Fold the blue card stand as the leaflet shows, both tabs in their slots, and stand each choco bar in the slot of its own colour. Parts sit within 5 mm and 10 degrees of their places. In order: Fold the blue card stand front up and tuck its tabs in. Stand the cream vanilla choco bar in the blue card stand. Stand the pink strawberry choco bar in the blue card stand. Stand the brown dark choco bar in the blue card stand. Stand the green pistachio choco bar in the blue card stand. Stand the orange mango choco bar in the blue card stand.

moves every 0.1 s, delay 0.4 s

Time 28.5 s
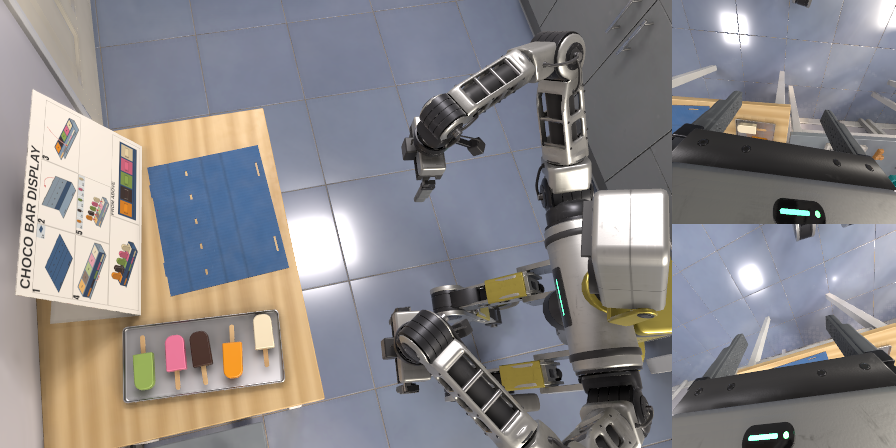C569 R560758375500600500508500400110e619711416 L548759283500600500508500400110e601716234

hold
B500500497
B500500488
B500500475
R500500501 L500500501 B500500463
B500500453
R501500501 L500500501 B500500444
B500500436
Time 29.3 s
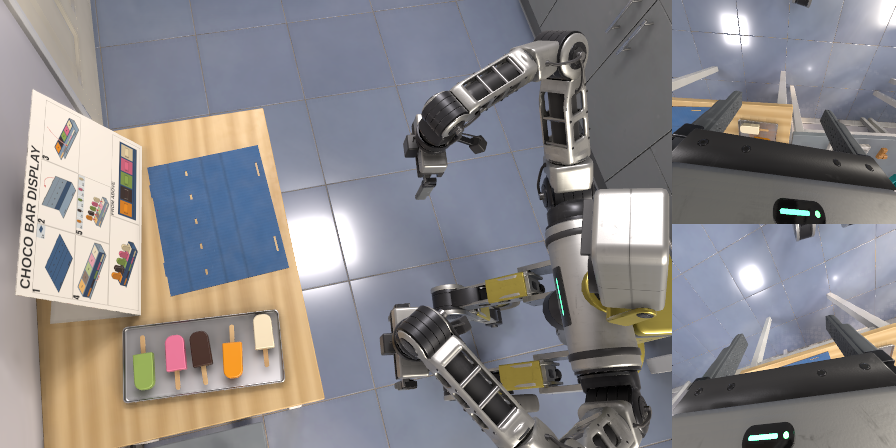C569 R562758377500600500505500400110e621711417 L547759286500600500505500400110e599716235

B500500431
B500500427
B500500425
L500500501 B500500426
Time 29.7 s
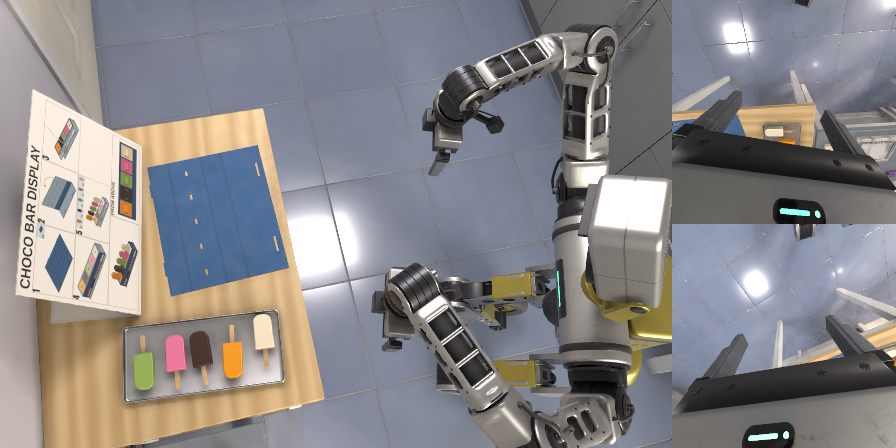C569 R573758392500600500490500401110e636711421 L544759304500600500490500401110e589716245

B500500428
B500500433
L500500499 B500500439
B500500447
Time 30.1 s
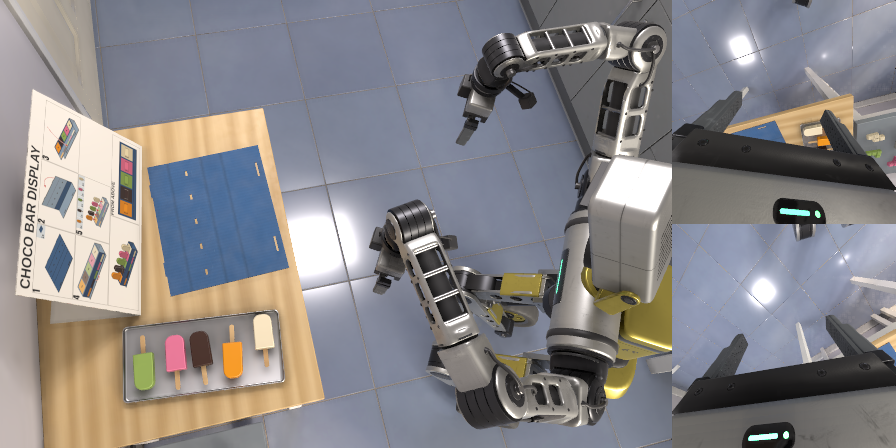C569 R593758410500600500468500405110e660711424 L545759330500600500467500405110e575716263

B500500457
B500500468
R499500500 B500500480
L499500499 B500500491
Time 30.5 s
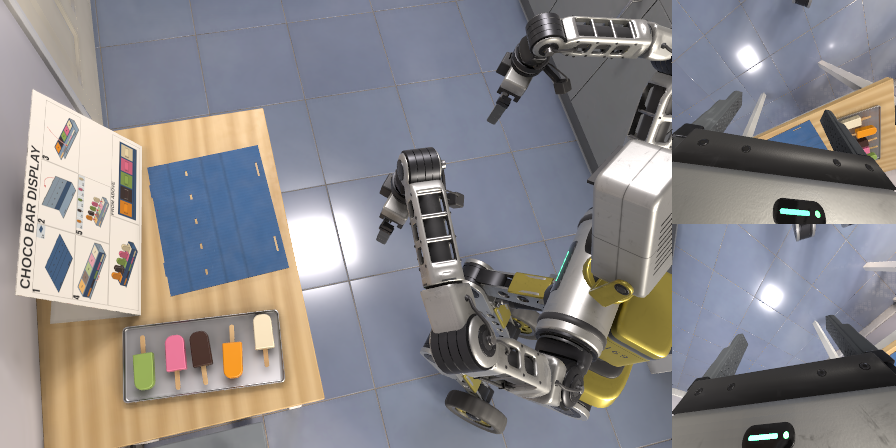C569 R615758422500600500448500415110e687711421 L551759355500600500447500415110e565716286

R499500499 B505500498
L500500499 B514500498
B524500496
B534500494
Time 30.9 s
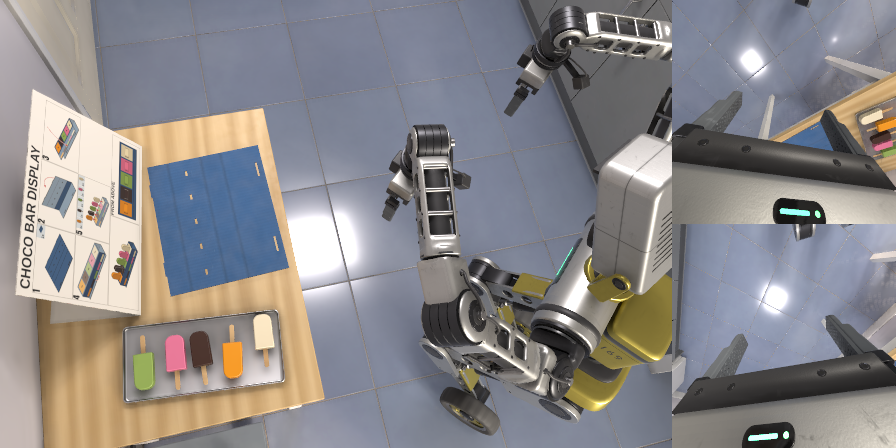C569 R623758425500600500442500419110e694711419 L554759363500600500442500419110e563716292

B543500492
B550499491
B556499490
B561499489
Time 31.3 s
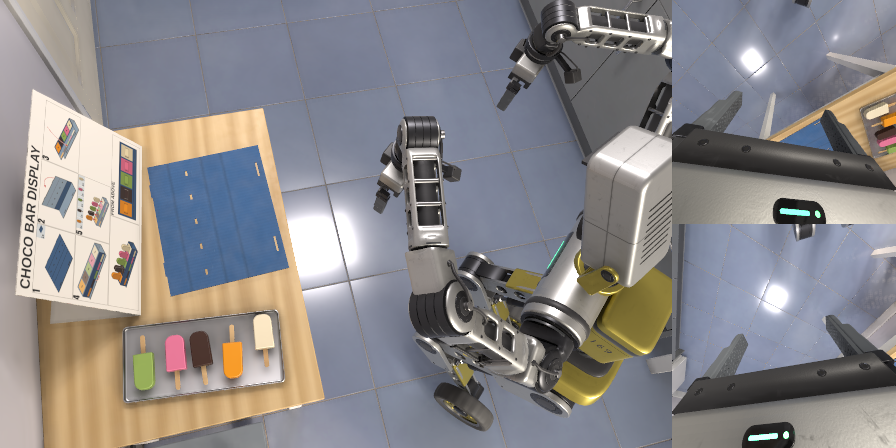C569 R618758429500600500441500419110e690711422 L548759368500600500441500419110e558716296

B564500488
B565500488
B565499488
B563499488
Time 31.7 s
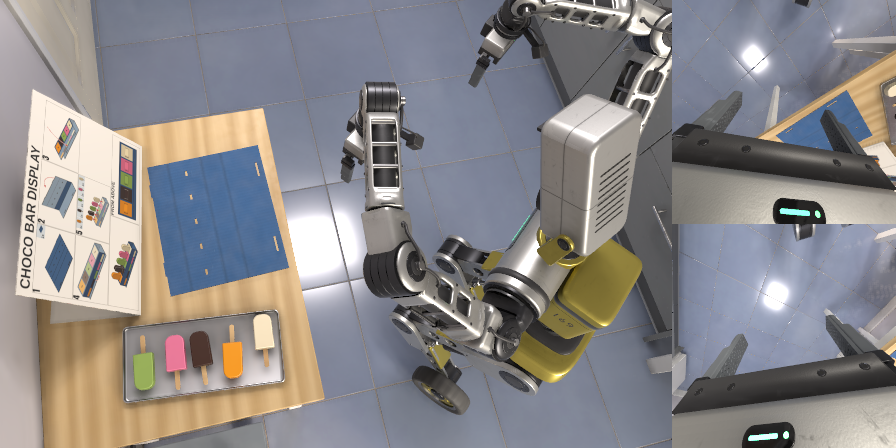C569 R602758445500600500439500421110e676711434 L531758385500600500439500421110e540716311

R500500501 B560499489
B555499490
B548500491
B540500492
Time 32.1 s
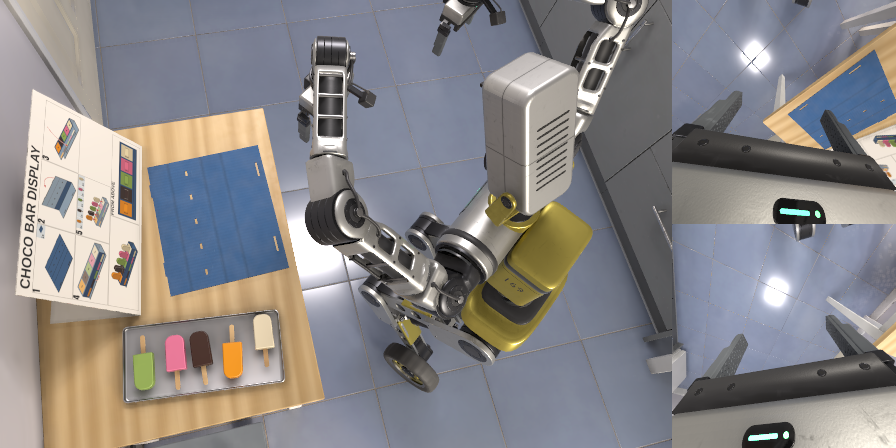C569 R584758464500600500436500423110e657711450 L510759407500600500436500423110e517716333

B532500494
B522500496
B512500498
B504500501
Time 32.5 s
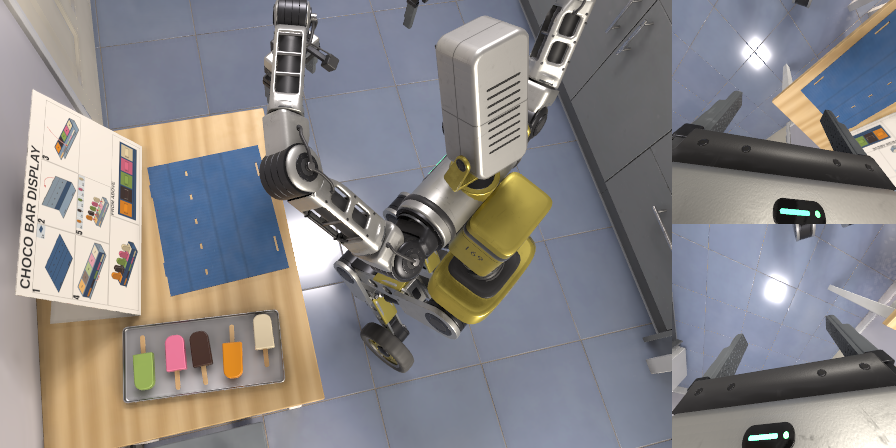C569 R569758481500600500434500425110e641711465 L494759426500600500433500425110e497716353

B501500508
B502500517
B504500526
R499500500 L499500500 B506500534
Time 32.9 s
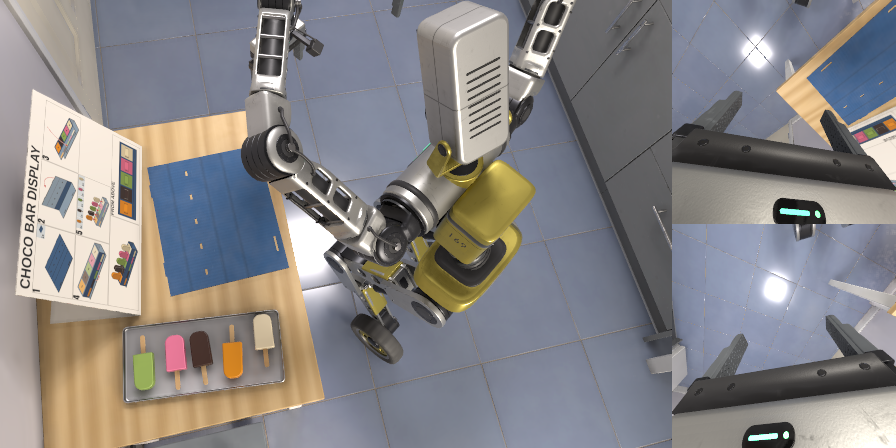C569 R564758486500600500433500426110e634711472 L488759432500600500433500426110e489716361

L499500499 B508500543
B509500551
R499500500 B510501557
R499500499 B511501563
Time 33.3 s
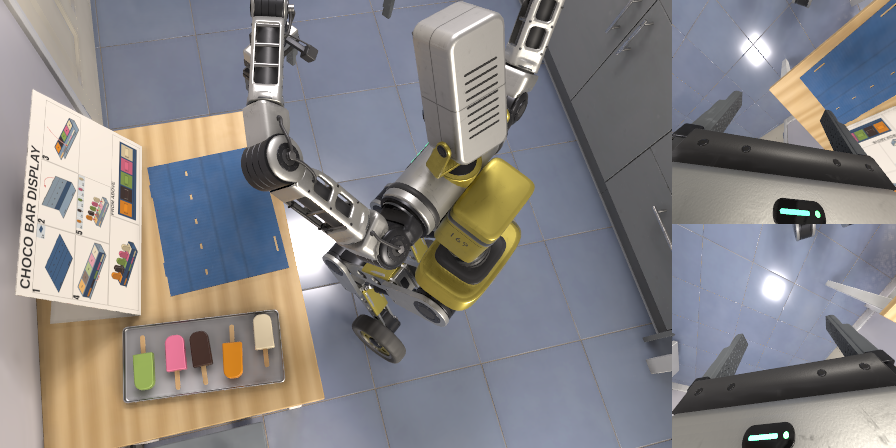C569 R556758485500600500437500422110e629711474 L484759427500600500437500422110e489716357

B511501568
B512501573
L500500499 B513501576
B513500578
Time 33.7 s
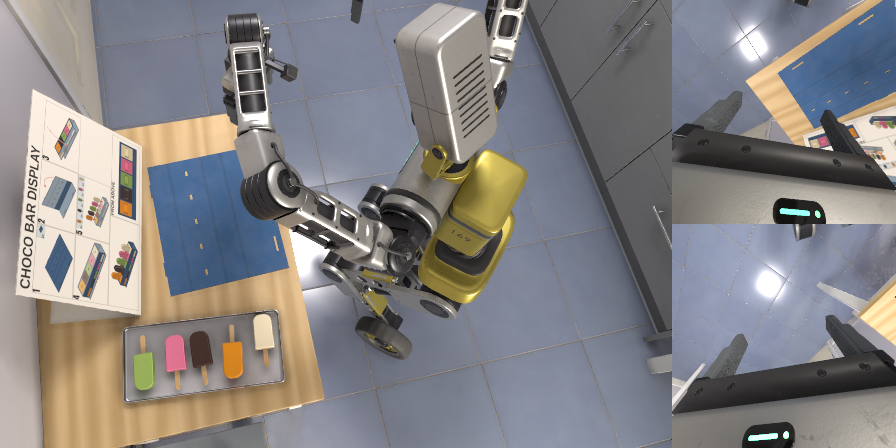C569 R535758481500600500451500413110e610711481 L474759411500600500451500413110e490716344

B513501579
B513501579
B513501578
B513501576
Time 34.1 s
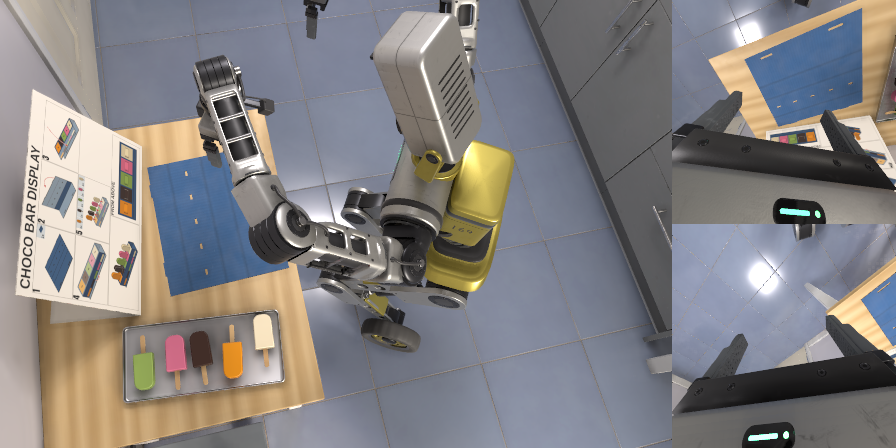C569 R507758469500600500472500404110e580711486 L463759387500600500472500404110e494716325

B512501573
B511501568
B510500563
B510500557
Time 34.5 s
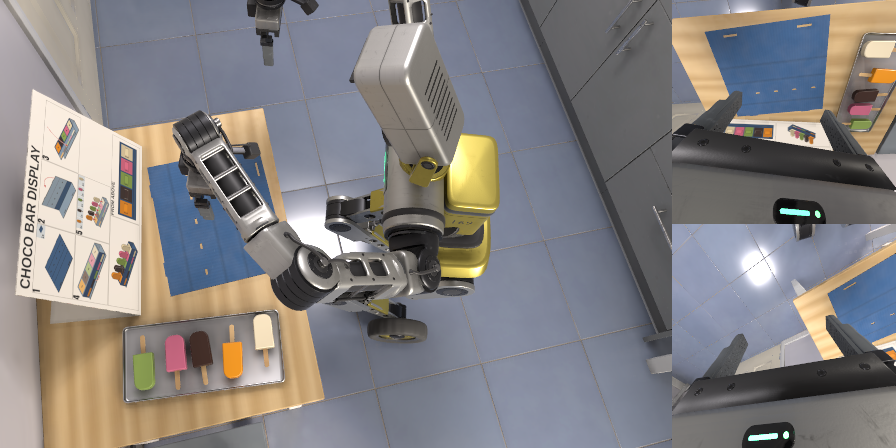C569 R481758449500600500496500400110e548711484 L459759359500600500496500400110e504716307

L500500501 B509500550
B507501543
R500500501 B505501535
B504500526
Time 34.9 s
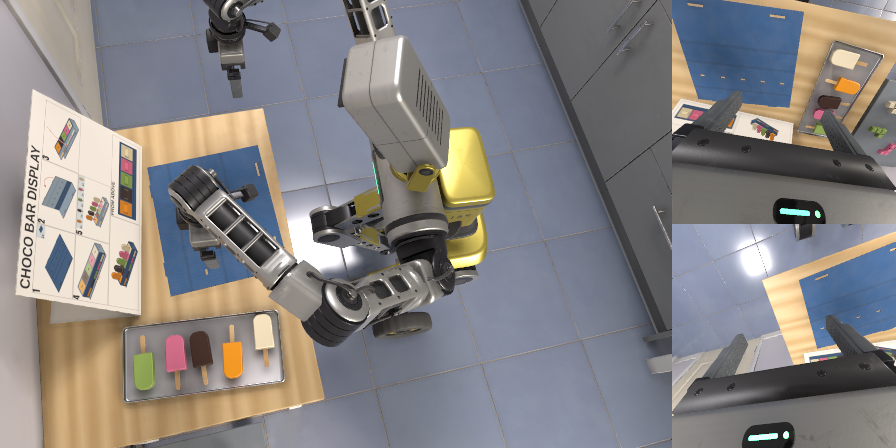C569 R464758428500600500517500401110e521711476 L460759336500600500517500401110e516716294

R500500501 B503500517
R500500502 L499500502 B502500508
R501500501
hold
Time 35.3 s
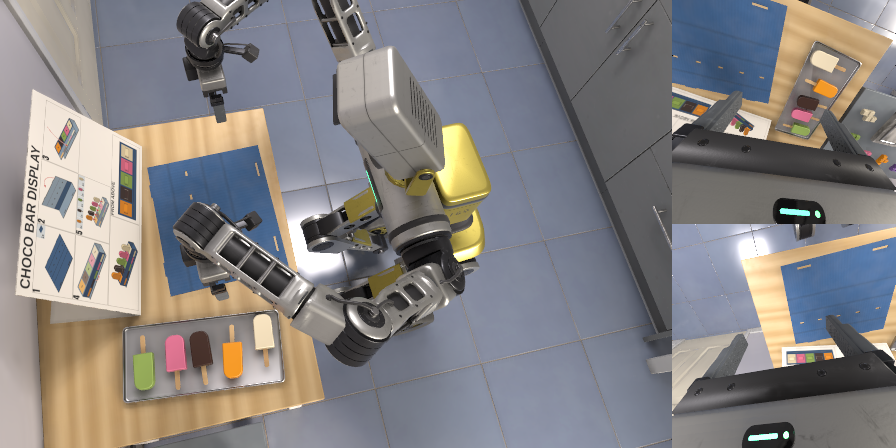C569 R455758414500600500529500404110e505711468 L464759322500600500529500404110e524716286

hold
hold
hold
hold
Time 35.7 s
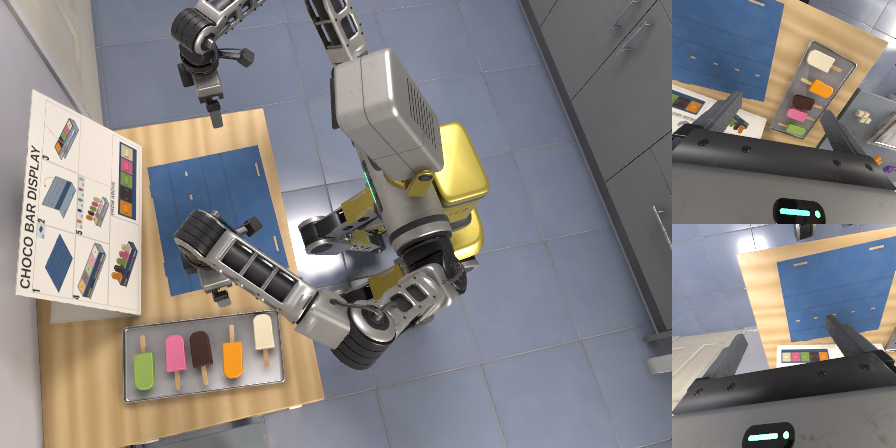C569 R454758412500600500532500405110e501711466 L464759320500600500531500405110e526716285

R500499502500502500500
R500499504499504500500
R499498507498507501500
R499497510497510501500
R499496512497512501500
R499496514496515501500
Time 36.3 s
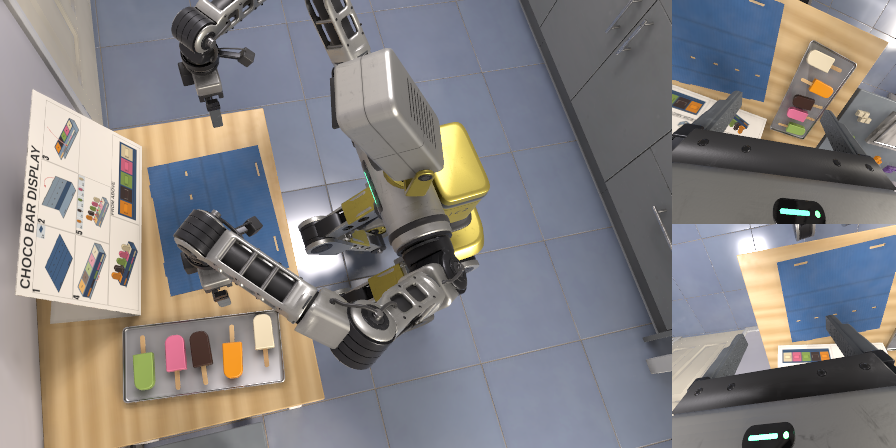C569 R454758413500600500530500404110e501711466 L464759320500600500531500405110e526716285

R500497516495517501500
R500497517494519501500
R500497518494521500500
R501498520493523499500
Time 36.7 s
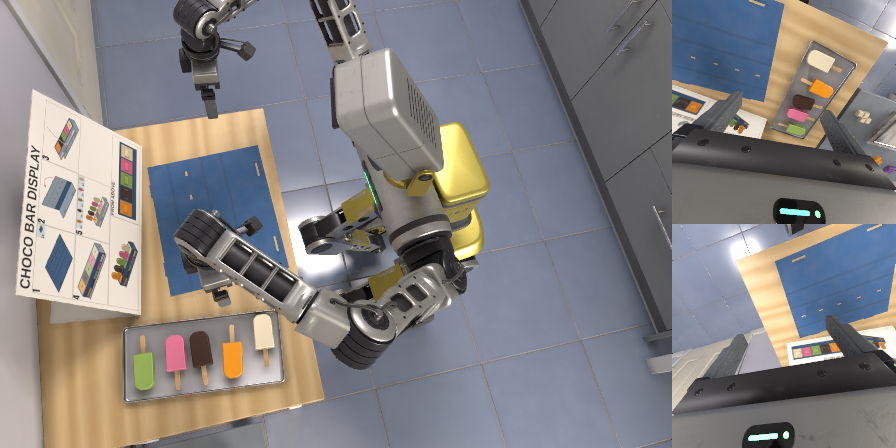C569 R453756417498600495514496401110e504713470 L464759320500600500531500405110e526716285

R501499520491524499500
R501501519490525498500
R501503518489527496500
R502504517488528495500
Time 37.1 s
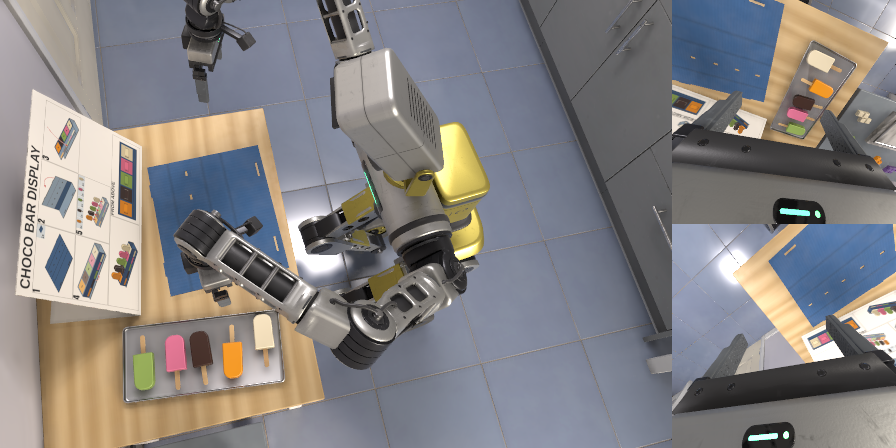C569 R453755425495599487483486402110e509717477 L464759320500600500531500405110e526716285

R502506515487527493500
R501508511486527491500e504531517
R500509506485527490500
R500510502485526488500
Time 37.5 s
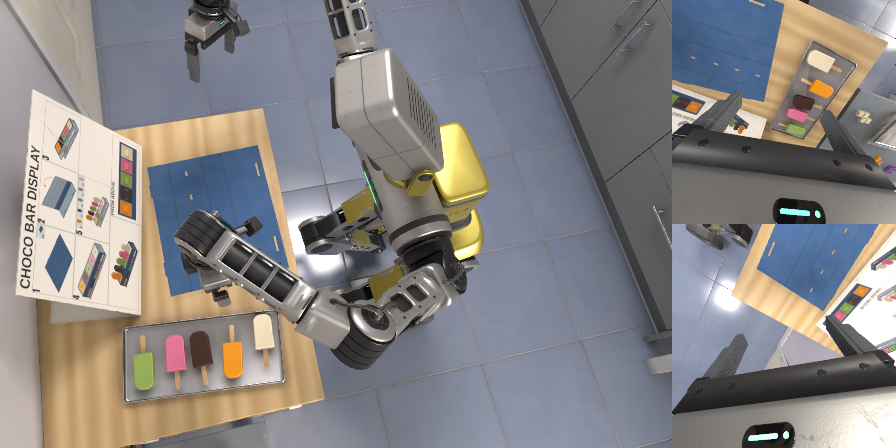C569 R454756434491596473445473421110e514725486 L464759320500600500531500405110e526716285

R500511497485525486500e497535510
R499511492485523485500e491538507
R498510486485521483500e486536503
R499508480485519481500e483534500
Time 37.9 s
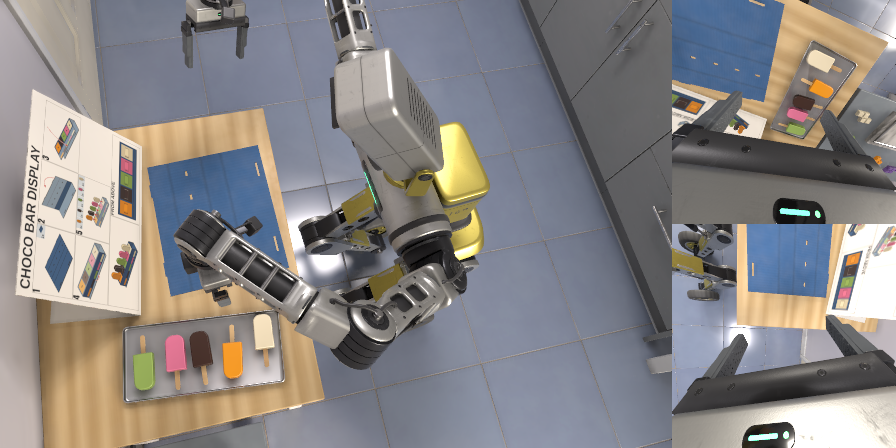C569 R454759438490589456415469457110e516738494 L464759320500600500531500405110e526716285

R499507475487518480500e480532496
R499504470489516479500e475529492 Le499500500
R499502465490514477500e471525488
R500499461492512476500e469521484
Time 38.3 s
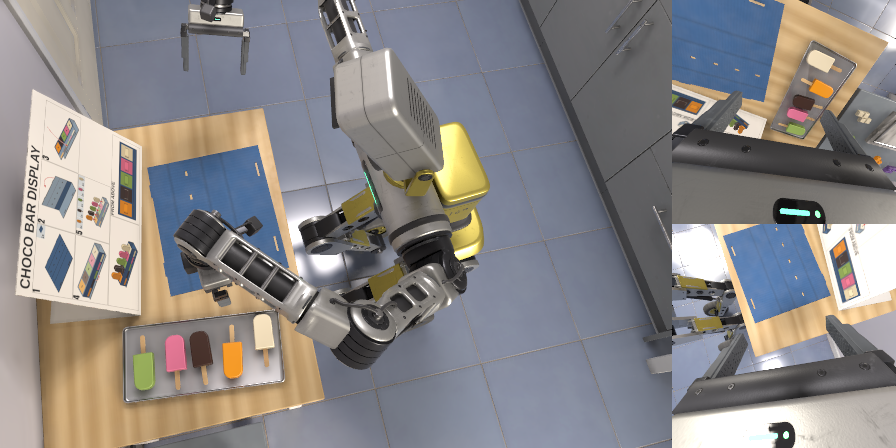C569 R454763433494579439401488495110e513754497 L464759320500600500531500405110e526716285

R500499460495511475500e468515481
R499500459498511474500e466510477
R497502458501512472500e466507474
R496504458504513470500e467502472
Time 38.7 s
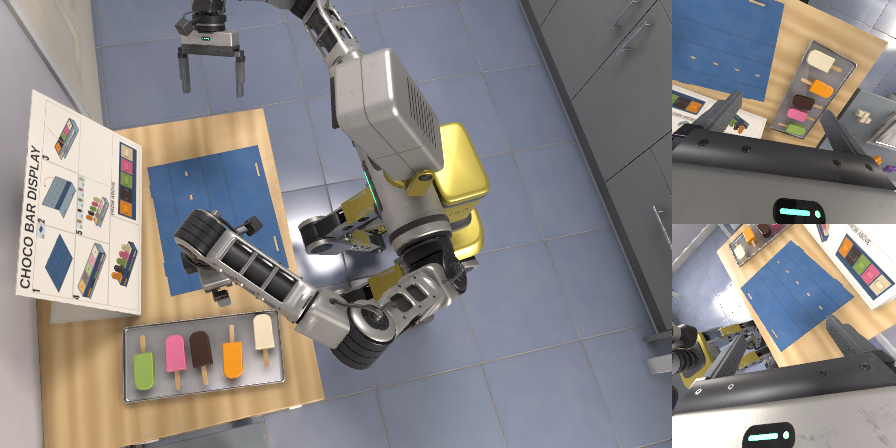C569 R454765419504569428404523517110e502767493 L464759320500600500531500405110e526716285

R495507458508514469500e469499470
R495510459511515469500e471495469
R495513459514515470500e473493467
R495515460517516472500e475490466
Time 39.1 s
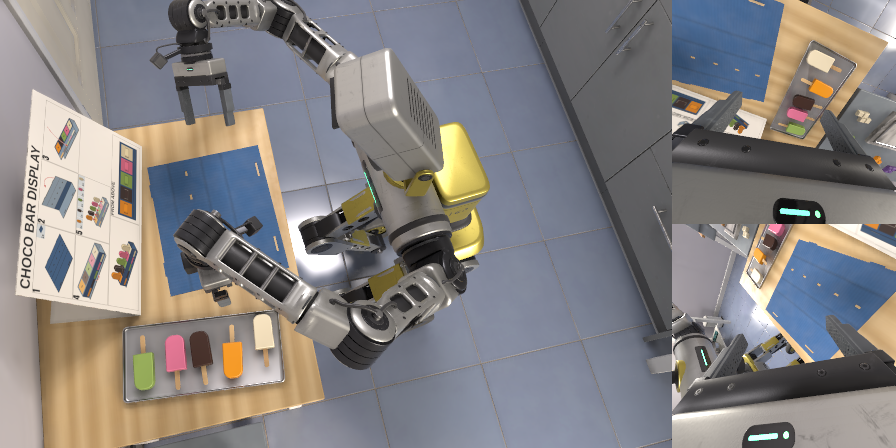C569 R453766400519565426426559532110e487773482 L464759320500600500531500405110e526716285

R496516462520517474500e478486466
R497517464522518477500e481485466
R498518466523519481500e484485467
R498518469524520484500e488483467
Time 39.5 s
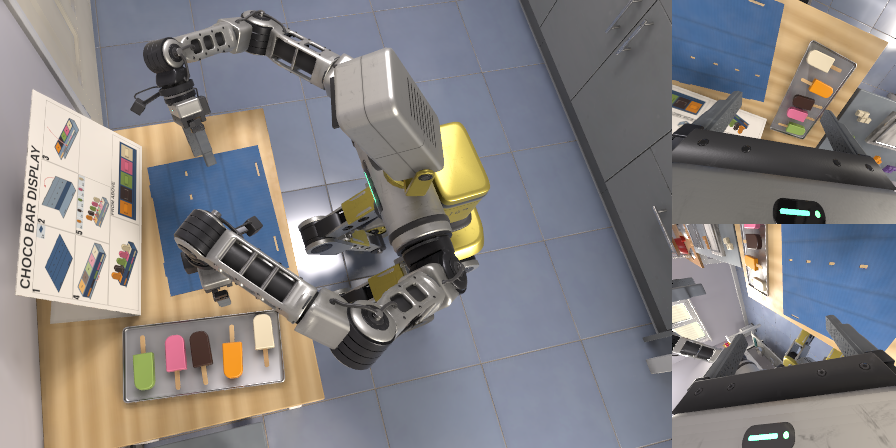C569 R451771381534567434469575559110e474771468 L464759320500600500531500405110e526716285

R498517473524521487500e490481468
R497516477524521490500e493480469
R496514480523522493500e495478470
R495513483522522495500e497479471
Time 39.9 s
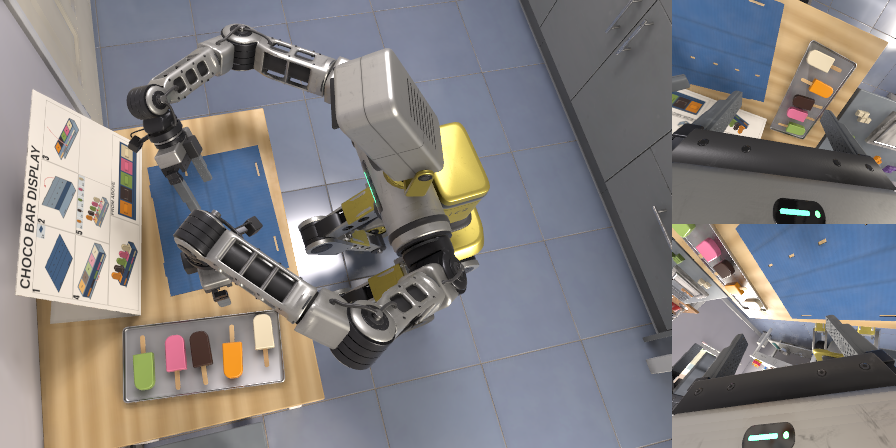C569 R450778366541575448511552585110e466764452 L464759320500600500531500405110e526716285

R494512487521522498500e499481473
R493510490520522500500e501483476
R492507492518521502500e502482476
R491506493516520503500e504482478
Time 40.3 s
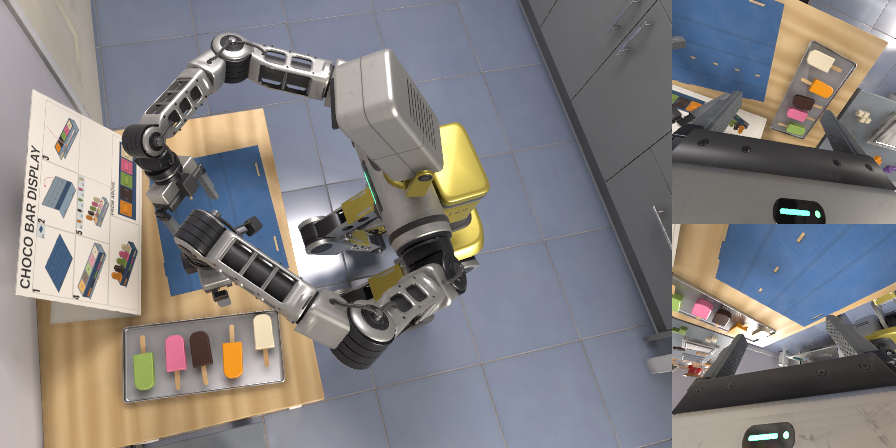C569 R449785355537586465545516588110e463755438 L464759320500600500531500405110e526716285

R490504495514519504500e504484479
R490502497513518505500e505486482
R490500498511516506500e505487484
R491499499509514506500e505488487
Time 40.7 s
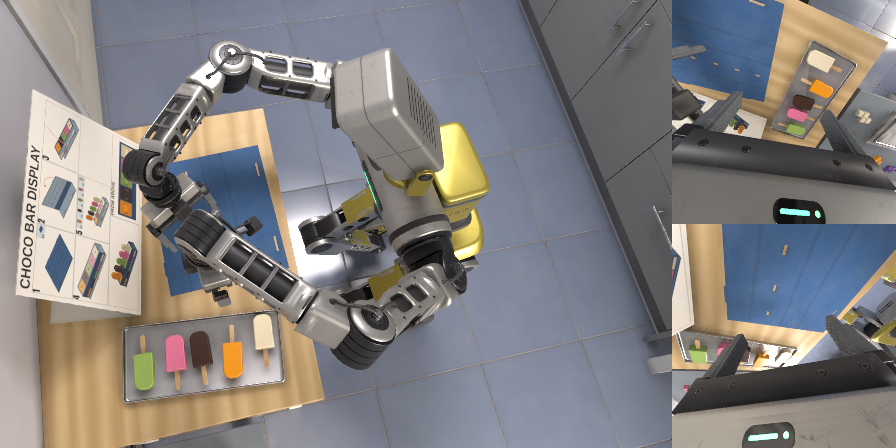C569 R446789351528594482571493570110e463747426 L464759320500600500531500405110e526716285

R492499500508513506500e505490489
R493499500506511505500e504492489
R494498500505509504500
R495498500503507503500
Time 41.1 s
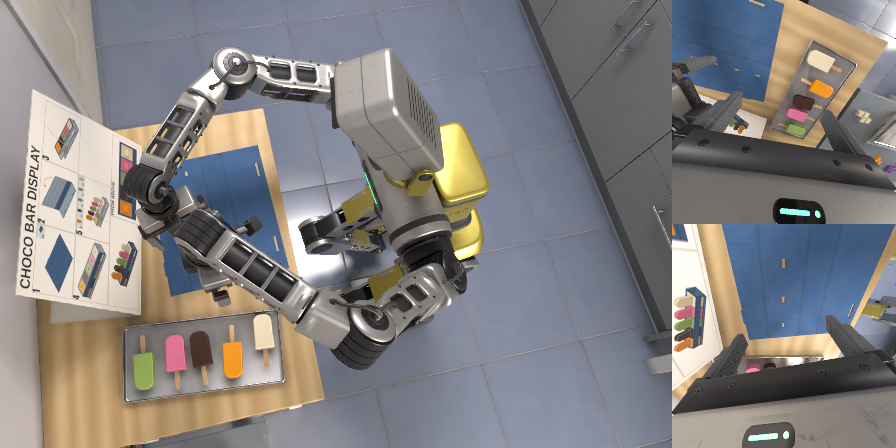C569 R442790350516598494588488546110e465741418 L464759320500600500531500405110e526716285

R497499500502504503500
R498499500501502502500
hold
hold
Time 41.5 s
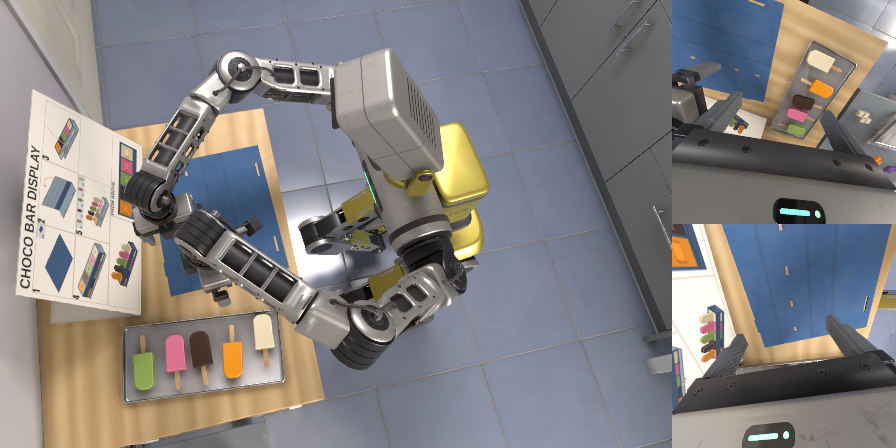C569 R439789350509600501595492530110e467737413 L464759320500600500531500405110e526716285

hold
R500504500 L502504502503495500500
R500509500 L505509505507489501460
R500516500 L508518508512479501460
R501522500 L513526511517471500460e518508472
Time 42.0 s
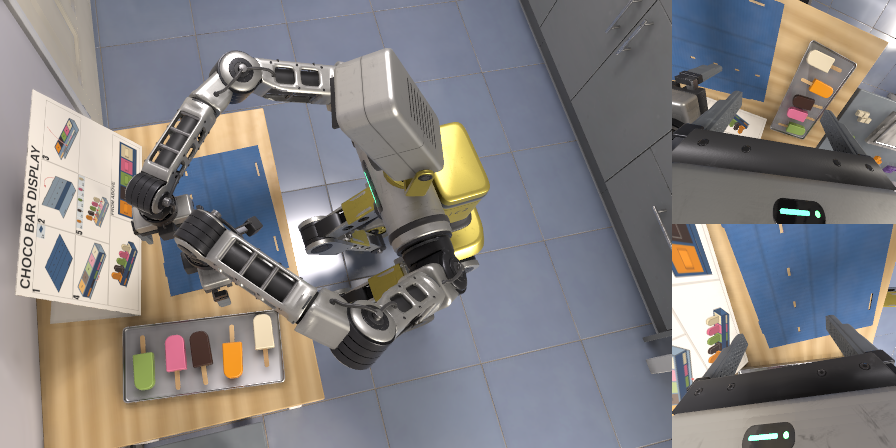C569 R438789350506600502596493527110e468736413 L464759320500600500531500405110e526716285

R500525500 L516532514521467498460e522512468
R500524500501501500500 L518534516523465496468e523516467
R500518500 L519536516524465493500e522519469
R501511500 L519536516524466490500
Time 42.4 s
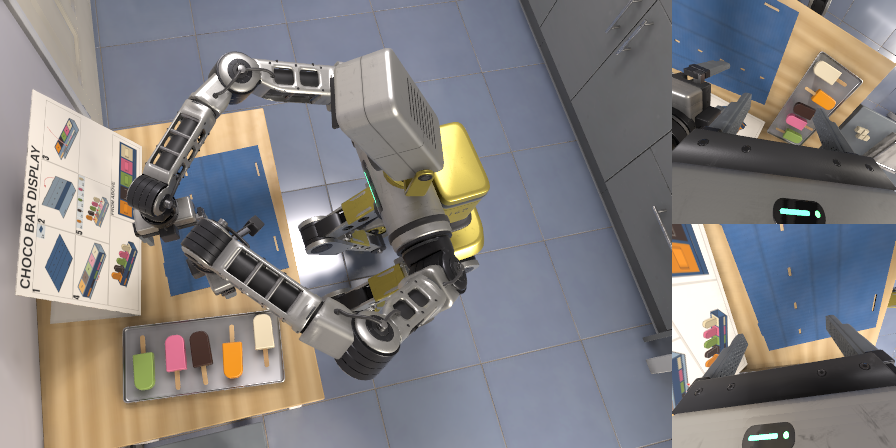C569 R438793350507600502596493527110e467738413 L466763322498599510548510413072e529718280

R500505500 L519535515525468487500
R500502500 L518534515526470485500
L516531514525473484500
L514528512522476484500
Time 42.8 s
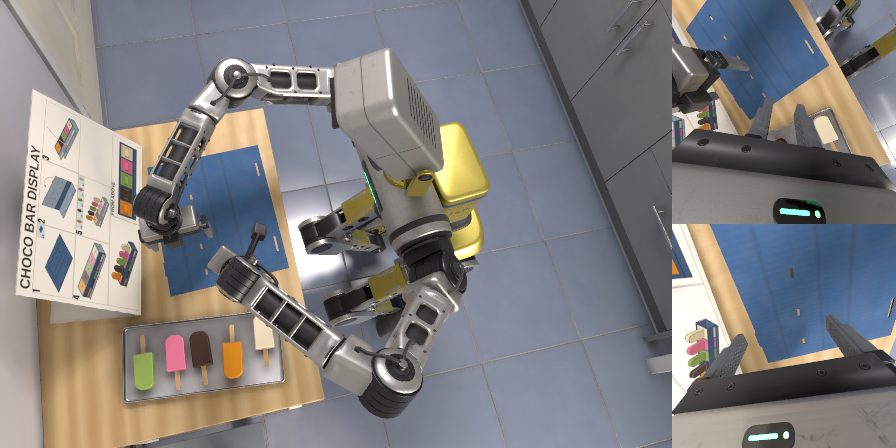C569 R438803350507600502596493526110e466742413 L474778329490591540585529456030e539724266

L510524507516483488500e507520490
L505520504510491493500e502515494
L502514502505496497500e500509497
L500509500
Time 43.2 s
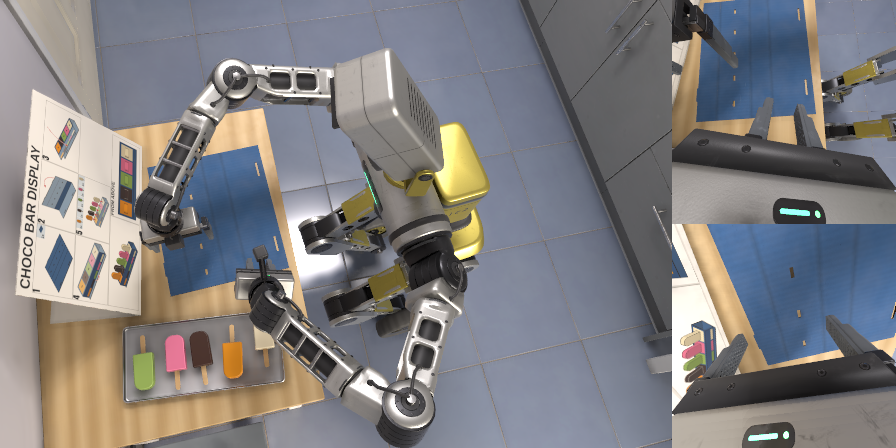C569 R438804350507600502596493526110e465743413 L482795336482571568598512514030e547739254

L500504500
hold
hold
hold
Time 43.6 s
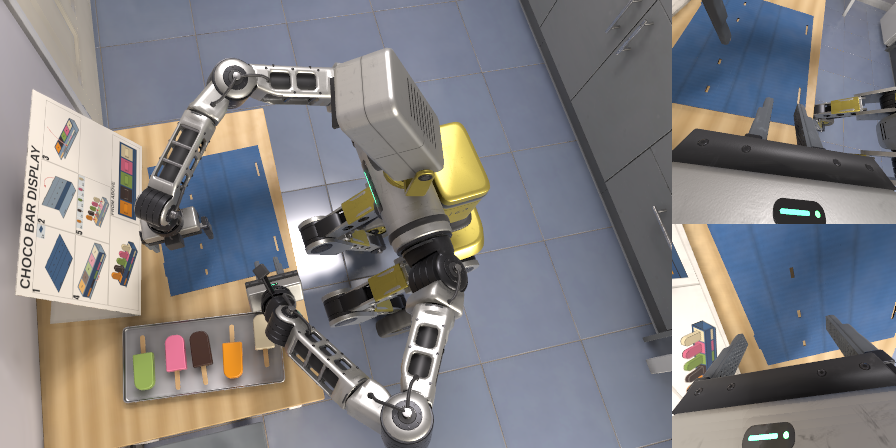C569 R438804350507600502596493526110e466743413 L484803338478563575596500528030e548744253

hold
R499505500 L499504501
R497510500 L499509503
R496517500 L498516506500501500500
R496520500 L498520507
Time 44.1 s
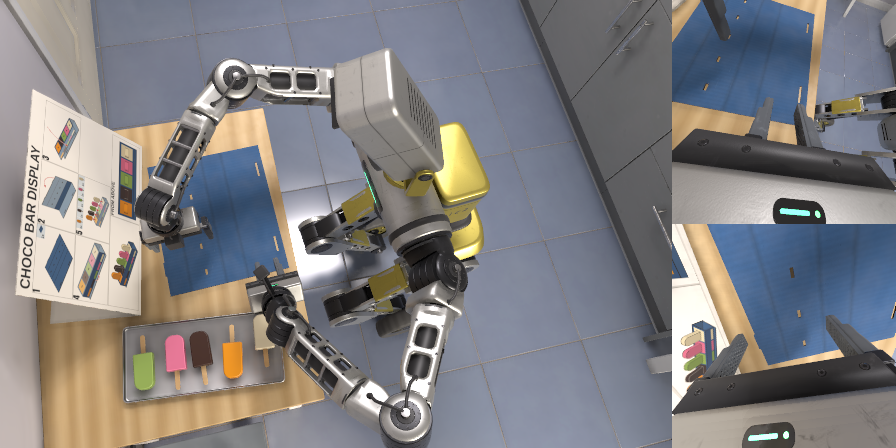C569 R438804350507600502596493526110e466743413 L484803338479563575596500528030e548744253

R498520500 L498520506
R499515500 L498516505
R500511500 L499512503
R500508500 L500510501
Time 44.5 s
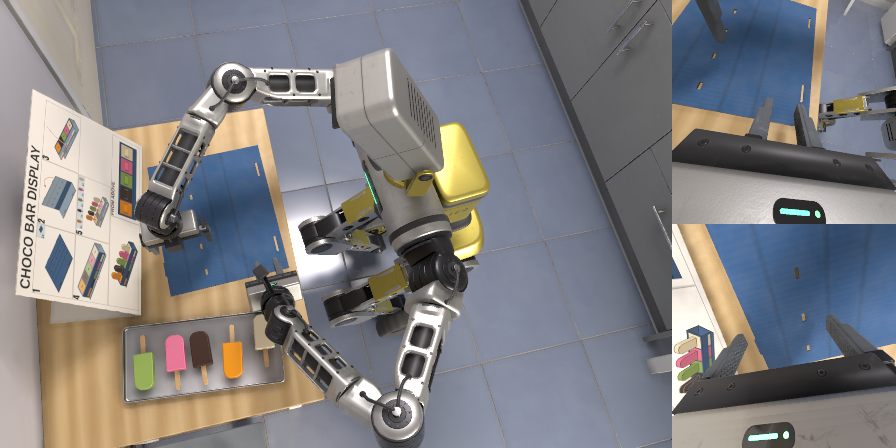C569 R437810350507600502596493527110e465745413 L484809340479563575596500527030e545745253

R500506500 L500508500
R499504500 L501511500
R499504500500500499500 L501512500
L502513499
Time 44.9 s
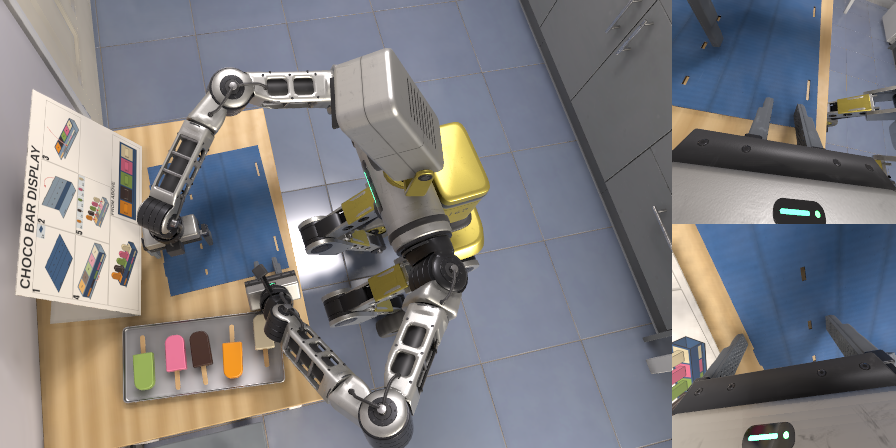C569 R436816350507600502596493527110e464749412 L483815342479563575596500527030e540749254

hold
hold
hold
R501503502502496499500 L501514500
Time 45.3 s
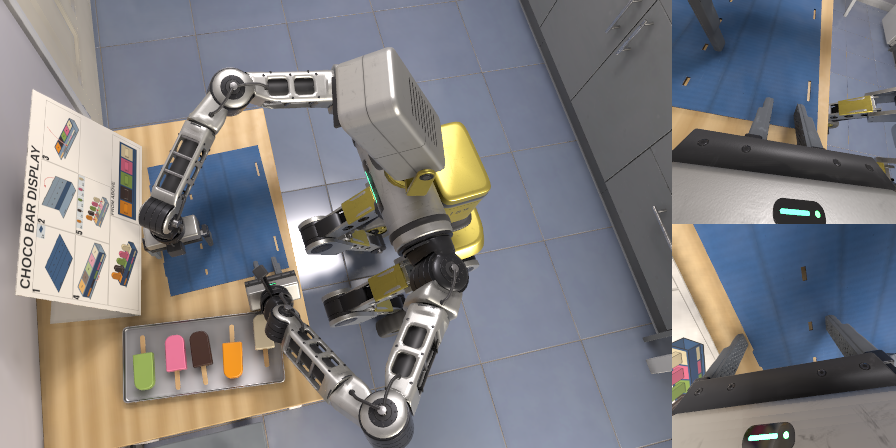C569 R436817350506600502596494527110e464749412 L483815342478561576596501527030e540750254

R503502503503492500500
R505502504503490500500
R506501504501491499500
R505500502500494498500
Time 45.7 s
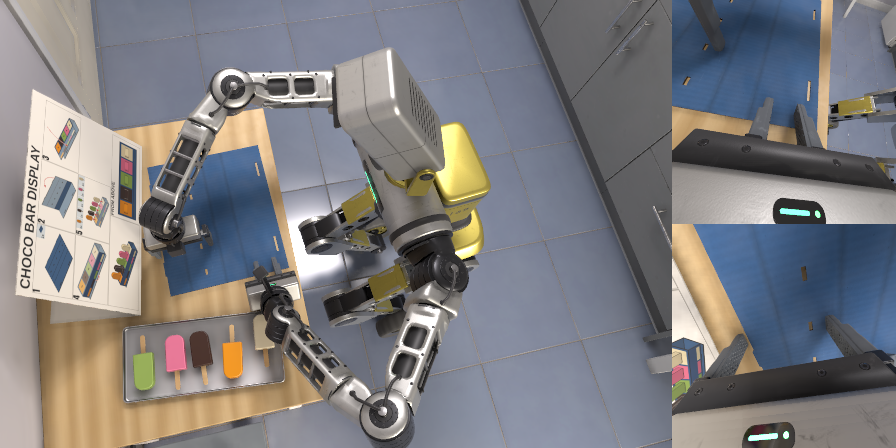C569 R436817350506600502596494527110e464749412 L483815342478561576596501527030e541751254

R505499500499497497500
R505496499494499494500
R506493499487500491500
R507490498485502490500
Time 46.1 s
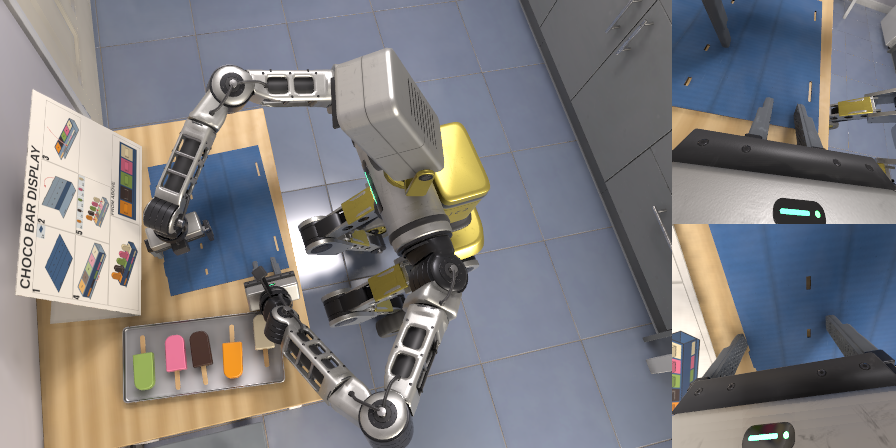C569 R437817351503600505592496538110e464748413 L482815342478561576596501527030e541751254

R508487497486504489500
R510481496489507487500
R512475496494509485500
R515468497499506485500
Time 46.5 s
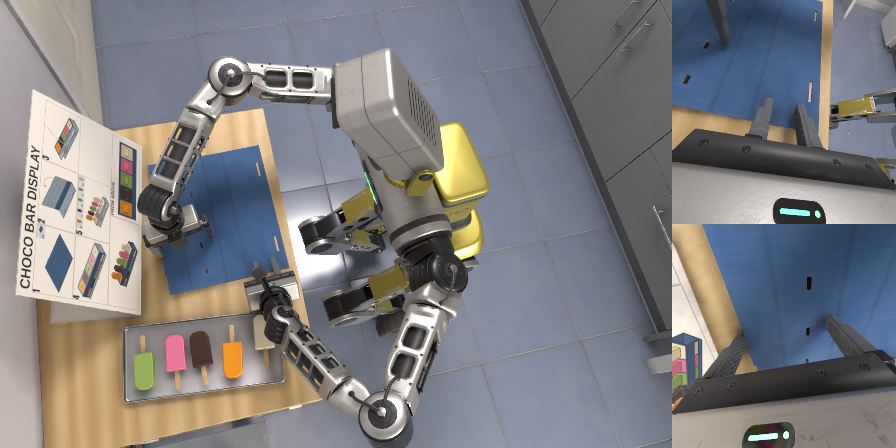C569 R437814352510599491592494538110e463749419 L482815342478561576596501527030e541751254

R518463499501502486500
R523460501502500487500
R528460503502498489482
R531466505501498494500e506481511
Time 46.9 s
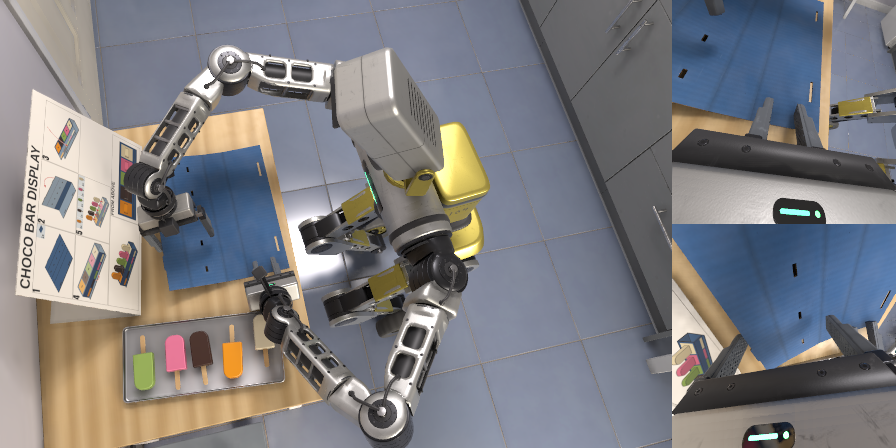C569 R439805351524594476595482526110e462750426 L482815342478561576596501527030e541751254

R531473507499499501472
R533480508496499508500
R537486509493500512484
R540490510491500514500
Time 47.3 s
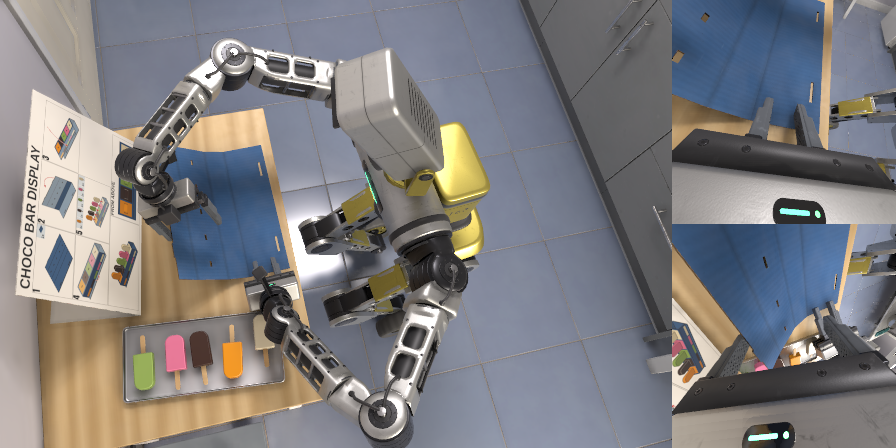C569 R449786352536591478592469524093e465742427 L482815342478561576596501527030e541751254

R540494510490500513479
R537498509491500508500
R534502509493500503500
R526503507494500500500
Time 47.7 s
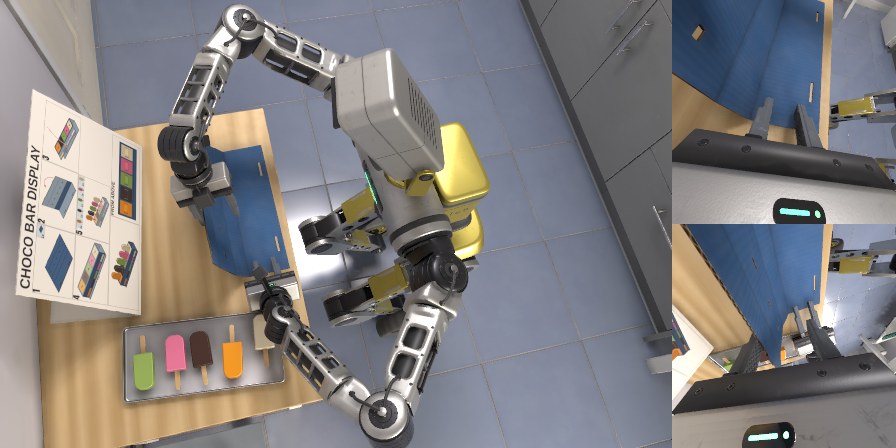C569 R463779356522593470595485526061e468736439 L482815342478561576596501527030e541751254

R519503505496499499500
R510503502498499499500
hold
hold
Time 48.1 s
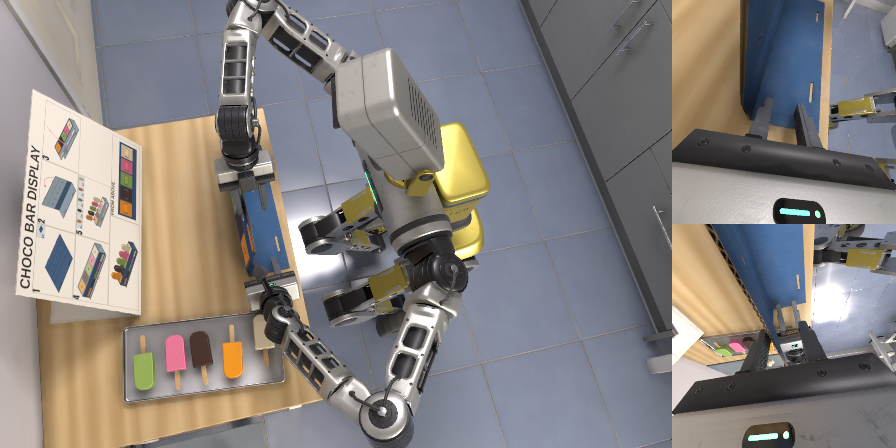C569 R479779360511590458597500526040e474734454 L482815342478561576596501527030e541751254

hold
R488499502499500503500
R474497505498501505504
R460497512497501502500
R450498519497501495500
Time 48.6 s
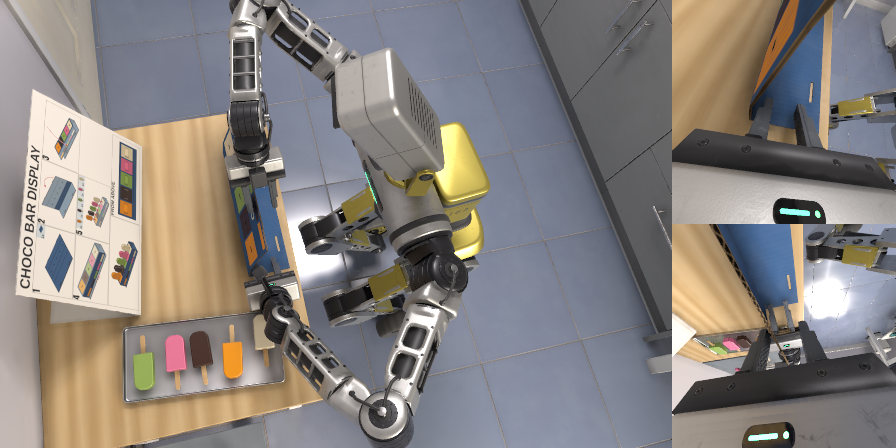C569 R482779361512588455596501527040e475735458 L482815342478561576596501527030e541751254

R449501526499502484500
R452505530499502475500
R456508534496502472500
R459510537493504472500
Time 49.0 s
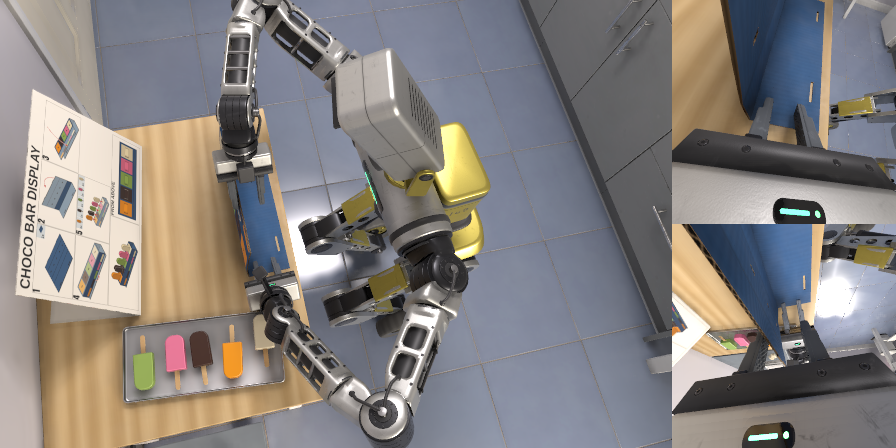C569 R472778364508587452596506526045e476738461 L483815342478561576596501527030e541751254

R464511538486508475500
R469511537480512478500
R476509534475515482500
R482507528472518485482
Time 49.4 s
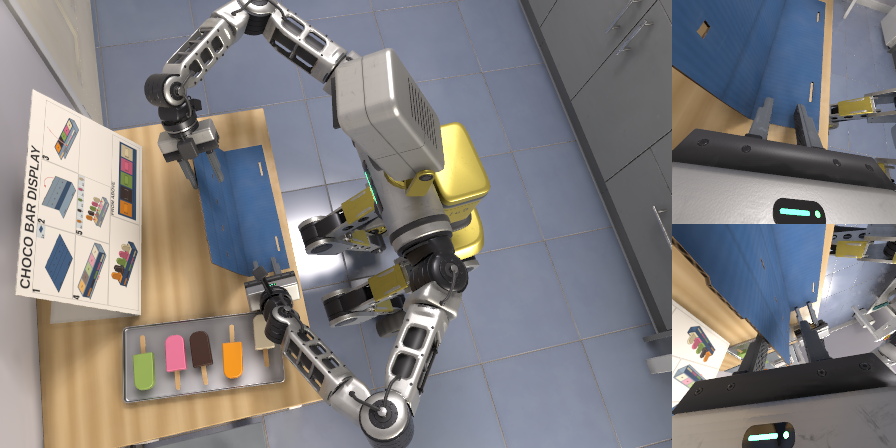C569 R451779377535578449594474524044e473748463 L482815342478561576596501527030e541751254

R489505521470520488500e525524530
R493504515470520491500
R496502510477516494500
R498501506485511496488
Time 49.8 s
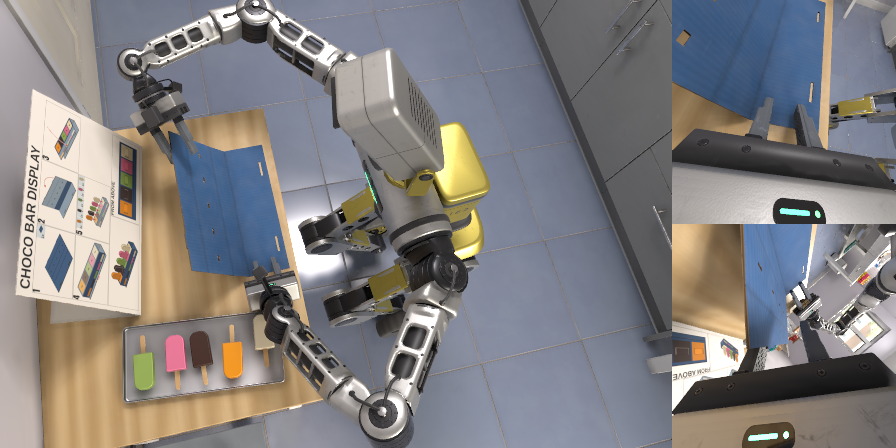C569 R437784393547545424583449521044e475761469 L482815342478561576596501527030e541751254

R499501502492505498500
R499501500497501499486
hold
hold
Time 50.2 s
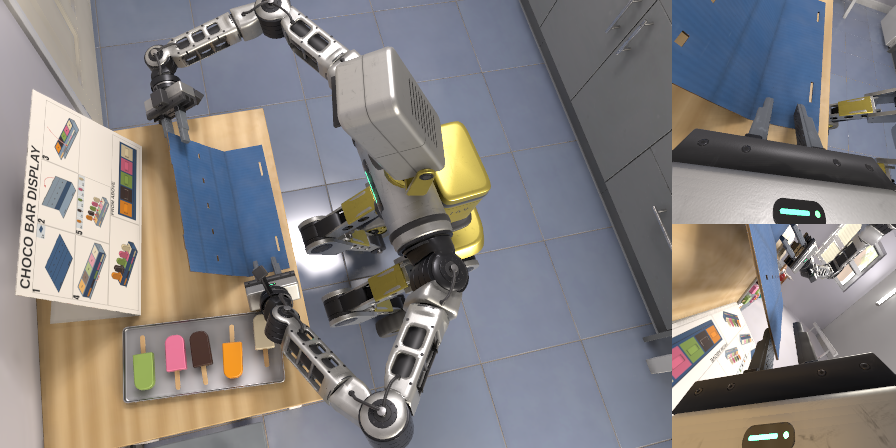C569 R434785400526502403581445520026e485770480 L482815342478561576596501527030e540751254

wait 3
R499501498
hold
hold
R500500498
hold
R501499498499500501500
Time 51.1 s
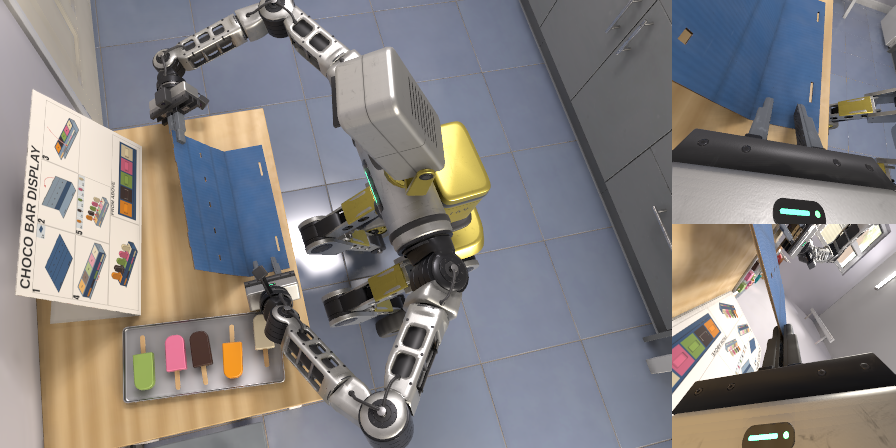C569 R434785401521494402581445521002e486771482 L482815342478561576596501527030e540751254

R507493499496502507500
R515486500491505513500
R523479500484506519500 L503515499
R528476500479505525500
R531479500479503527500
R531485502480501528500
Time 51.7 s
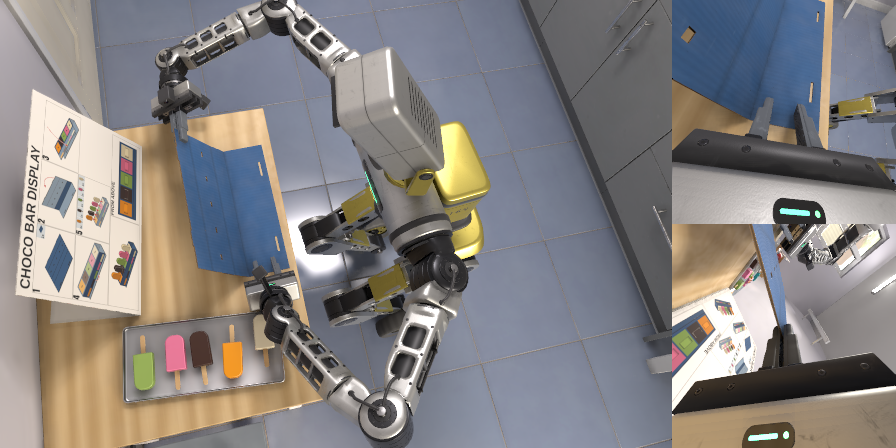C569 R436783401520493402585453521003e488771483 L482815342478561576596501527030e540751254

R529494504484499531500
R526502505488498534500
R525507506491499535500
R524511507492500535500
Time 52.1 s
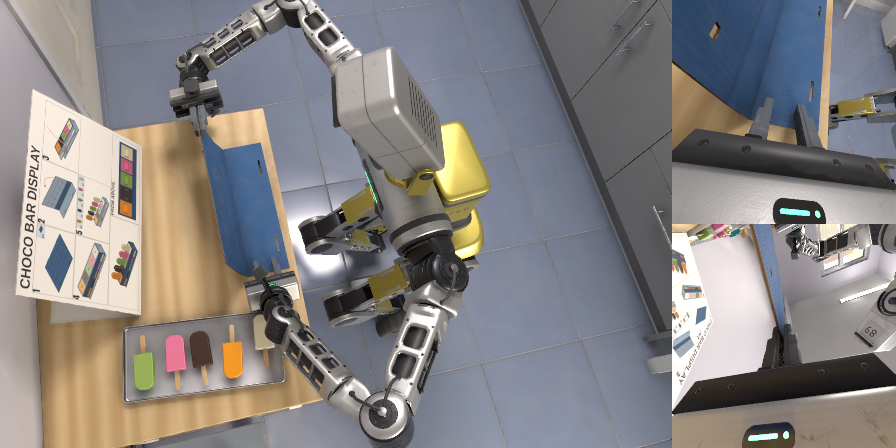C569 R449774403522473406597493524003e496770489 L483815342478561576596501527030e541751254

R522514506492500536500
R520516505492500536500 L502515500
R519518505492500536500
R518519504492501536500
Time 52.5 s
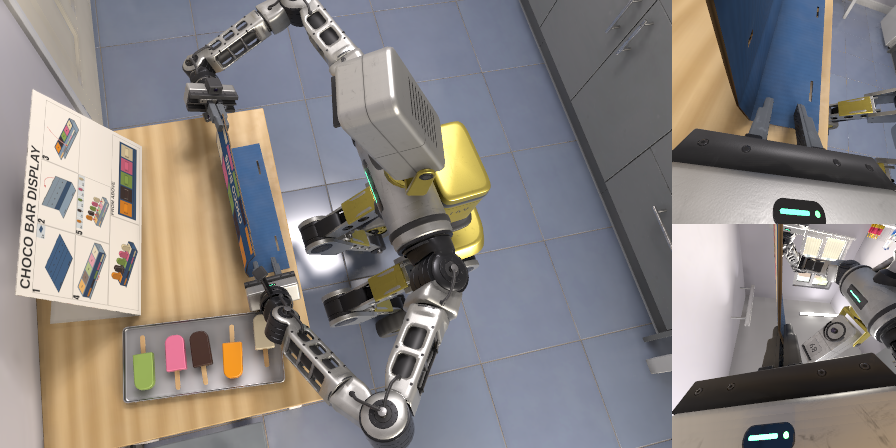C569 R461775406538472412587543524003e498770490 L483815342478561576596501527030e541751254

R516521503492501536500
R513523503492501536500
R511525502493501535500
R508525502493501534500
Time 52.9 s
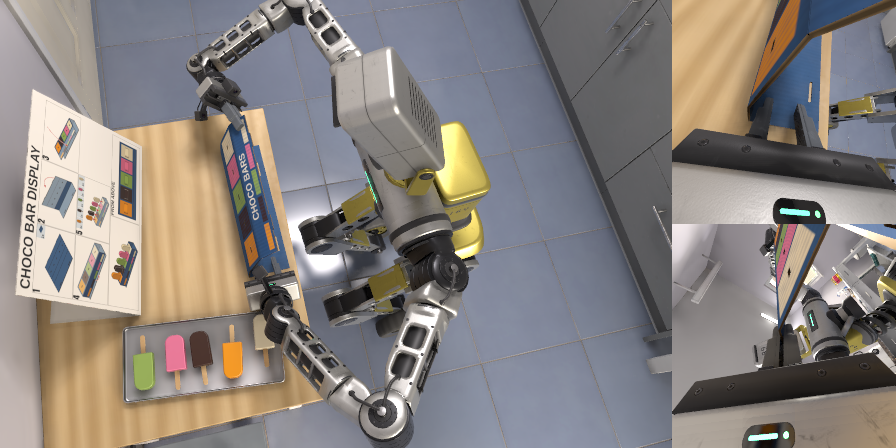C569 R470782410551481416554583514003e500770491 L482815342478561576596501527030e541751254

R506524501493501535500
R504523500492502536500
R503522500492502535500
R501521499492502535500
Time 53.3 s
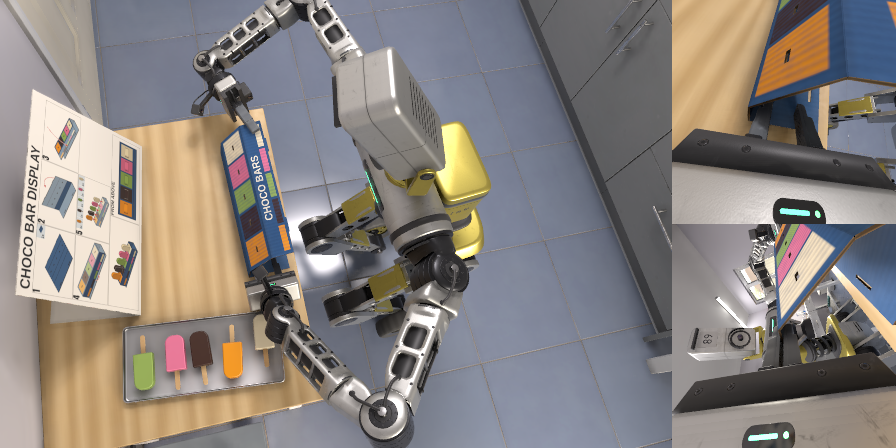C569 R477790412557498418505600501002e503769493 L483815342478561576596501527030e540751254

R499520499492502536500
R497517498492502536500
R495515498493502535500e513493505
R493515498493502535500e513495505
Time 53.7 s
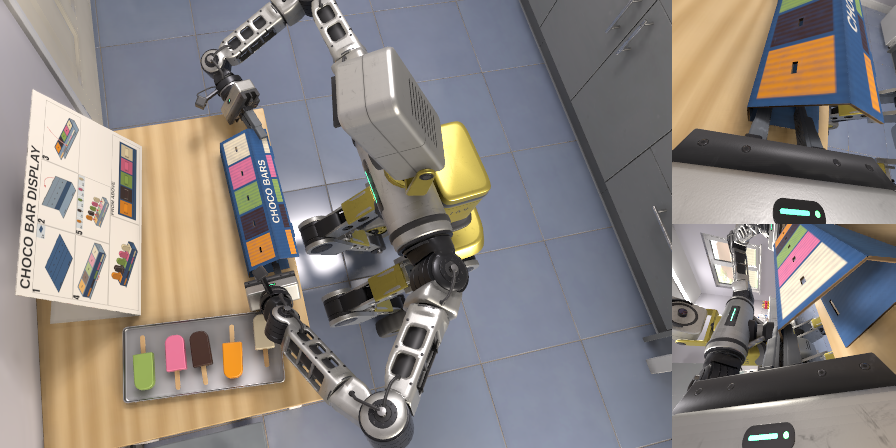C569 R479799413553515417456589488002e506767495 L483815342478561576596501527030e540751254

R490514497492501536500e512496504 Le495500502
R488512496493501535500
R488511496494502529500
R489509497496502523500
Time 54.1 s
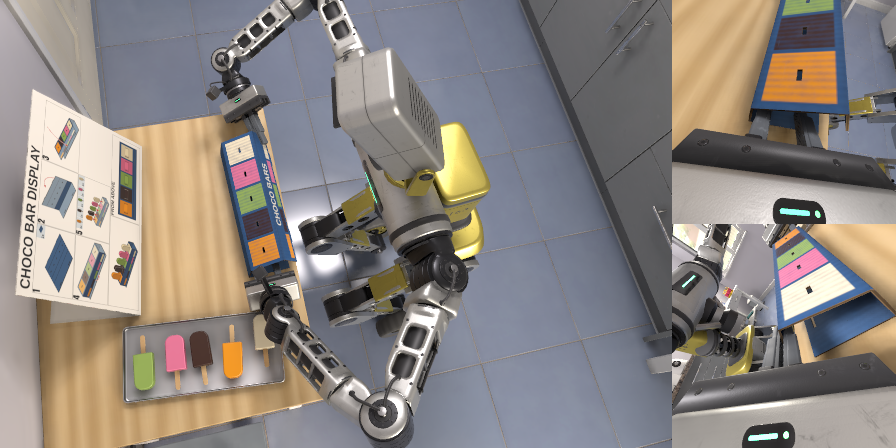C569 R479806413541528414418553478002e511764497 L482815342478561576596501527030e541751254

R492505498498502513500
hold
R497502499
hold
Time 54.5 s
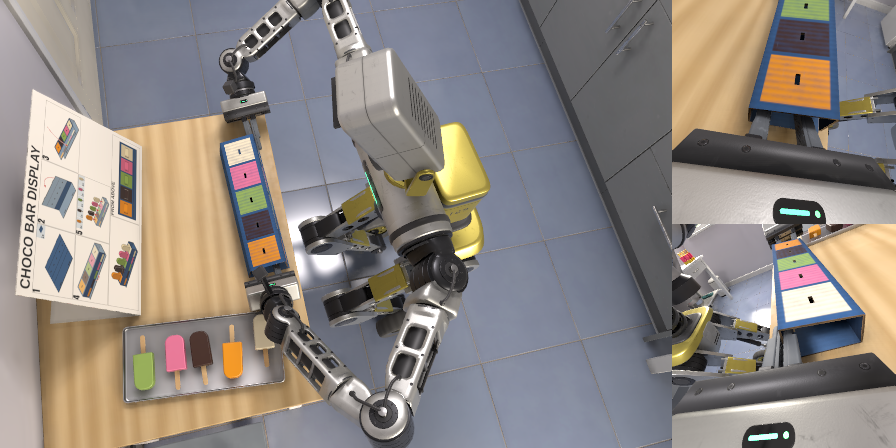C569 R475810411527533410404508474002e514762498 L483815342478561576596501527030e541752254

hold
R495504499501502502500
R493506498501502503500
hold
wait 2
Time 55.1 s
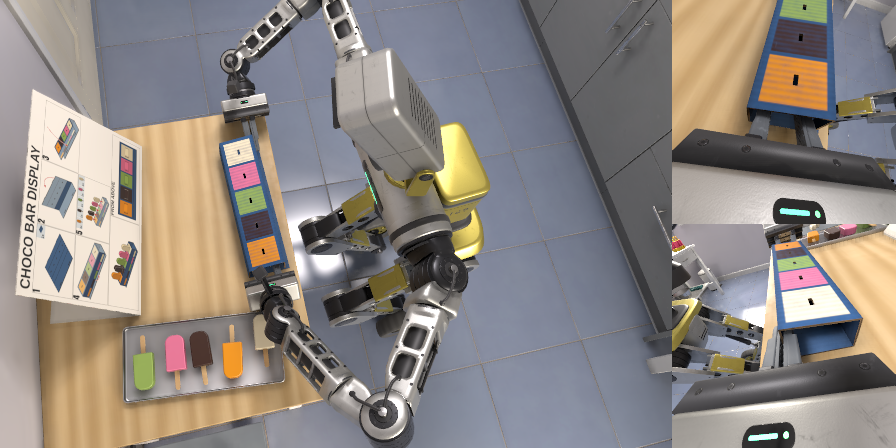C569 R474811411525533409403501474002e514762498 L482815342478561576596501527030e541752254

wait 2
R497504499501502502500
R497505499501502504500
R497505499501502503500
R497505499501502502500
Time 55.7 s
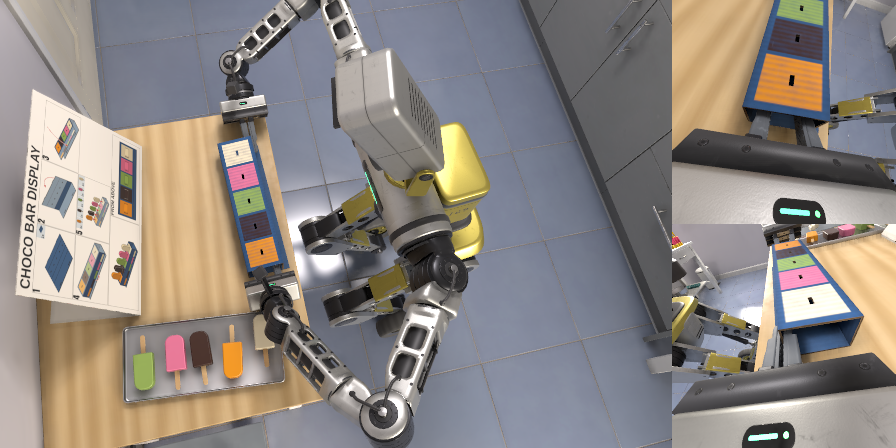C569 R473812411524533409403498474002e513763497 L482815342478561576596501527030e541752254

hold
hold
R497505499502502499500
R498505499502502497500
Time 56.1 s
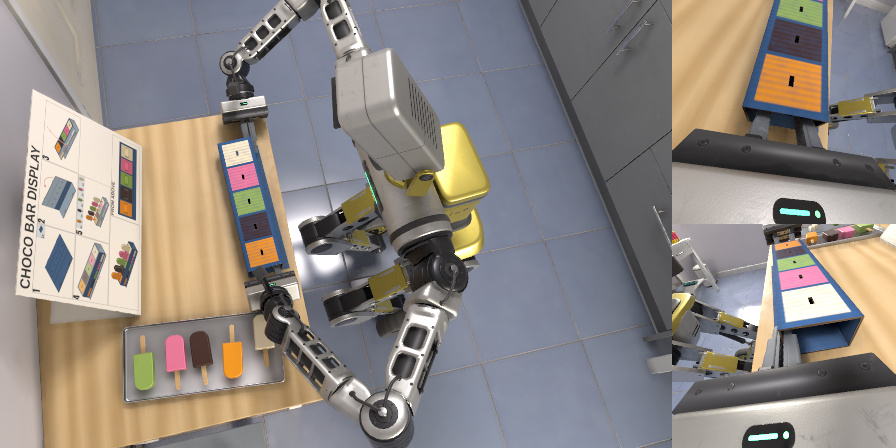C569 R473813411523533408404495474002e513763497 L483815342478561576596501527030e541752254

R499505499503502496500
R499505500503502495500
R500505500503502495500
R501505500503502495500
R500506500502502499500
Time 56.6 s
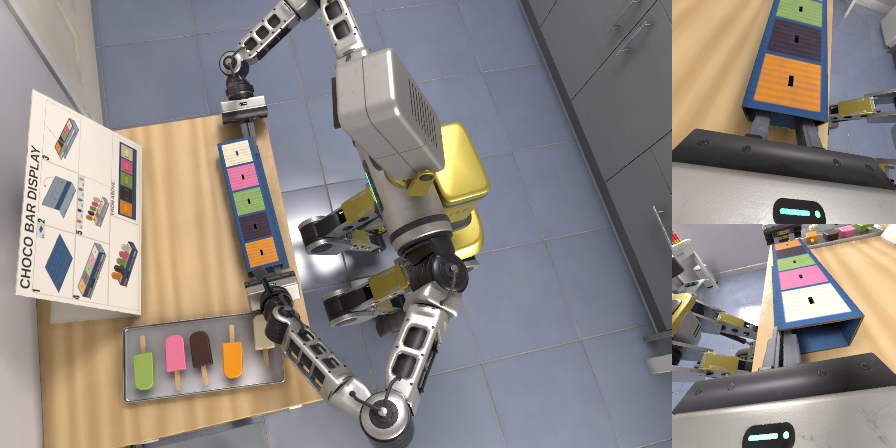C569 R473813411524533409404497474002e513763497 L483815342478561576596501527030e541752254

R498504499500502503500
R497505499500502504500
R498506499
hold
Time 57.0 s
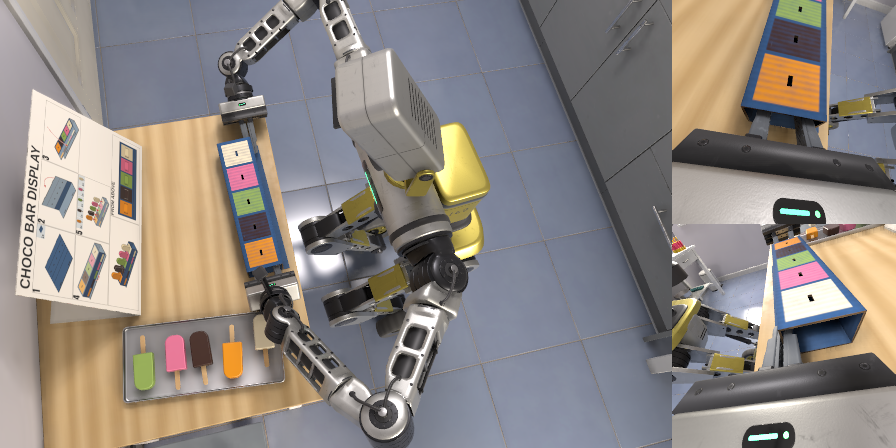C569 R473813411526533409403504474002e513764497 L482815342478561576596501527030e541752254

R498506499501502502500
hold
hold
R498505499501502501512 L502510499
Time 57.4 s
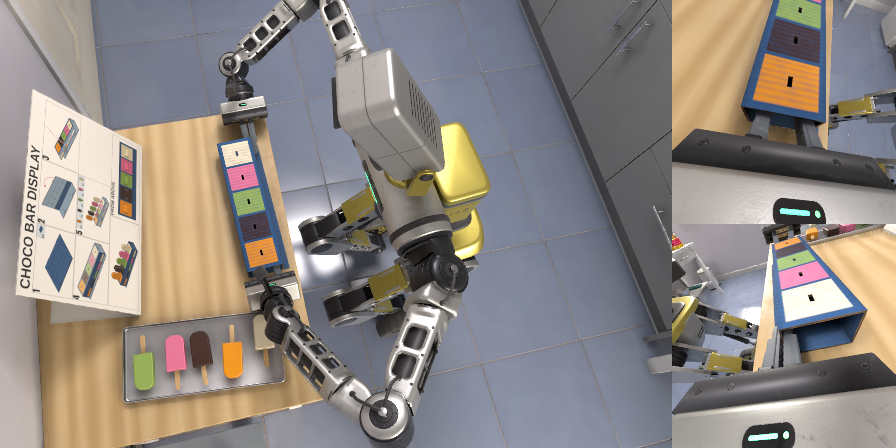C569 R473813411525533409403500474003e513764497 L483815342478561576596501527030e541752254

R498504499 L502506499
R499500499 L502502500e496489504
L502498500
R498498503500501501500 L501495498
R498497506 L502494493
R497495513 L504491485
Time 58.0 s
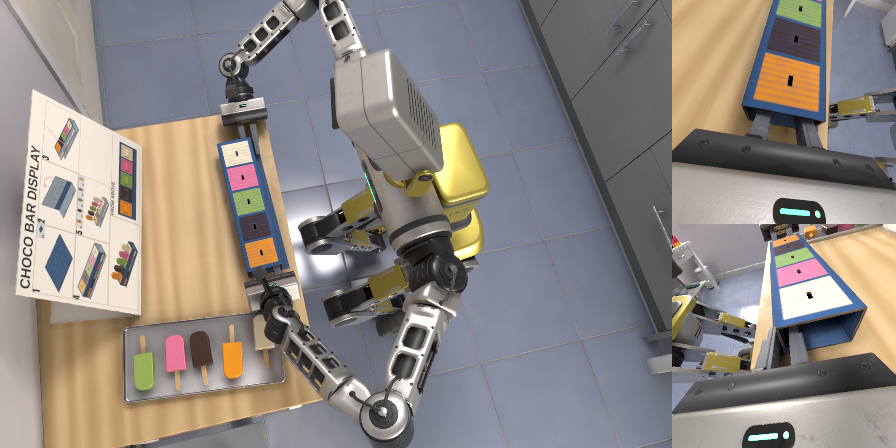C569 R472814411524534409403500475015e513764497 L483815342479562576596500527030e541751254

R496492520 L506486478
R495486524 L508482469e536508486
R495479523e511498503 L511480460
R496471516e512497502 L513481453
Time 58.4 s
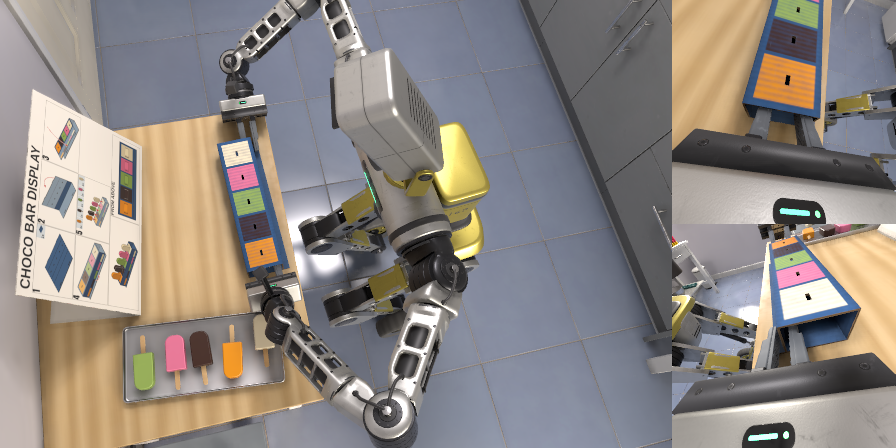C569 R472813413522534409403499476015e514762498 L484813339479563575596500527030e542748254

R498466509e511495502 L515481450e546517492
R500472503 L516482447
R500481500 L517483445
R500492500 L516482447
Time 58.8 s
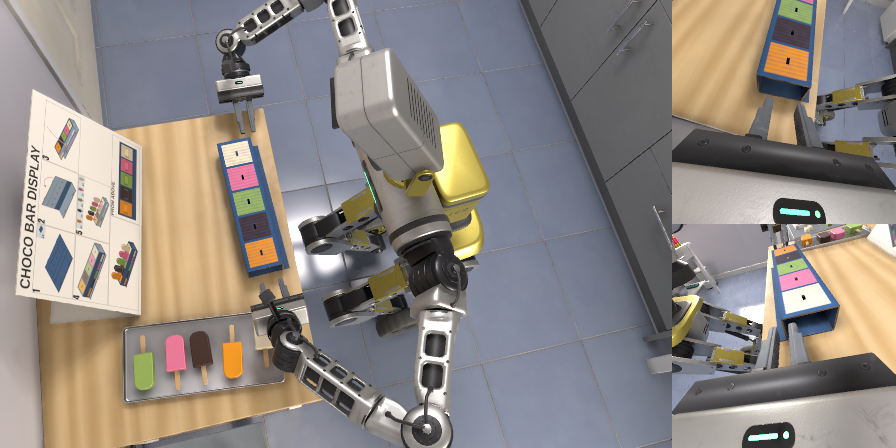C569 R469805422522534409403499476015e519760499 L488804324479563575596500527030e558751249

R500498500 L515483451
L511488464
L507493477
L503496489
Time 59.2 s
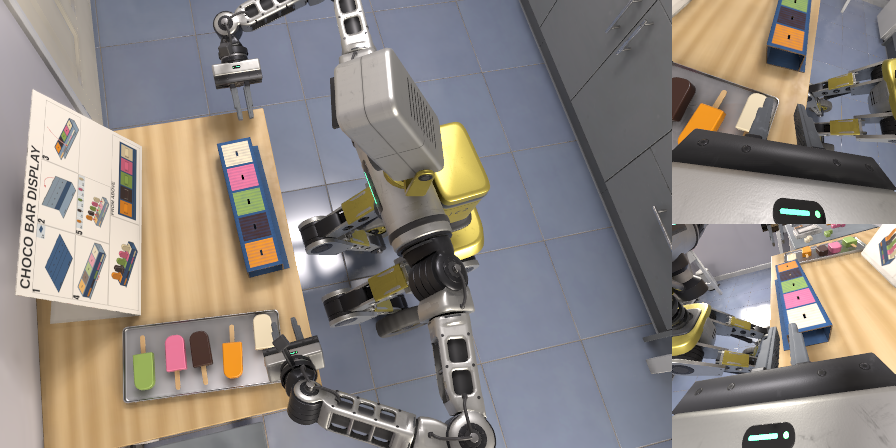C569 R469794424522535409403499476015e522759499 L496796301479563575596500527030e577758247

hold
hold
hold
hold
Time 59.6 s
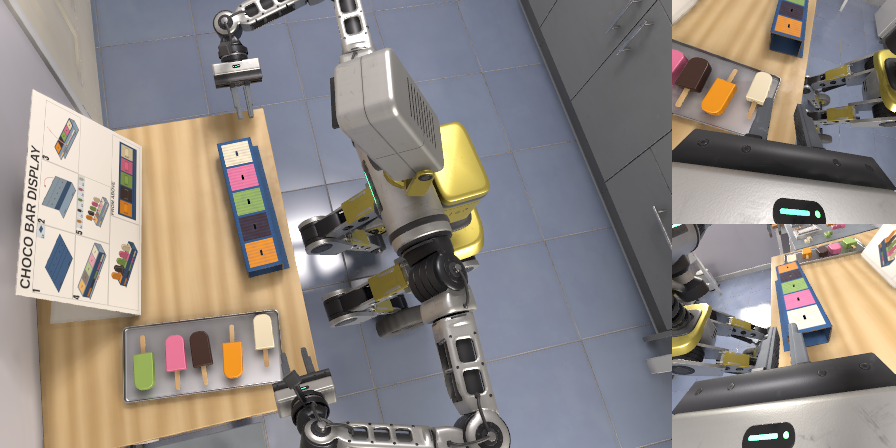C569 R469794424522534409403499476015e522758499 L501791287479563575596500527030e584761248

hold
hold
R500501501
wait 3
B504500498
B515500494
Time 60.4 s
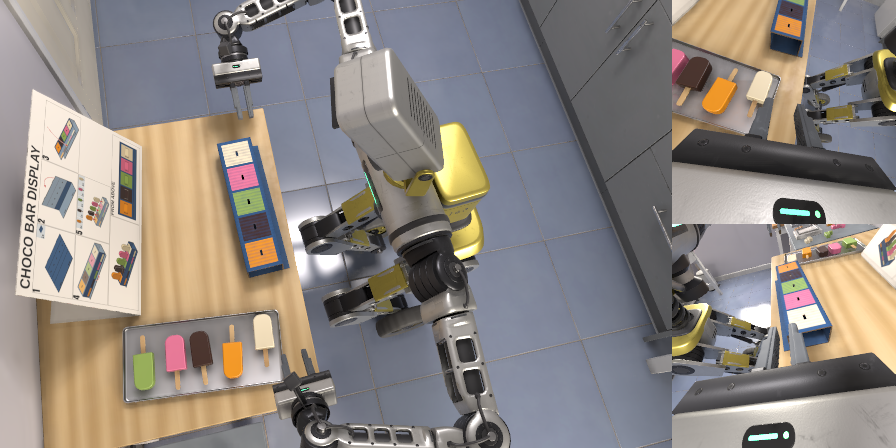C569 R469794424522534409403499476015e522758499 L501791286479563575596500527030e584761248

B530500490
B544499485
B553499482
B555499481
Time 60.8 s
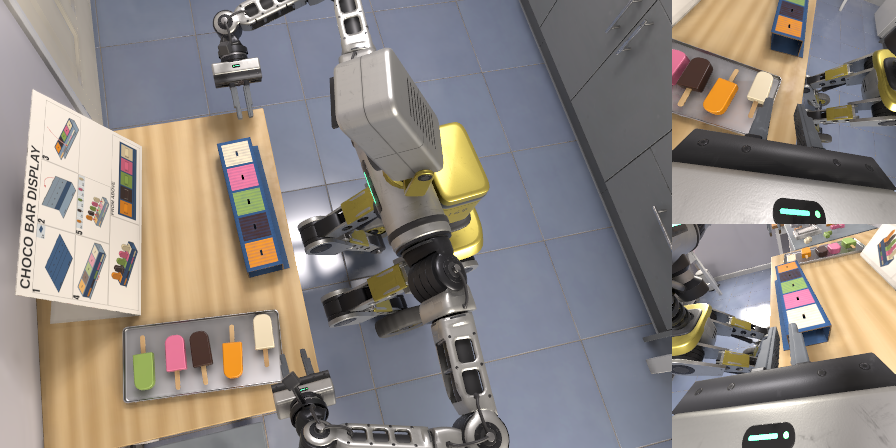C569 R468794424522534409403499476015e522758499 L499791286479563575596500526030e583761247

B551499482
B543499485
B530500489
B514500494
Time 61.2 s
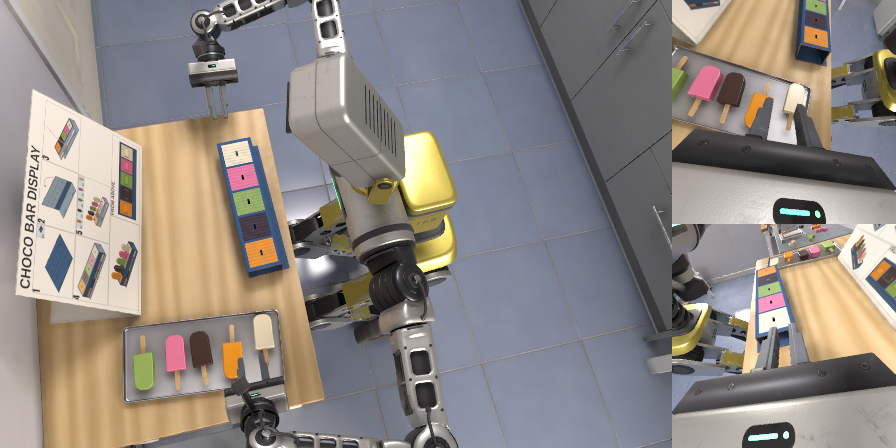C569 R451794423517534408402499481015e511758496 L476791284483563576598500522030e561761242

hold
hold
hold
hold
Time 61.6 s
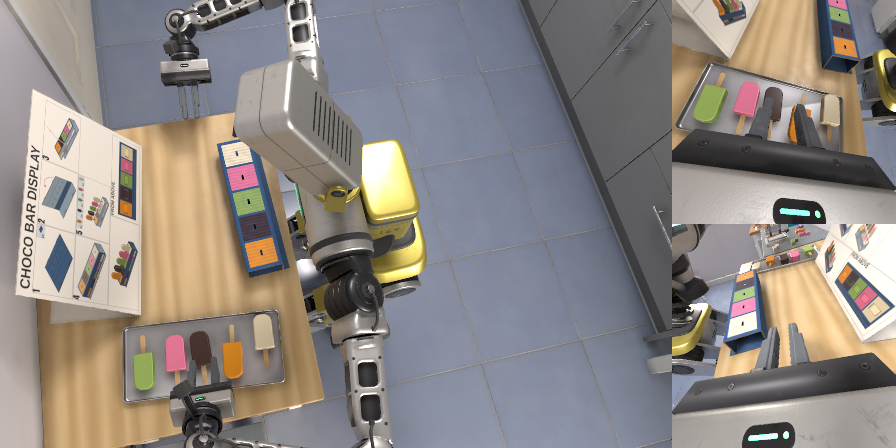C569 R436794423514534407401499485015e498758493 L455791283487563577598500517030e536761236

hold
R500497491502500500500
R501493480504500500538
R502489464507500501500
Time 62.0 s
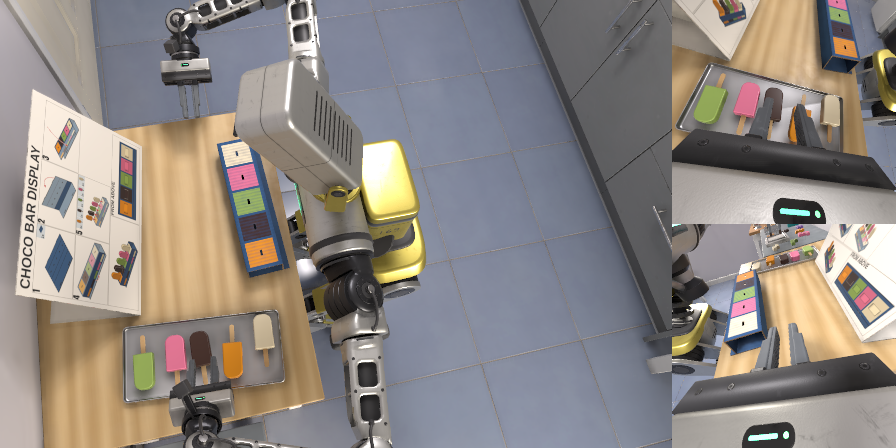C569 R437794423514534407401499485015e497758493 L456791283486563577598500517030e535761236

R504487451509500501500
R507487443510500501500
R510489440510500502500
R512491440509500502500
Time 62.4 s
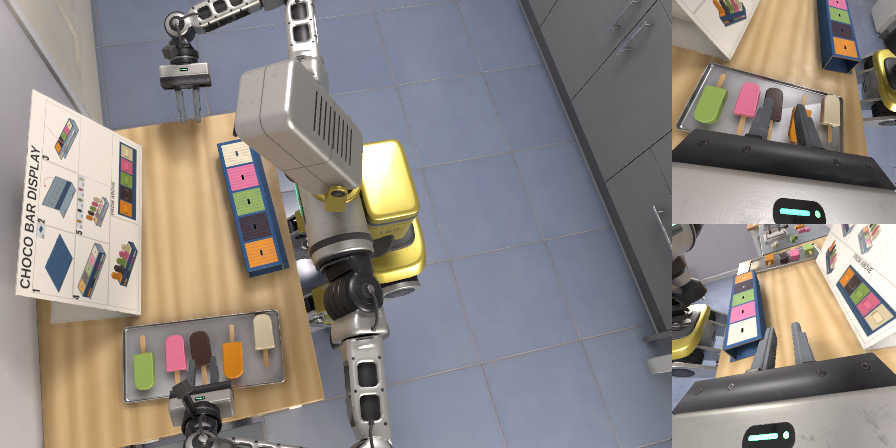C569 R438792417513539409401500485038e497759493 L456791283486563577598500517030e535761236

R514493439508500501500
R516496439508500501500e439513475
R518499439507501501500
R519501440507501501500
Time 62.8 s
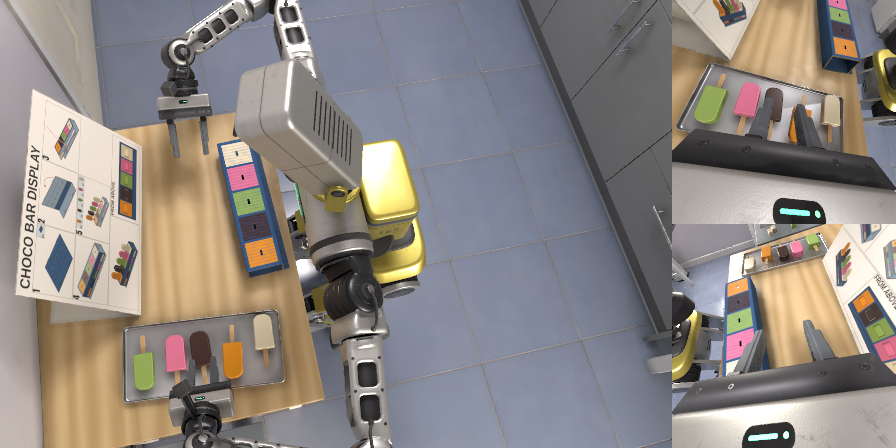C569 R442787391513552416401499484053e486762491 L456791283486563577598500517030e535761236

R521503440506500500500
R522506440506500500500
R523509441506501501500e453486429
R525511443506501501500
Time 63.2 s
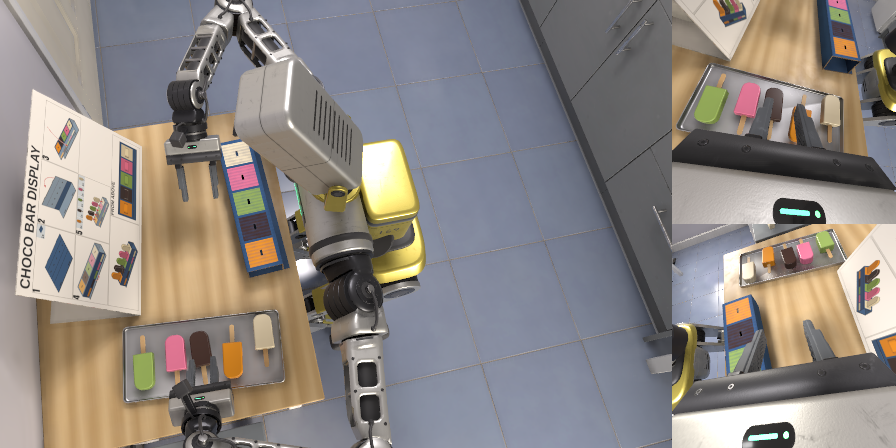C569 R450785365512562422401499485053e460768479 L456791283486563576598500517030e535761236

R527512444505500501500
R528515445505500501500
R529519446505500501500
R530523450504500501500
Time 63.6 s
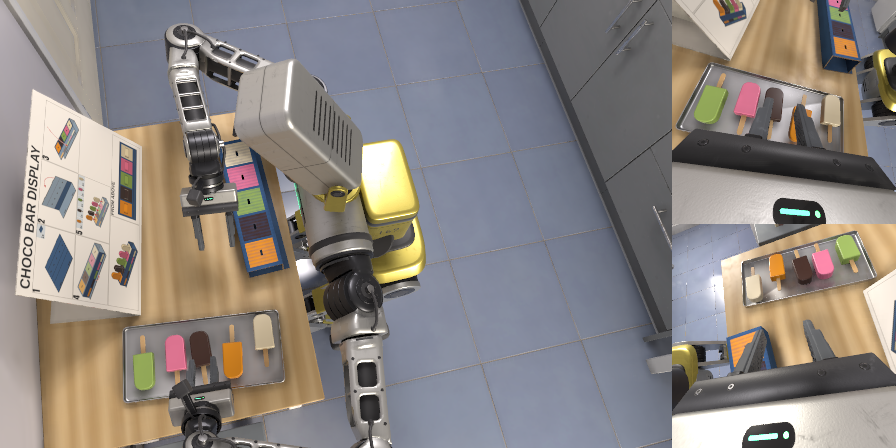C569 R460788339511569428401500485053e436765450 L456791283486563576598500517030e535761236

R529525455504501501500
R523527466e509506453
R515527478502500500500
R506520490501500500500
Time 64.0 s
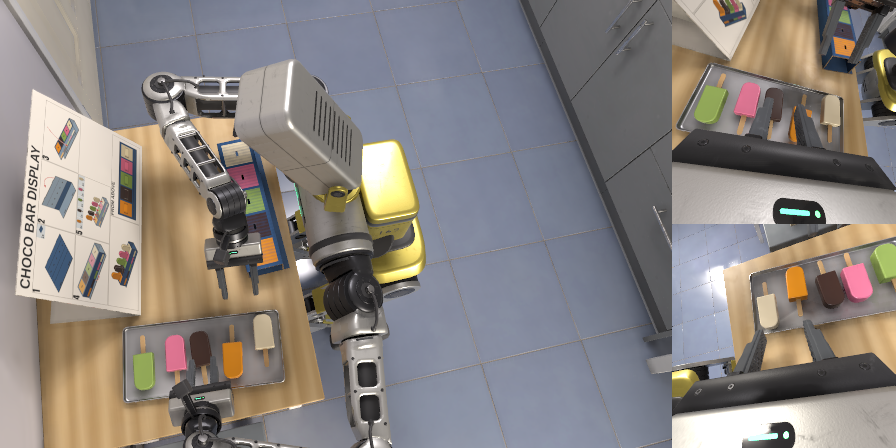C569 R474795315511574434401500484053e429762416 L456791283486563576598500517030e535761236

R501512497
R499506500
hold
hold
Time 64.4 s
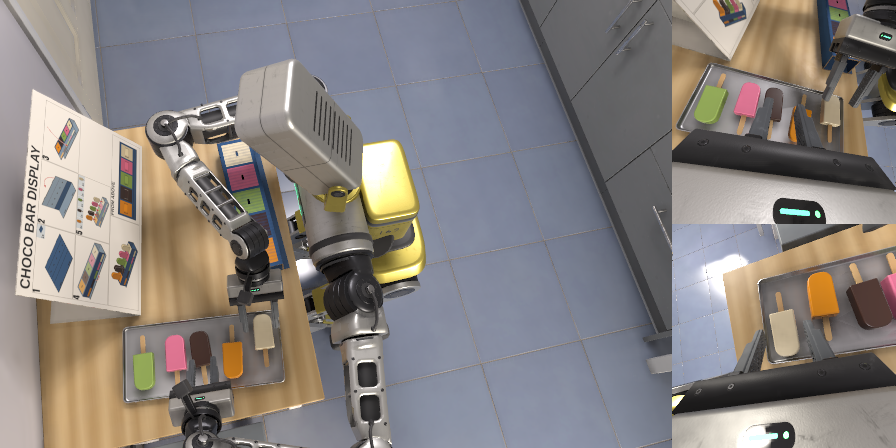C569 R484806302510577437401500484053e433765394 L456791283486563576598500517030e535761236

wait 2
R500501500
R501503499
R501505499
R500505499500499500500
R500504500
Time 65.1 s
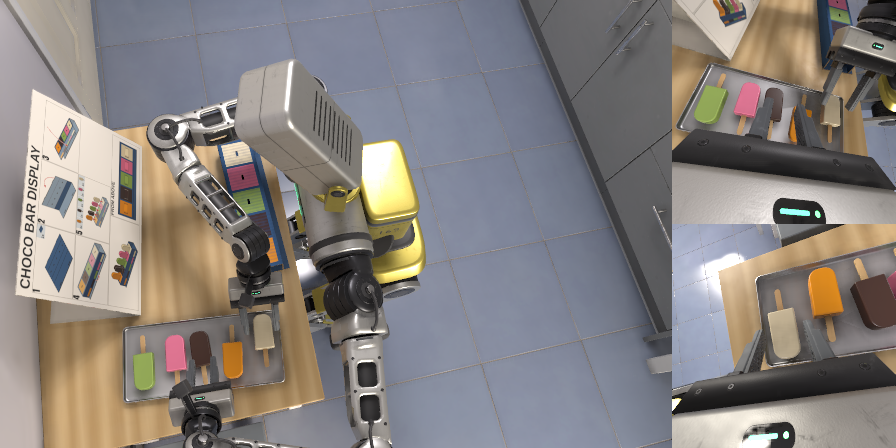C569 R483808302510577436401500484053e434767394 L456791283486563577598500517030e535761236

R500505500
R500505500
R500505500
R500505500
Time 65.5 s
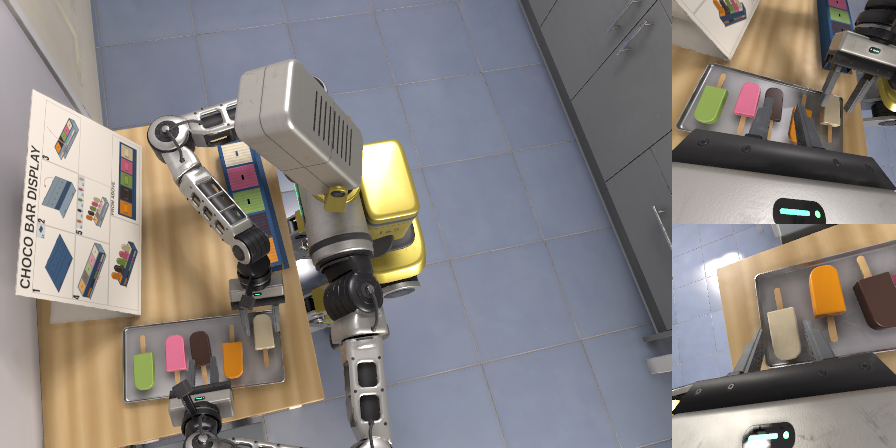C569 R484810301510577436401500484053e434768393 L456791283486563577598500518030e535761236

R500505500
R500505500
R500505500
hold
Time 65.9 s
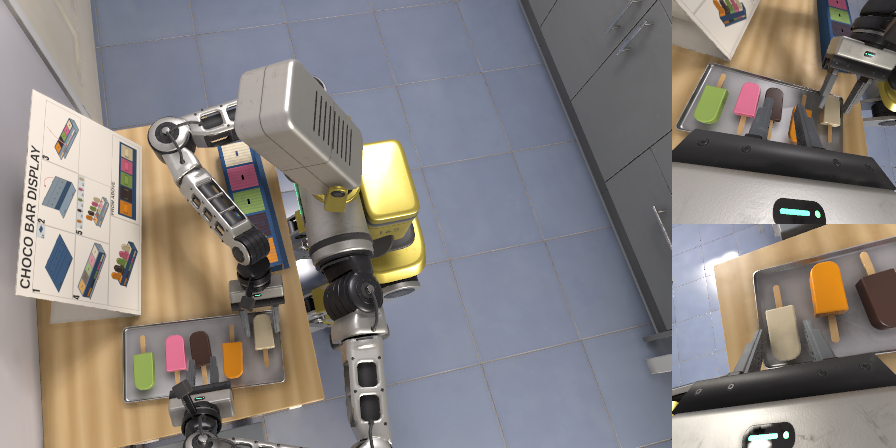C569 R484812301510577436401500484053e434769393 L456791283486563577598500517030e535761236

R501502500
R501501500500500500484
hold
R500500500
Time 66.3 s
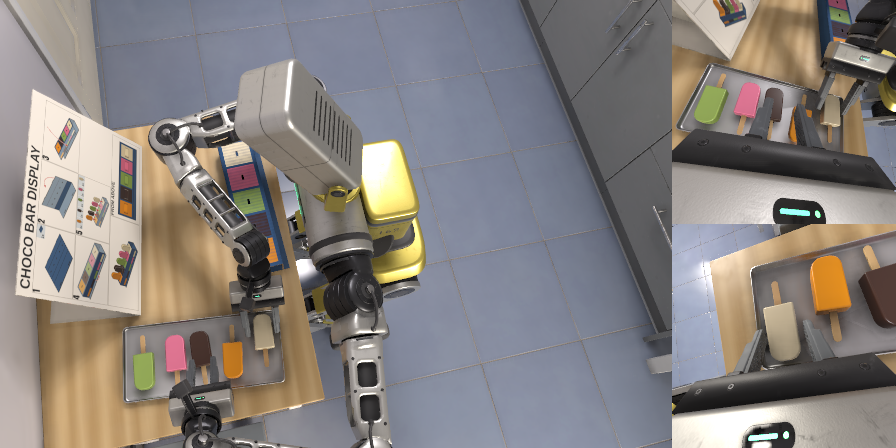C569 R483814301511577436401500484053e434770394 L456791283486563577598500517030e535761236

hold
hold
hold
R500496500
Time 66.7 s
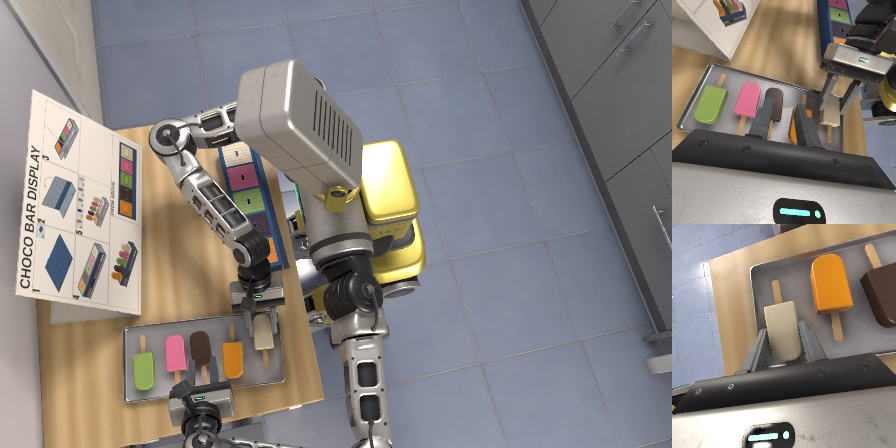C569 R484815301510576436401500484040e434771393 L456791283486563577598500517030e535761236

R500490501
R500482504501501498500
R498476509503503495500
R495474523508507487500
R493474538512510480500
R492475550515512476500
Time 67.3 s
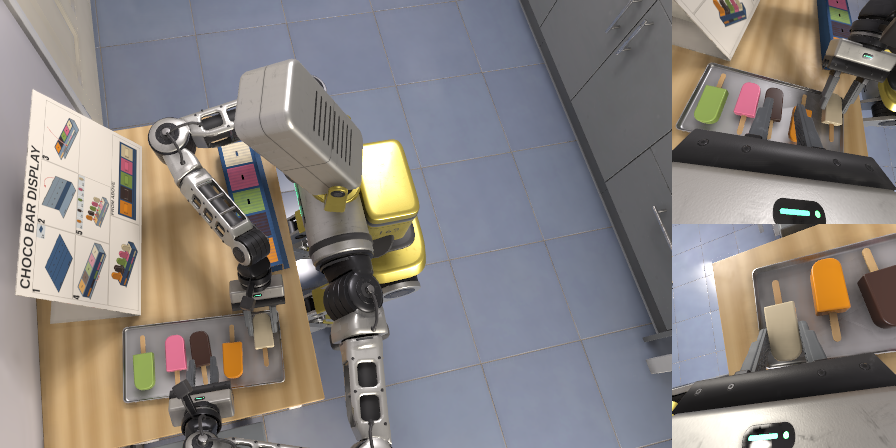C569 R484812302511577437401501484040e434770393 L456791283486563577598500517030e535761236

R491476556518514475500e494494545
R490478559520514476500e497493546
R489479560521514478500
R489481561522514479500
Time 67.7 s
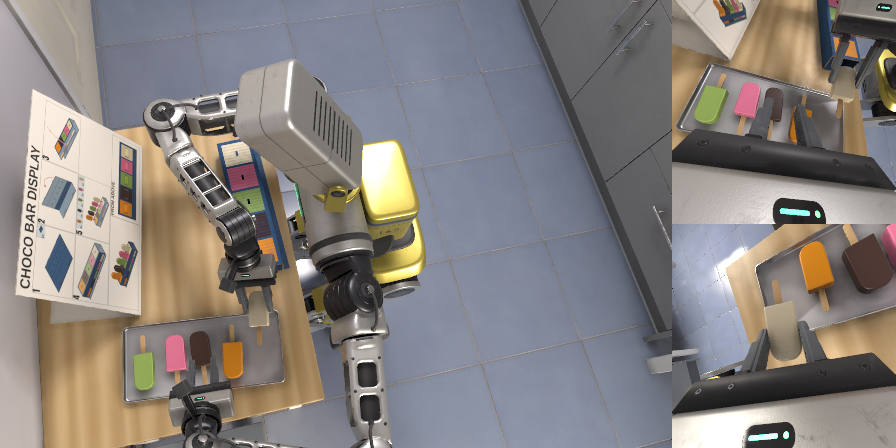C569 R481800314521581446403524498040e431765402 L456791283486563577598500517030e535761236

R489483562524514481500
R488484563525514483500
R488485563526514484500
R488486563527514485500
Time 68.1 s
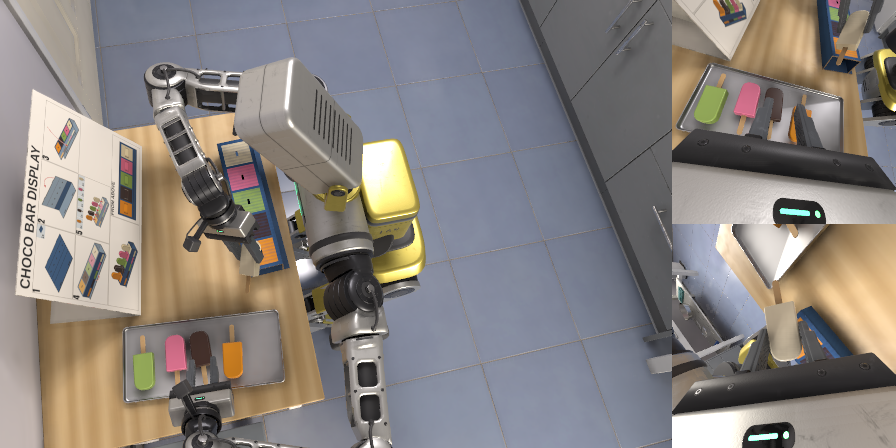C569 R476790340541584465419551529040e429763423 L456791283486563577598500518030e535760236

R487488564529513486500
R487490565532513488500
R488493562534513489500
R491497550529511492500
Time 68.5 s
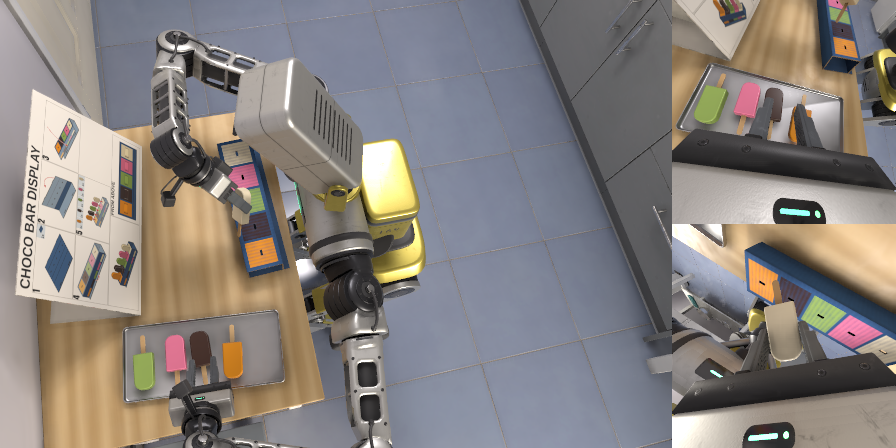C569 R470783368556582486443551565040e433760442 L456791283486563577598500518030e535760236

R494501538523507495500e512492517
R497504530519505496500e512484514
R501508519512504498500e509490510
R502511510506502499500e505499507
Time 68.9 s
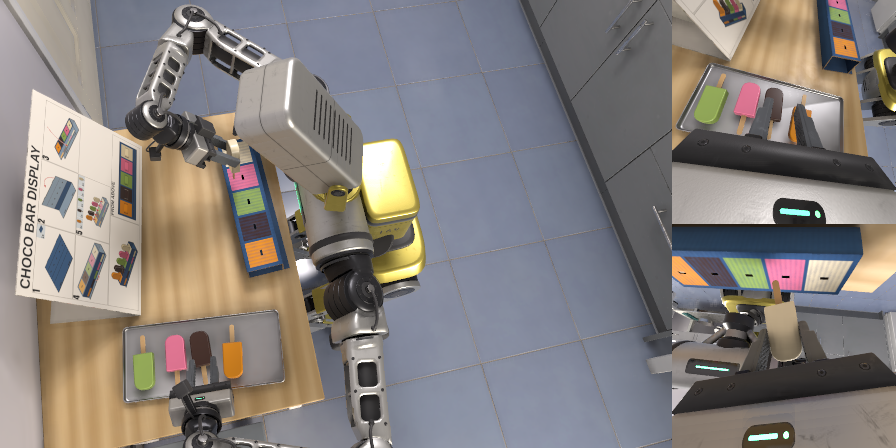C569 R465779395569572509465521591040e440758457 L456791283486563577598500518030e535760236

R501510504
R500506501
hold
hold
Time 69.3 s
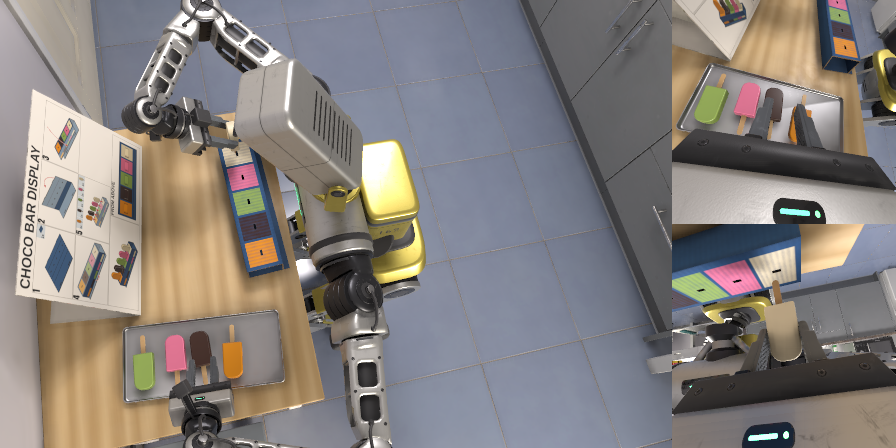C569 R464782406573566520473501596040e445754463 L456791283486563577598500517030e535761236

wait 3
R501500499
R502502499
R502503499
R501504500
R500505500
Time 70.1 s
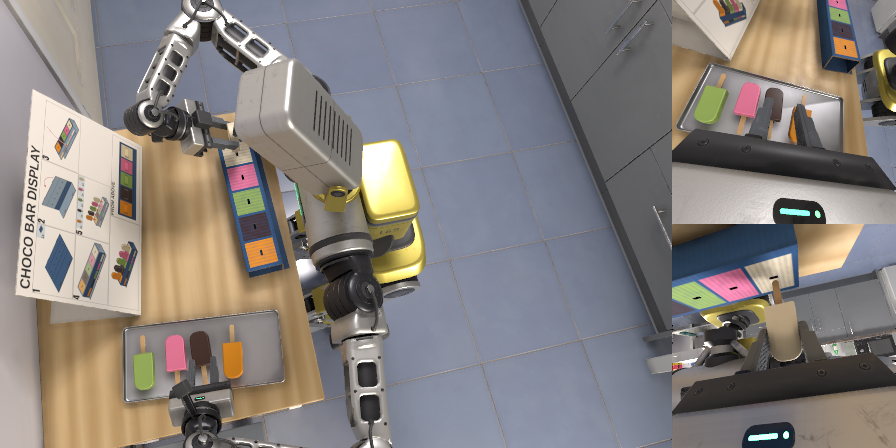C569 R464784406573565521473500596040e445755464 L456791283486563577598500517030e535761236

R500505500
R500505500
R500505500
R500505500
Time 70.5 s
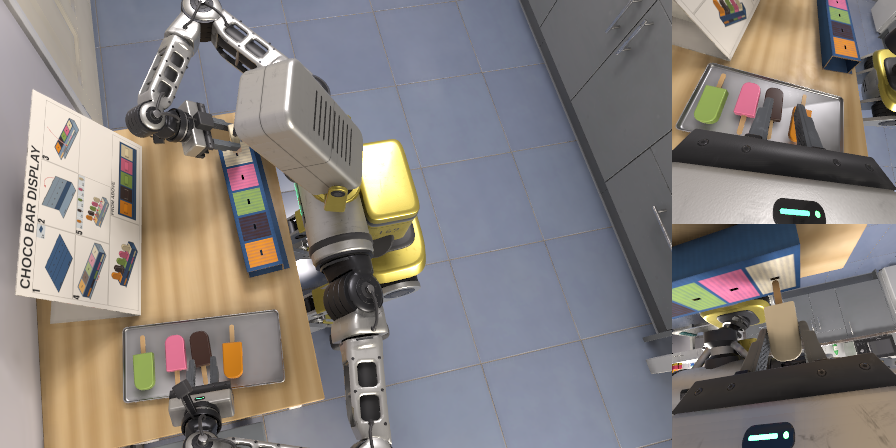C569 R465785406573565521473500596040e445755464 L456791283486563577598500517030e535761236

R500505500
R500506500
R500506500
R500505500
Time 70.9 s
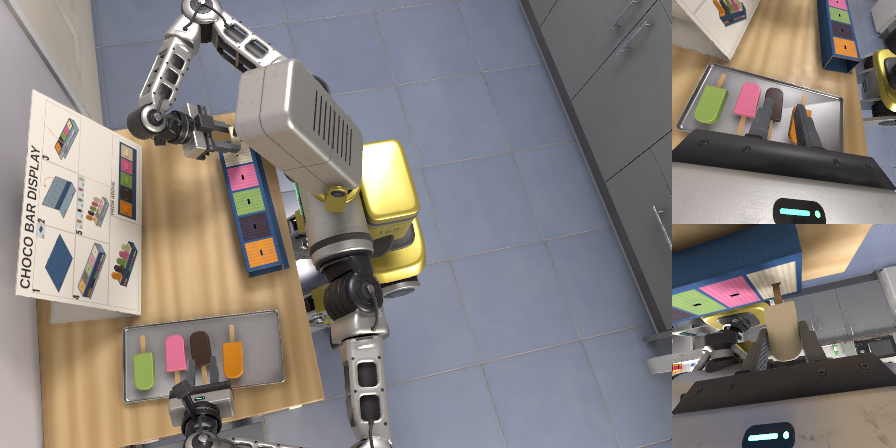C569 R465788406573565521473500596040e445756464 L456791283486563577598500517030e535761236

R500505500
R500505500
R500505500
R500505500
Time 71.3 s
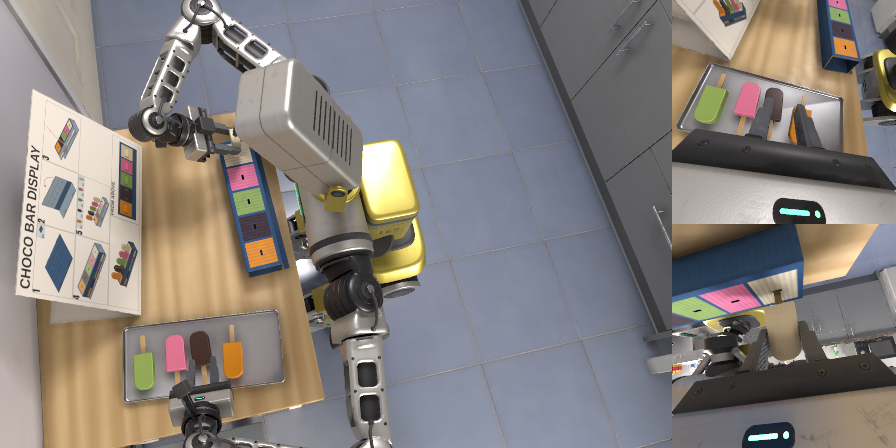C569 R465790406573565521473500596040e445757464 L456791283486563577598500517030e535761236

R500505500
R500505500
R500505500
R500505500
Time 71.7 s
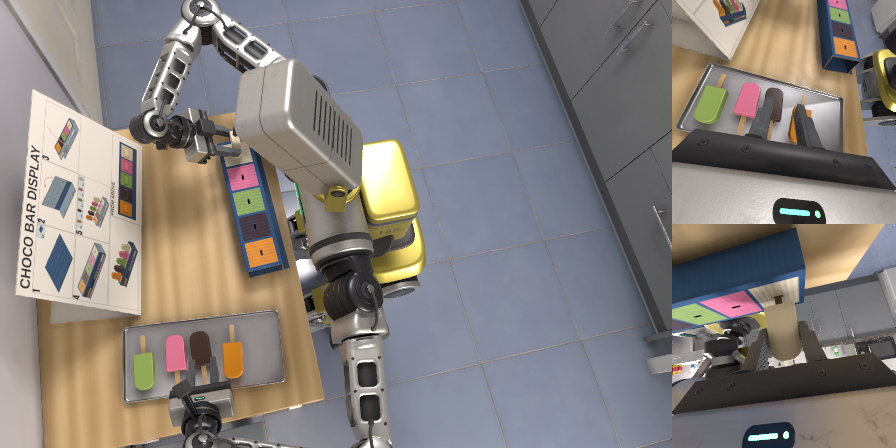C569 R465793406573565521473500596040e445758464 L456791283486563577598500517030e535761236

hold
hold
R500500500500500500510
hold
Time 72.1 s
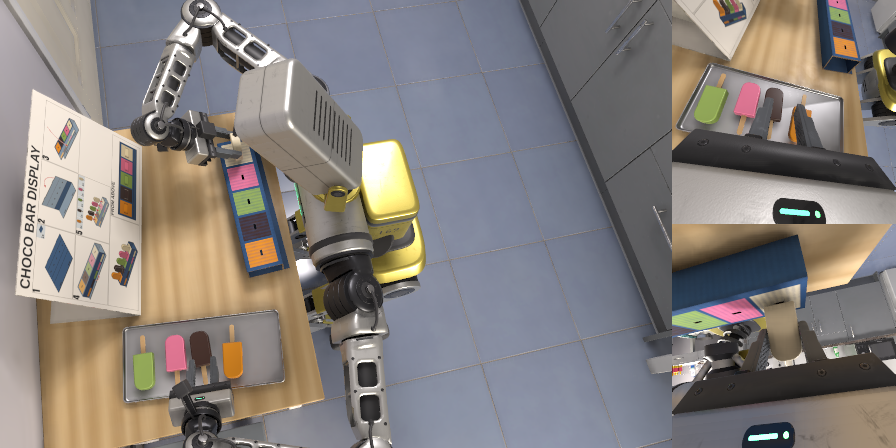C569 R465795406573565521473500596040e445759464 L456791283486563577598500517030e535761236

hold
hold
R496497499
R491493497
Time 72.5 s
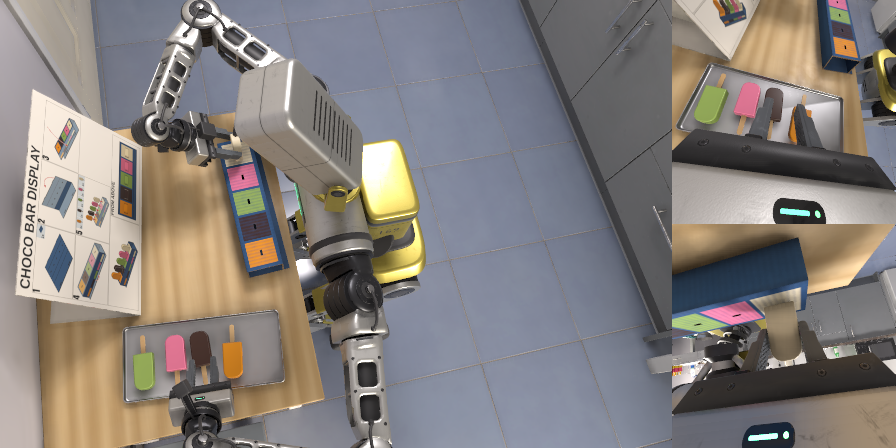C569 R465796406573565521473500596050e445760464 L456791283486563577598500517030e535761236

R483488493498499501500
R477485487495498501495e491489486
R477489472486496503500e489488482
R480496457476492505500e486497477
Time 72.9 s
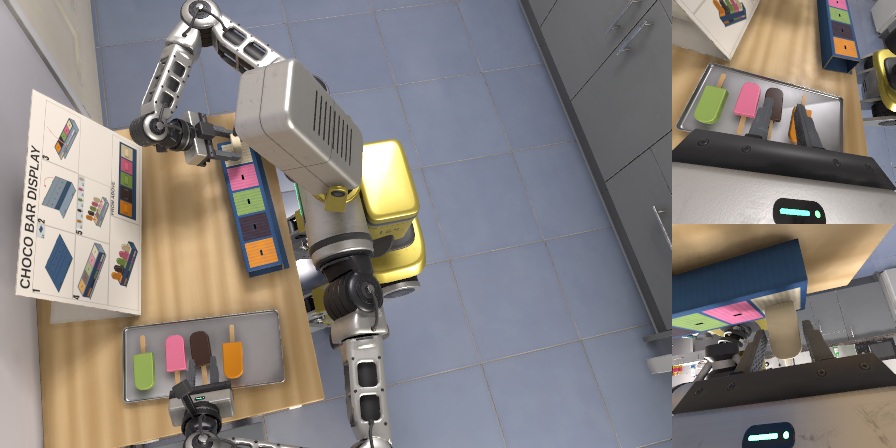C569 R464795406573565521473500596050e445760464 L456791283486563577598500517030e535761236

R483504445470489508500
R486509437466487511500
R487511434467486513500
R487511433469486514500
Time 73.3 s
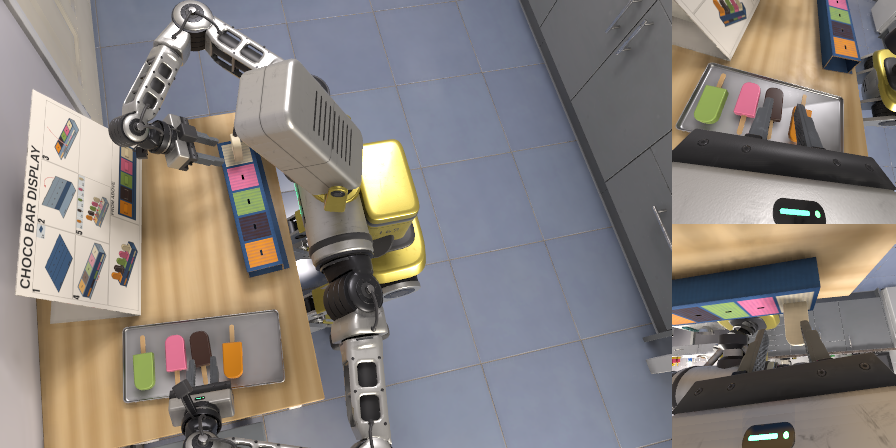C569 R454790396570570513468514594045e441756458 L456791283486563577598500518030e535761236

R487510433471486515500
R487510433472485517500e490509466
R486510433473485519500e492507466
R486510434475485521500
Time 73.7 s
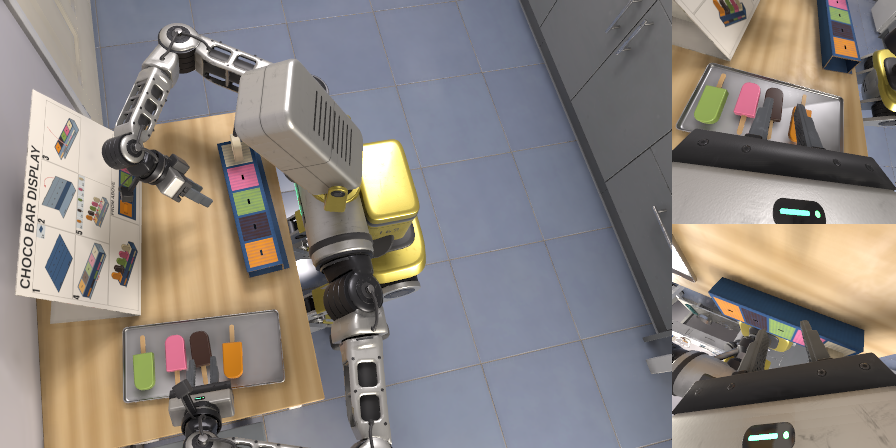C569 R448793368558581490445548569045e434759445 L456791283486563576598500517030e535761236

R486509434476485523500
R485508434476485525500
R485509436478484528500
R486510440480485529500
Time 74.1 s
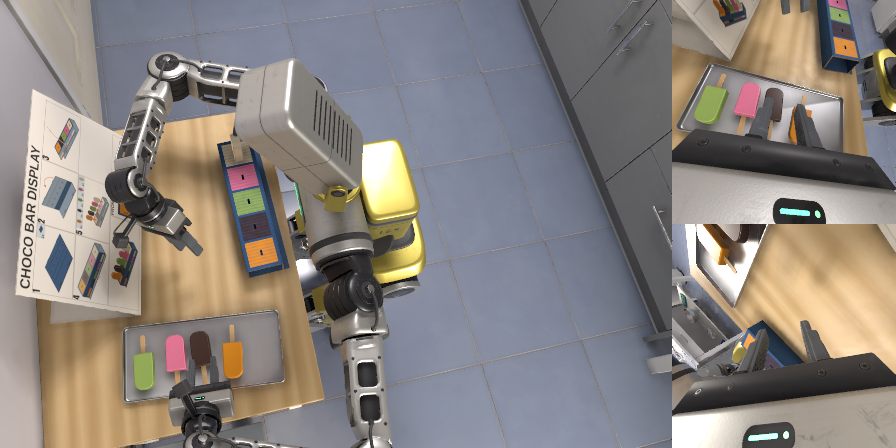C569 R443797339542585467420552531045e430763430 L456791283486563576598500517030e535760236

R490514455485489523500
R494517472490493516500
R497515486494496509500
R499510496
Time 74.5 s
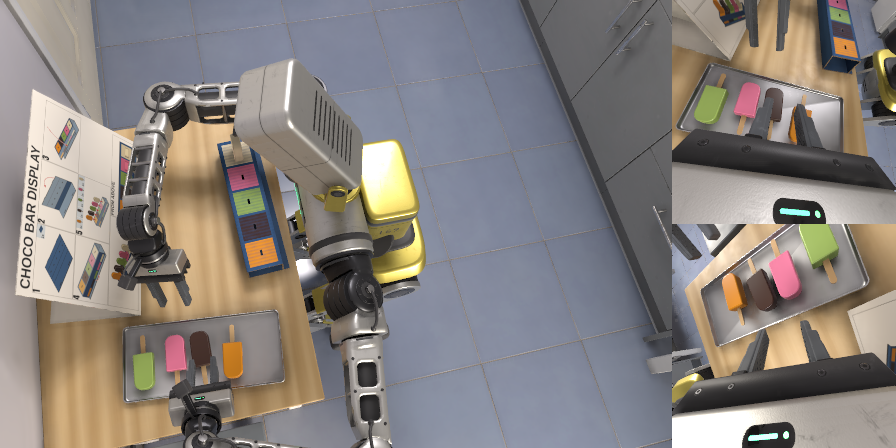C569 R437801310520581446402521495045e429767413 L456791283486563576598500517030e535761236

R499505500
hold
hold
hold
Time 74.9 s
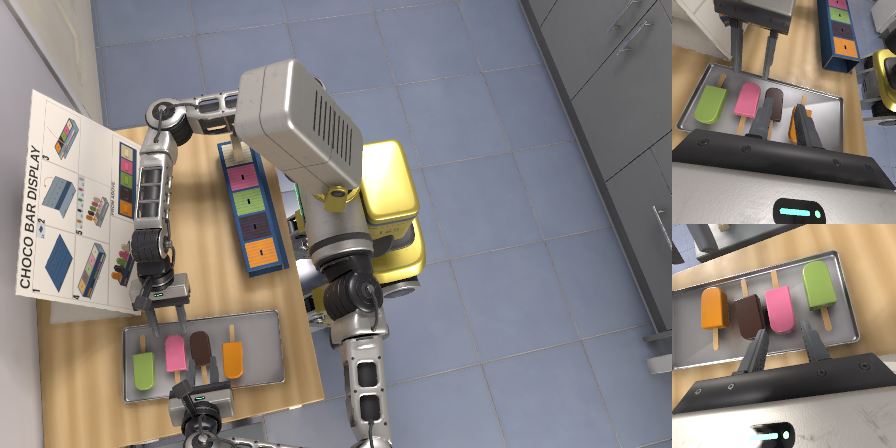C569 R435807299510577436401500484045e431772406 L456791283486563577598500517030e535761236

hold
R500501500
R500503500500499500500
R499505500
R499506499
R500505499
R500505499
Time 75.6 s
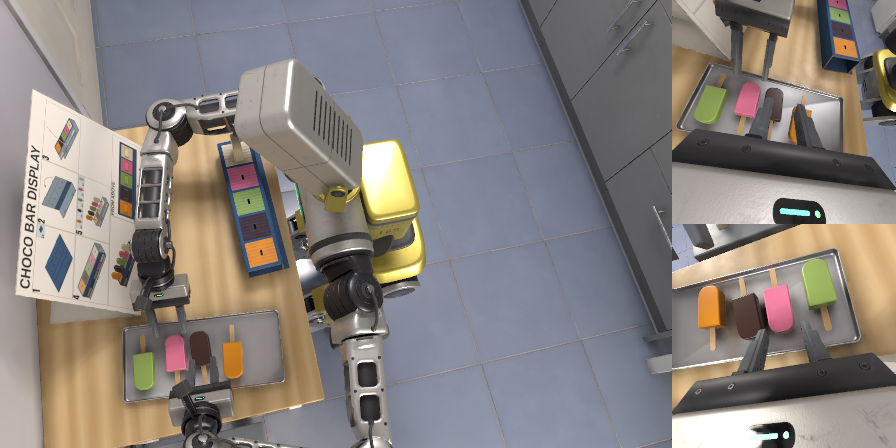C569 R435808299510576436401500484045e431772406 L456791283486563577598500517030e535761236

R500504498
R501502496
R501501495
R501501495
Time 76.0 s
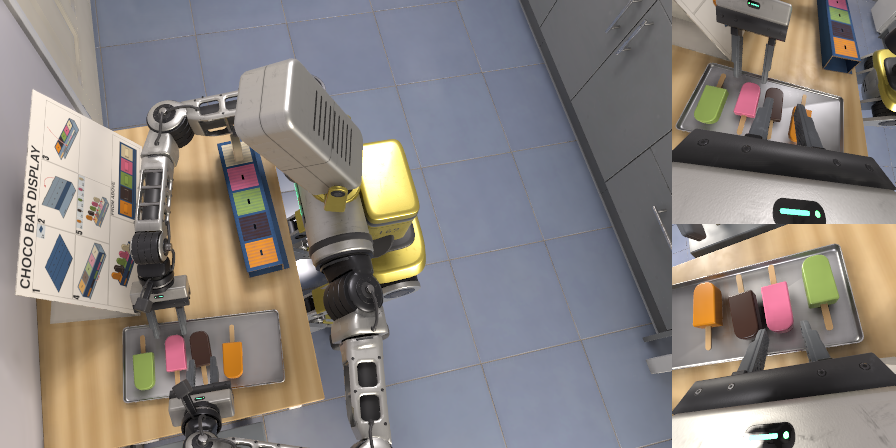C569 R435811299511576436401500483045e431774406 L456791283486563577598500517030e535761236

R501500495
R501500495
R501500495
R500500495
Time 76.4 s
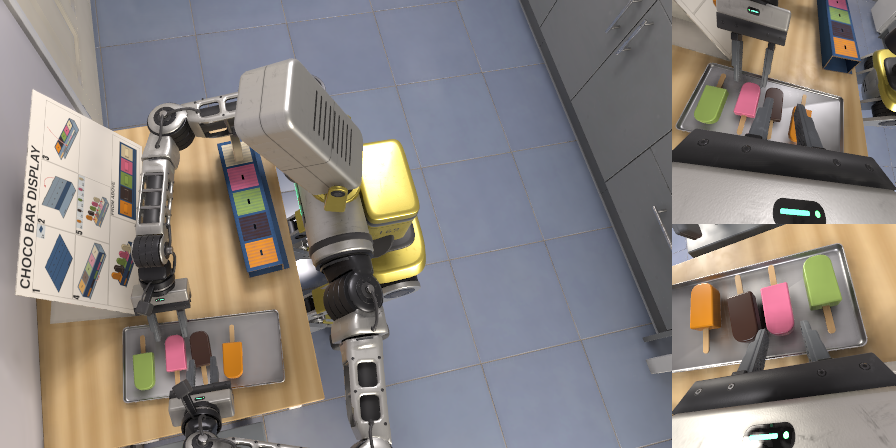C569 R435812298511576436401500483045e431774405 L456791283486563577598500517030e535761236

R500500494
R501500494
R501501495
R500502496
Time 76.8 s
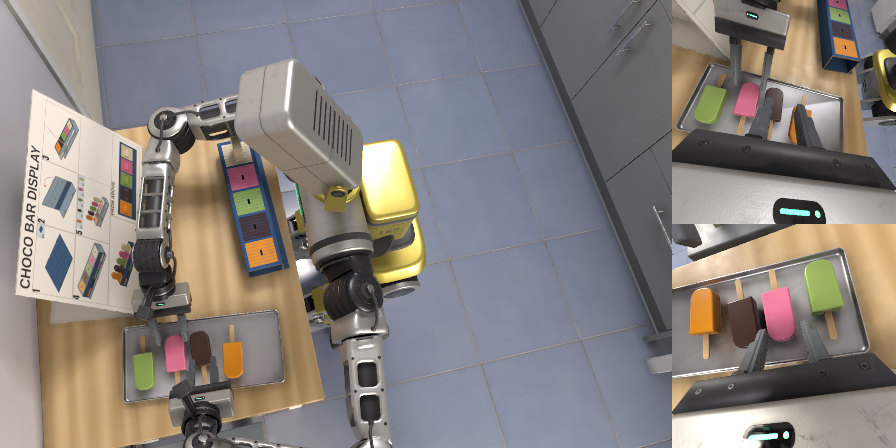C569 R436812296511576436401500483045e432774402 L456791283486563577598500517030e535761236

R501503495
R501503495
R501503496
R501503496
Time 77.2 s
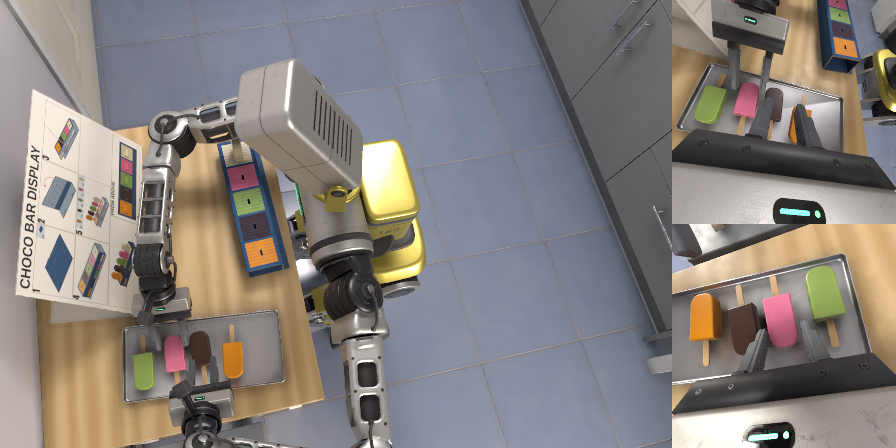C569 R436812293511576436401500483045e432774400 L456791283486563577598500517030e535761236

R501503495
R501503495
R500502497
hold
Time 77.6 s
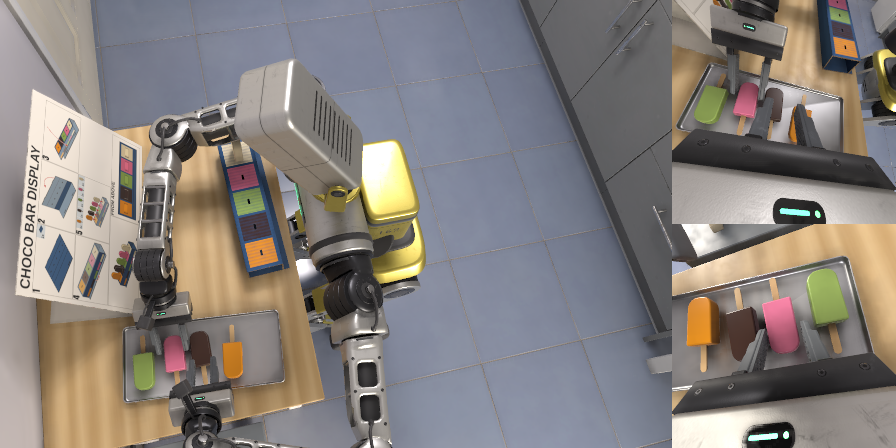C569 R436813291511576436401500483045e433775398 L456791283486563577598500517030e535761236

R500500500
R500500500500500500492
hold
hold
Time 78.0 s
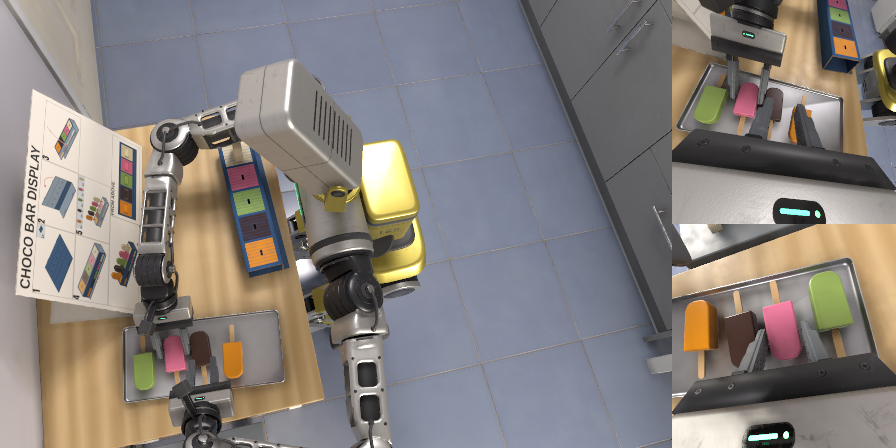C569 R437815289511576436401500483045e434775396 L456791283486563577598500517030e535761236

hold
hold
hold
R500496500
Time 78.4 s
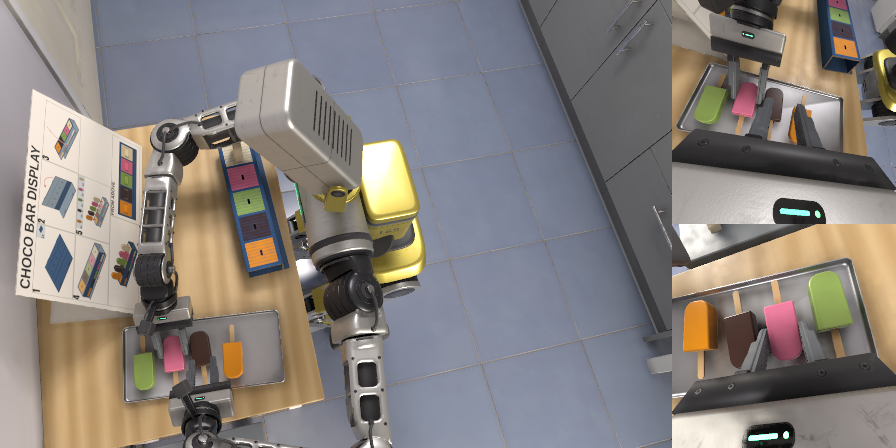C569 R436815289511576436401500483040e434776396 L456791283486563577598500517030e535761236

R500491500
R502484503501501498500
R504479509503502494500
R507479523508506487500
R513482538513510480500
R517483549516513476500
R519484556519515474500
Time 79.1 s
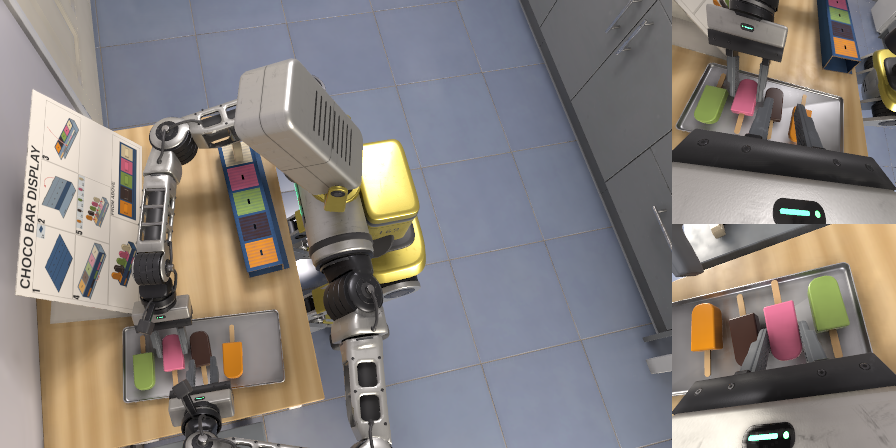C569 R437811290511577437401501484041e433773396 L456791283486563577598500517030e535761236

R520485560521515475500
R520485560522515477500
R520484560523514479500
R520483561524514481500e501485533 Le500500501
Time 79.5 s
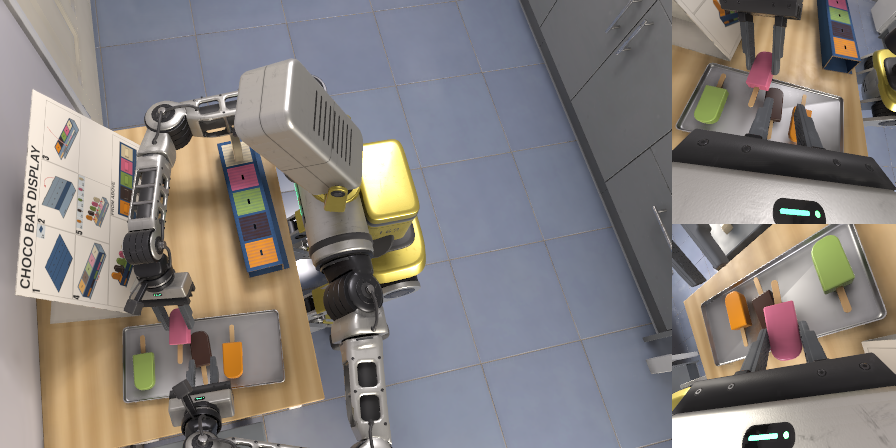C569 R442802305524582449404529501041e431768405 L456791283486563577598500517030e535761236

R519484561525514482500
R519484560526514484500
R519483560528513485500
R519482561530513486500
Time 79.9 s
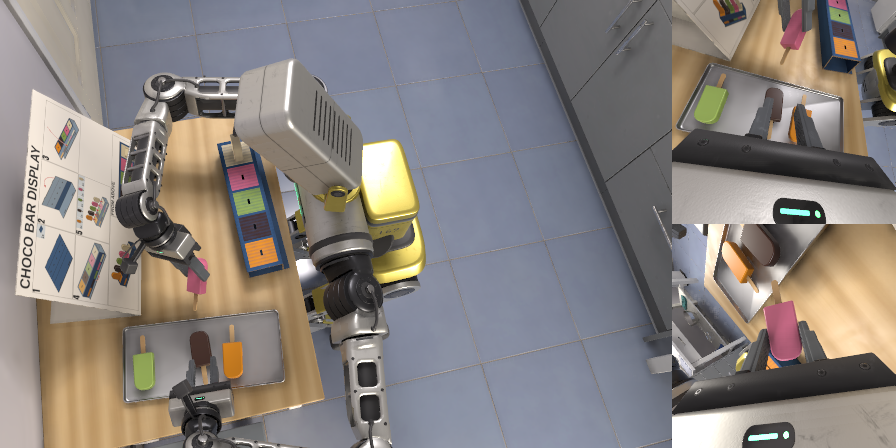C569 R450795331544584468423553535040e429764419 L456791283486563577598500517030e535761236

R518483561532513488500
R518483559533513490500
R518488552530511492500
R516494542526508494500
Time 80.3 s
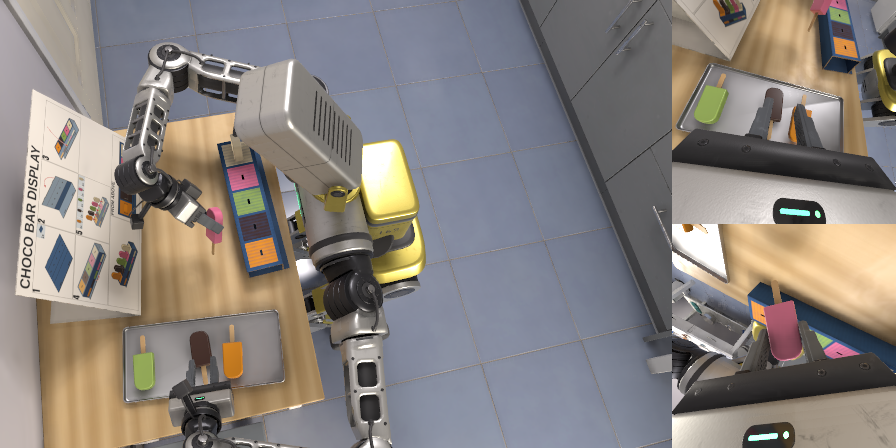C569 R458788358559580490447548570040e431758434 L456791283486563577598500517030e535761236

R512502525517505496500e506496512
R508508511508502498500
R504509504
R501506501
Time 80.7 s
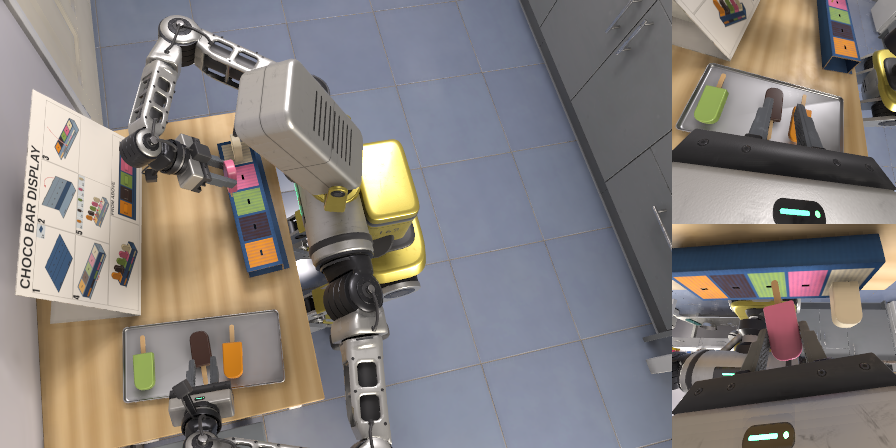C569 R466781386571569515469510595041e437753449 L456791283486563577598500517030e535761236

hold
hold
hold
hold
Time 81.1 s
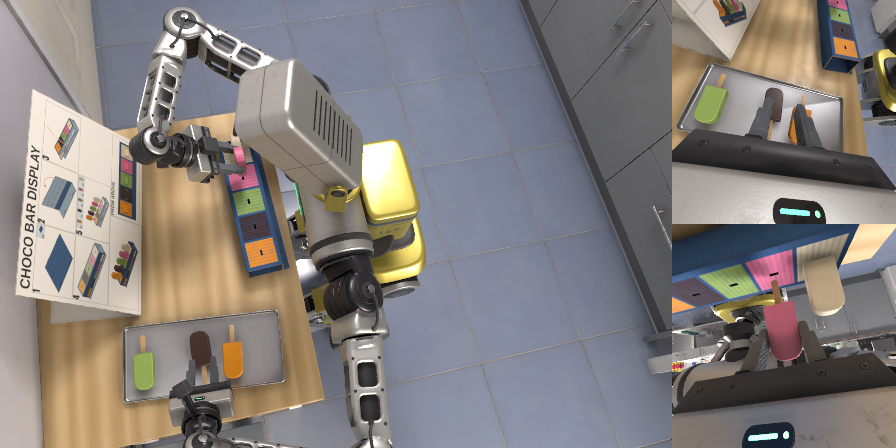C569 R469783391573565521472500596041e437753451 L456791283486563577598500517030e535760236

hold
R500501500
R500503500
R500505501
R500505501
R500505500
R500505500
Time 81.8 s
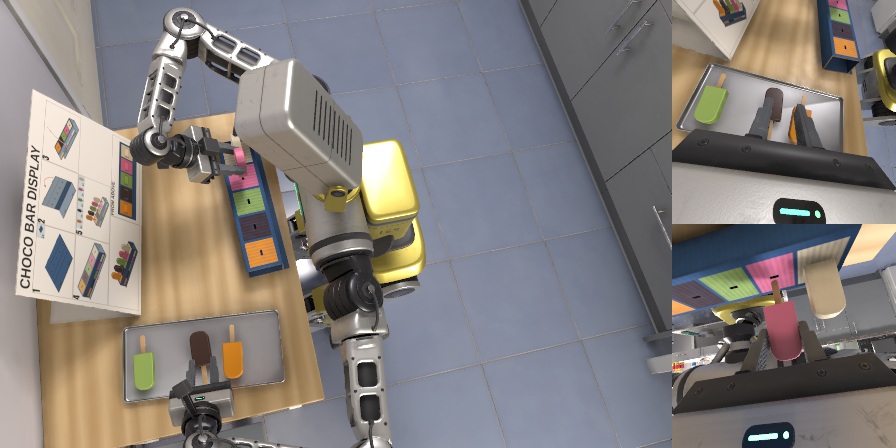C569 R469784391573565521472500596041e437753451 L456791283486563577598500517030e535760236

R500505500
R500505500
R500505500
R500505500
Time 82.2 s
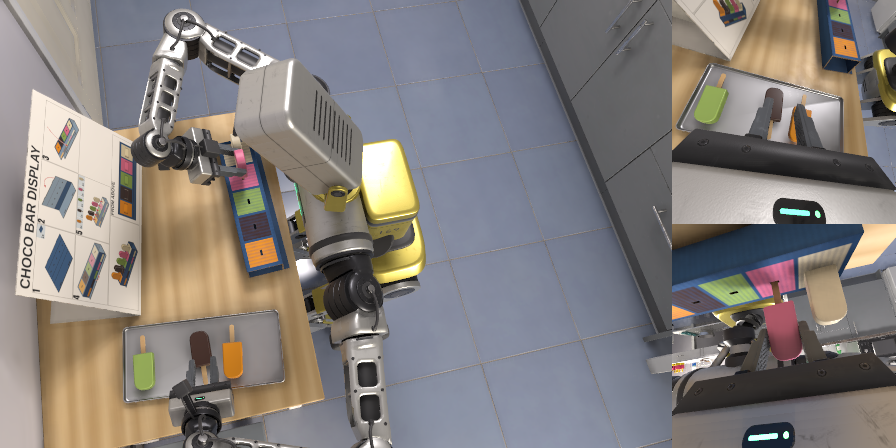C569 R469787391573565521472500596041e437755451 L456791283486563577598500517030e535760236

R500505500
R500505500
R500506500
R500506500
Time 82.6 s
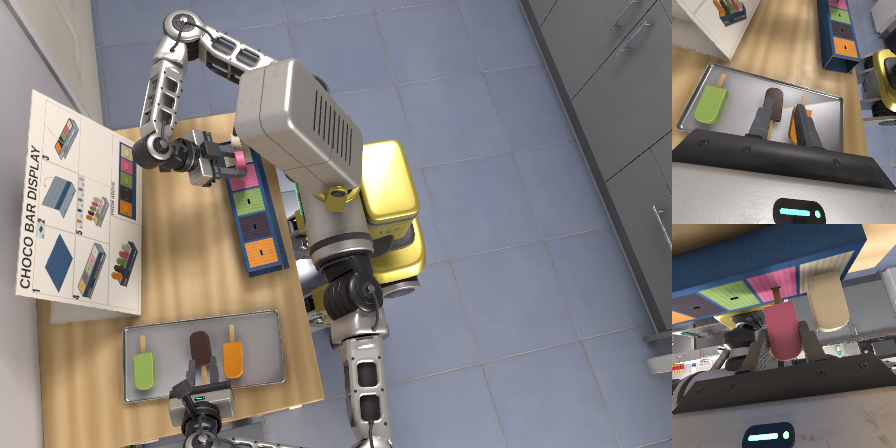C569 R469789391573565521472500596041e437756451 L456791283486563577598500517030e535760236

R500505500
R500504500
R500505500
R499505500
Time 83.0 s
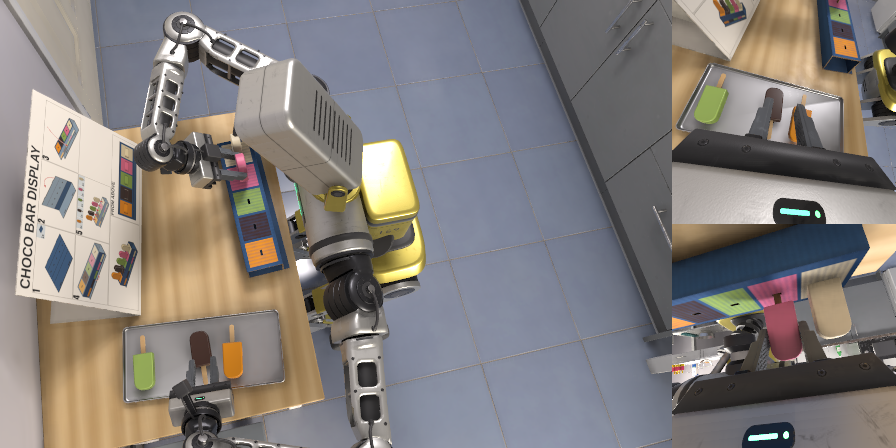C569 R469791391573565521472500596041e437757451 L456791283486563577598500517030e535760236

R499505500
R500505500
R500504500
hold
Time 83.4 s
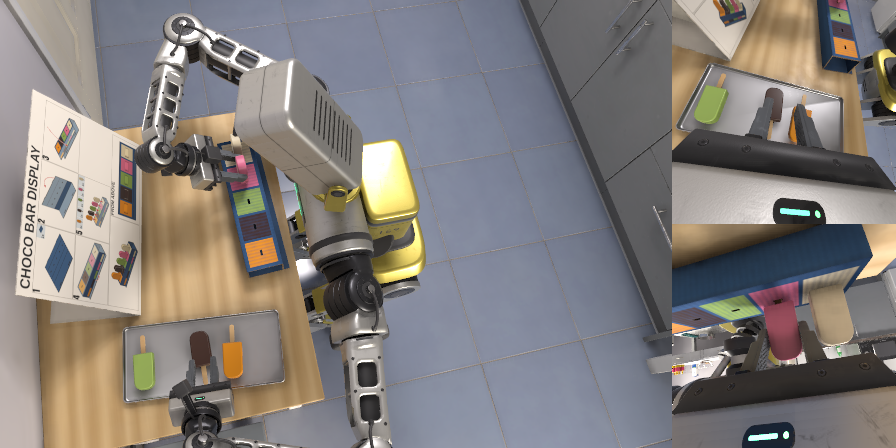C569 R469794391573565521472500596041e437758451 L456791283486563577598500517030e535760236

R500501500
hold
hold
R500500500
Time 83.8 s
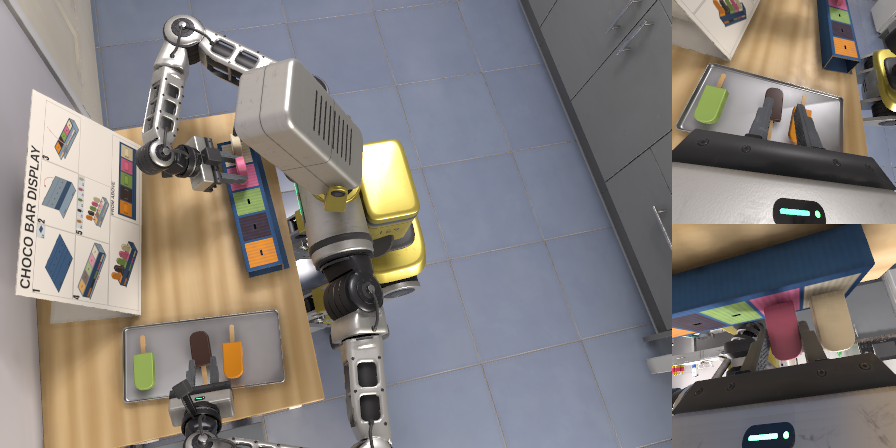C569 R469795391573565521472500596040e437759451 L456791283486563577598500517030e535760236

hold
hold
hold
R500500500500500500510
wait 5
R497498499
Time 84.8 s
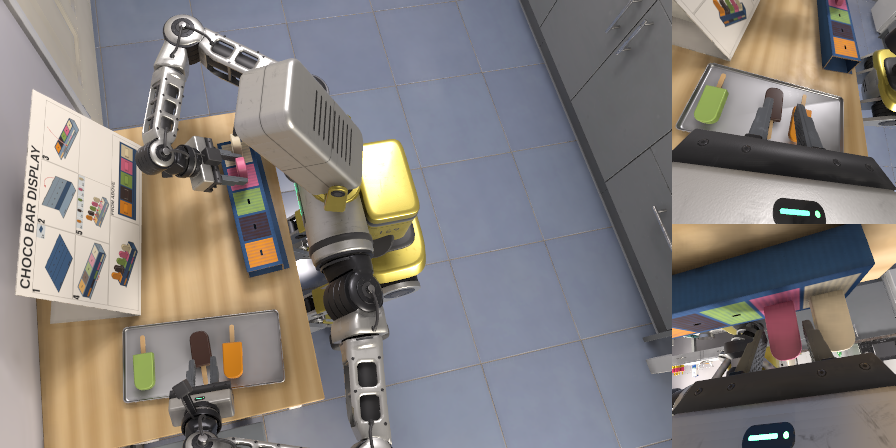C569 R469795391573565521472500596050e437759451 L456791283486563577598500517030e535760236

R492495498
R485489494499500501500
R479485489496499501500
R479488477488495502500
R483495463480491505500
R489503450473487508500
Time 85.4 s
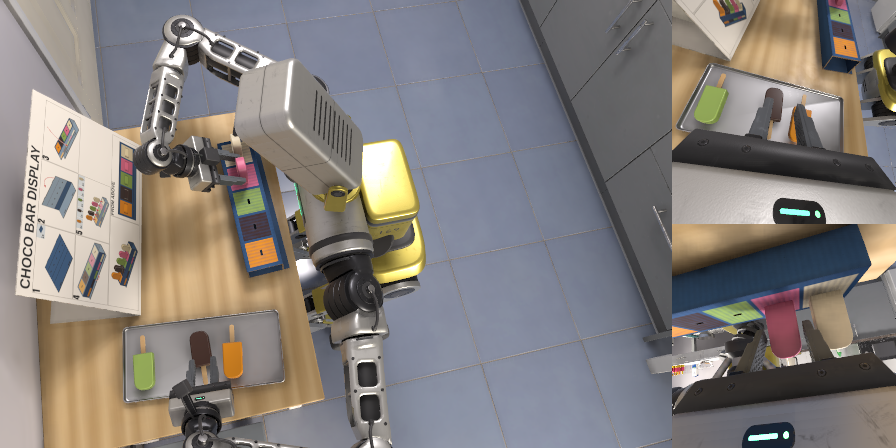C569 R467794391573565521472500596050e436759450 L456791283486563577598500517030e535760236

R492509441468484510500
R493511437468482511500
R494511436470482513500
R494511436472482514500e495504461
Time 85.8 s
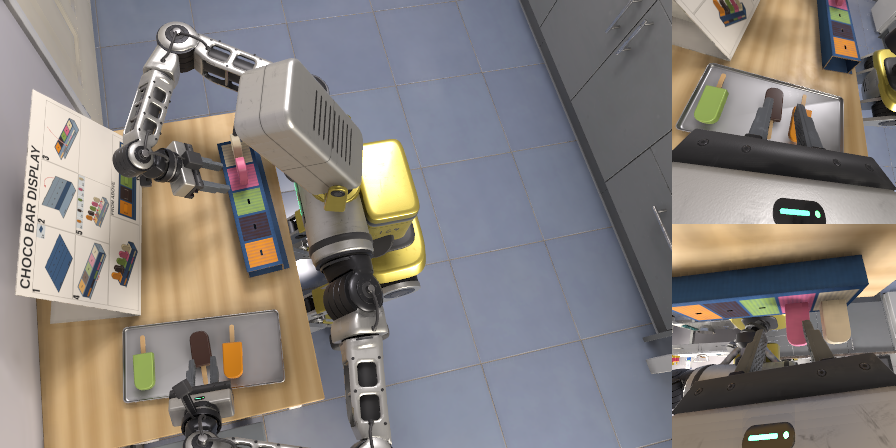C569 R459790380569571514465515592050e433757443 L456791283486563577598500518030e535760236

R494510436474482515500
R493510436475482517500
R493510436476481519500
R493510436477480521500
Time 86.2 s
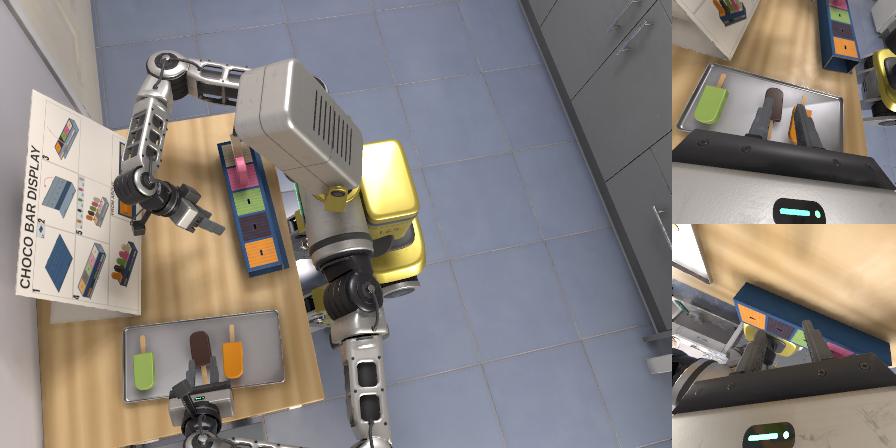C569 R456794350554584492435547559050e429762422 L456791283486563576598500517030e535760236

R493510437478480523500
R493510440480480525500
R493511445482480525500
R494514459487485519500
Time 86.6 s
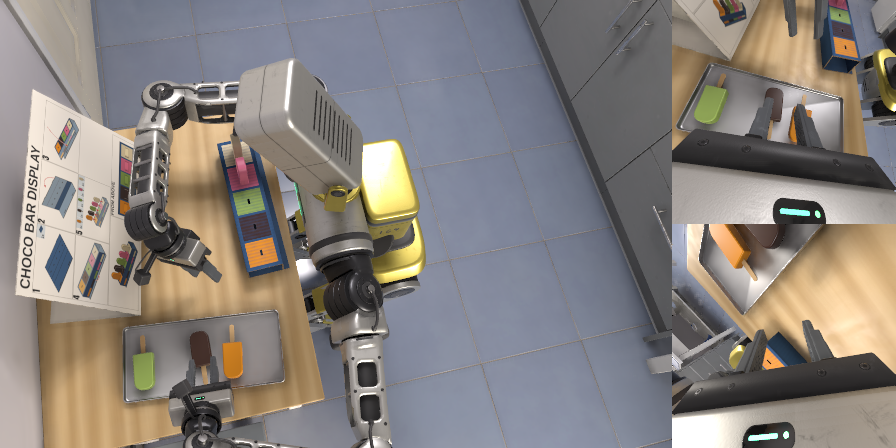C569 R454798325539589475414545524050e430763409 L456791283486563576598500517030e535760236

R496517475492491513500
R498514489495496507500
R500509497498499502500
R500505500
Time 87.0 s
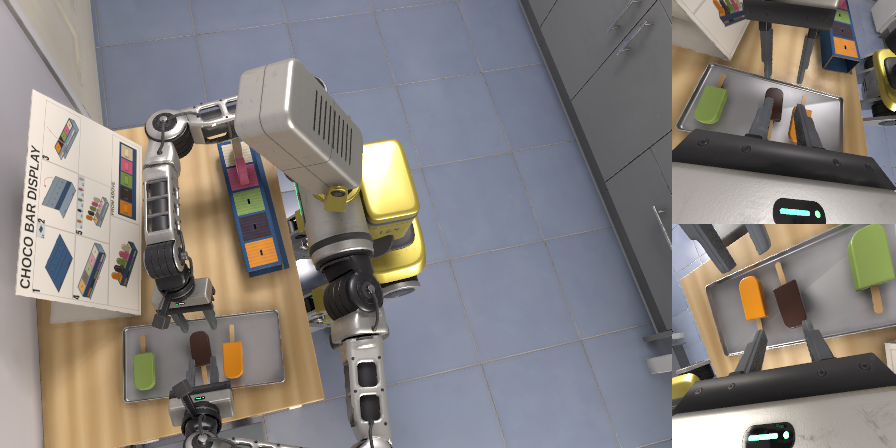C569 R451802298518588457402513485050e434764393 L456791283486563577598500517030e535760236

hold
hold
hold
hold
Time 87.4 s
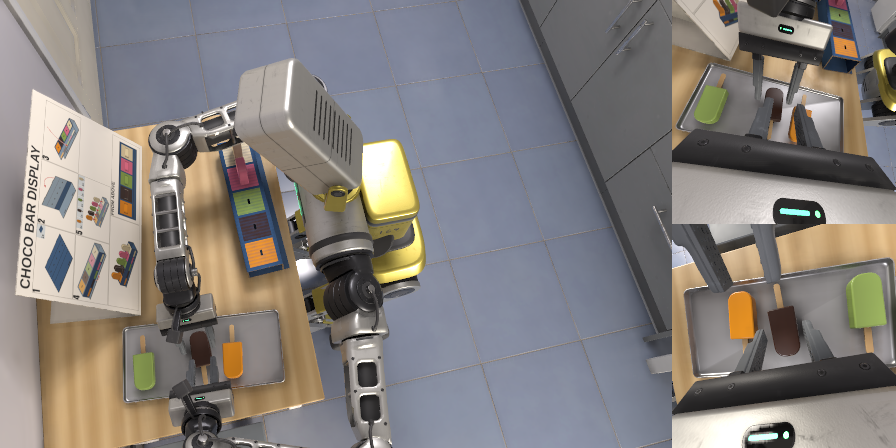C569 R450808292512587451403500476050e435767390 L456791283486563577598500517030e535760236

R500501500
R500503499
R501504499500501500500
R501505499
R501505500
R500505500
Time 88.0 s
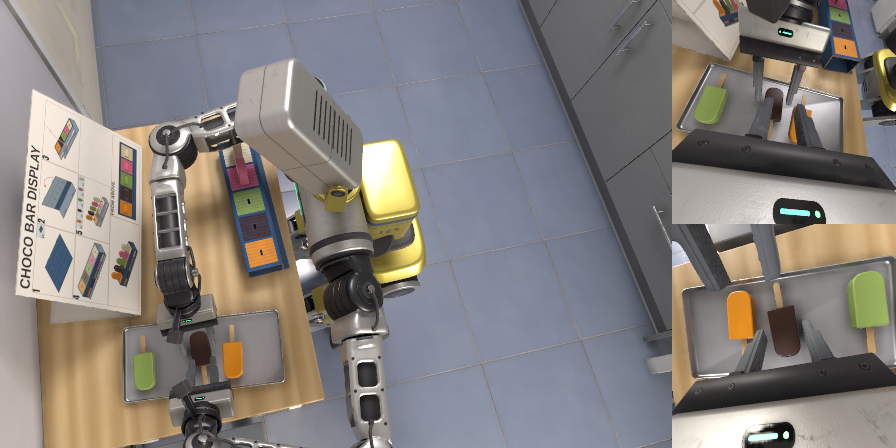C569 R450809292512587451403500476050e435767390 L456791283486563577598500517030e535760236

R500505500
R500505500
R500504500
R500504500
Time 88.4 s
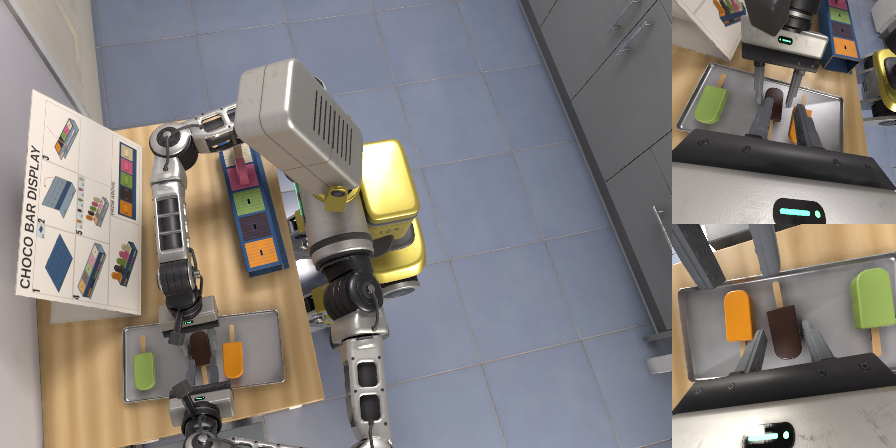C569 R451811291512587451403500477050e435769390 L456791283486563577598500517030e535760236

R499505500
R499505500
R500504500
hold
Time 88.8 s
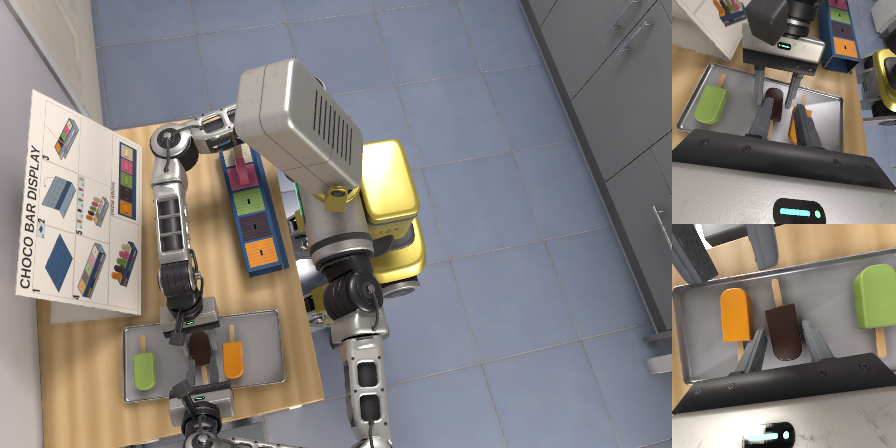C569 R451813291512587451403500477050e435769390 L456791283486563577598500517030e535760236

hold
R500500500500500500487
hold
hold
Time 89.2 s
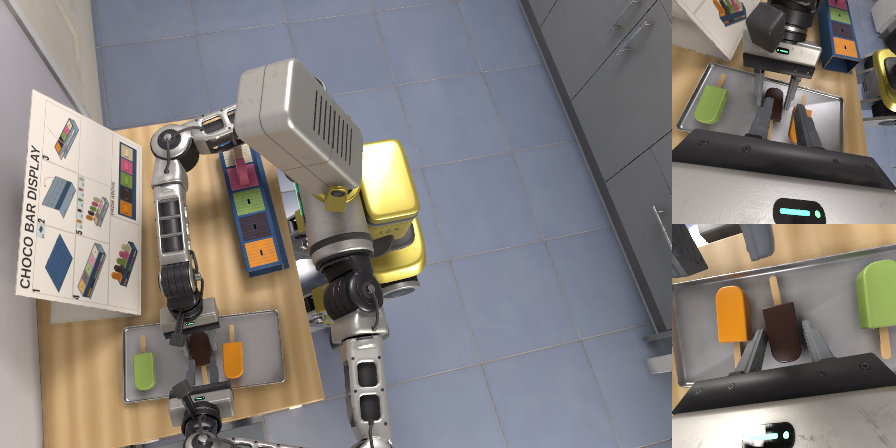C569 R451815291512587451403500477050e435770390 L456791283486563577598500517030e535760236

hold
R500500500500500500497
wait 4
R500496500
R500491501
R501484502501501498500
R502478505502503495500
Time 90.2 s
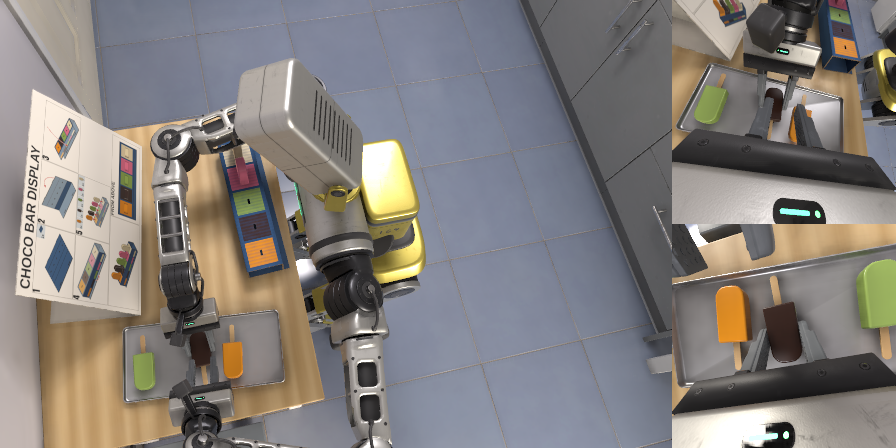C569 R451815291512586451403500477041e435771390 L456791283486563577598500517030e535760236

R507473515507508488500
R511471526512513480500
R515472536516517475500
R518473543520520472500
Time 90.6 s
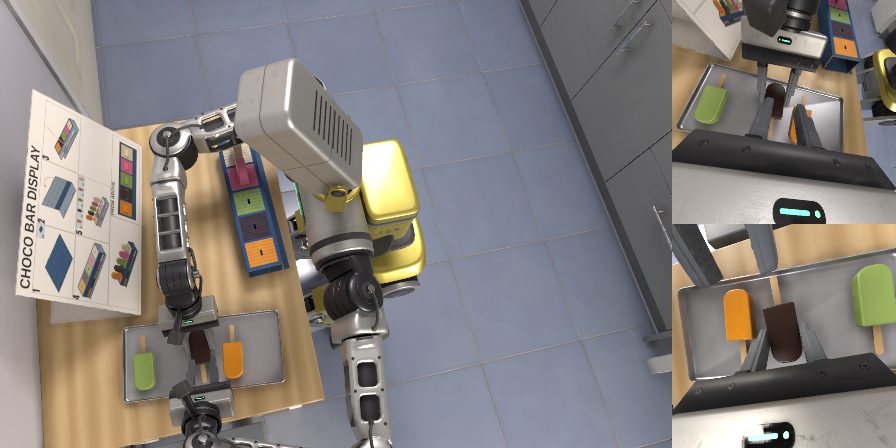C569 R451810292513587452402503479041e435769390 L456791283486563577598500517030e535760236

R520473548524521471500
R521474550527521472500
R521477551530520475500
R520479552532519477500
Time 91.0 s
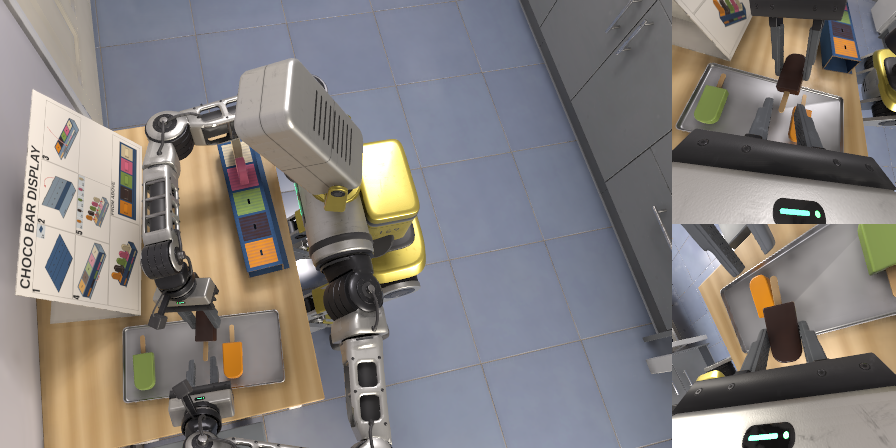C569 R456797305531588465406534504041e434764394 L456791283486563577598500517030e535760236

R520481552534518479500
R520484551536517481500
R518488549537515484500
R517491546538513486500
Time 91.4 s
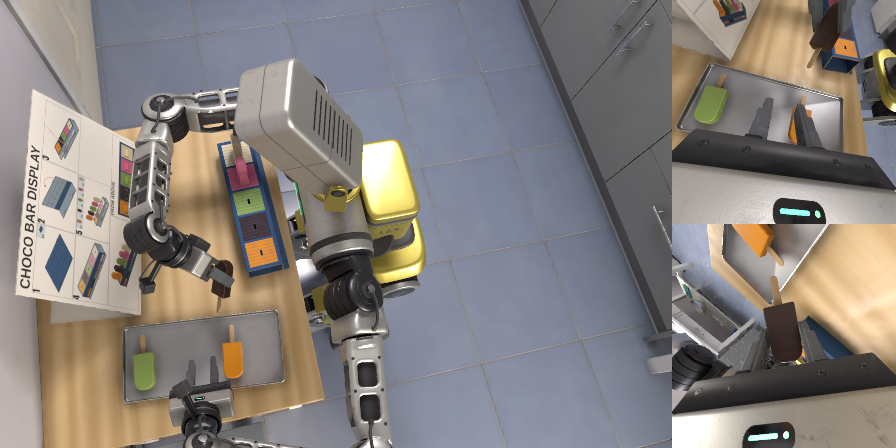C569 R465785330560580490437554556041e430760405 L456791283486563577598500517030e535760236

R516497538534510489500
R514504528526507492500
R510509517516503495500
R506511507507501498500
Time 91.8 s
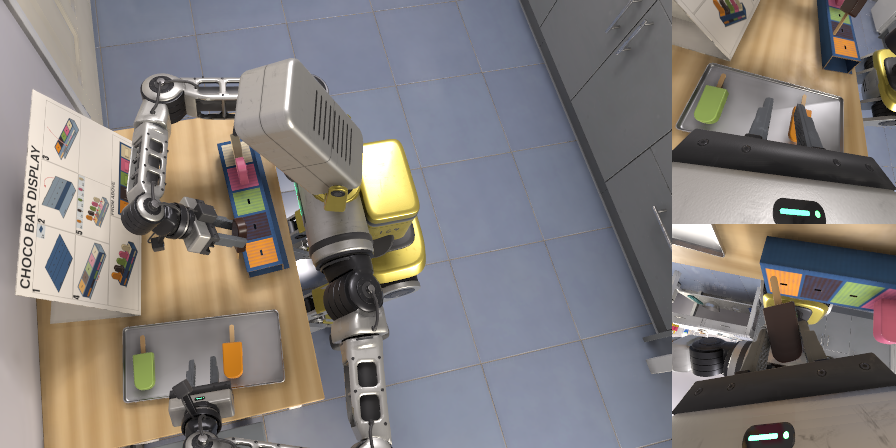C569 R473780352577562514465523591041e429759415 L456791283486563577598500517030e535760236

R503509502
R501506501
hold
hold
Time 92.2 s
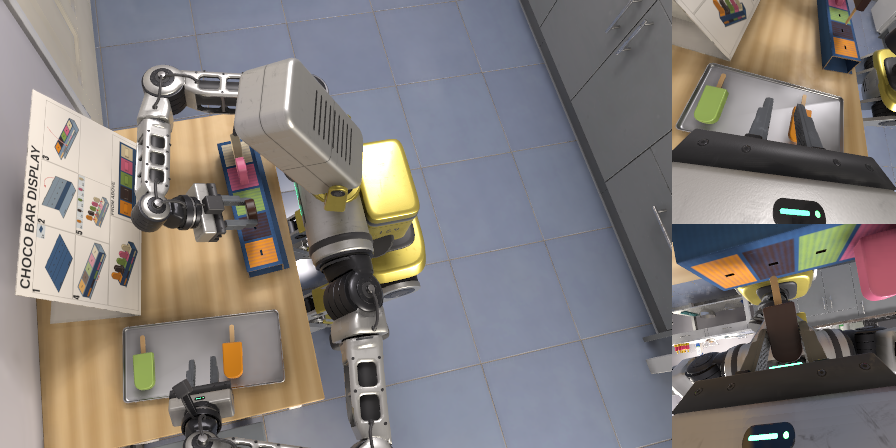C569 R477782360583551523472501596041e429760419 L456791283486563577598500518030e535760236

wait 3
R500501500
R501503500
R501505500e500500501
R500505500e500500501
R500505500e500501500
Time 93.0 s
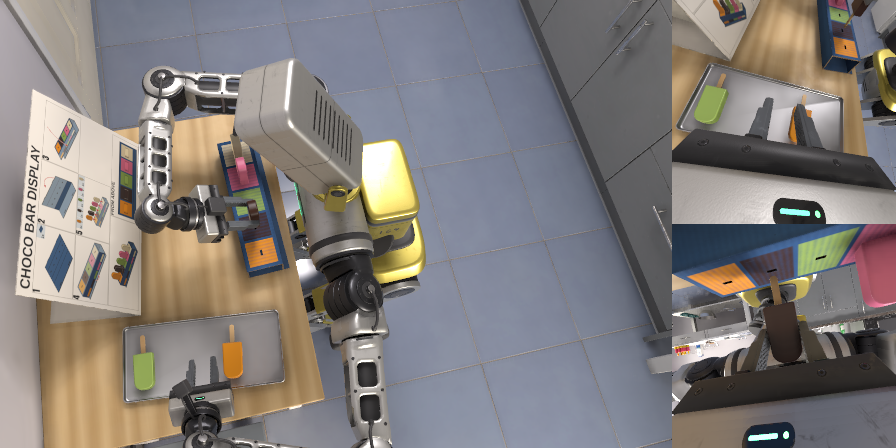C569 R478784360583551523473500596041e429761419 L456791283486563577598500517030e535760236

R500505500
R500505500
R500505500
R500505500
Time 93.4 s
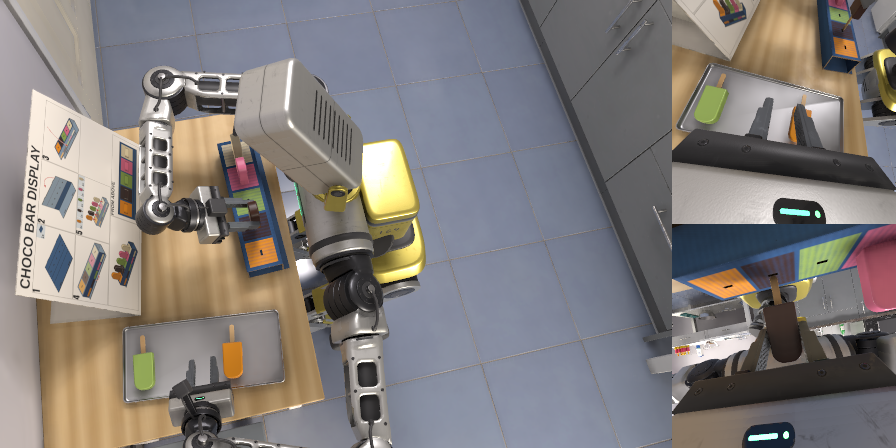C569 R478786360583551523472500596041e429762419 L456791283486563577598500517030e535760236

R500506500
R500506500
R500505500
R500505500
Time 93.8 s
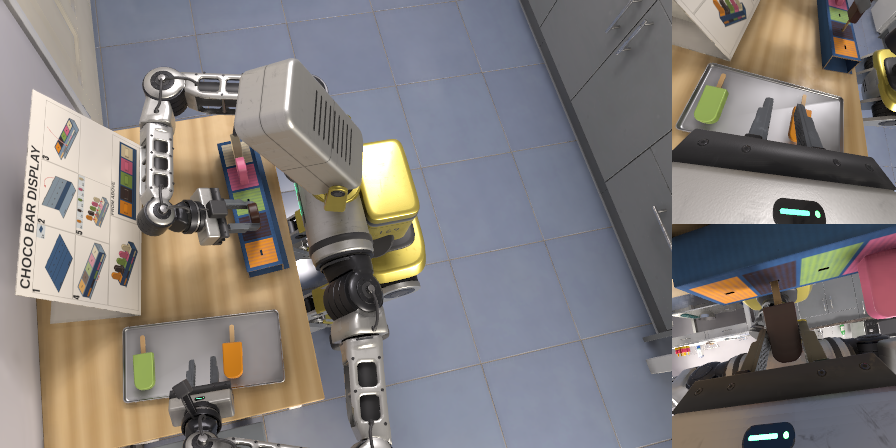C569 R478788360583551523473500596041e429763419 L456791283486563577598500517030e535760236

R500505500
R500505500
R500505500
R500505500
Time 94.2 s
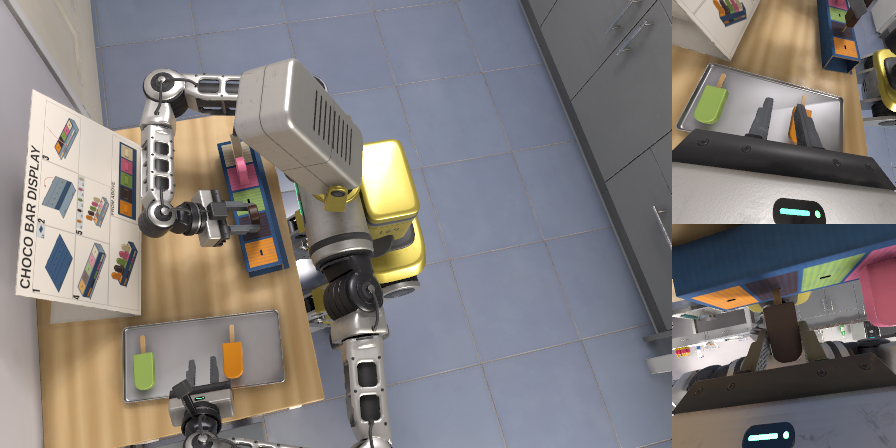C569 R478791360583551523472500596041e429764419 L456791283486563577598500517030e535760236

R500505500
R500505500
R500505500
R500504500
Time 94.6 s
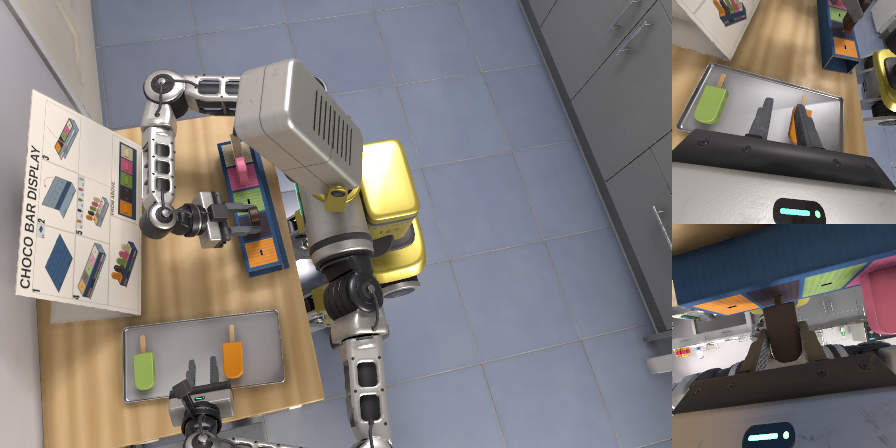C569 R478793360583551524472500596041e429765419 L456791283486563577598500517030e535760236

hold
hold
hold
R500500500500500500510
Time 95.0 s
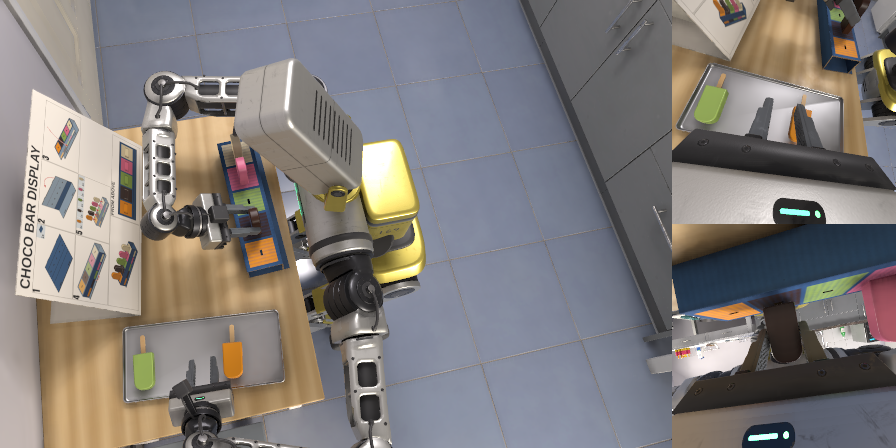C569 R478795360583551523472500596041e429766419 L456791283486563577598500517030e535760236

hold
hold
hold
hold
hold
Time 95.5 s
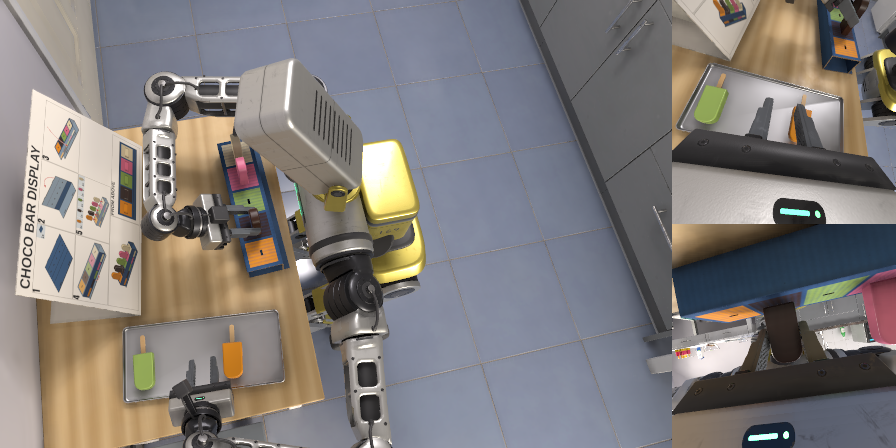C569 R478796360583551523473500596050e429767419 L456791283486563577598500517030e535760236

R496497499 L492503500497500500500
R491493498 L481507499494500499522
R483486497 L465512498489500498500
R477477498 L451517497485500497500
R478468507500501500500 L444520498483500497500
R485464518500503500500 L446521498484500498500e442479519
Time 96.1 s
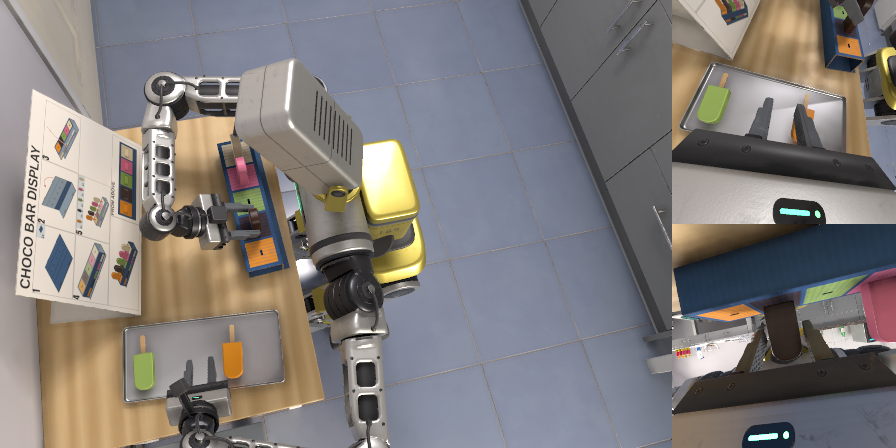C569 R477795360583551523473500596051e429766419 L453792283487565575598500517030e534760236

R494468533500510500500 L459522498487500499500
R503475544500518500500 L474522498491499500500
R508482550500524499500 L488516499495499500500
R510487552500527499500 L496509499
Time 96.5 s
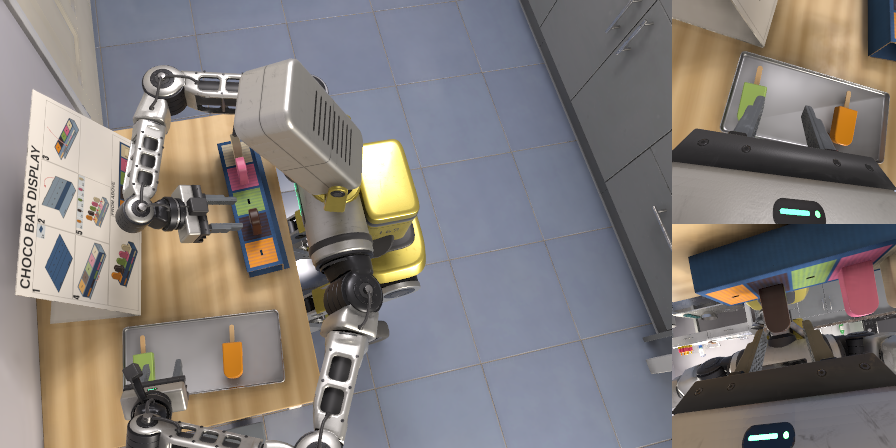C569 R468783361583551522474500597051e429761420 L432800281491580559599499517052e512751239

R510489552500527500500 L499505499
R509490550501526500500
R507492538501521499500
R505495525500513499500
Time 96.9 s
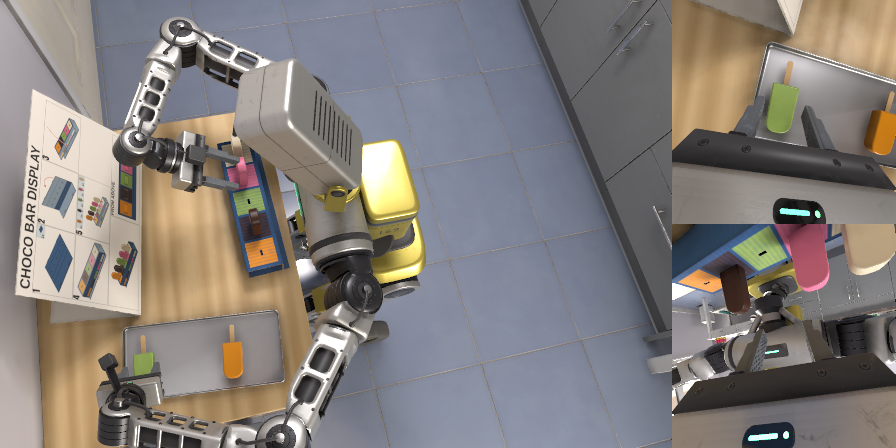C569 R469773381586551497504501600051e435757447 L422808280492587549598500517052e498748244

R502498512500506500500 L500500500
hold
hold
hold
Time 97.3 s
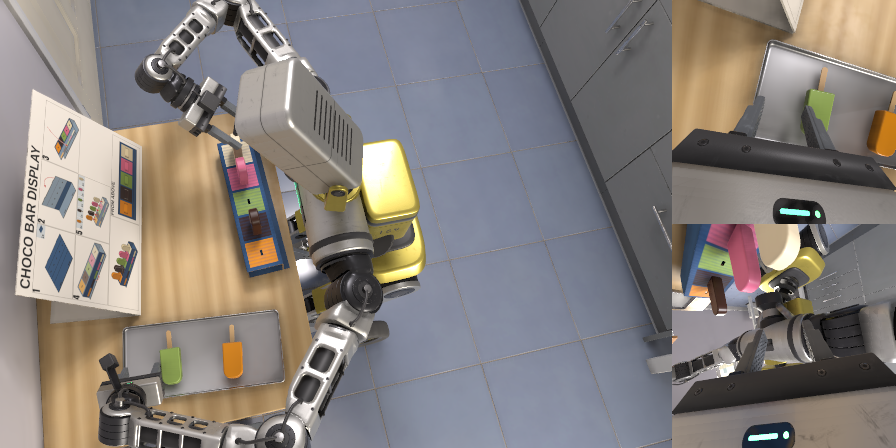C569 R472769400580551467538500592051e459759478 L422808280491587549598500518052e497749244

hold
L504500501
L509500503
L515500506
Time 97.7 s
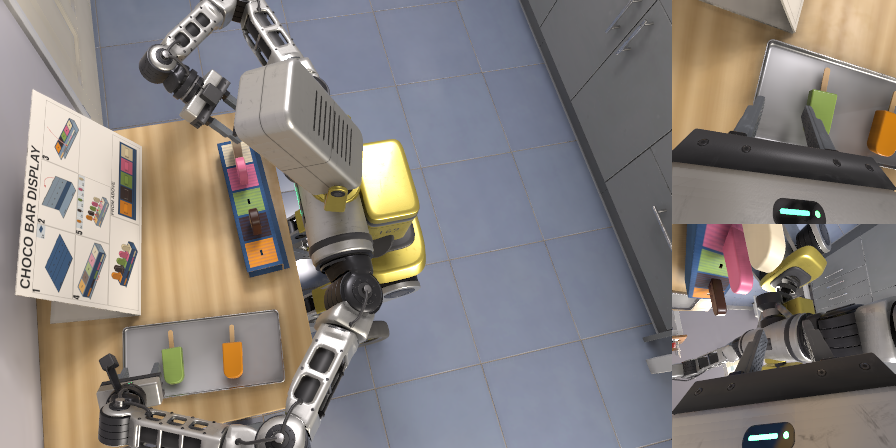C569 R472769402578551464541501591051e464759482 L422809280491587549598500518052e497749244

L520500509
L523500510
L523500509500499500500
L517500506
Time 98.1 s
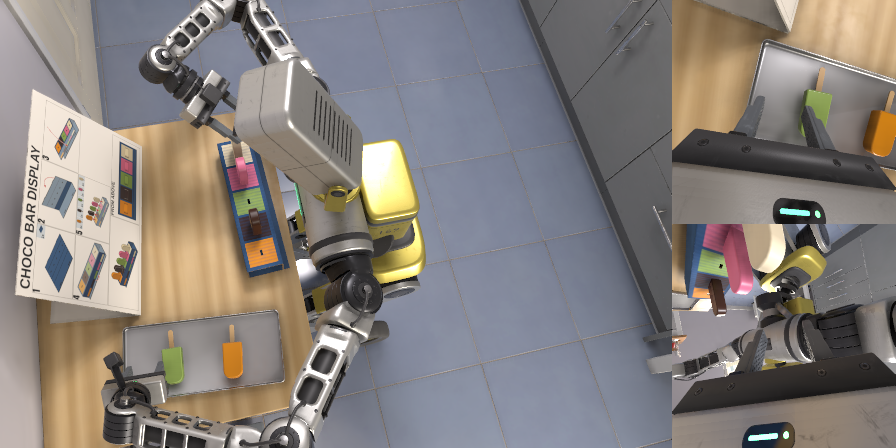C569 R472769402578551465541500591051e464759482 L425808281491587549598500518052e499749243

L510500504
L505500502
hold
L500500500
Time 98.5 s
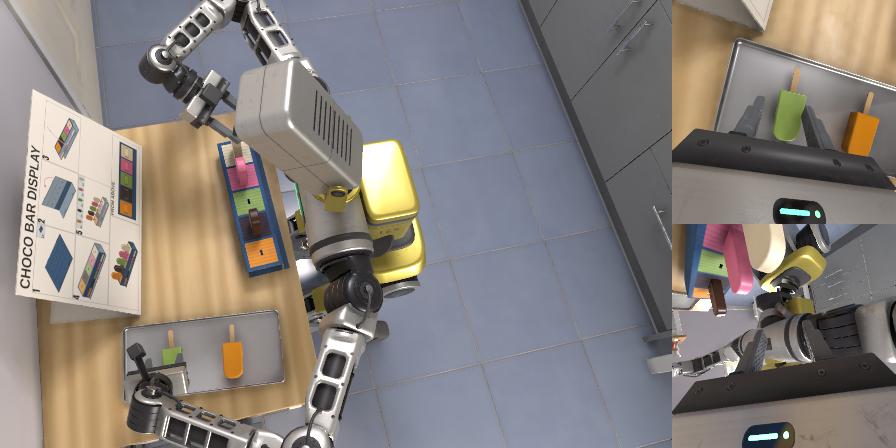C569 R472769402578551465541500591051e464759482 L434808286490587549598500519052e507749240

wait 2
L500500499
L501501497
L501502495
L501503494
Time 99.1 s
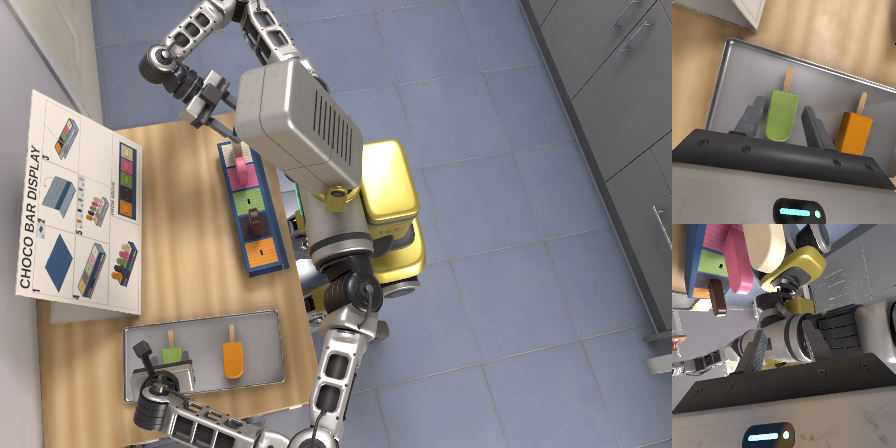C569 R472769402578551465541500591051e464759482 L436808286491587549598500519052e510750239

L501503495
L501503496
L501503497
L500504499
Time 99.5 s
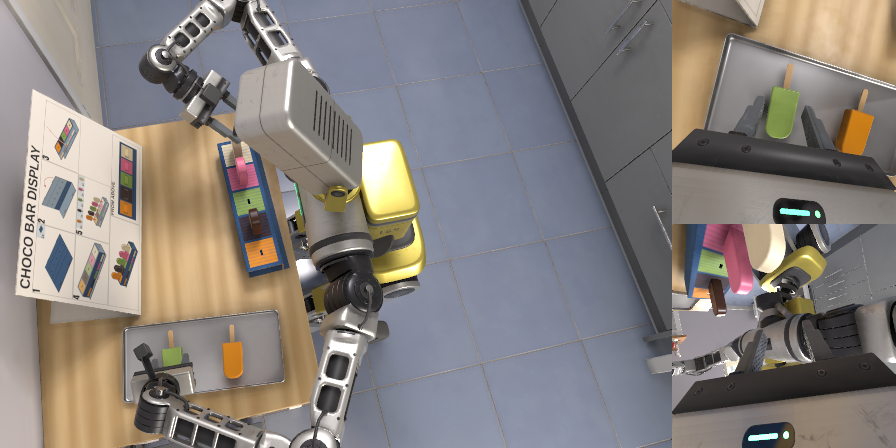C569 R472769402578551465541500591051e464759482 L436809285491587549598500519052e510750239

L500506500
L500506500
L500505500
L500505500
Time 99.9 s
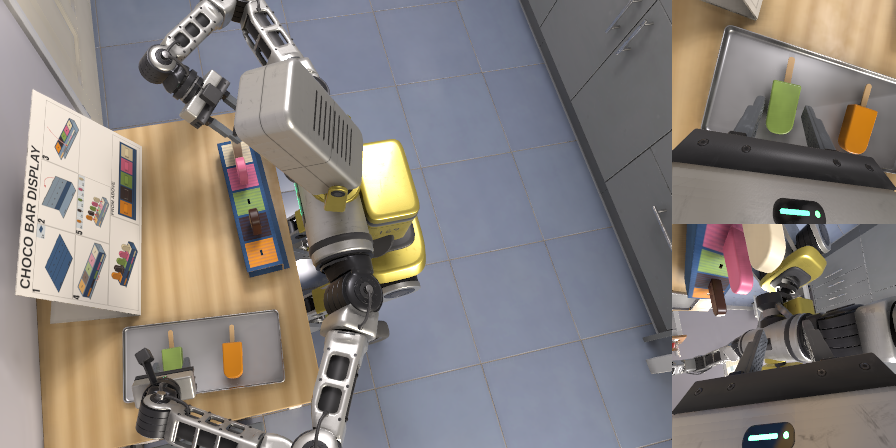C569 R472769402578551465541500591051e464759482 L437811283491587549598500519052e511751239

L500506500e498498501
L500506500
L500504500
hold
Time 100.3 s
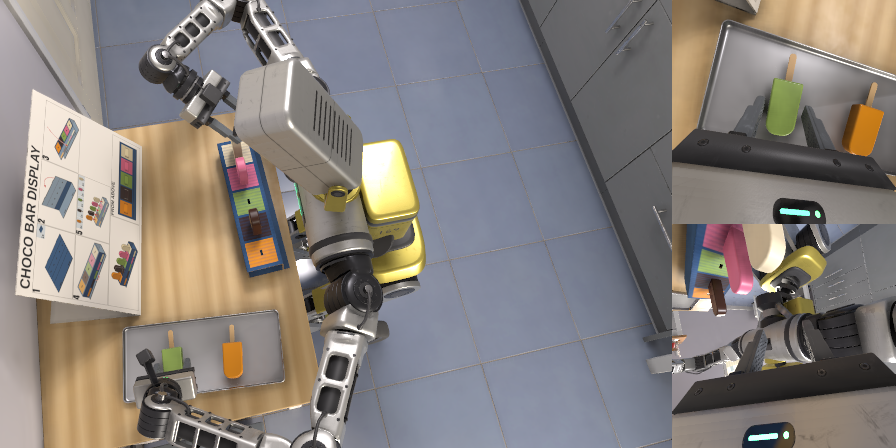C569 R472769402578551465541500591051e464759482 L437813283491587549598500519052e511752239

hold
L500500500500500500484
hold
hold
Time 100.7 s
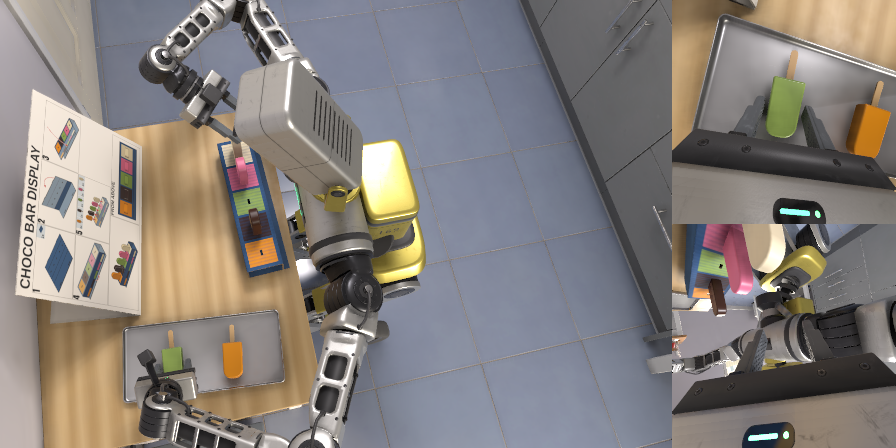C569 R472769402578551465541500591051e464759482 L437815283491587549598500518052e510752239

hold
hold
hold
L500496500
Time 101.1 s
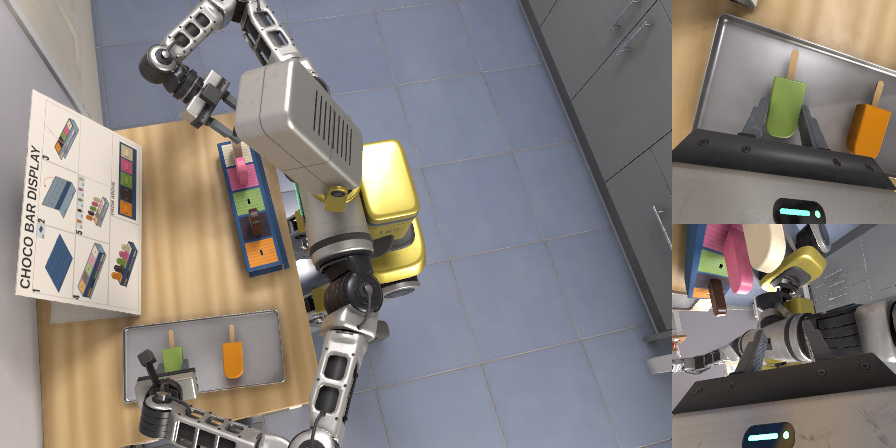C569 R472769402578551465541500591051e464759482 L437815283491587549598500518040e510752239

L500491501
L500484504500499498500
L500479509500496494500
L500479523500491485500
L502481538499486477500
L505483550497482472500e461474524
L508484555495480469500e460472530
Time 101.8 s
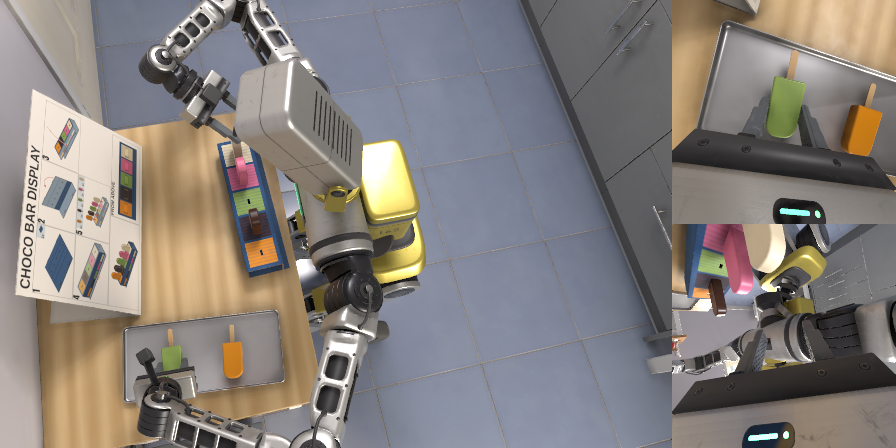C569 R472769402578551465541500591051e464759482 L437810284492587549598498520040e510749240

L511484557493480469500e461475535
L514484557491481470500e465479537
L517484557489481472500e468481539
L520484556488482473500e472482541
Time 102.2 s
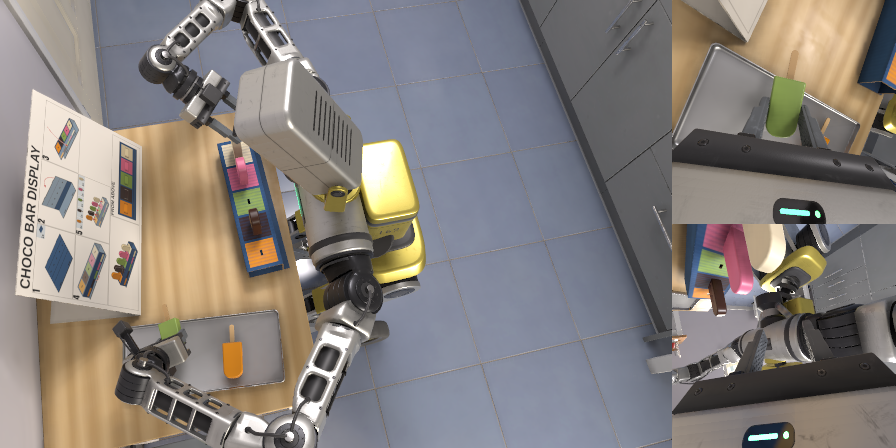C569 R472769402578551465541500591051e464759482 L438803299510587547587470538040e498742246

L522483555486483473500e475483544
L523483554484484473500e478486547
L526483553482485473500e481489548
L529482551480485474500e485490549
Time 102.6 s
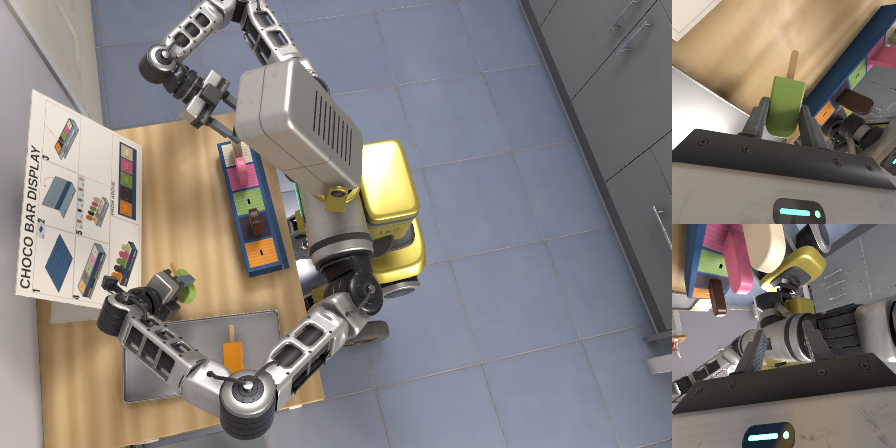C569 R472769402578551465541500591051e464759482 L443796325536583543551444565040e481732262

L532482549477486474500e489491550
L534484547475487474500e492494550
L533488540477489477500
L529494531481492482500
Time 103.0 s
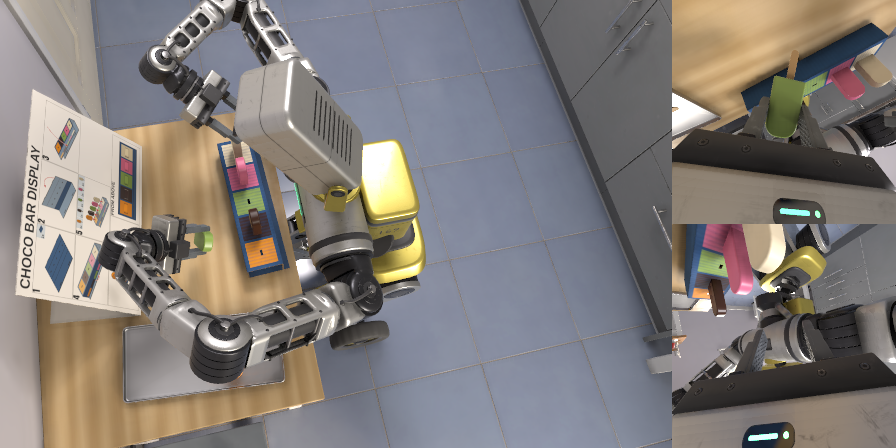C569 R472769402579551465541500591051e464759482 L455787352562570535504453588040e469724289

L520502518488495489500
L511508508494498495500
L505508502
L501506501
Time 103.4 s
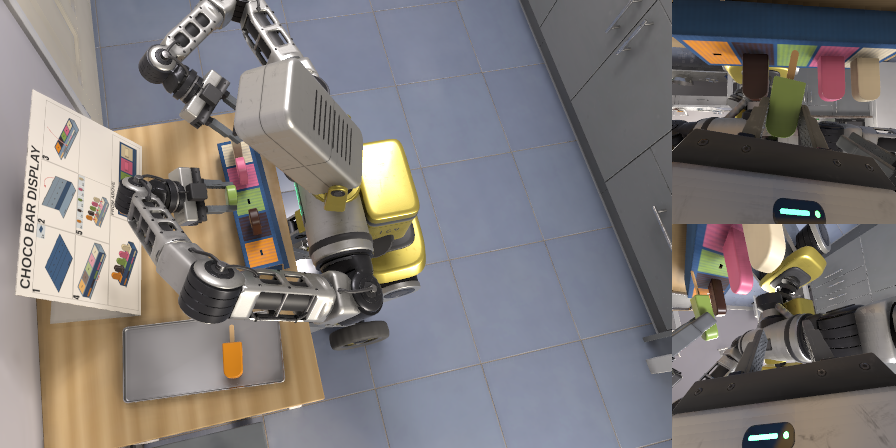C569 R472769402578551465541500591051e464759482 L468781370578556526478486597040e467722304

hold
hold
L500500499
hold
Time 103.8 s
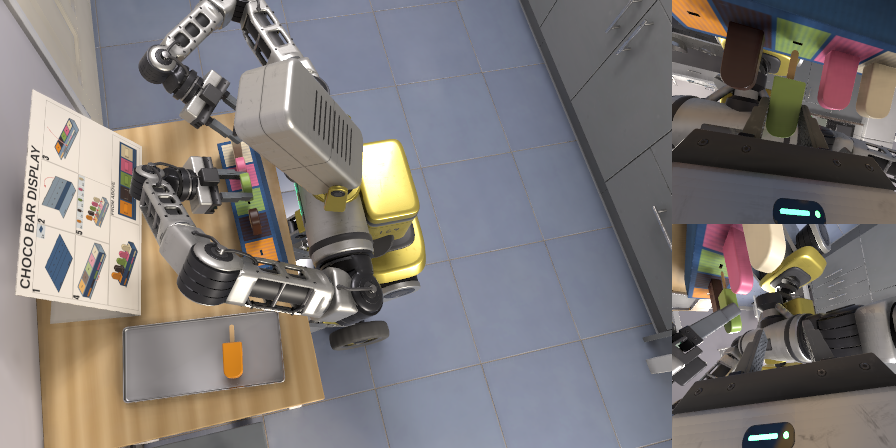C569 R472769402579551465541500591051e464759482 L474783376583550523473500596040e465724310

hold
hold
L500501500
L500503500
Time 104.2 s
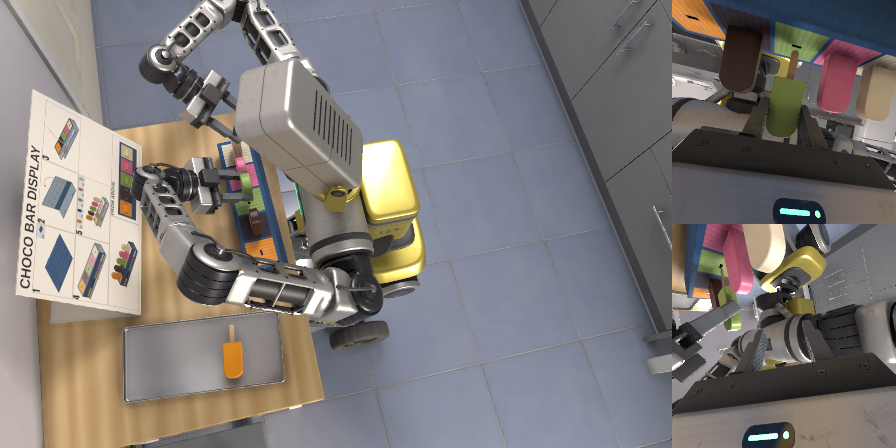C569 R472769402578551465541500591051e464759482 L474784376583551523473500596040e465724310

L500505500
L500506500
L500506500e496507497
L500505500e495509495
L500505500
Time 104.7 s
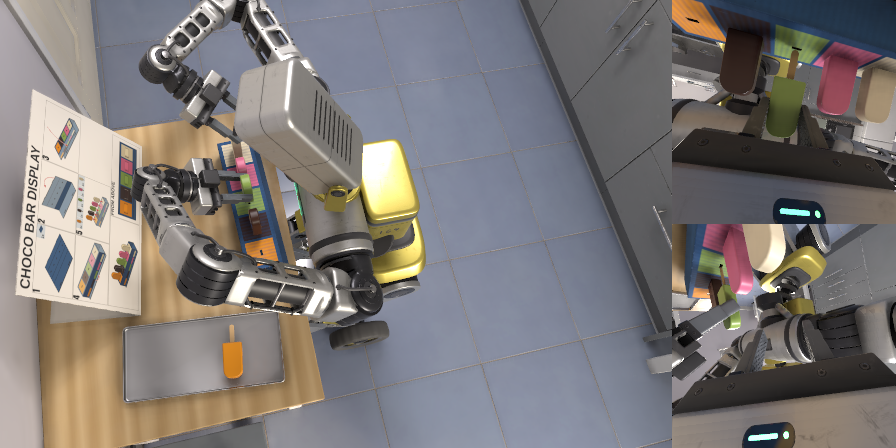C569 R472769402578551465541500591051e464759482 L474785375583551523473500596040e465724310

L500506500
L500506500
L500505500
L500505500
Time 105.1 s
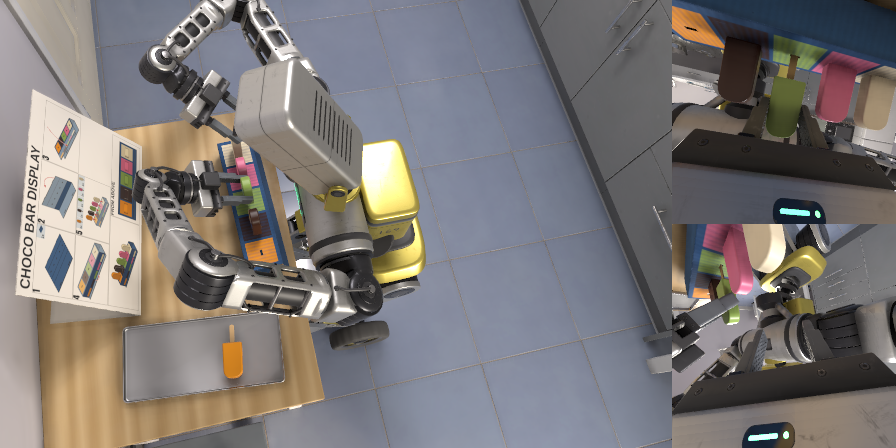C569 R472769402578551465541500591051e464759482 L474788375583550523473500596040e463727309

L500506500
L500506500
L500505500
L500505500
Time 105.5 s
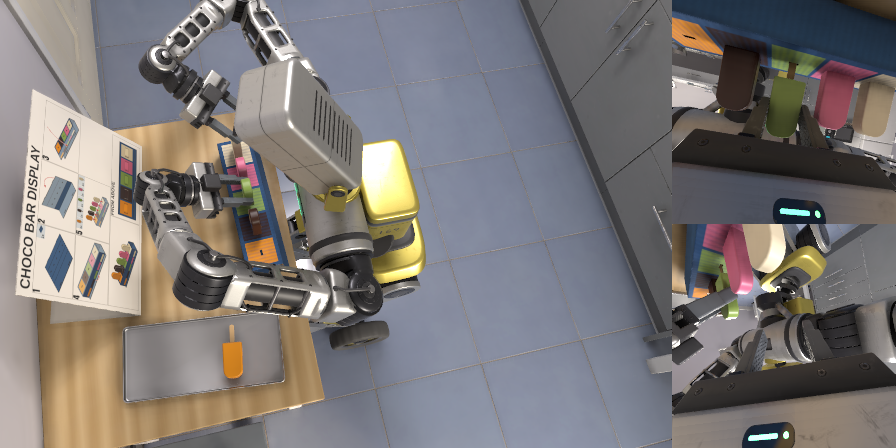C569 R472769402578551465541500591051e464759482 L474790375583551523473500596040e463729309

L500506500
L500506500
L500505500
L500504500
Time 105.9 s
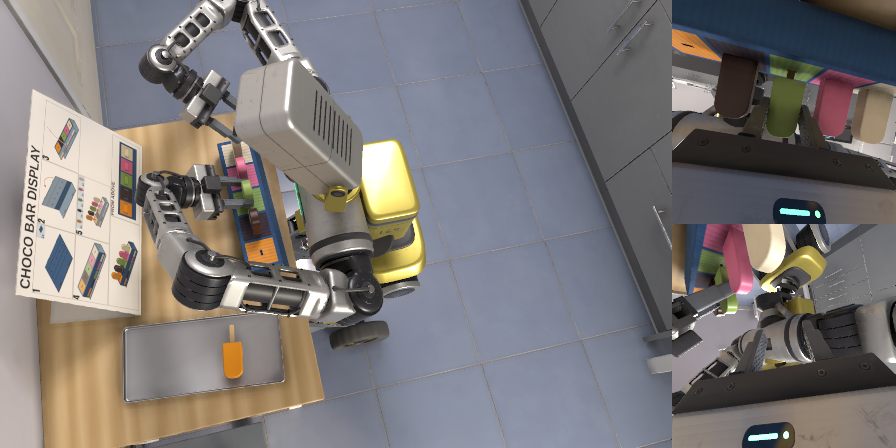C569 R472769402578551465541500591051e464759482 L474793376583551523473500596040e462730309

hold
hold
hold
L500500500500499500510
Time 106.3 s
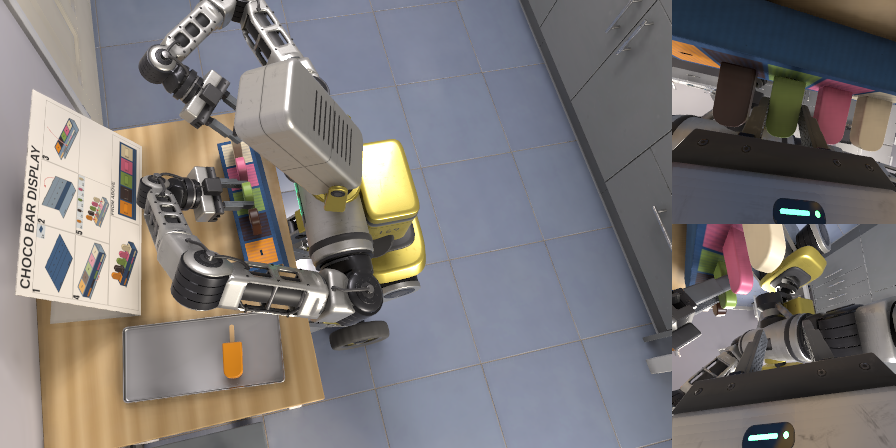C569 R472769402578551465541500591051e464759482 L474795375583550523473500596040e461731310

hold
L500500500500500500500
hold
hold
hold
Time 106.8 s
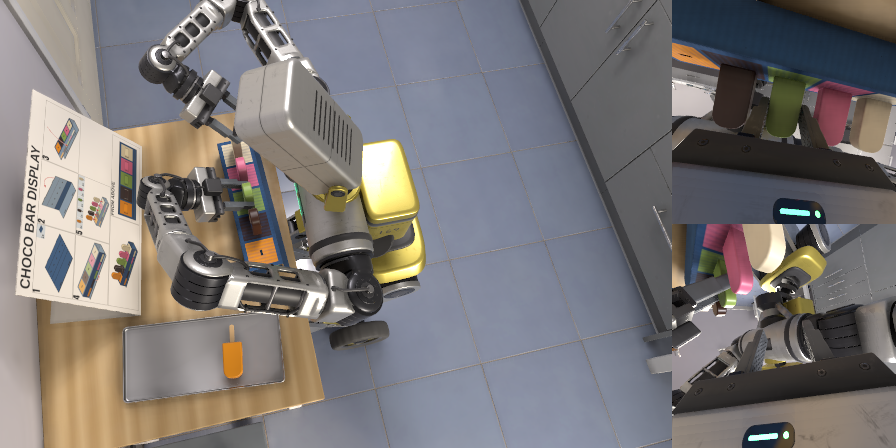C569 R472769402578551465541500591051e464759482 L474795376583551524472500596051e461732309

L496497499
L492493498
L485487495501500501500
L479483490504501503503
L481484479510504508500
L487487468517507515500
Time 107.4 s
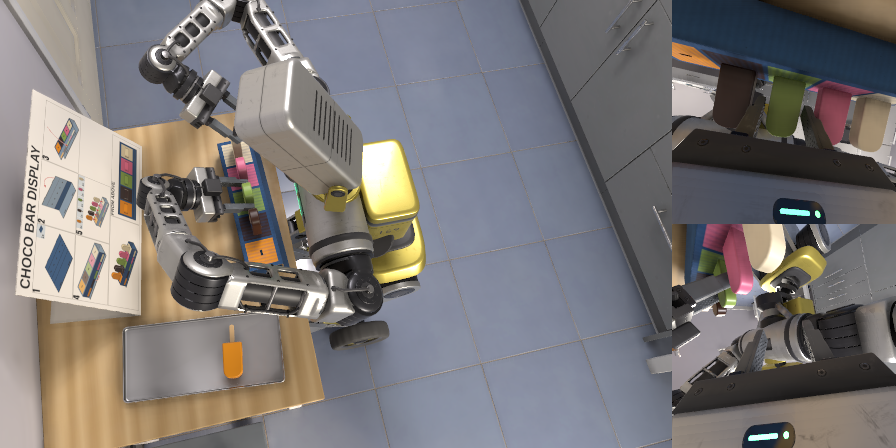C569 R472769402578551465541500591051e464759482 L473795375583550524472500596050e461732309

L495492457524511522500e520482446
L501498449528515526500e528486434
L503502444527517528500e534496429
L502504442525517529500e541504429
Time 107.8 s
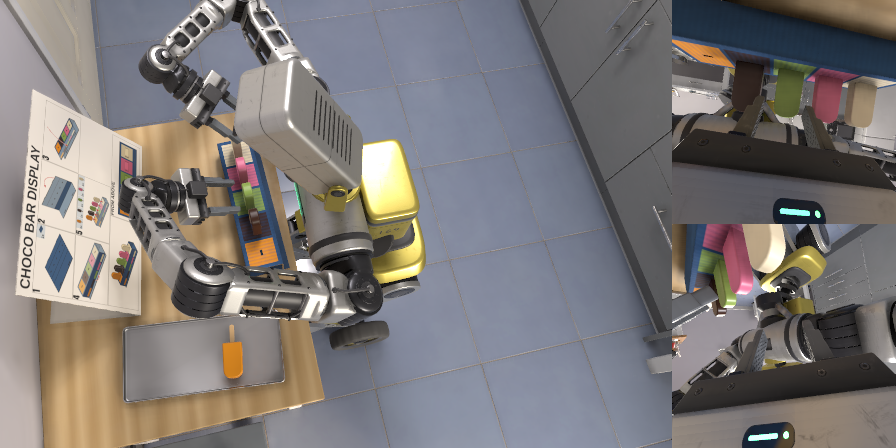C569 R472769402578551465541500591051e464759482 L466789370580554525475491597053e462730304

L502507442523518530500e547512434
L502509441520520530500e552520439
L502511441516521530500e555527446
L502512441514521531500e560533453
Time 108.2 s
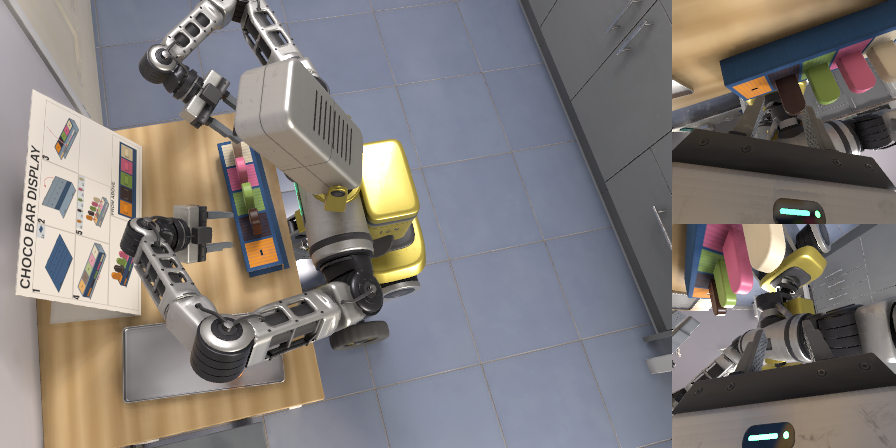C569 R472769402578551465541500591051e464759482 L465787348562570535507451587053e475725277

L502515441512522532500e563540461
R500500500 L501517442510523533500e564545471
L501520446507523533500e561546482
L501522452504522531500e554543491
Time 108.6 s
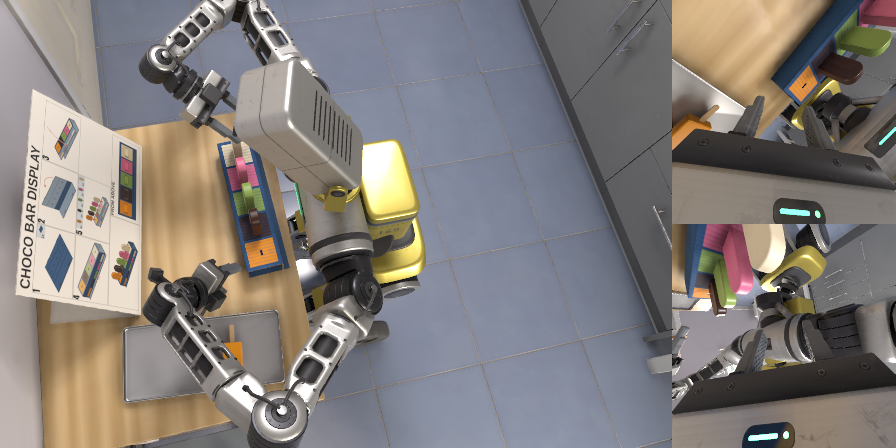C569 R472769402578551464541500591051e464759482 L467791322537582544555443560053e498733249

L500523465502517524500
L500523478501510515500
L500517490500505507500
L500510497
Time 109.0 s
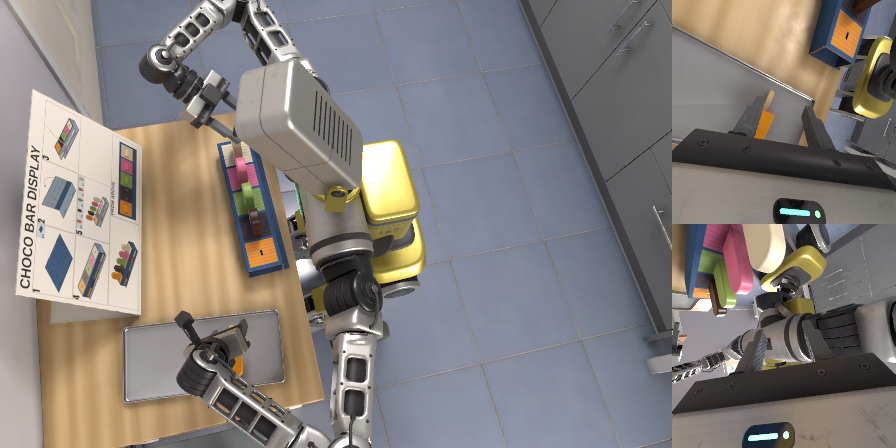C569 R472769402578551465541500591051e464759482 L468800295506587549595481523053e533757236

L500505500
hold
hold
hold
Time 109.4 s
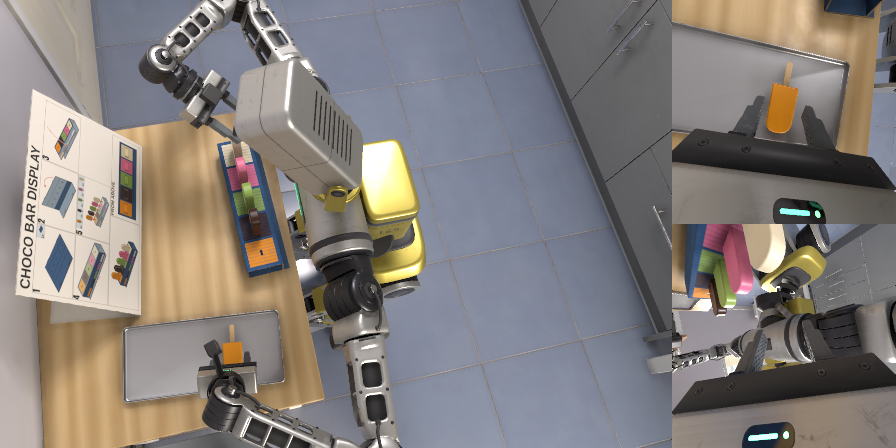C569 R472769402578551465541500591051e464759482 L468807287495586550600500509053e540763237

hold
L500501500
L500503500500499500500
L500504500
L500505499
L500505499
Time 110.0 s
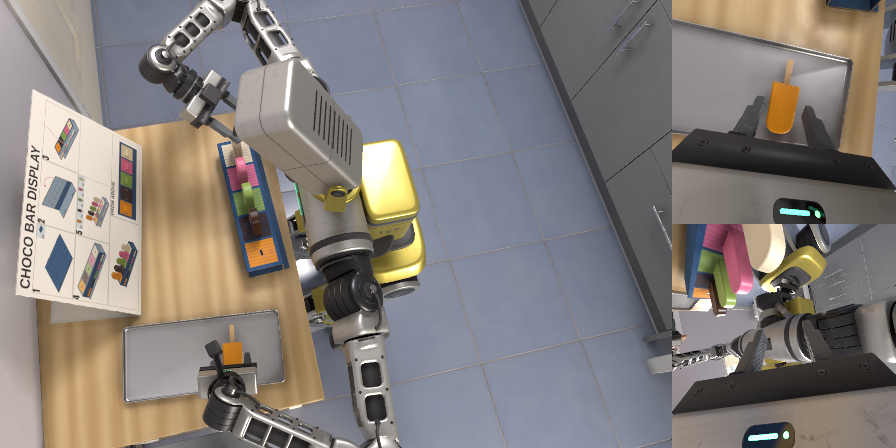C569 R472769402578551465541500591051e464759482 L468809287495587550600500509053e539763237

L500505500
L500505501
L500505500
L500505500
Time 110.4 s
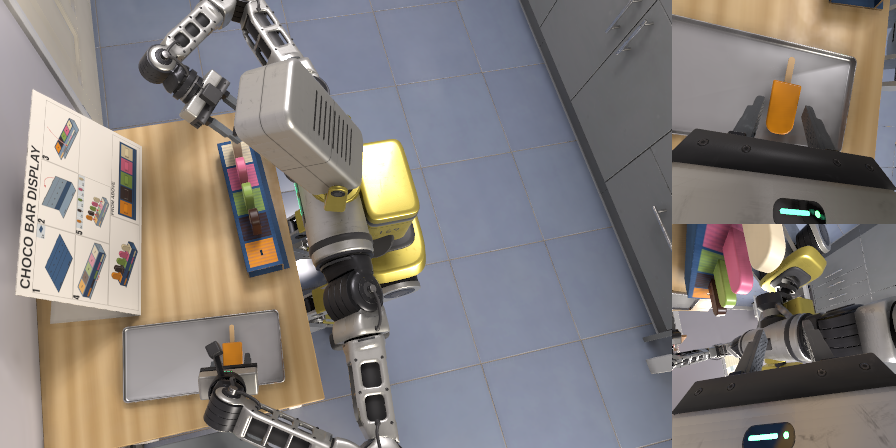C569 R472769402578551465541500591051e464759482 L468811286495587550599500510053e540763237

L500505500
L500505500
L500505500
L500503500
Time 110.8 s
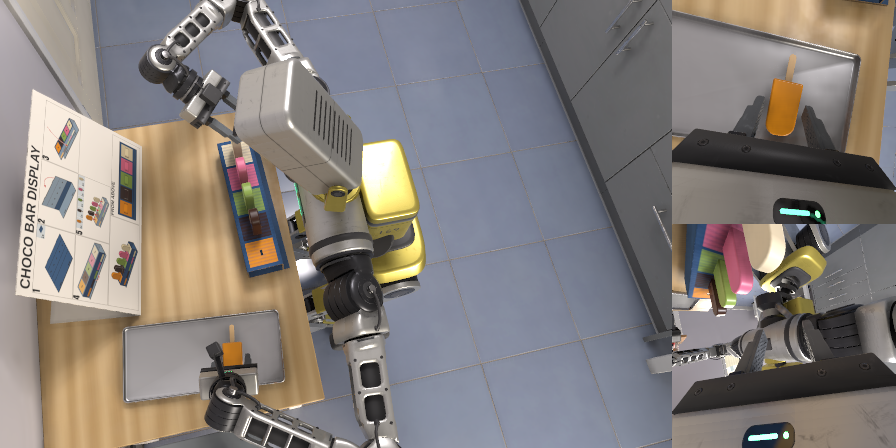C569 R472769402578551465541500591051e464759482 L468813287495586550599500510053e540764237

L500501500
hold
L500500500500500500484
hold
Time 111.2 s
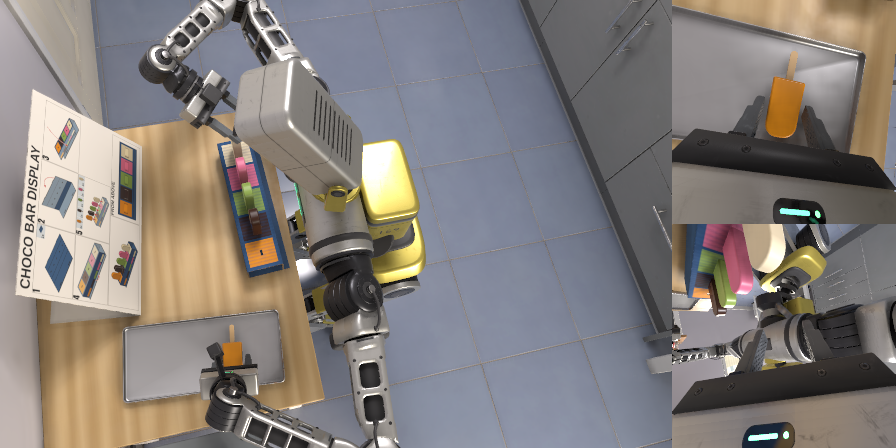C569 R472769402578551465541500591051e464759482 L468815287495586550599500510053e540764237

hold
hold
hold
hold
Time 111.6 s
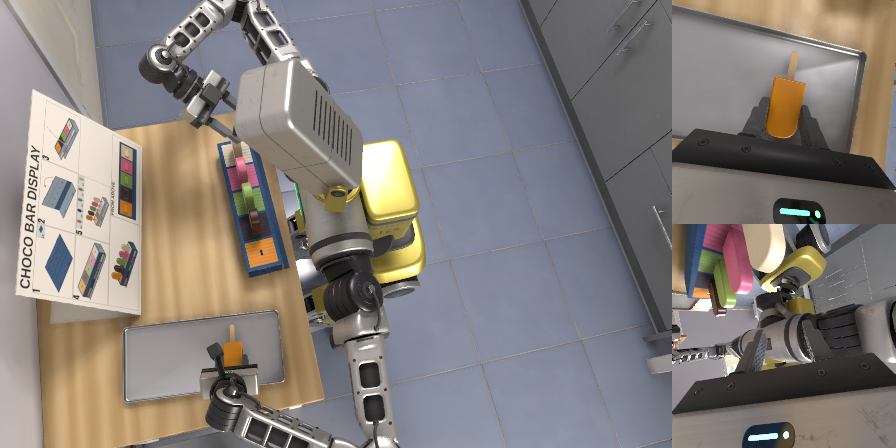C569 R472769402578551465541500591051e464759482 L468815287495587550599500510040e540764237

L500496500
L500491500
L500483502500498497500
L501476505499496494500
L503473514499490485500
L506472524498484476500
L508472531495479469500
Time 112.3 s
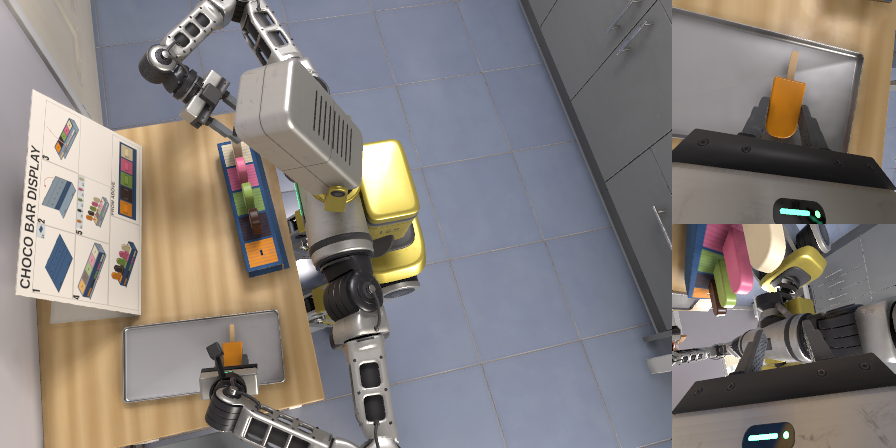C569 R472769402578551465541500591051e464759482 L468813287495587550599500510040e540764237

L509472537492477465500
L509473540490476465500
L510475542487476465500
L510477542483476466500
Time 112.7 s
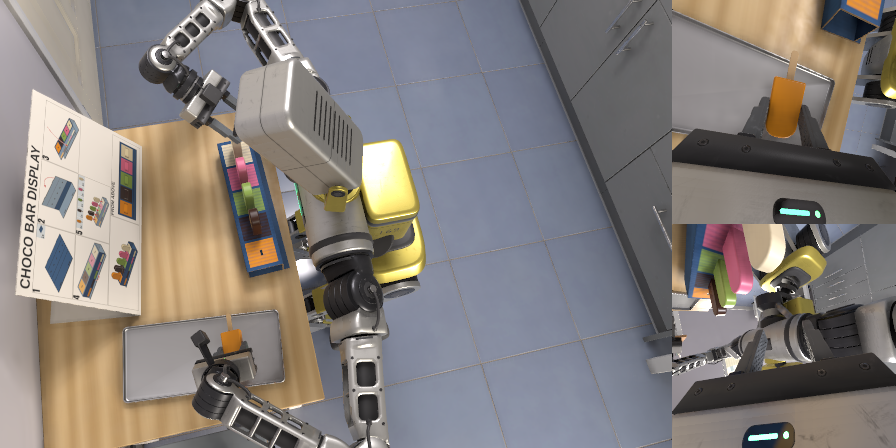C569 R472769402578551465541500591051e464759482 L470802293507587548594479525040e531757236

L509480542480478467500
L509482542478479468500e456468538
L509485541476480469500e460470543
L508488540473482470500e462476547
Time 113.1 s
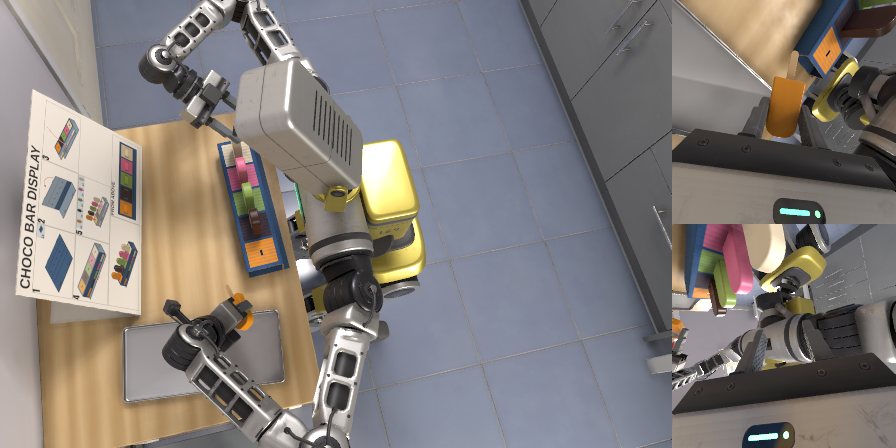C569 R472769402578551465541500591051e464759482 L474790310537582543557443560040e510742241

L508491537472484471500e465483548
L509497531474487476500e472490542
L509503523479490482500e479496534
L508508514487494489500
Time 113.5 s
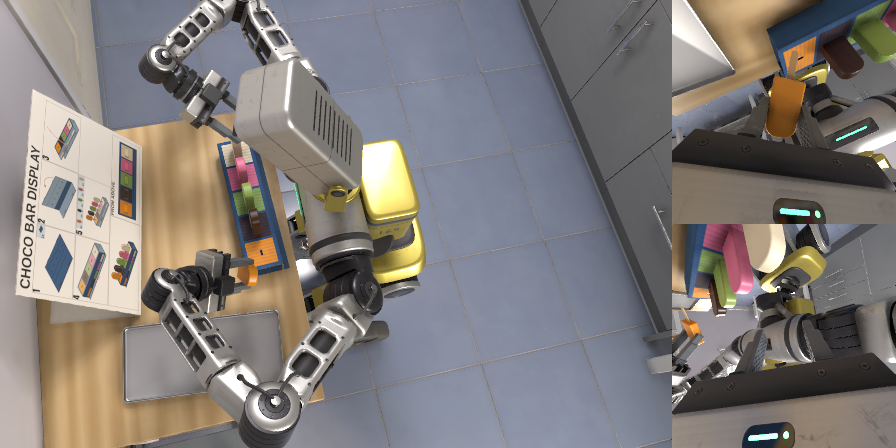C569 R472769402578551465541500591051e464759482 L477782329563570534505453588040e490728258

L506511507494498495500
L503510502
L501506500
hold
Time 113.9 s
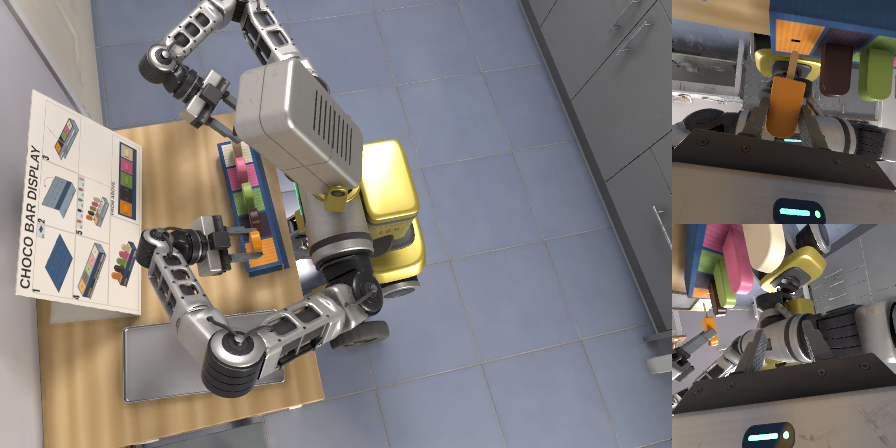C569 R472769402578551465541500591051e464759482 L481780343581553525475493597040e476722276

hold
hold
hold
hold
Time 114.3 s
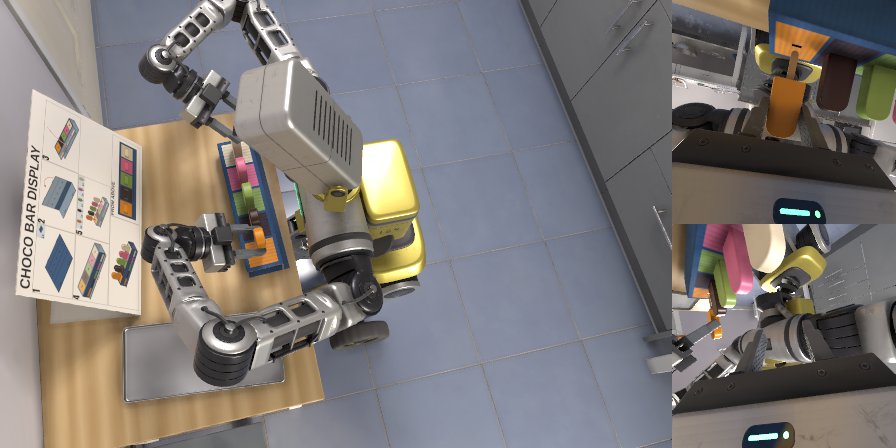C569 R472769402578551465541500591051e464759482 L482784345583551523473500596040e474724279

L500501500
L500503501
L500505501
L500506500
L500506500
L500506500
L500505500
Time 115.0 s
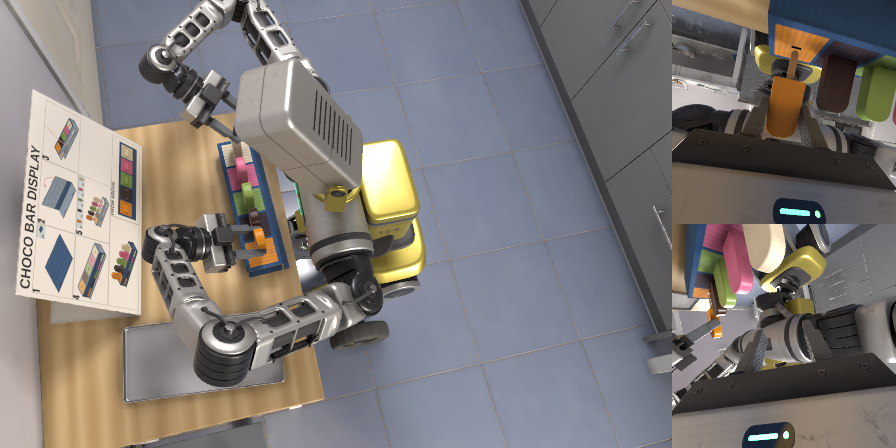C569 R472769402578551465541500591051e464759482 L482785345583551523473500596040e473724279

L500505500
L500506500
L500506500
L500505500
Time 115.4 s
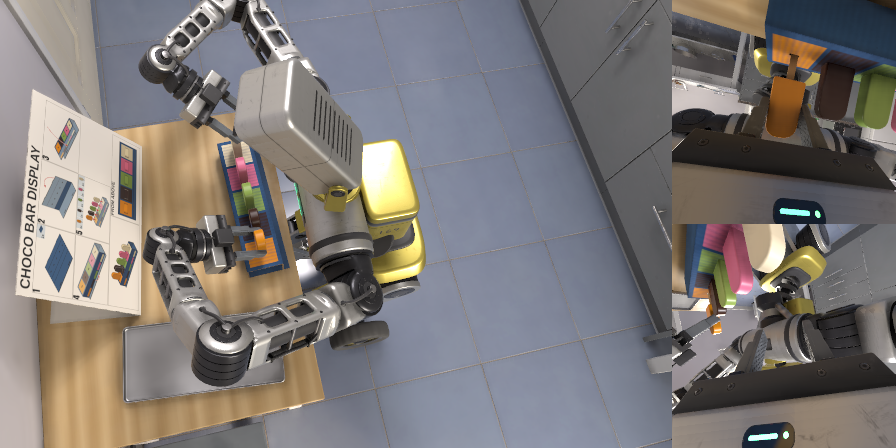C569 R472769402578551465541500591051e464759482 L482788345583551523473500596040e472726279

L500505500
L500506500
L500506500
L500505500
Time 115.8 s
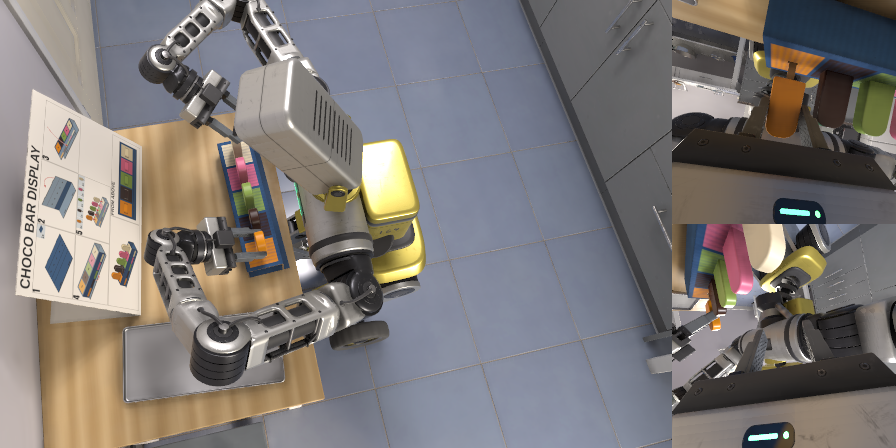C569 R472769402578551465541500591051e464759482 L482790345583551523473500596040e471727279

L500505500
L500505500
L500505500
L499504500
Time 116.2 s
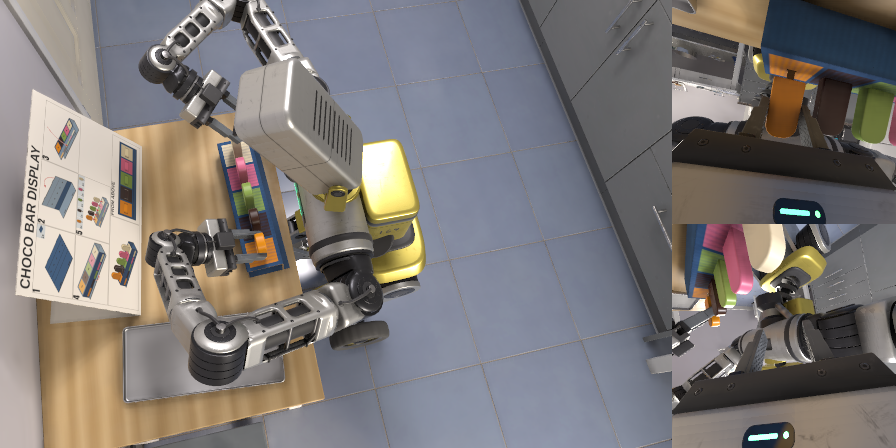C569 R472769402578551465541500591051e464759482 L482793345583551523473500596040e470728280

L499502500
hold
hold
L500500500500499500510
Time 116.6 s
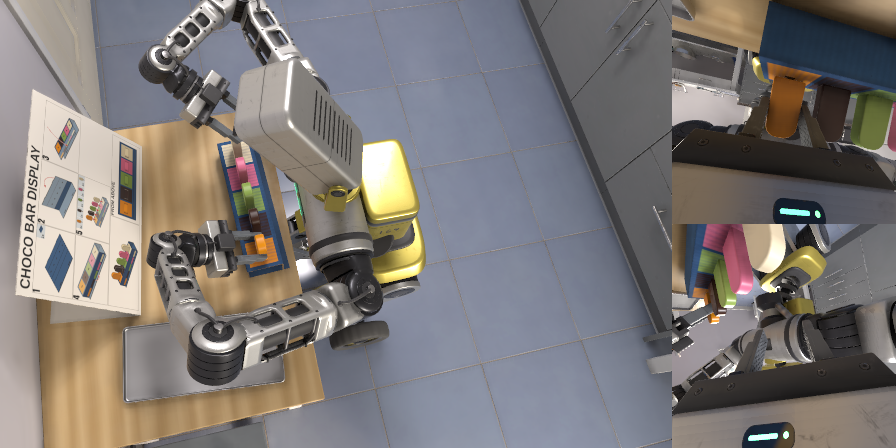C569 R472769402578551465541500591051e464759482 L482795345583551523473500596040e470729280

hold
hold
hold
hold
hold
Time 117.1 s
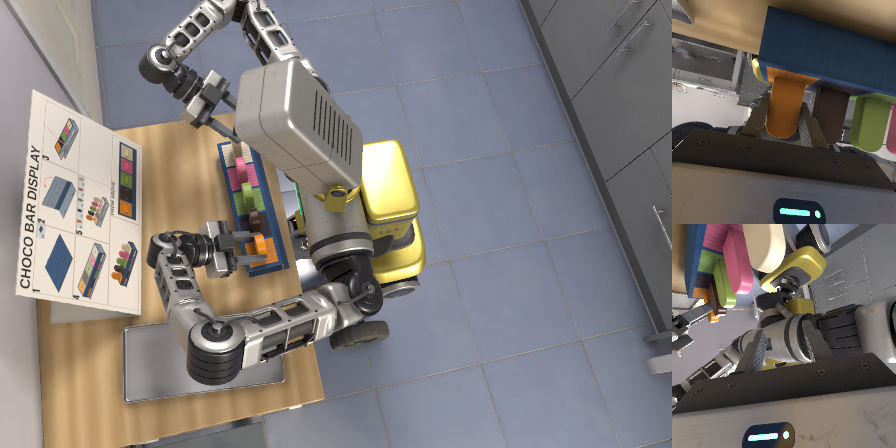C569 R472769402578551465541500591051e464759482 L482795345583551524473500596044e469730280

L496497499
L490492497
L481483495e502494503
L474474493e503492505
L471464493
L473458494
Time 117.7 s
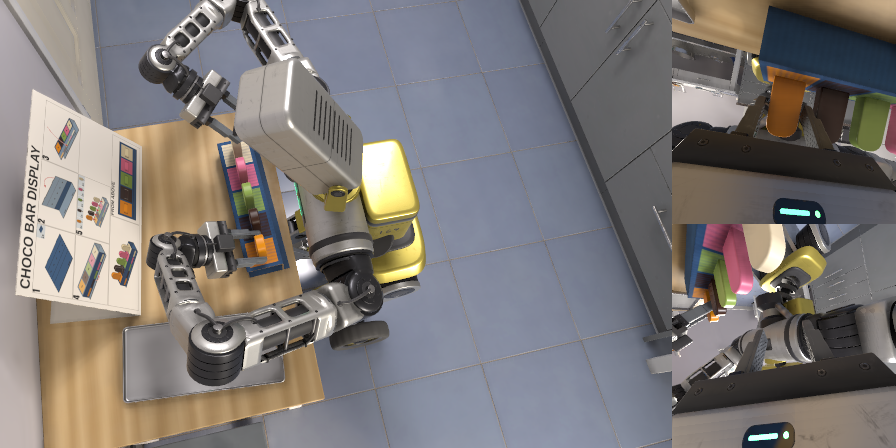C569 R472769402578551465541500591051e464759482 L481795345583551524472500596050e470730280

L481465496
L488477498
L494488499
hold
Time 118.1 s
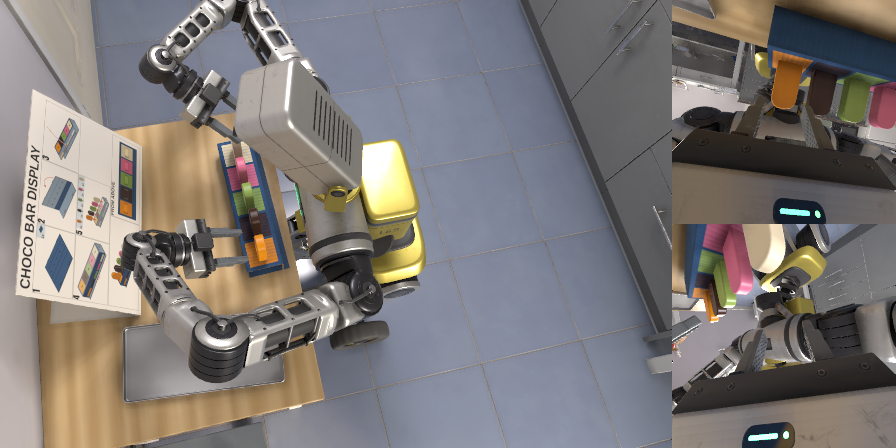C569 R472769402579551465541500591051e464759482 L471784342583551524472500596050e471726281

hold
hold
hold
hold
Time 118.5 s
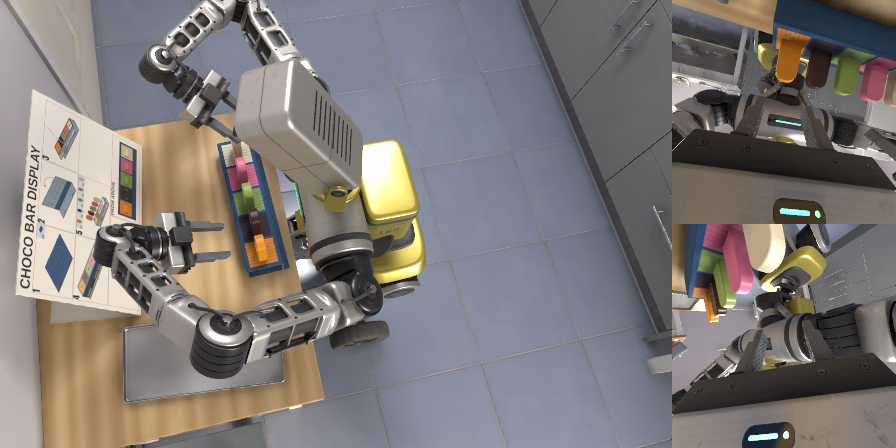C569 R472769402578551465541500591051e464759482 L465772340583551524472500596050e472724282

hold
hold
hold
hold
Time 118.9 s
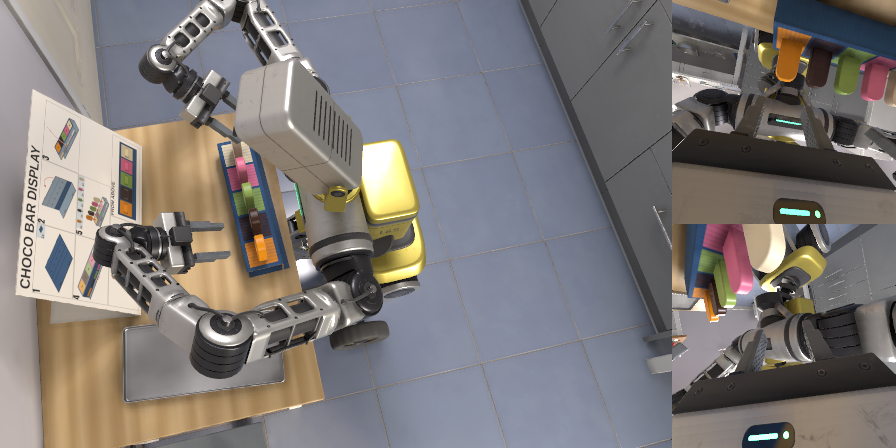C569 R472769402578551465541500591051e464759482 L465772340583551524472500596050e472724282

hold
hold
hold
hold
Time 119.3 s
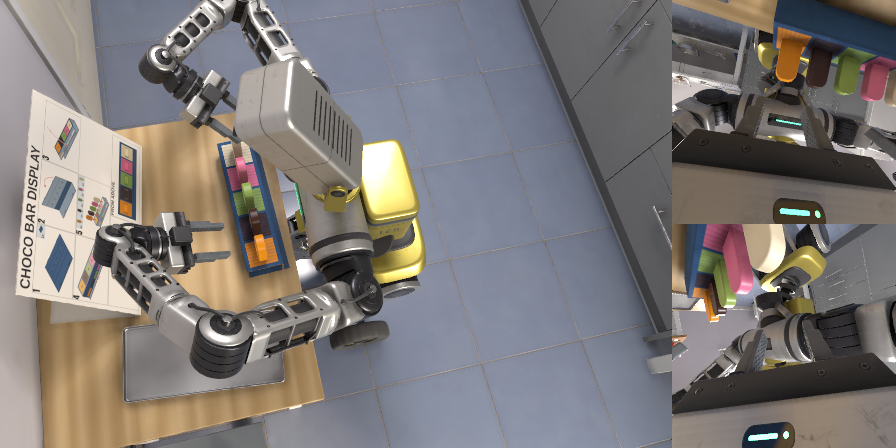C569 R472769402578551465541500591051e464759482 L465772340583551524472500596050e472724282

done
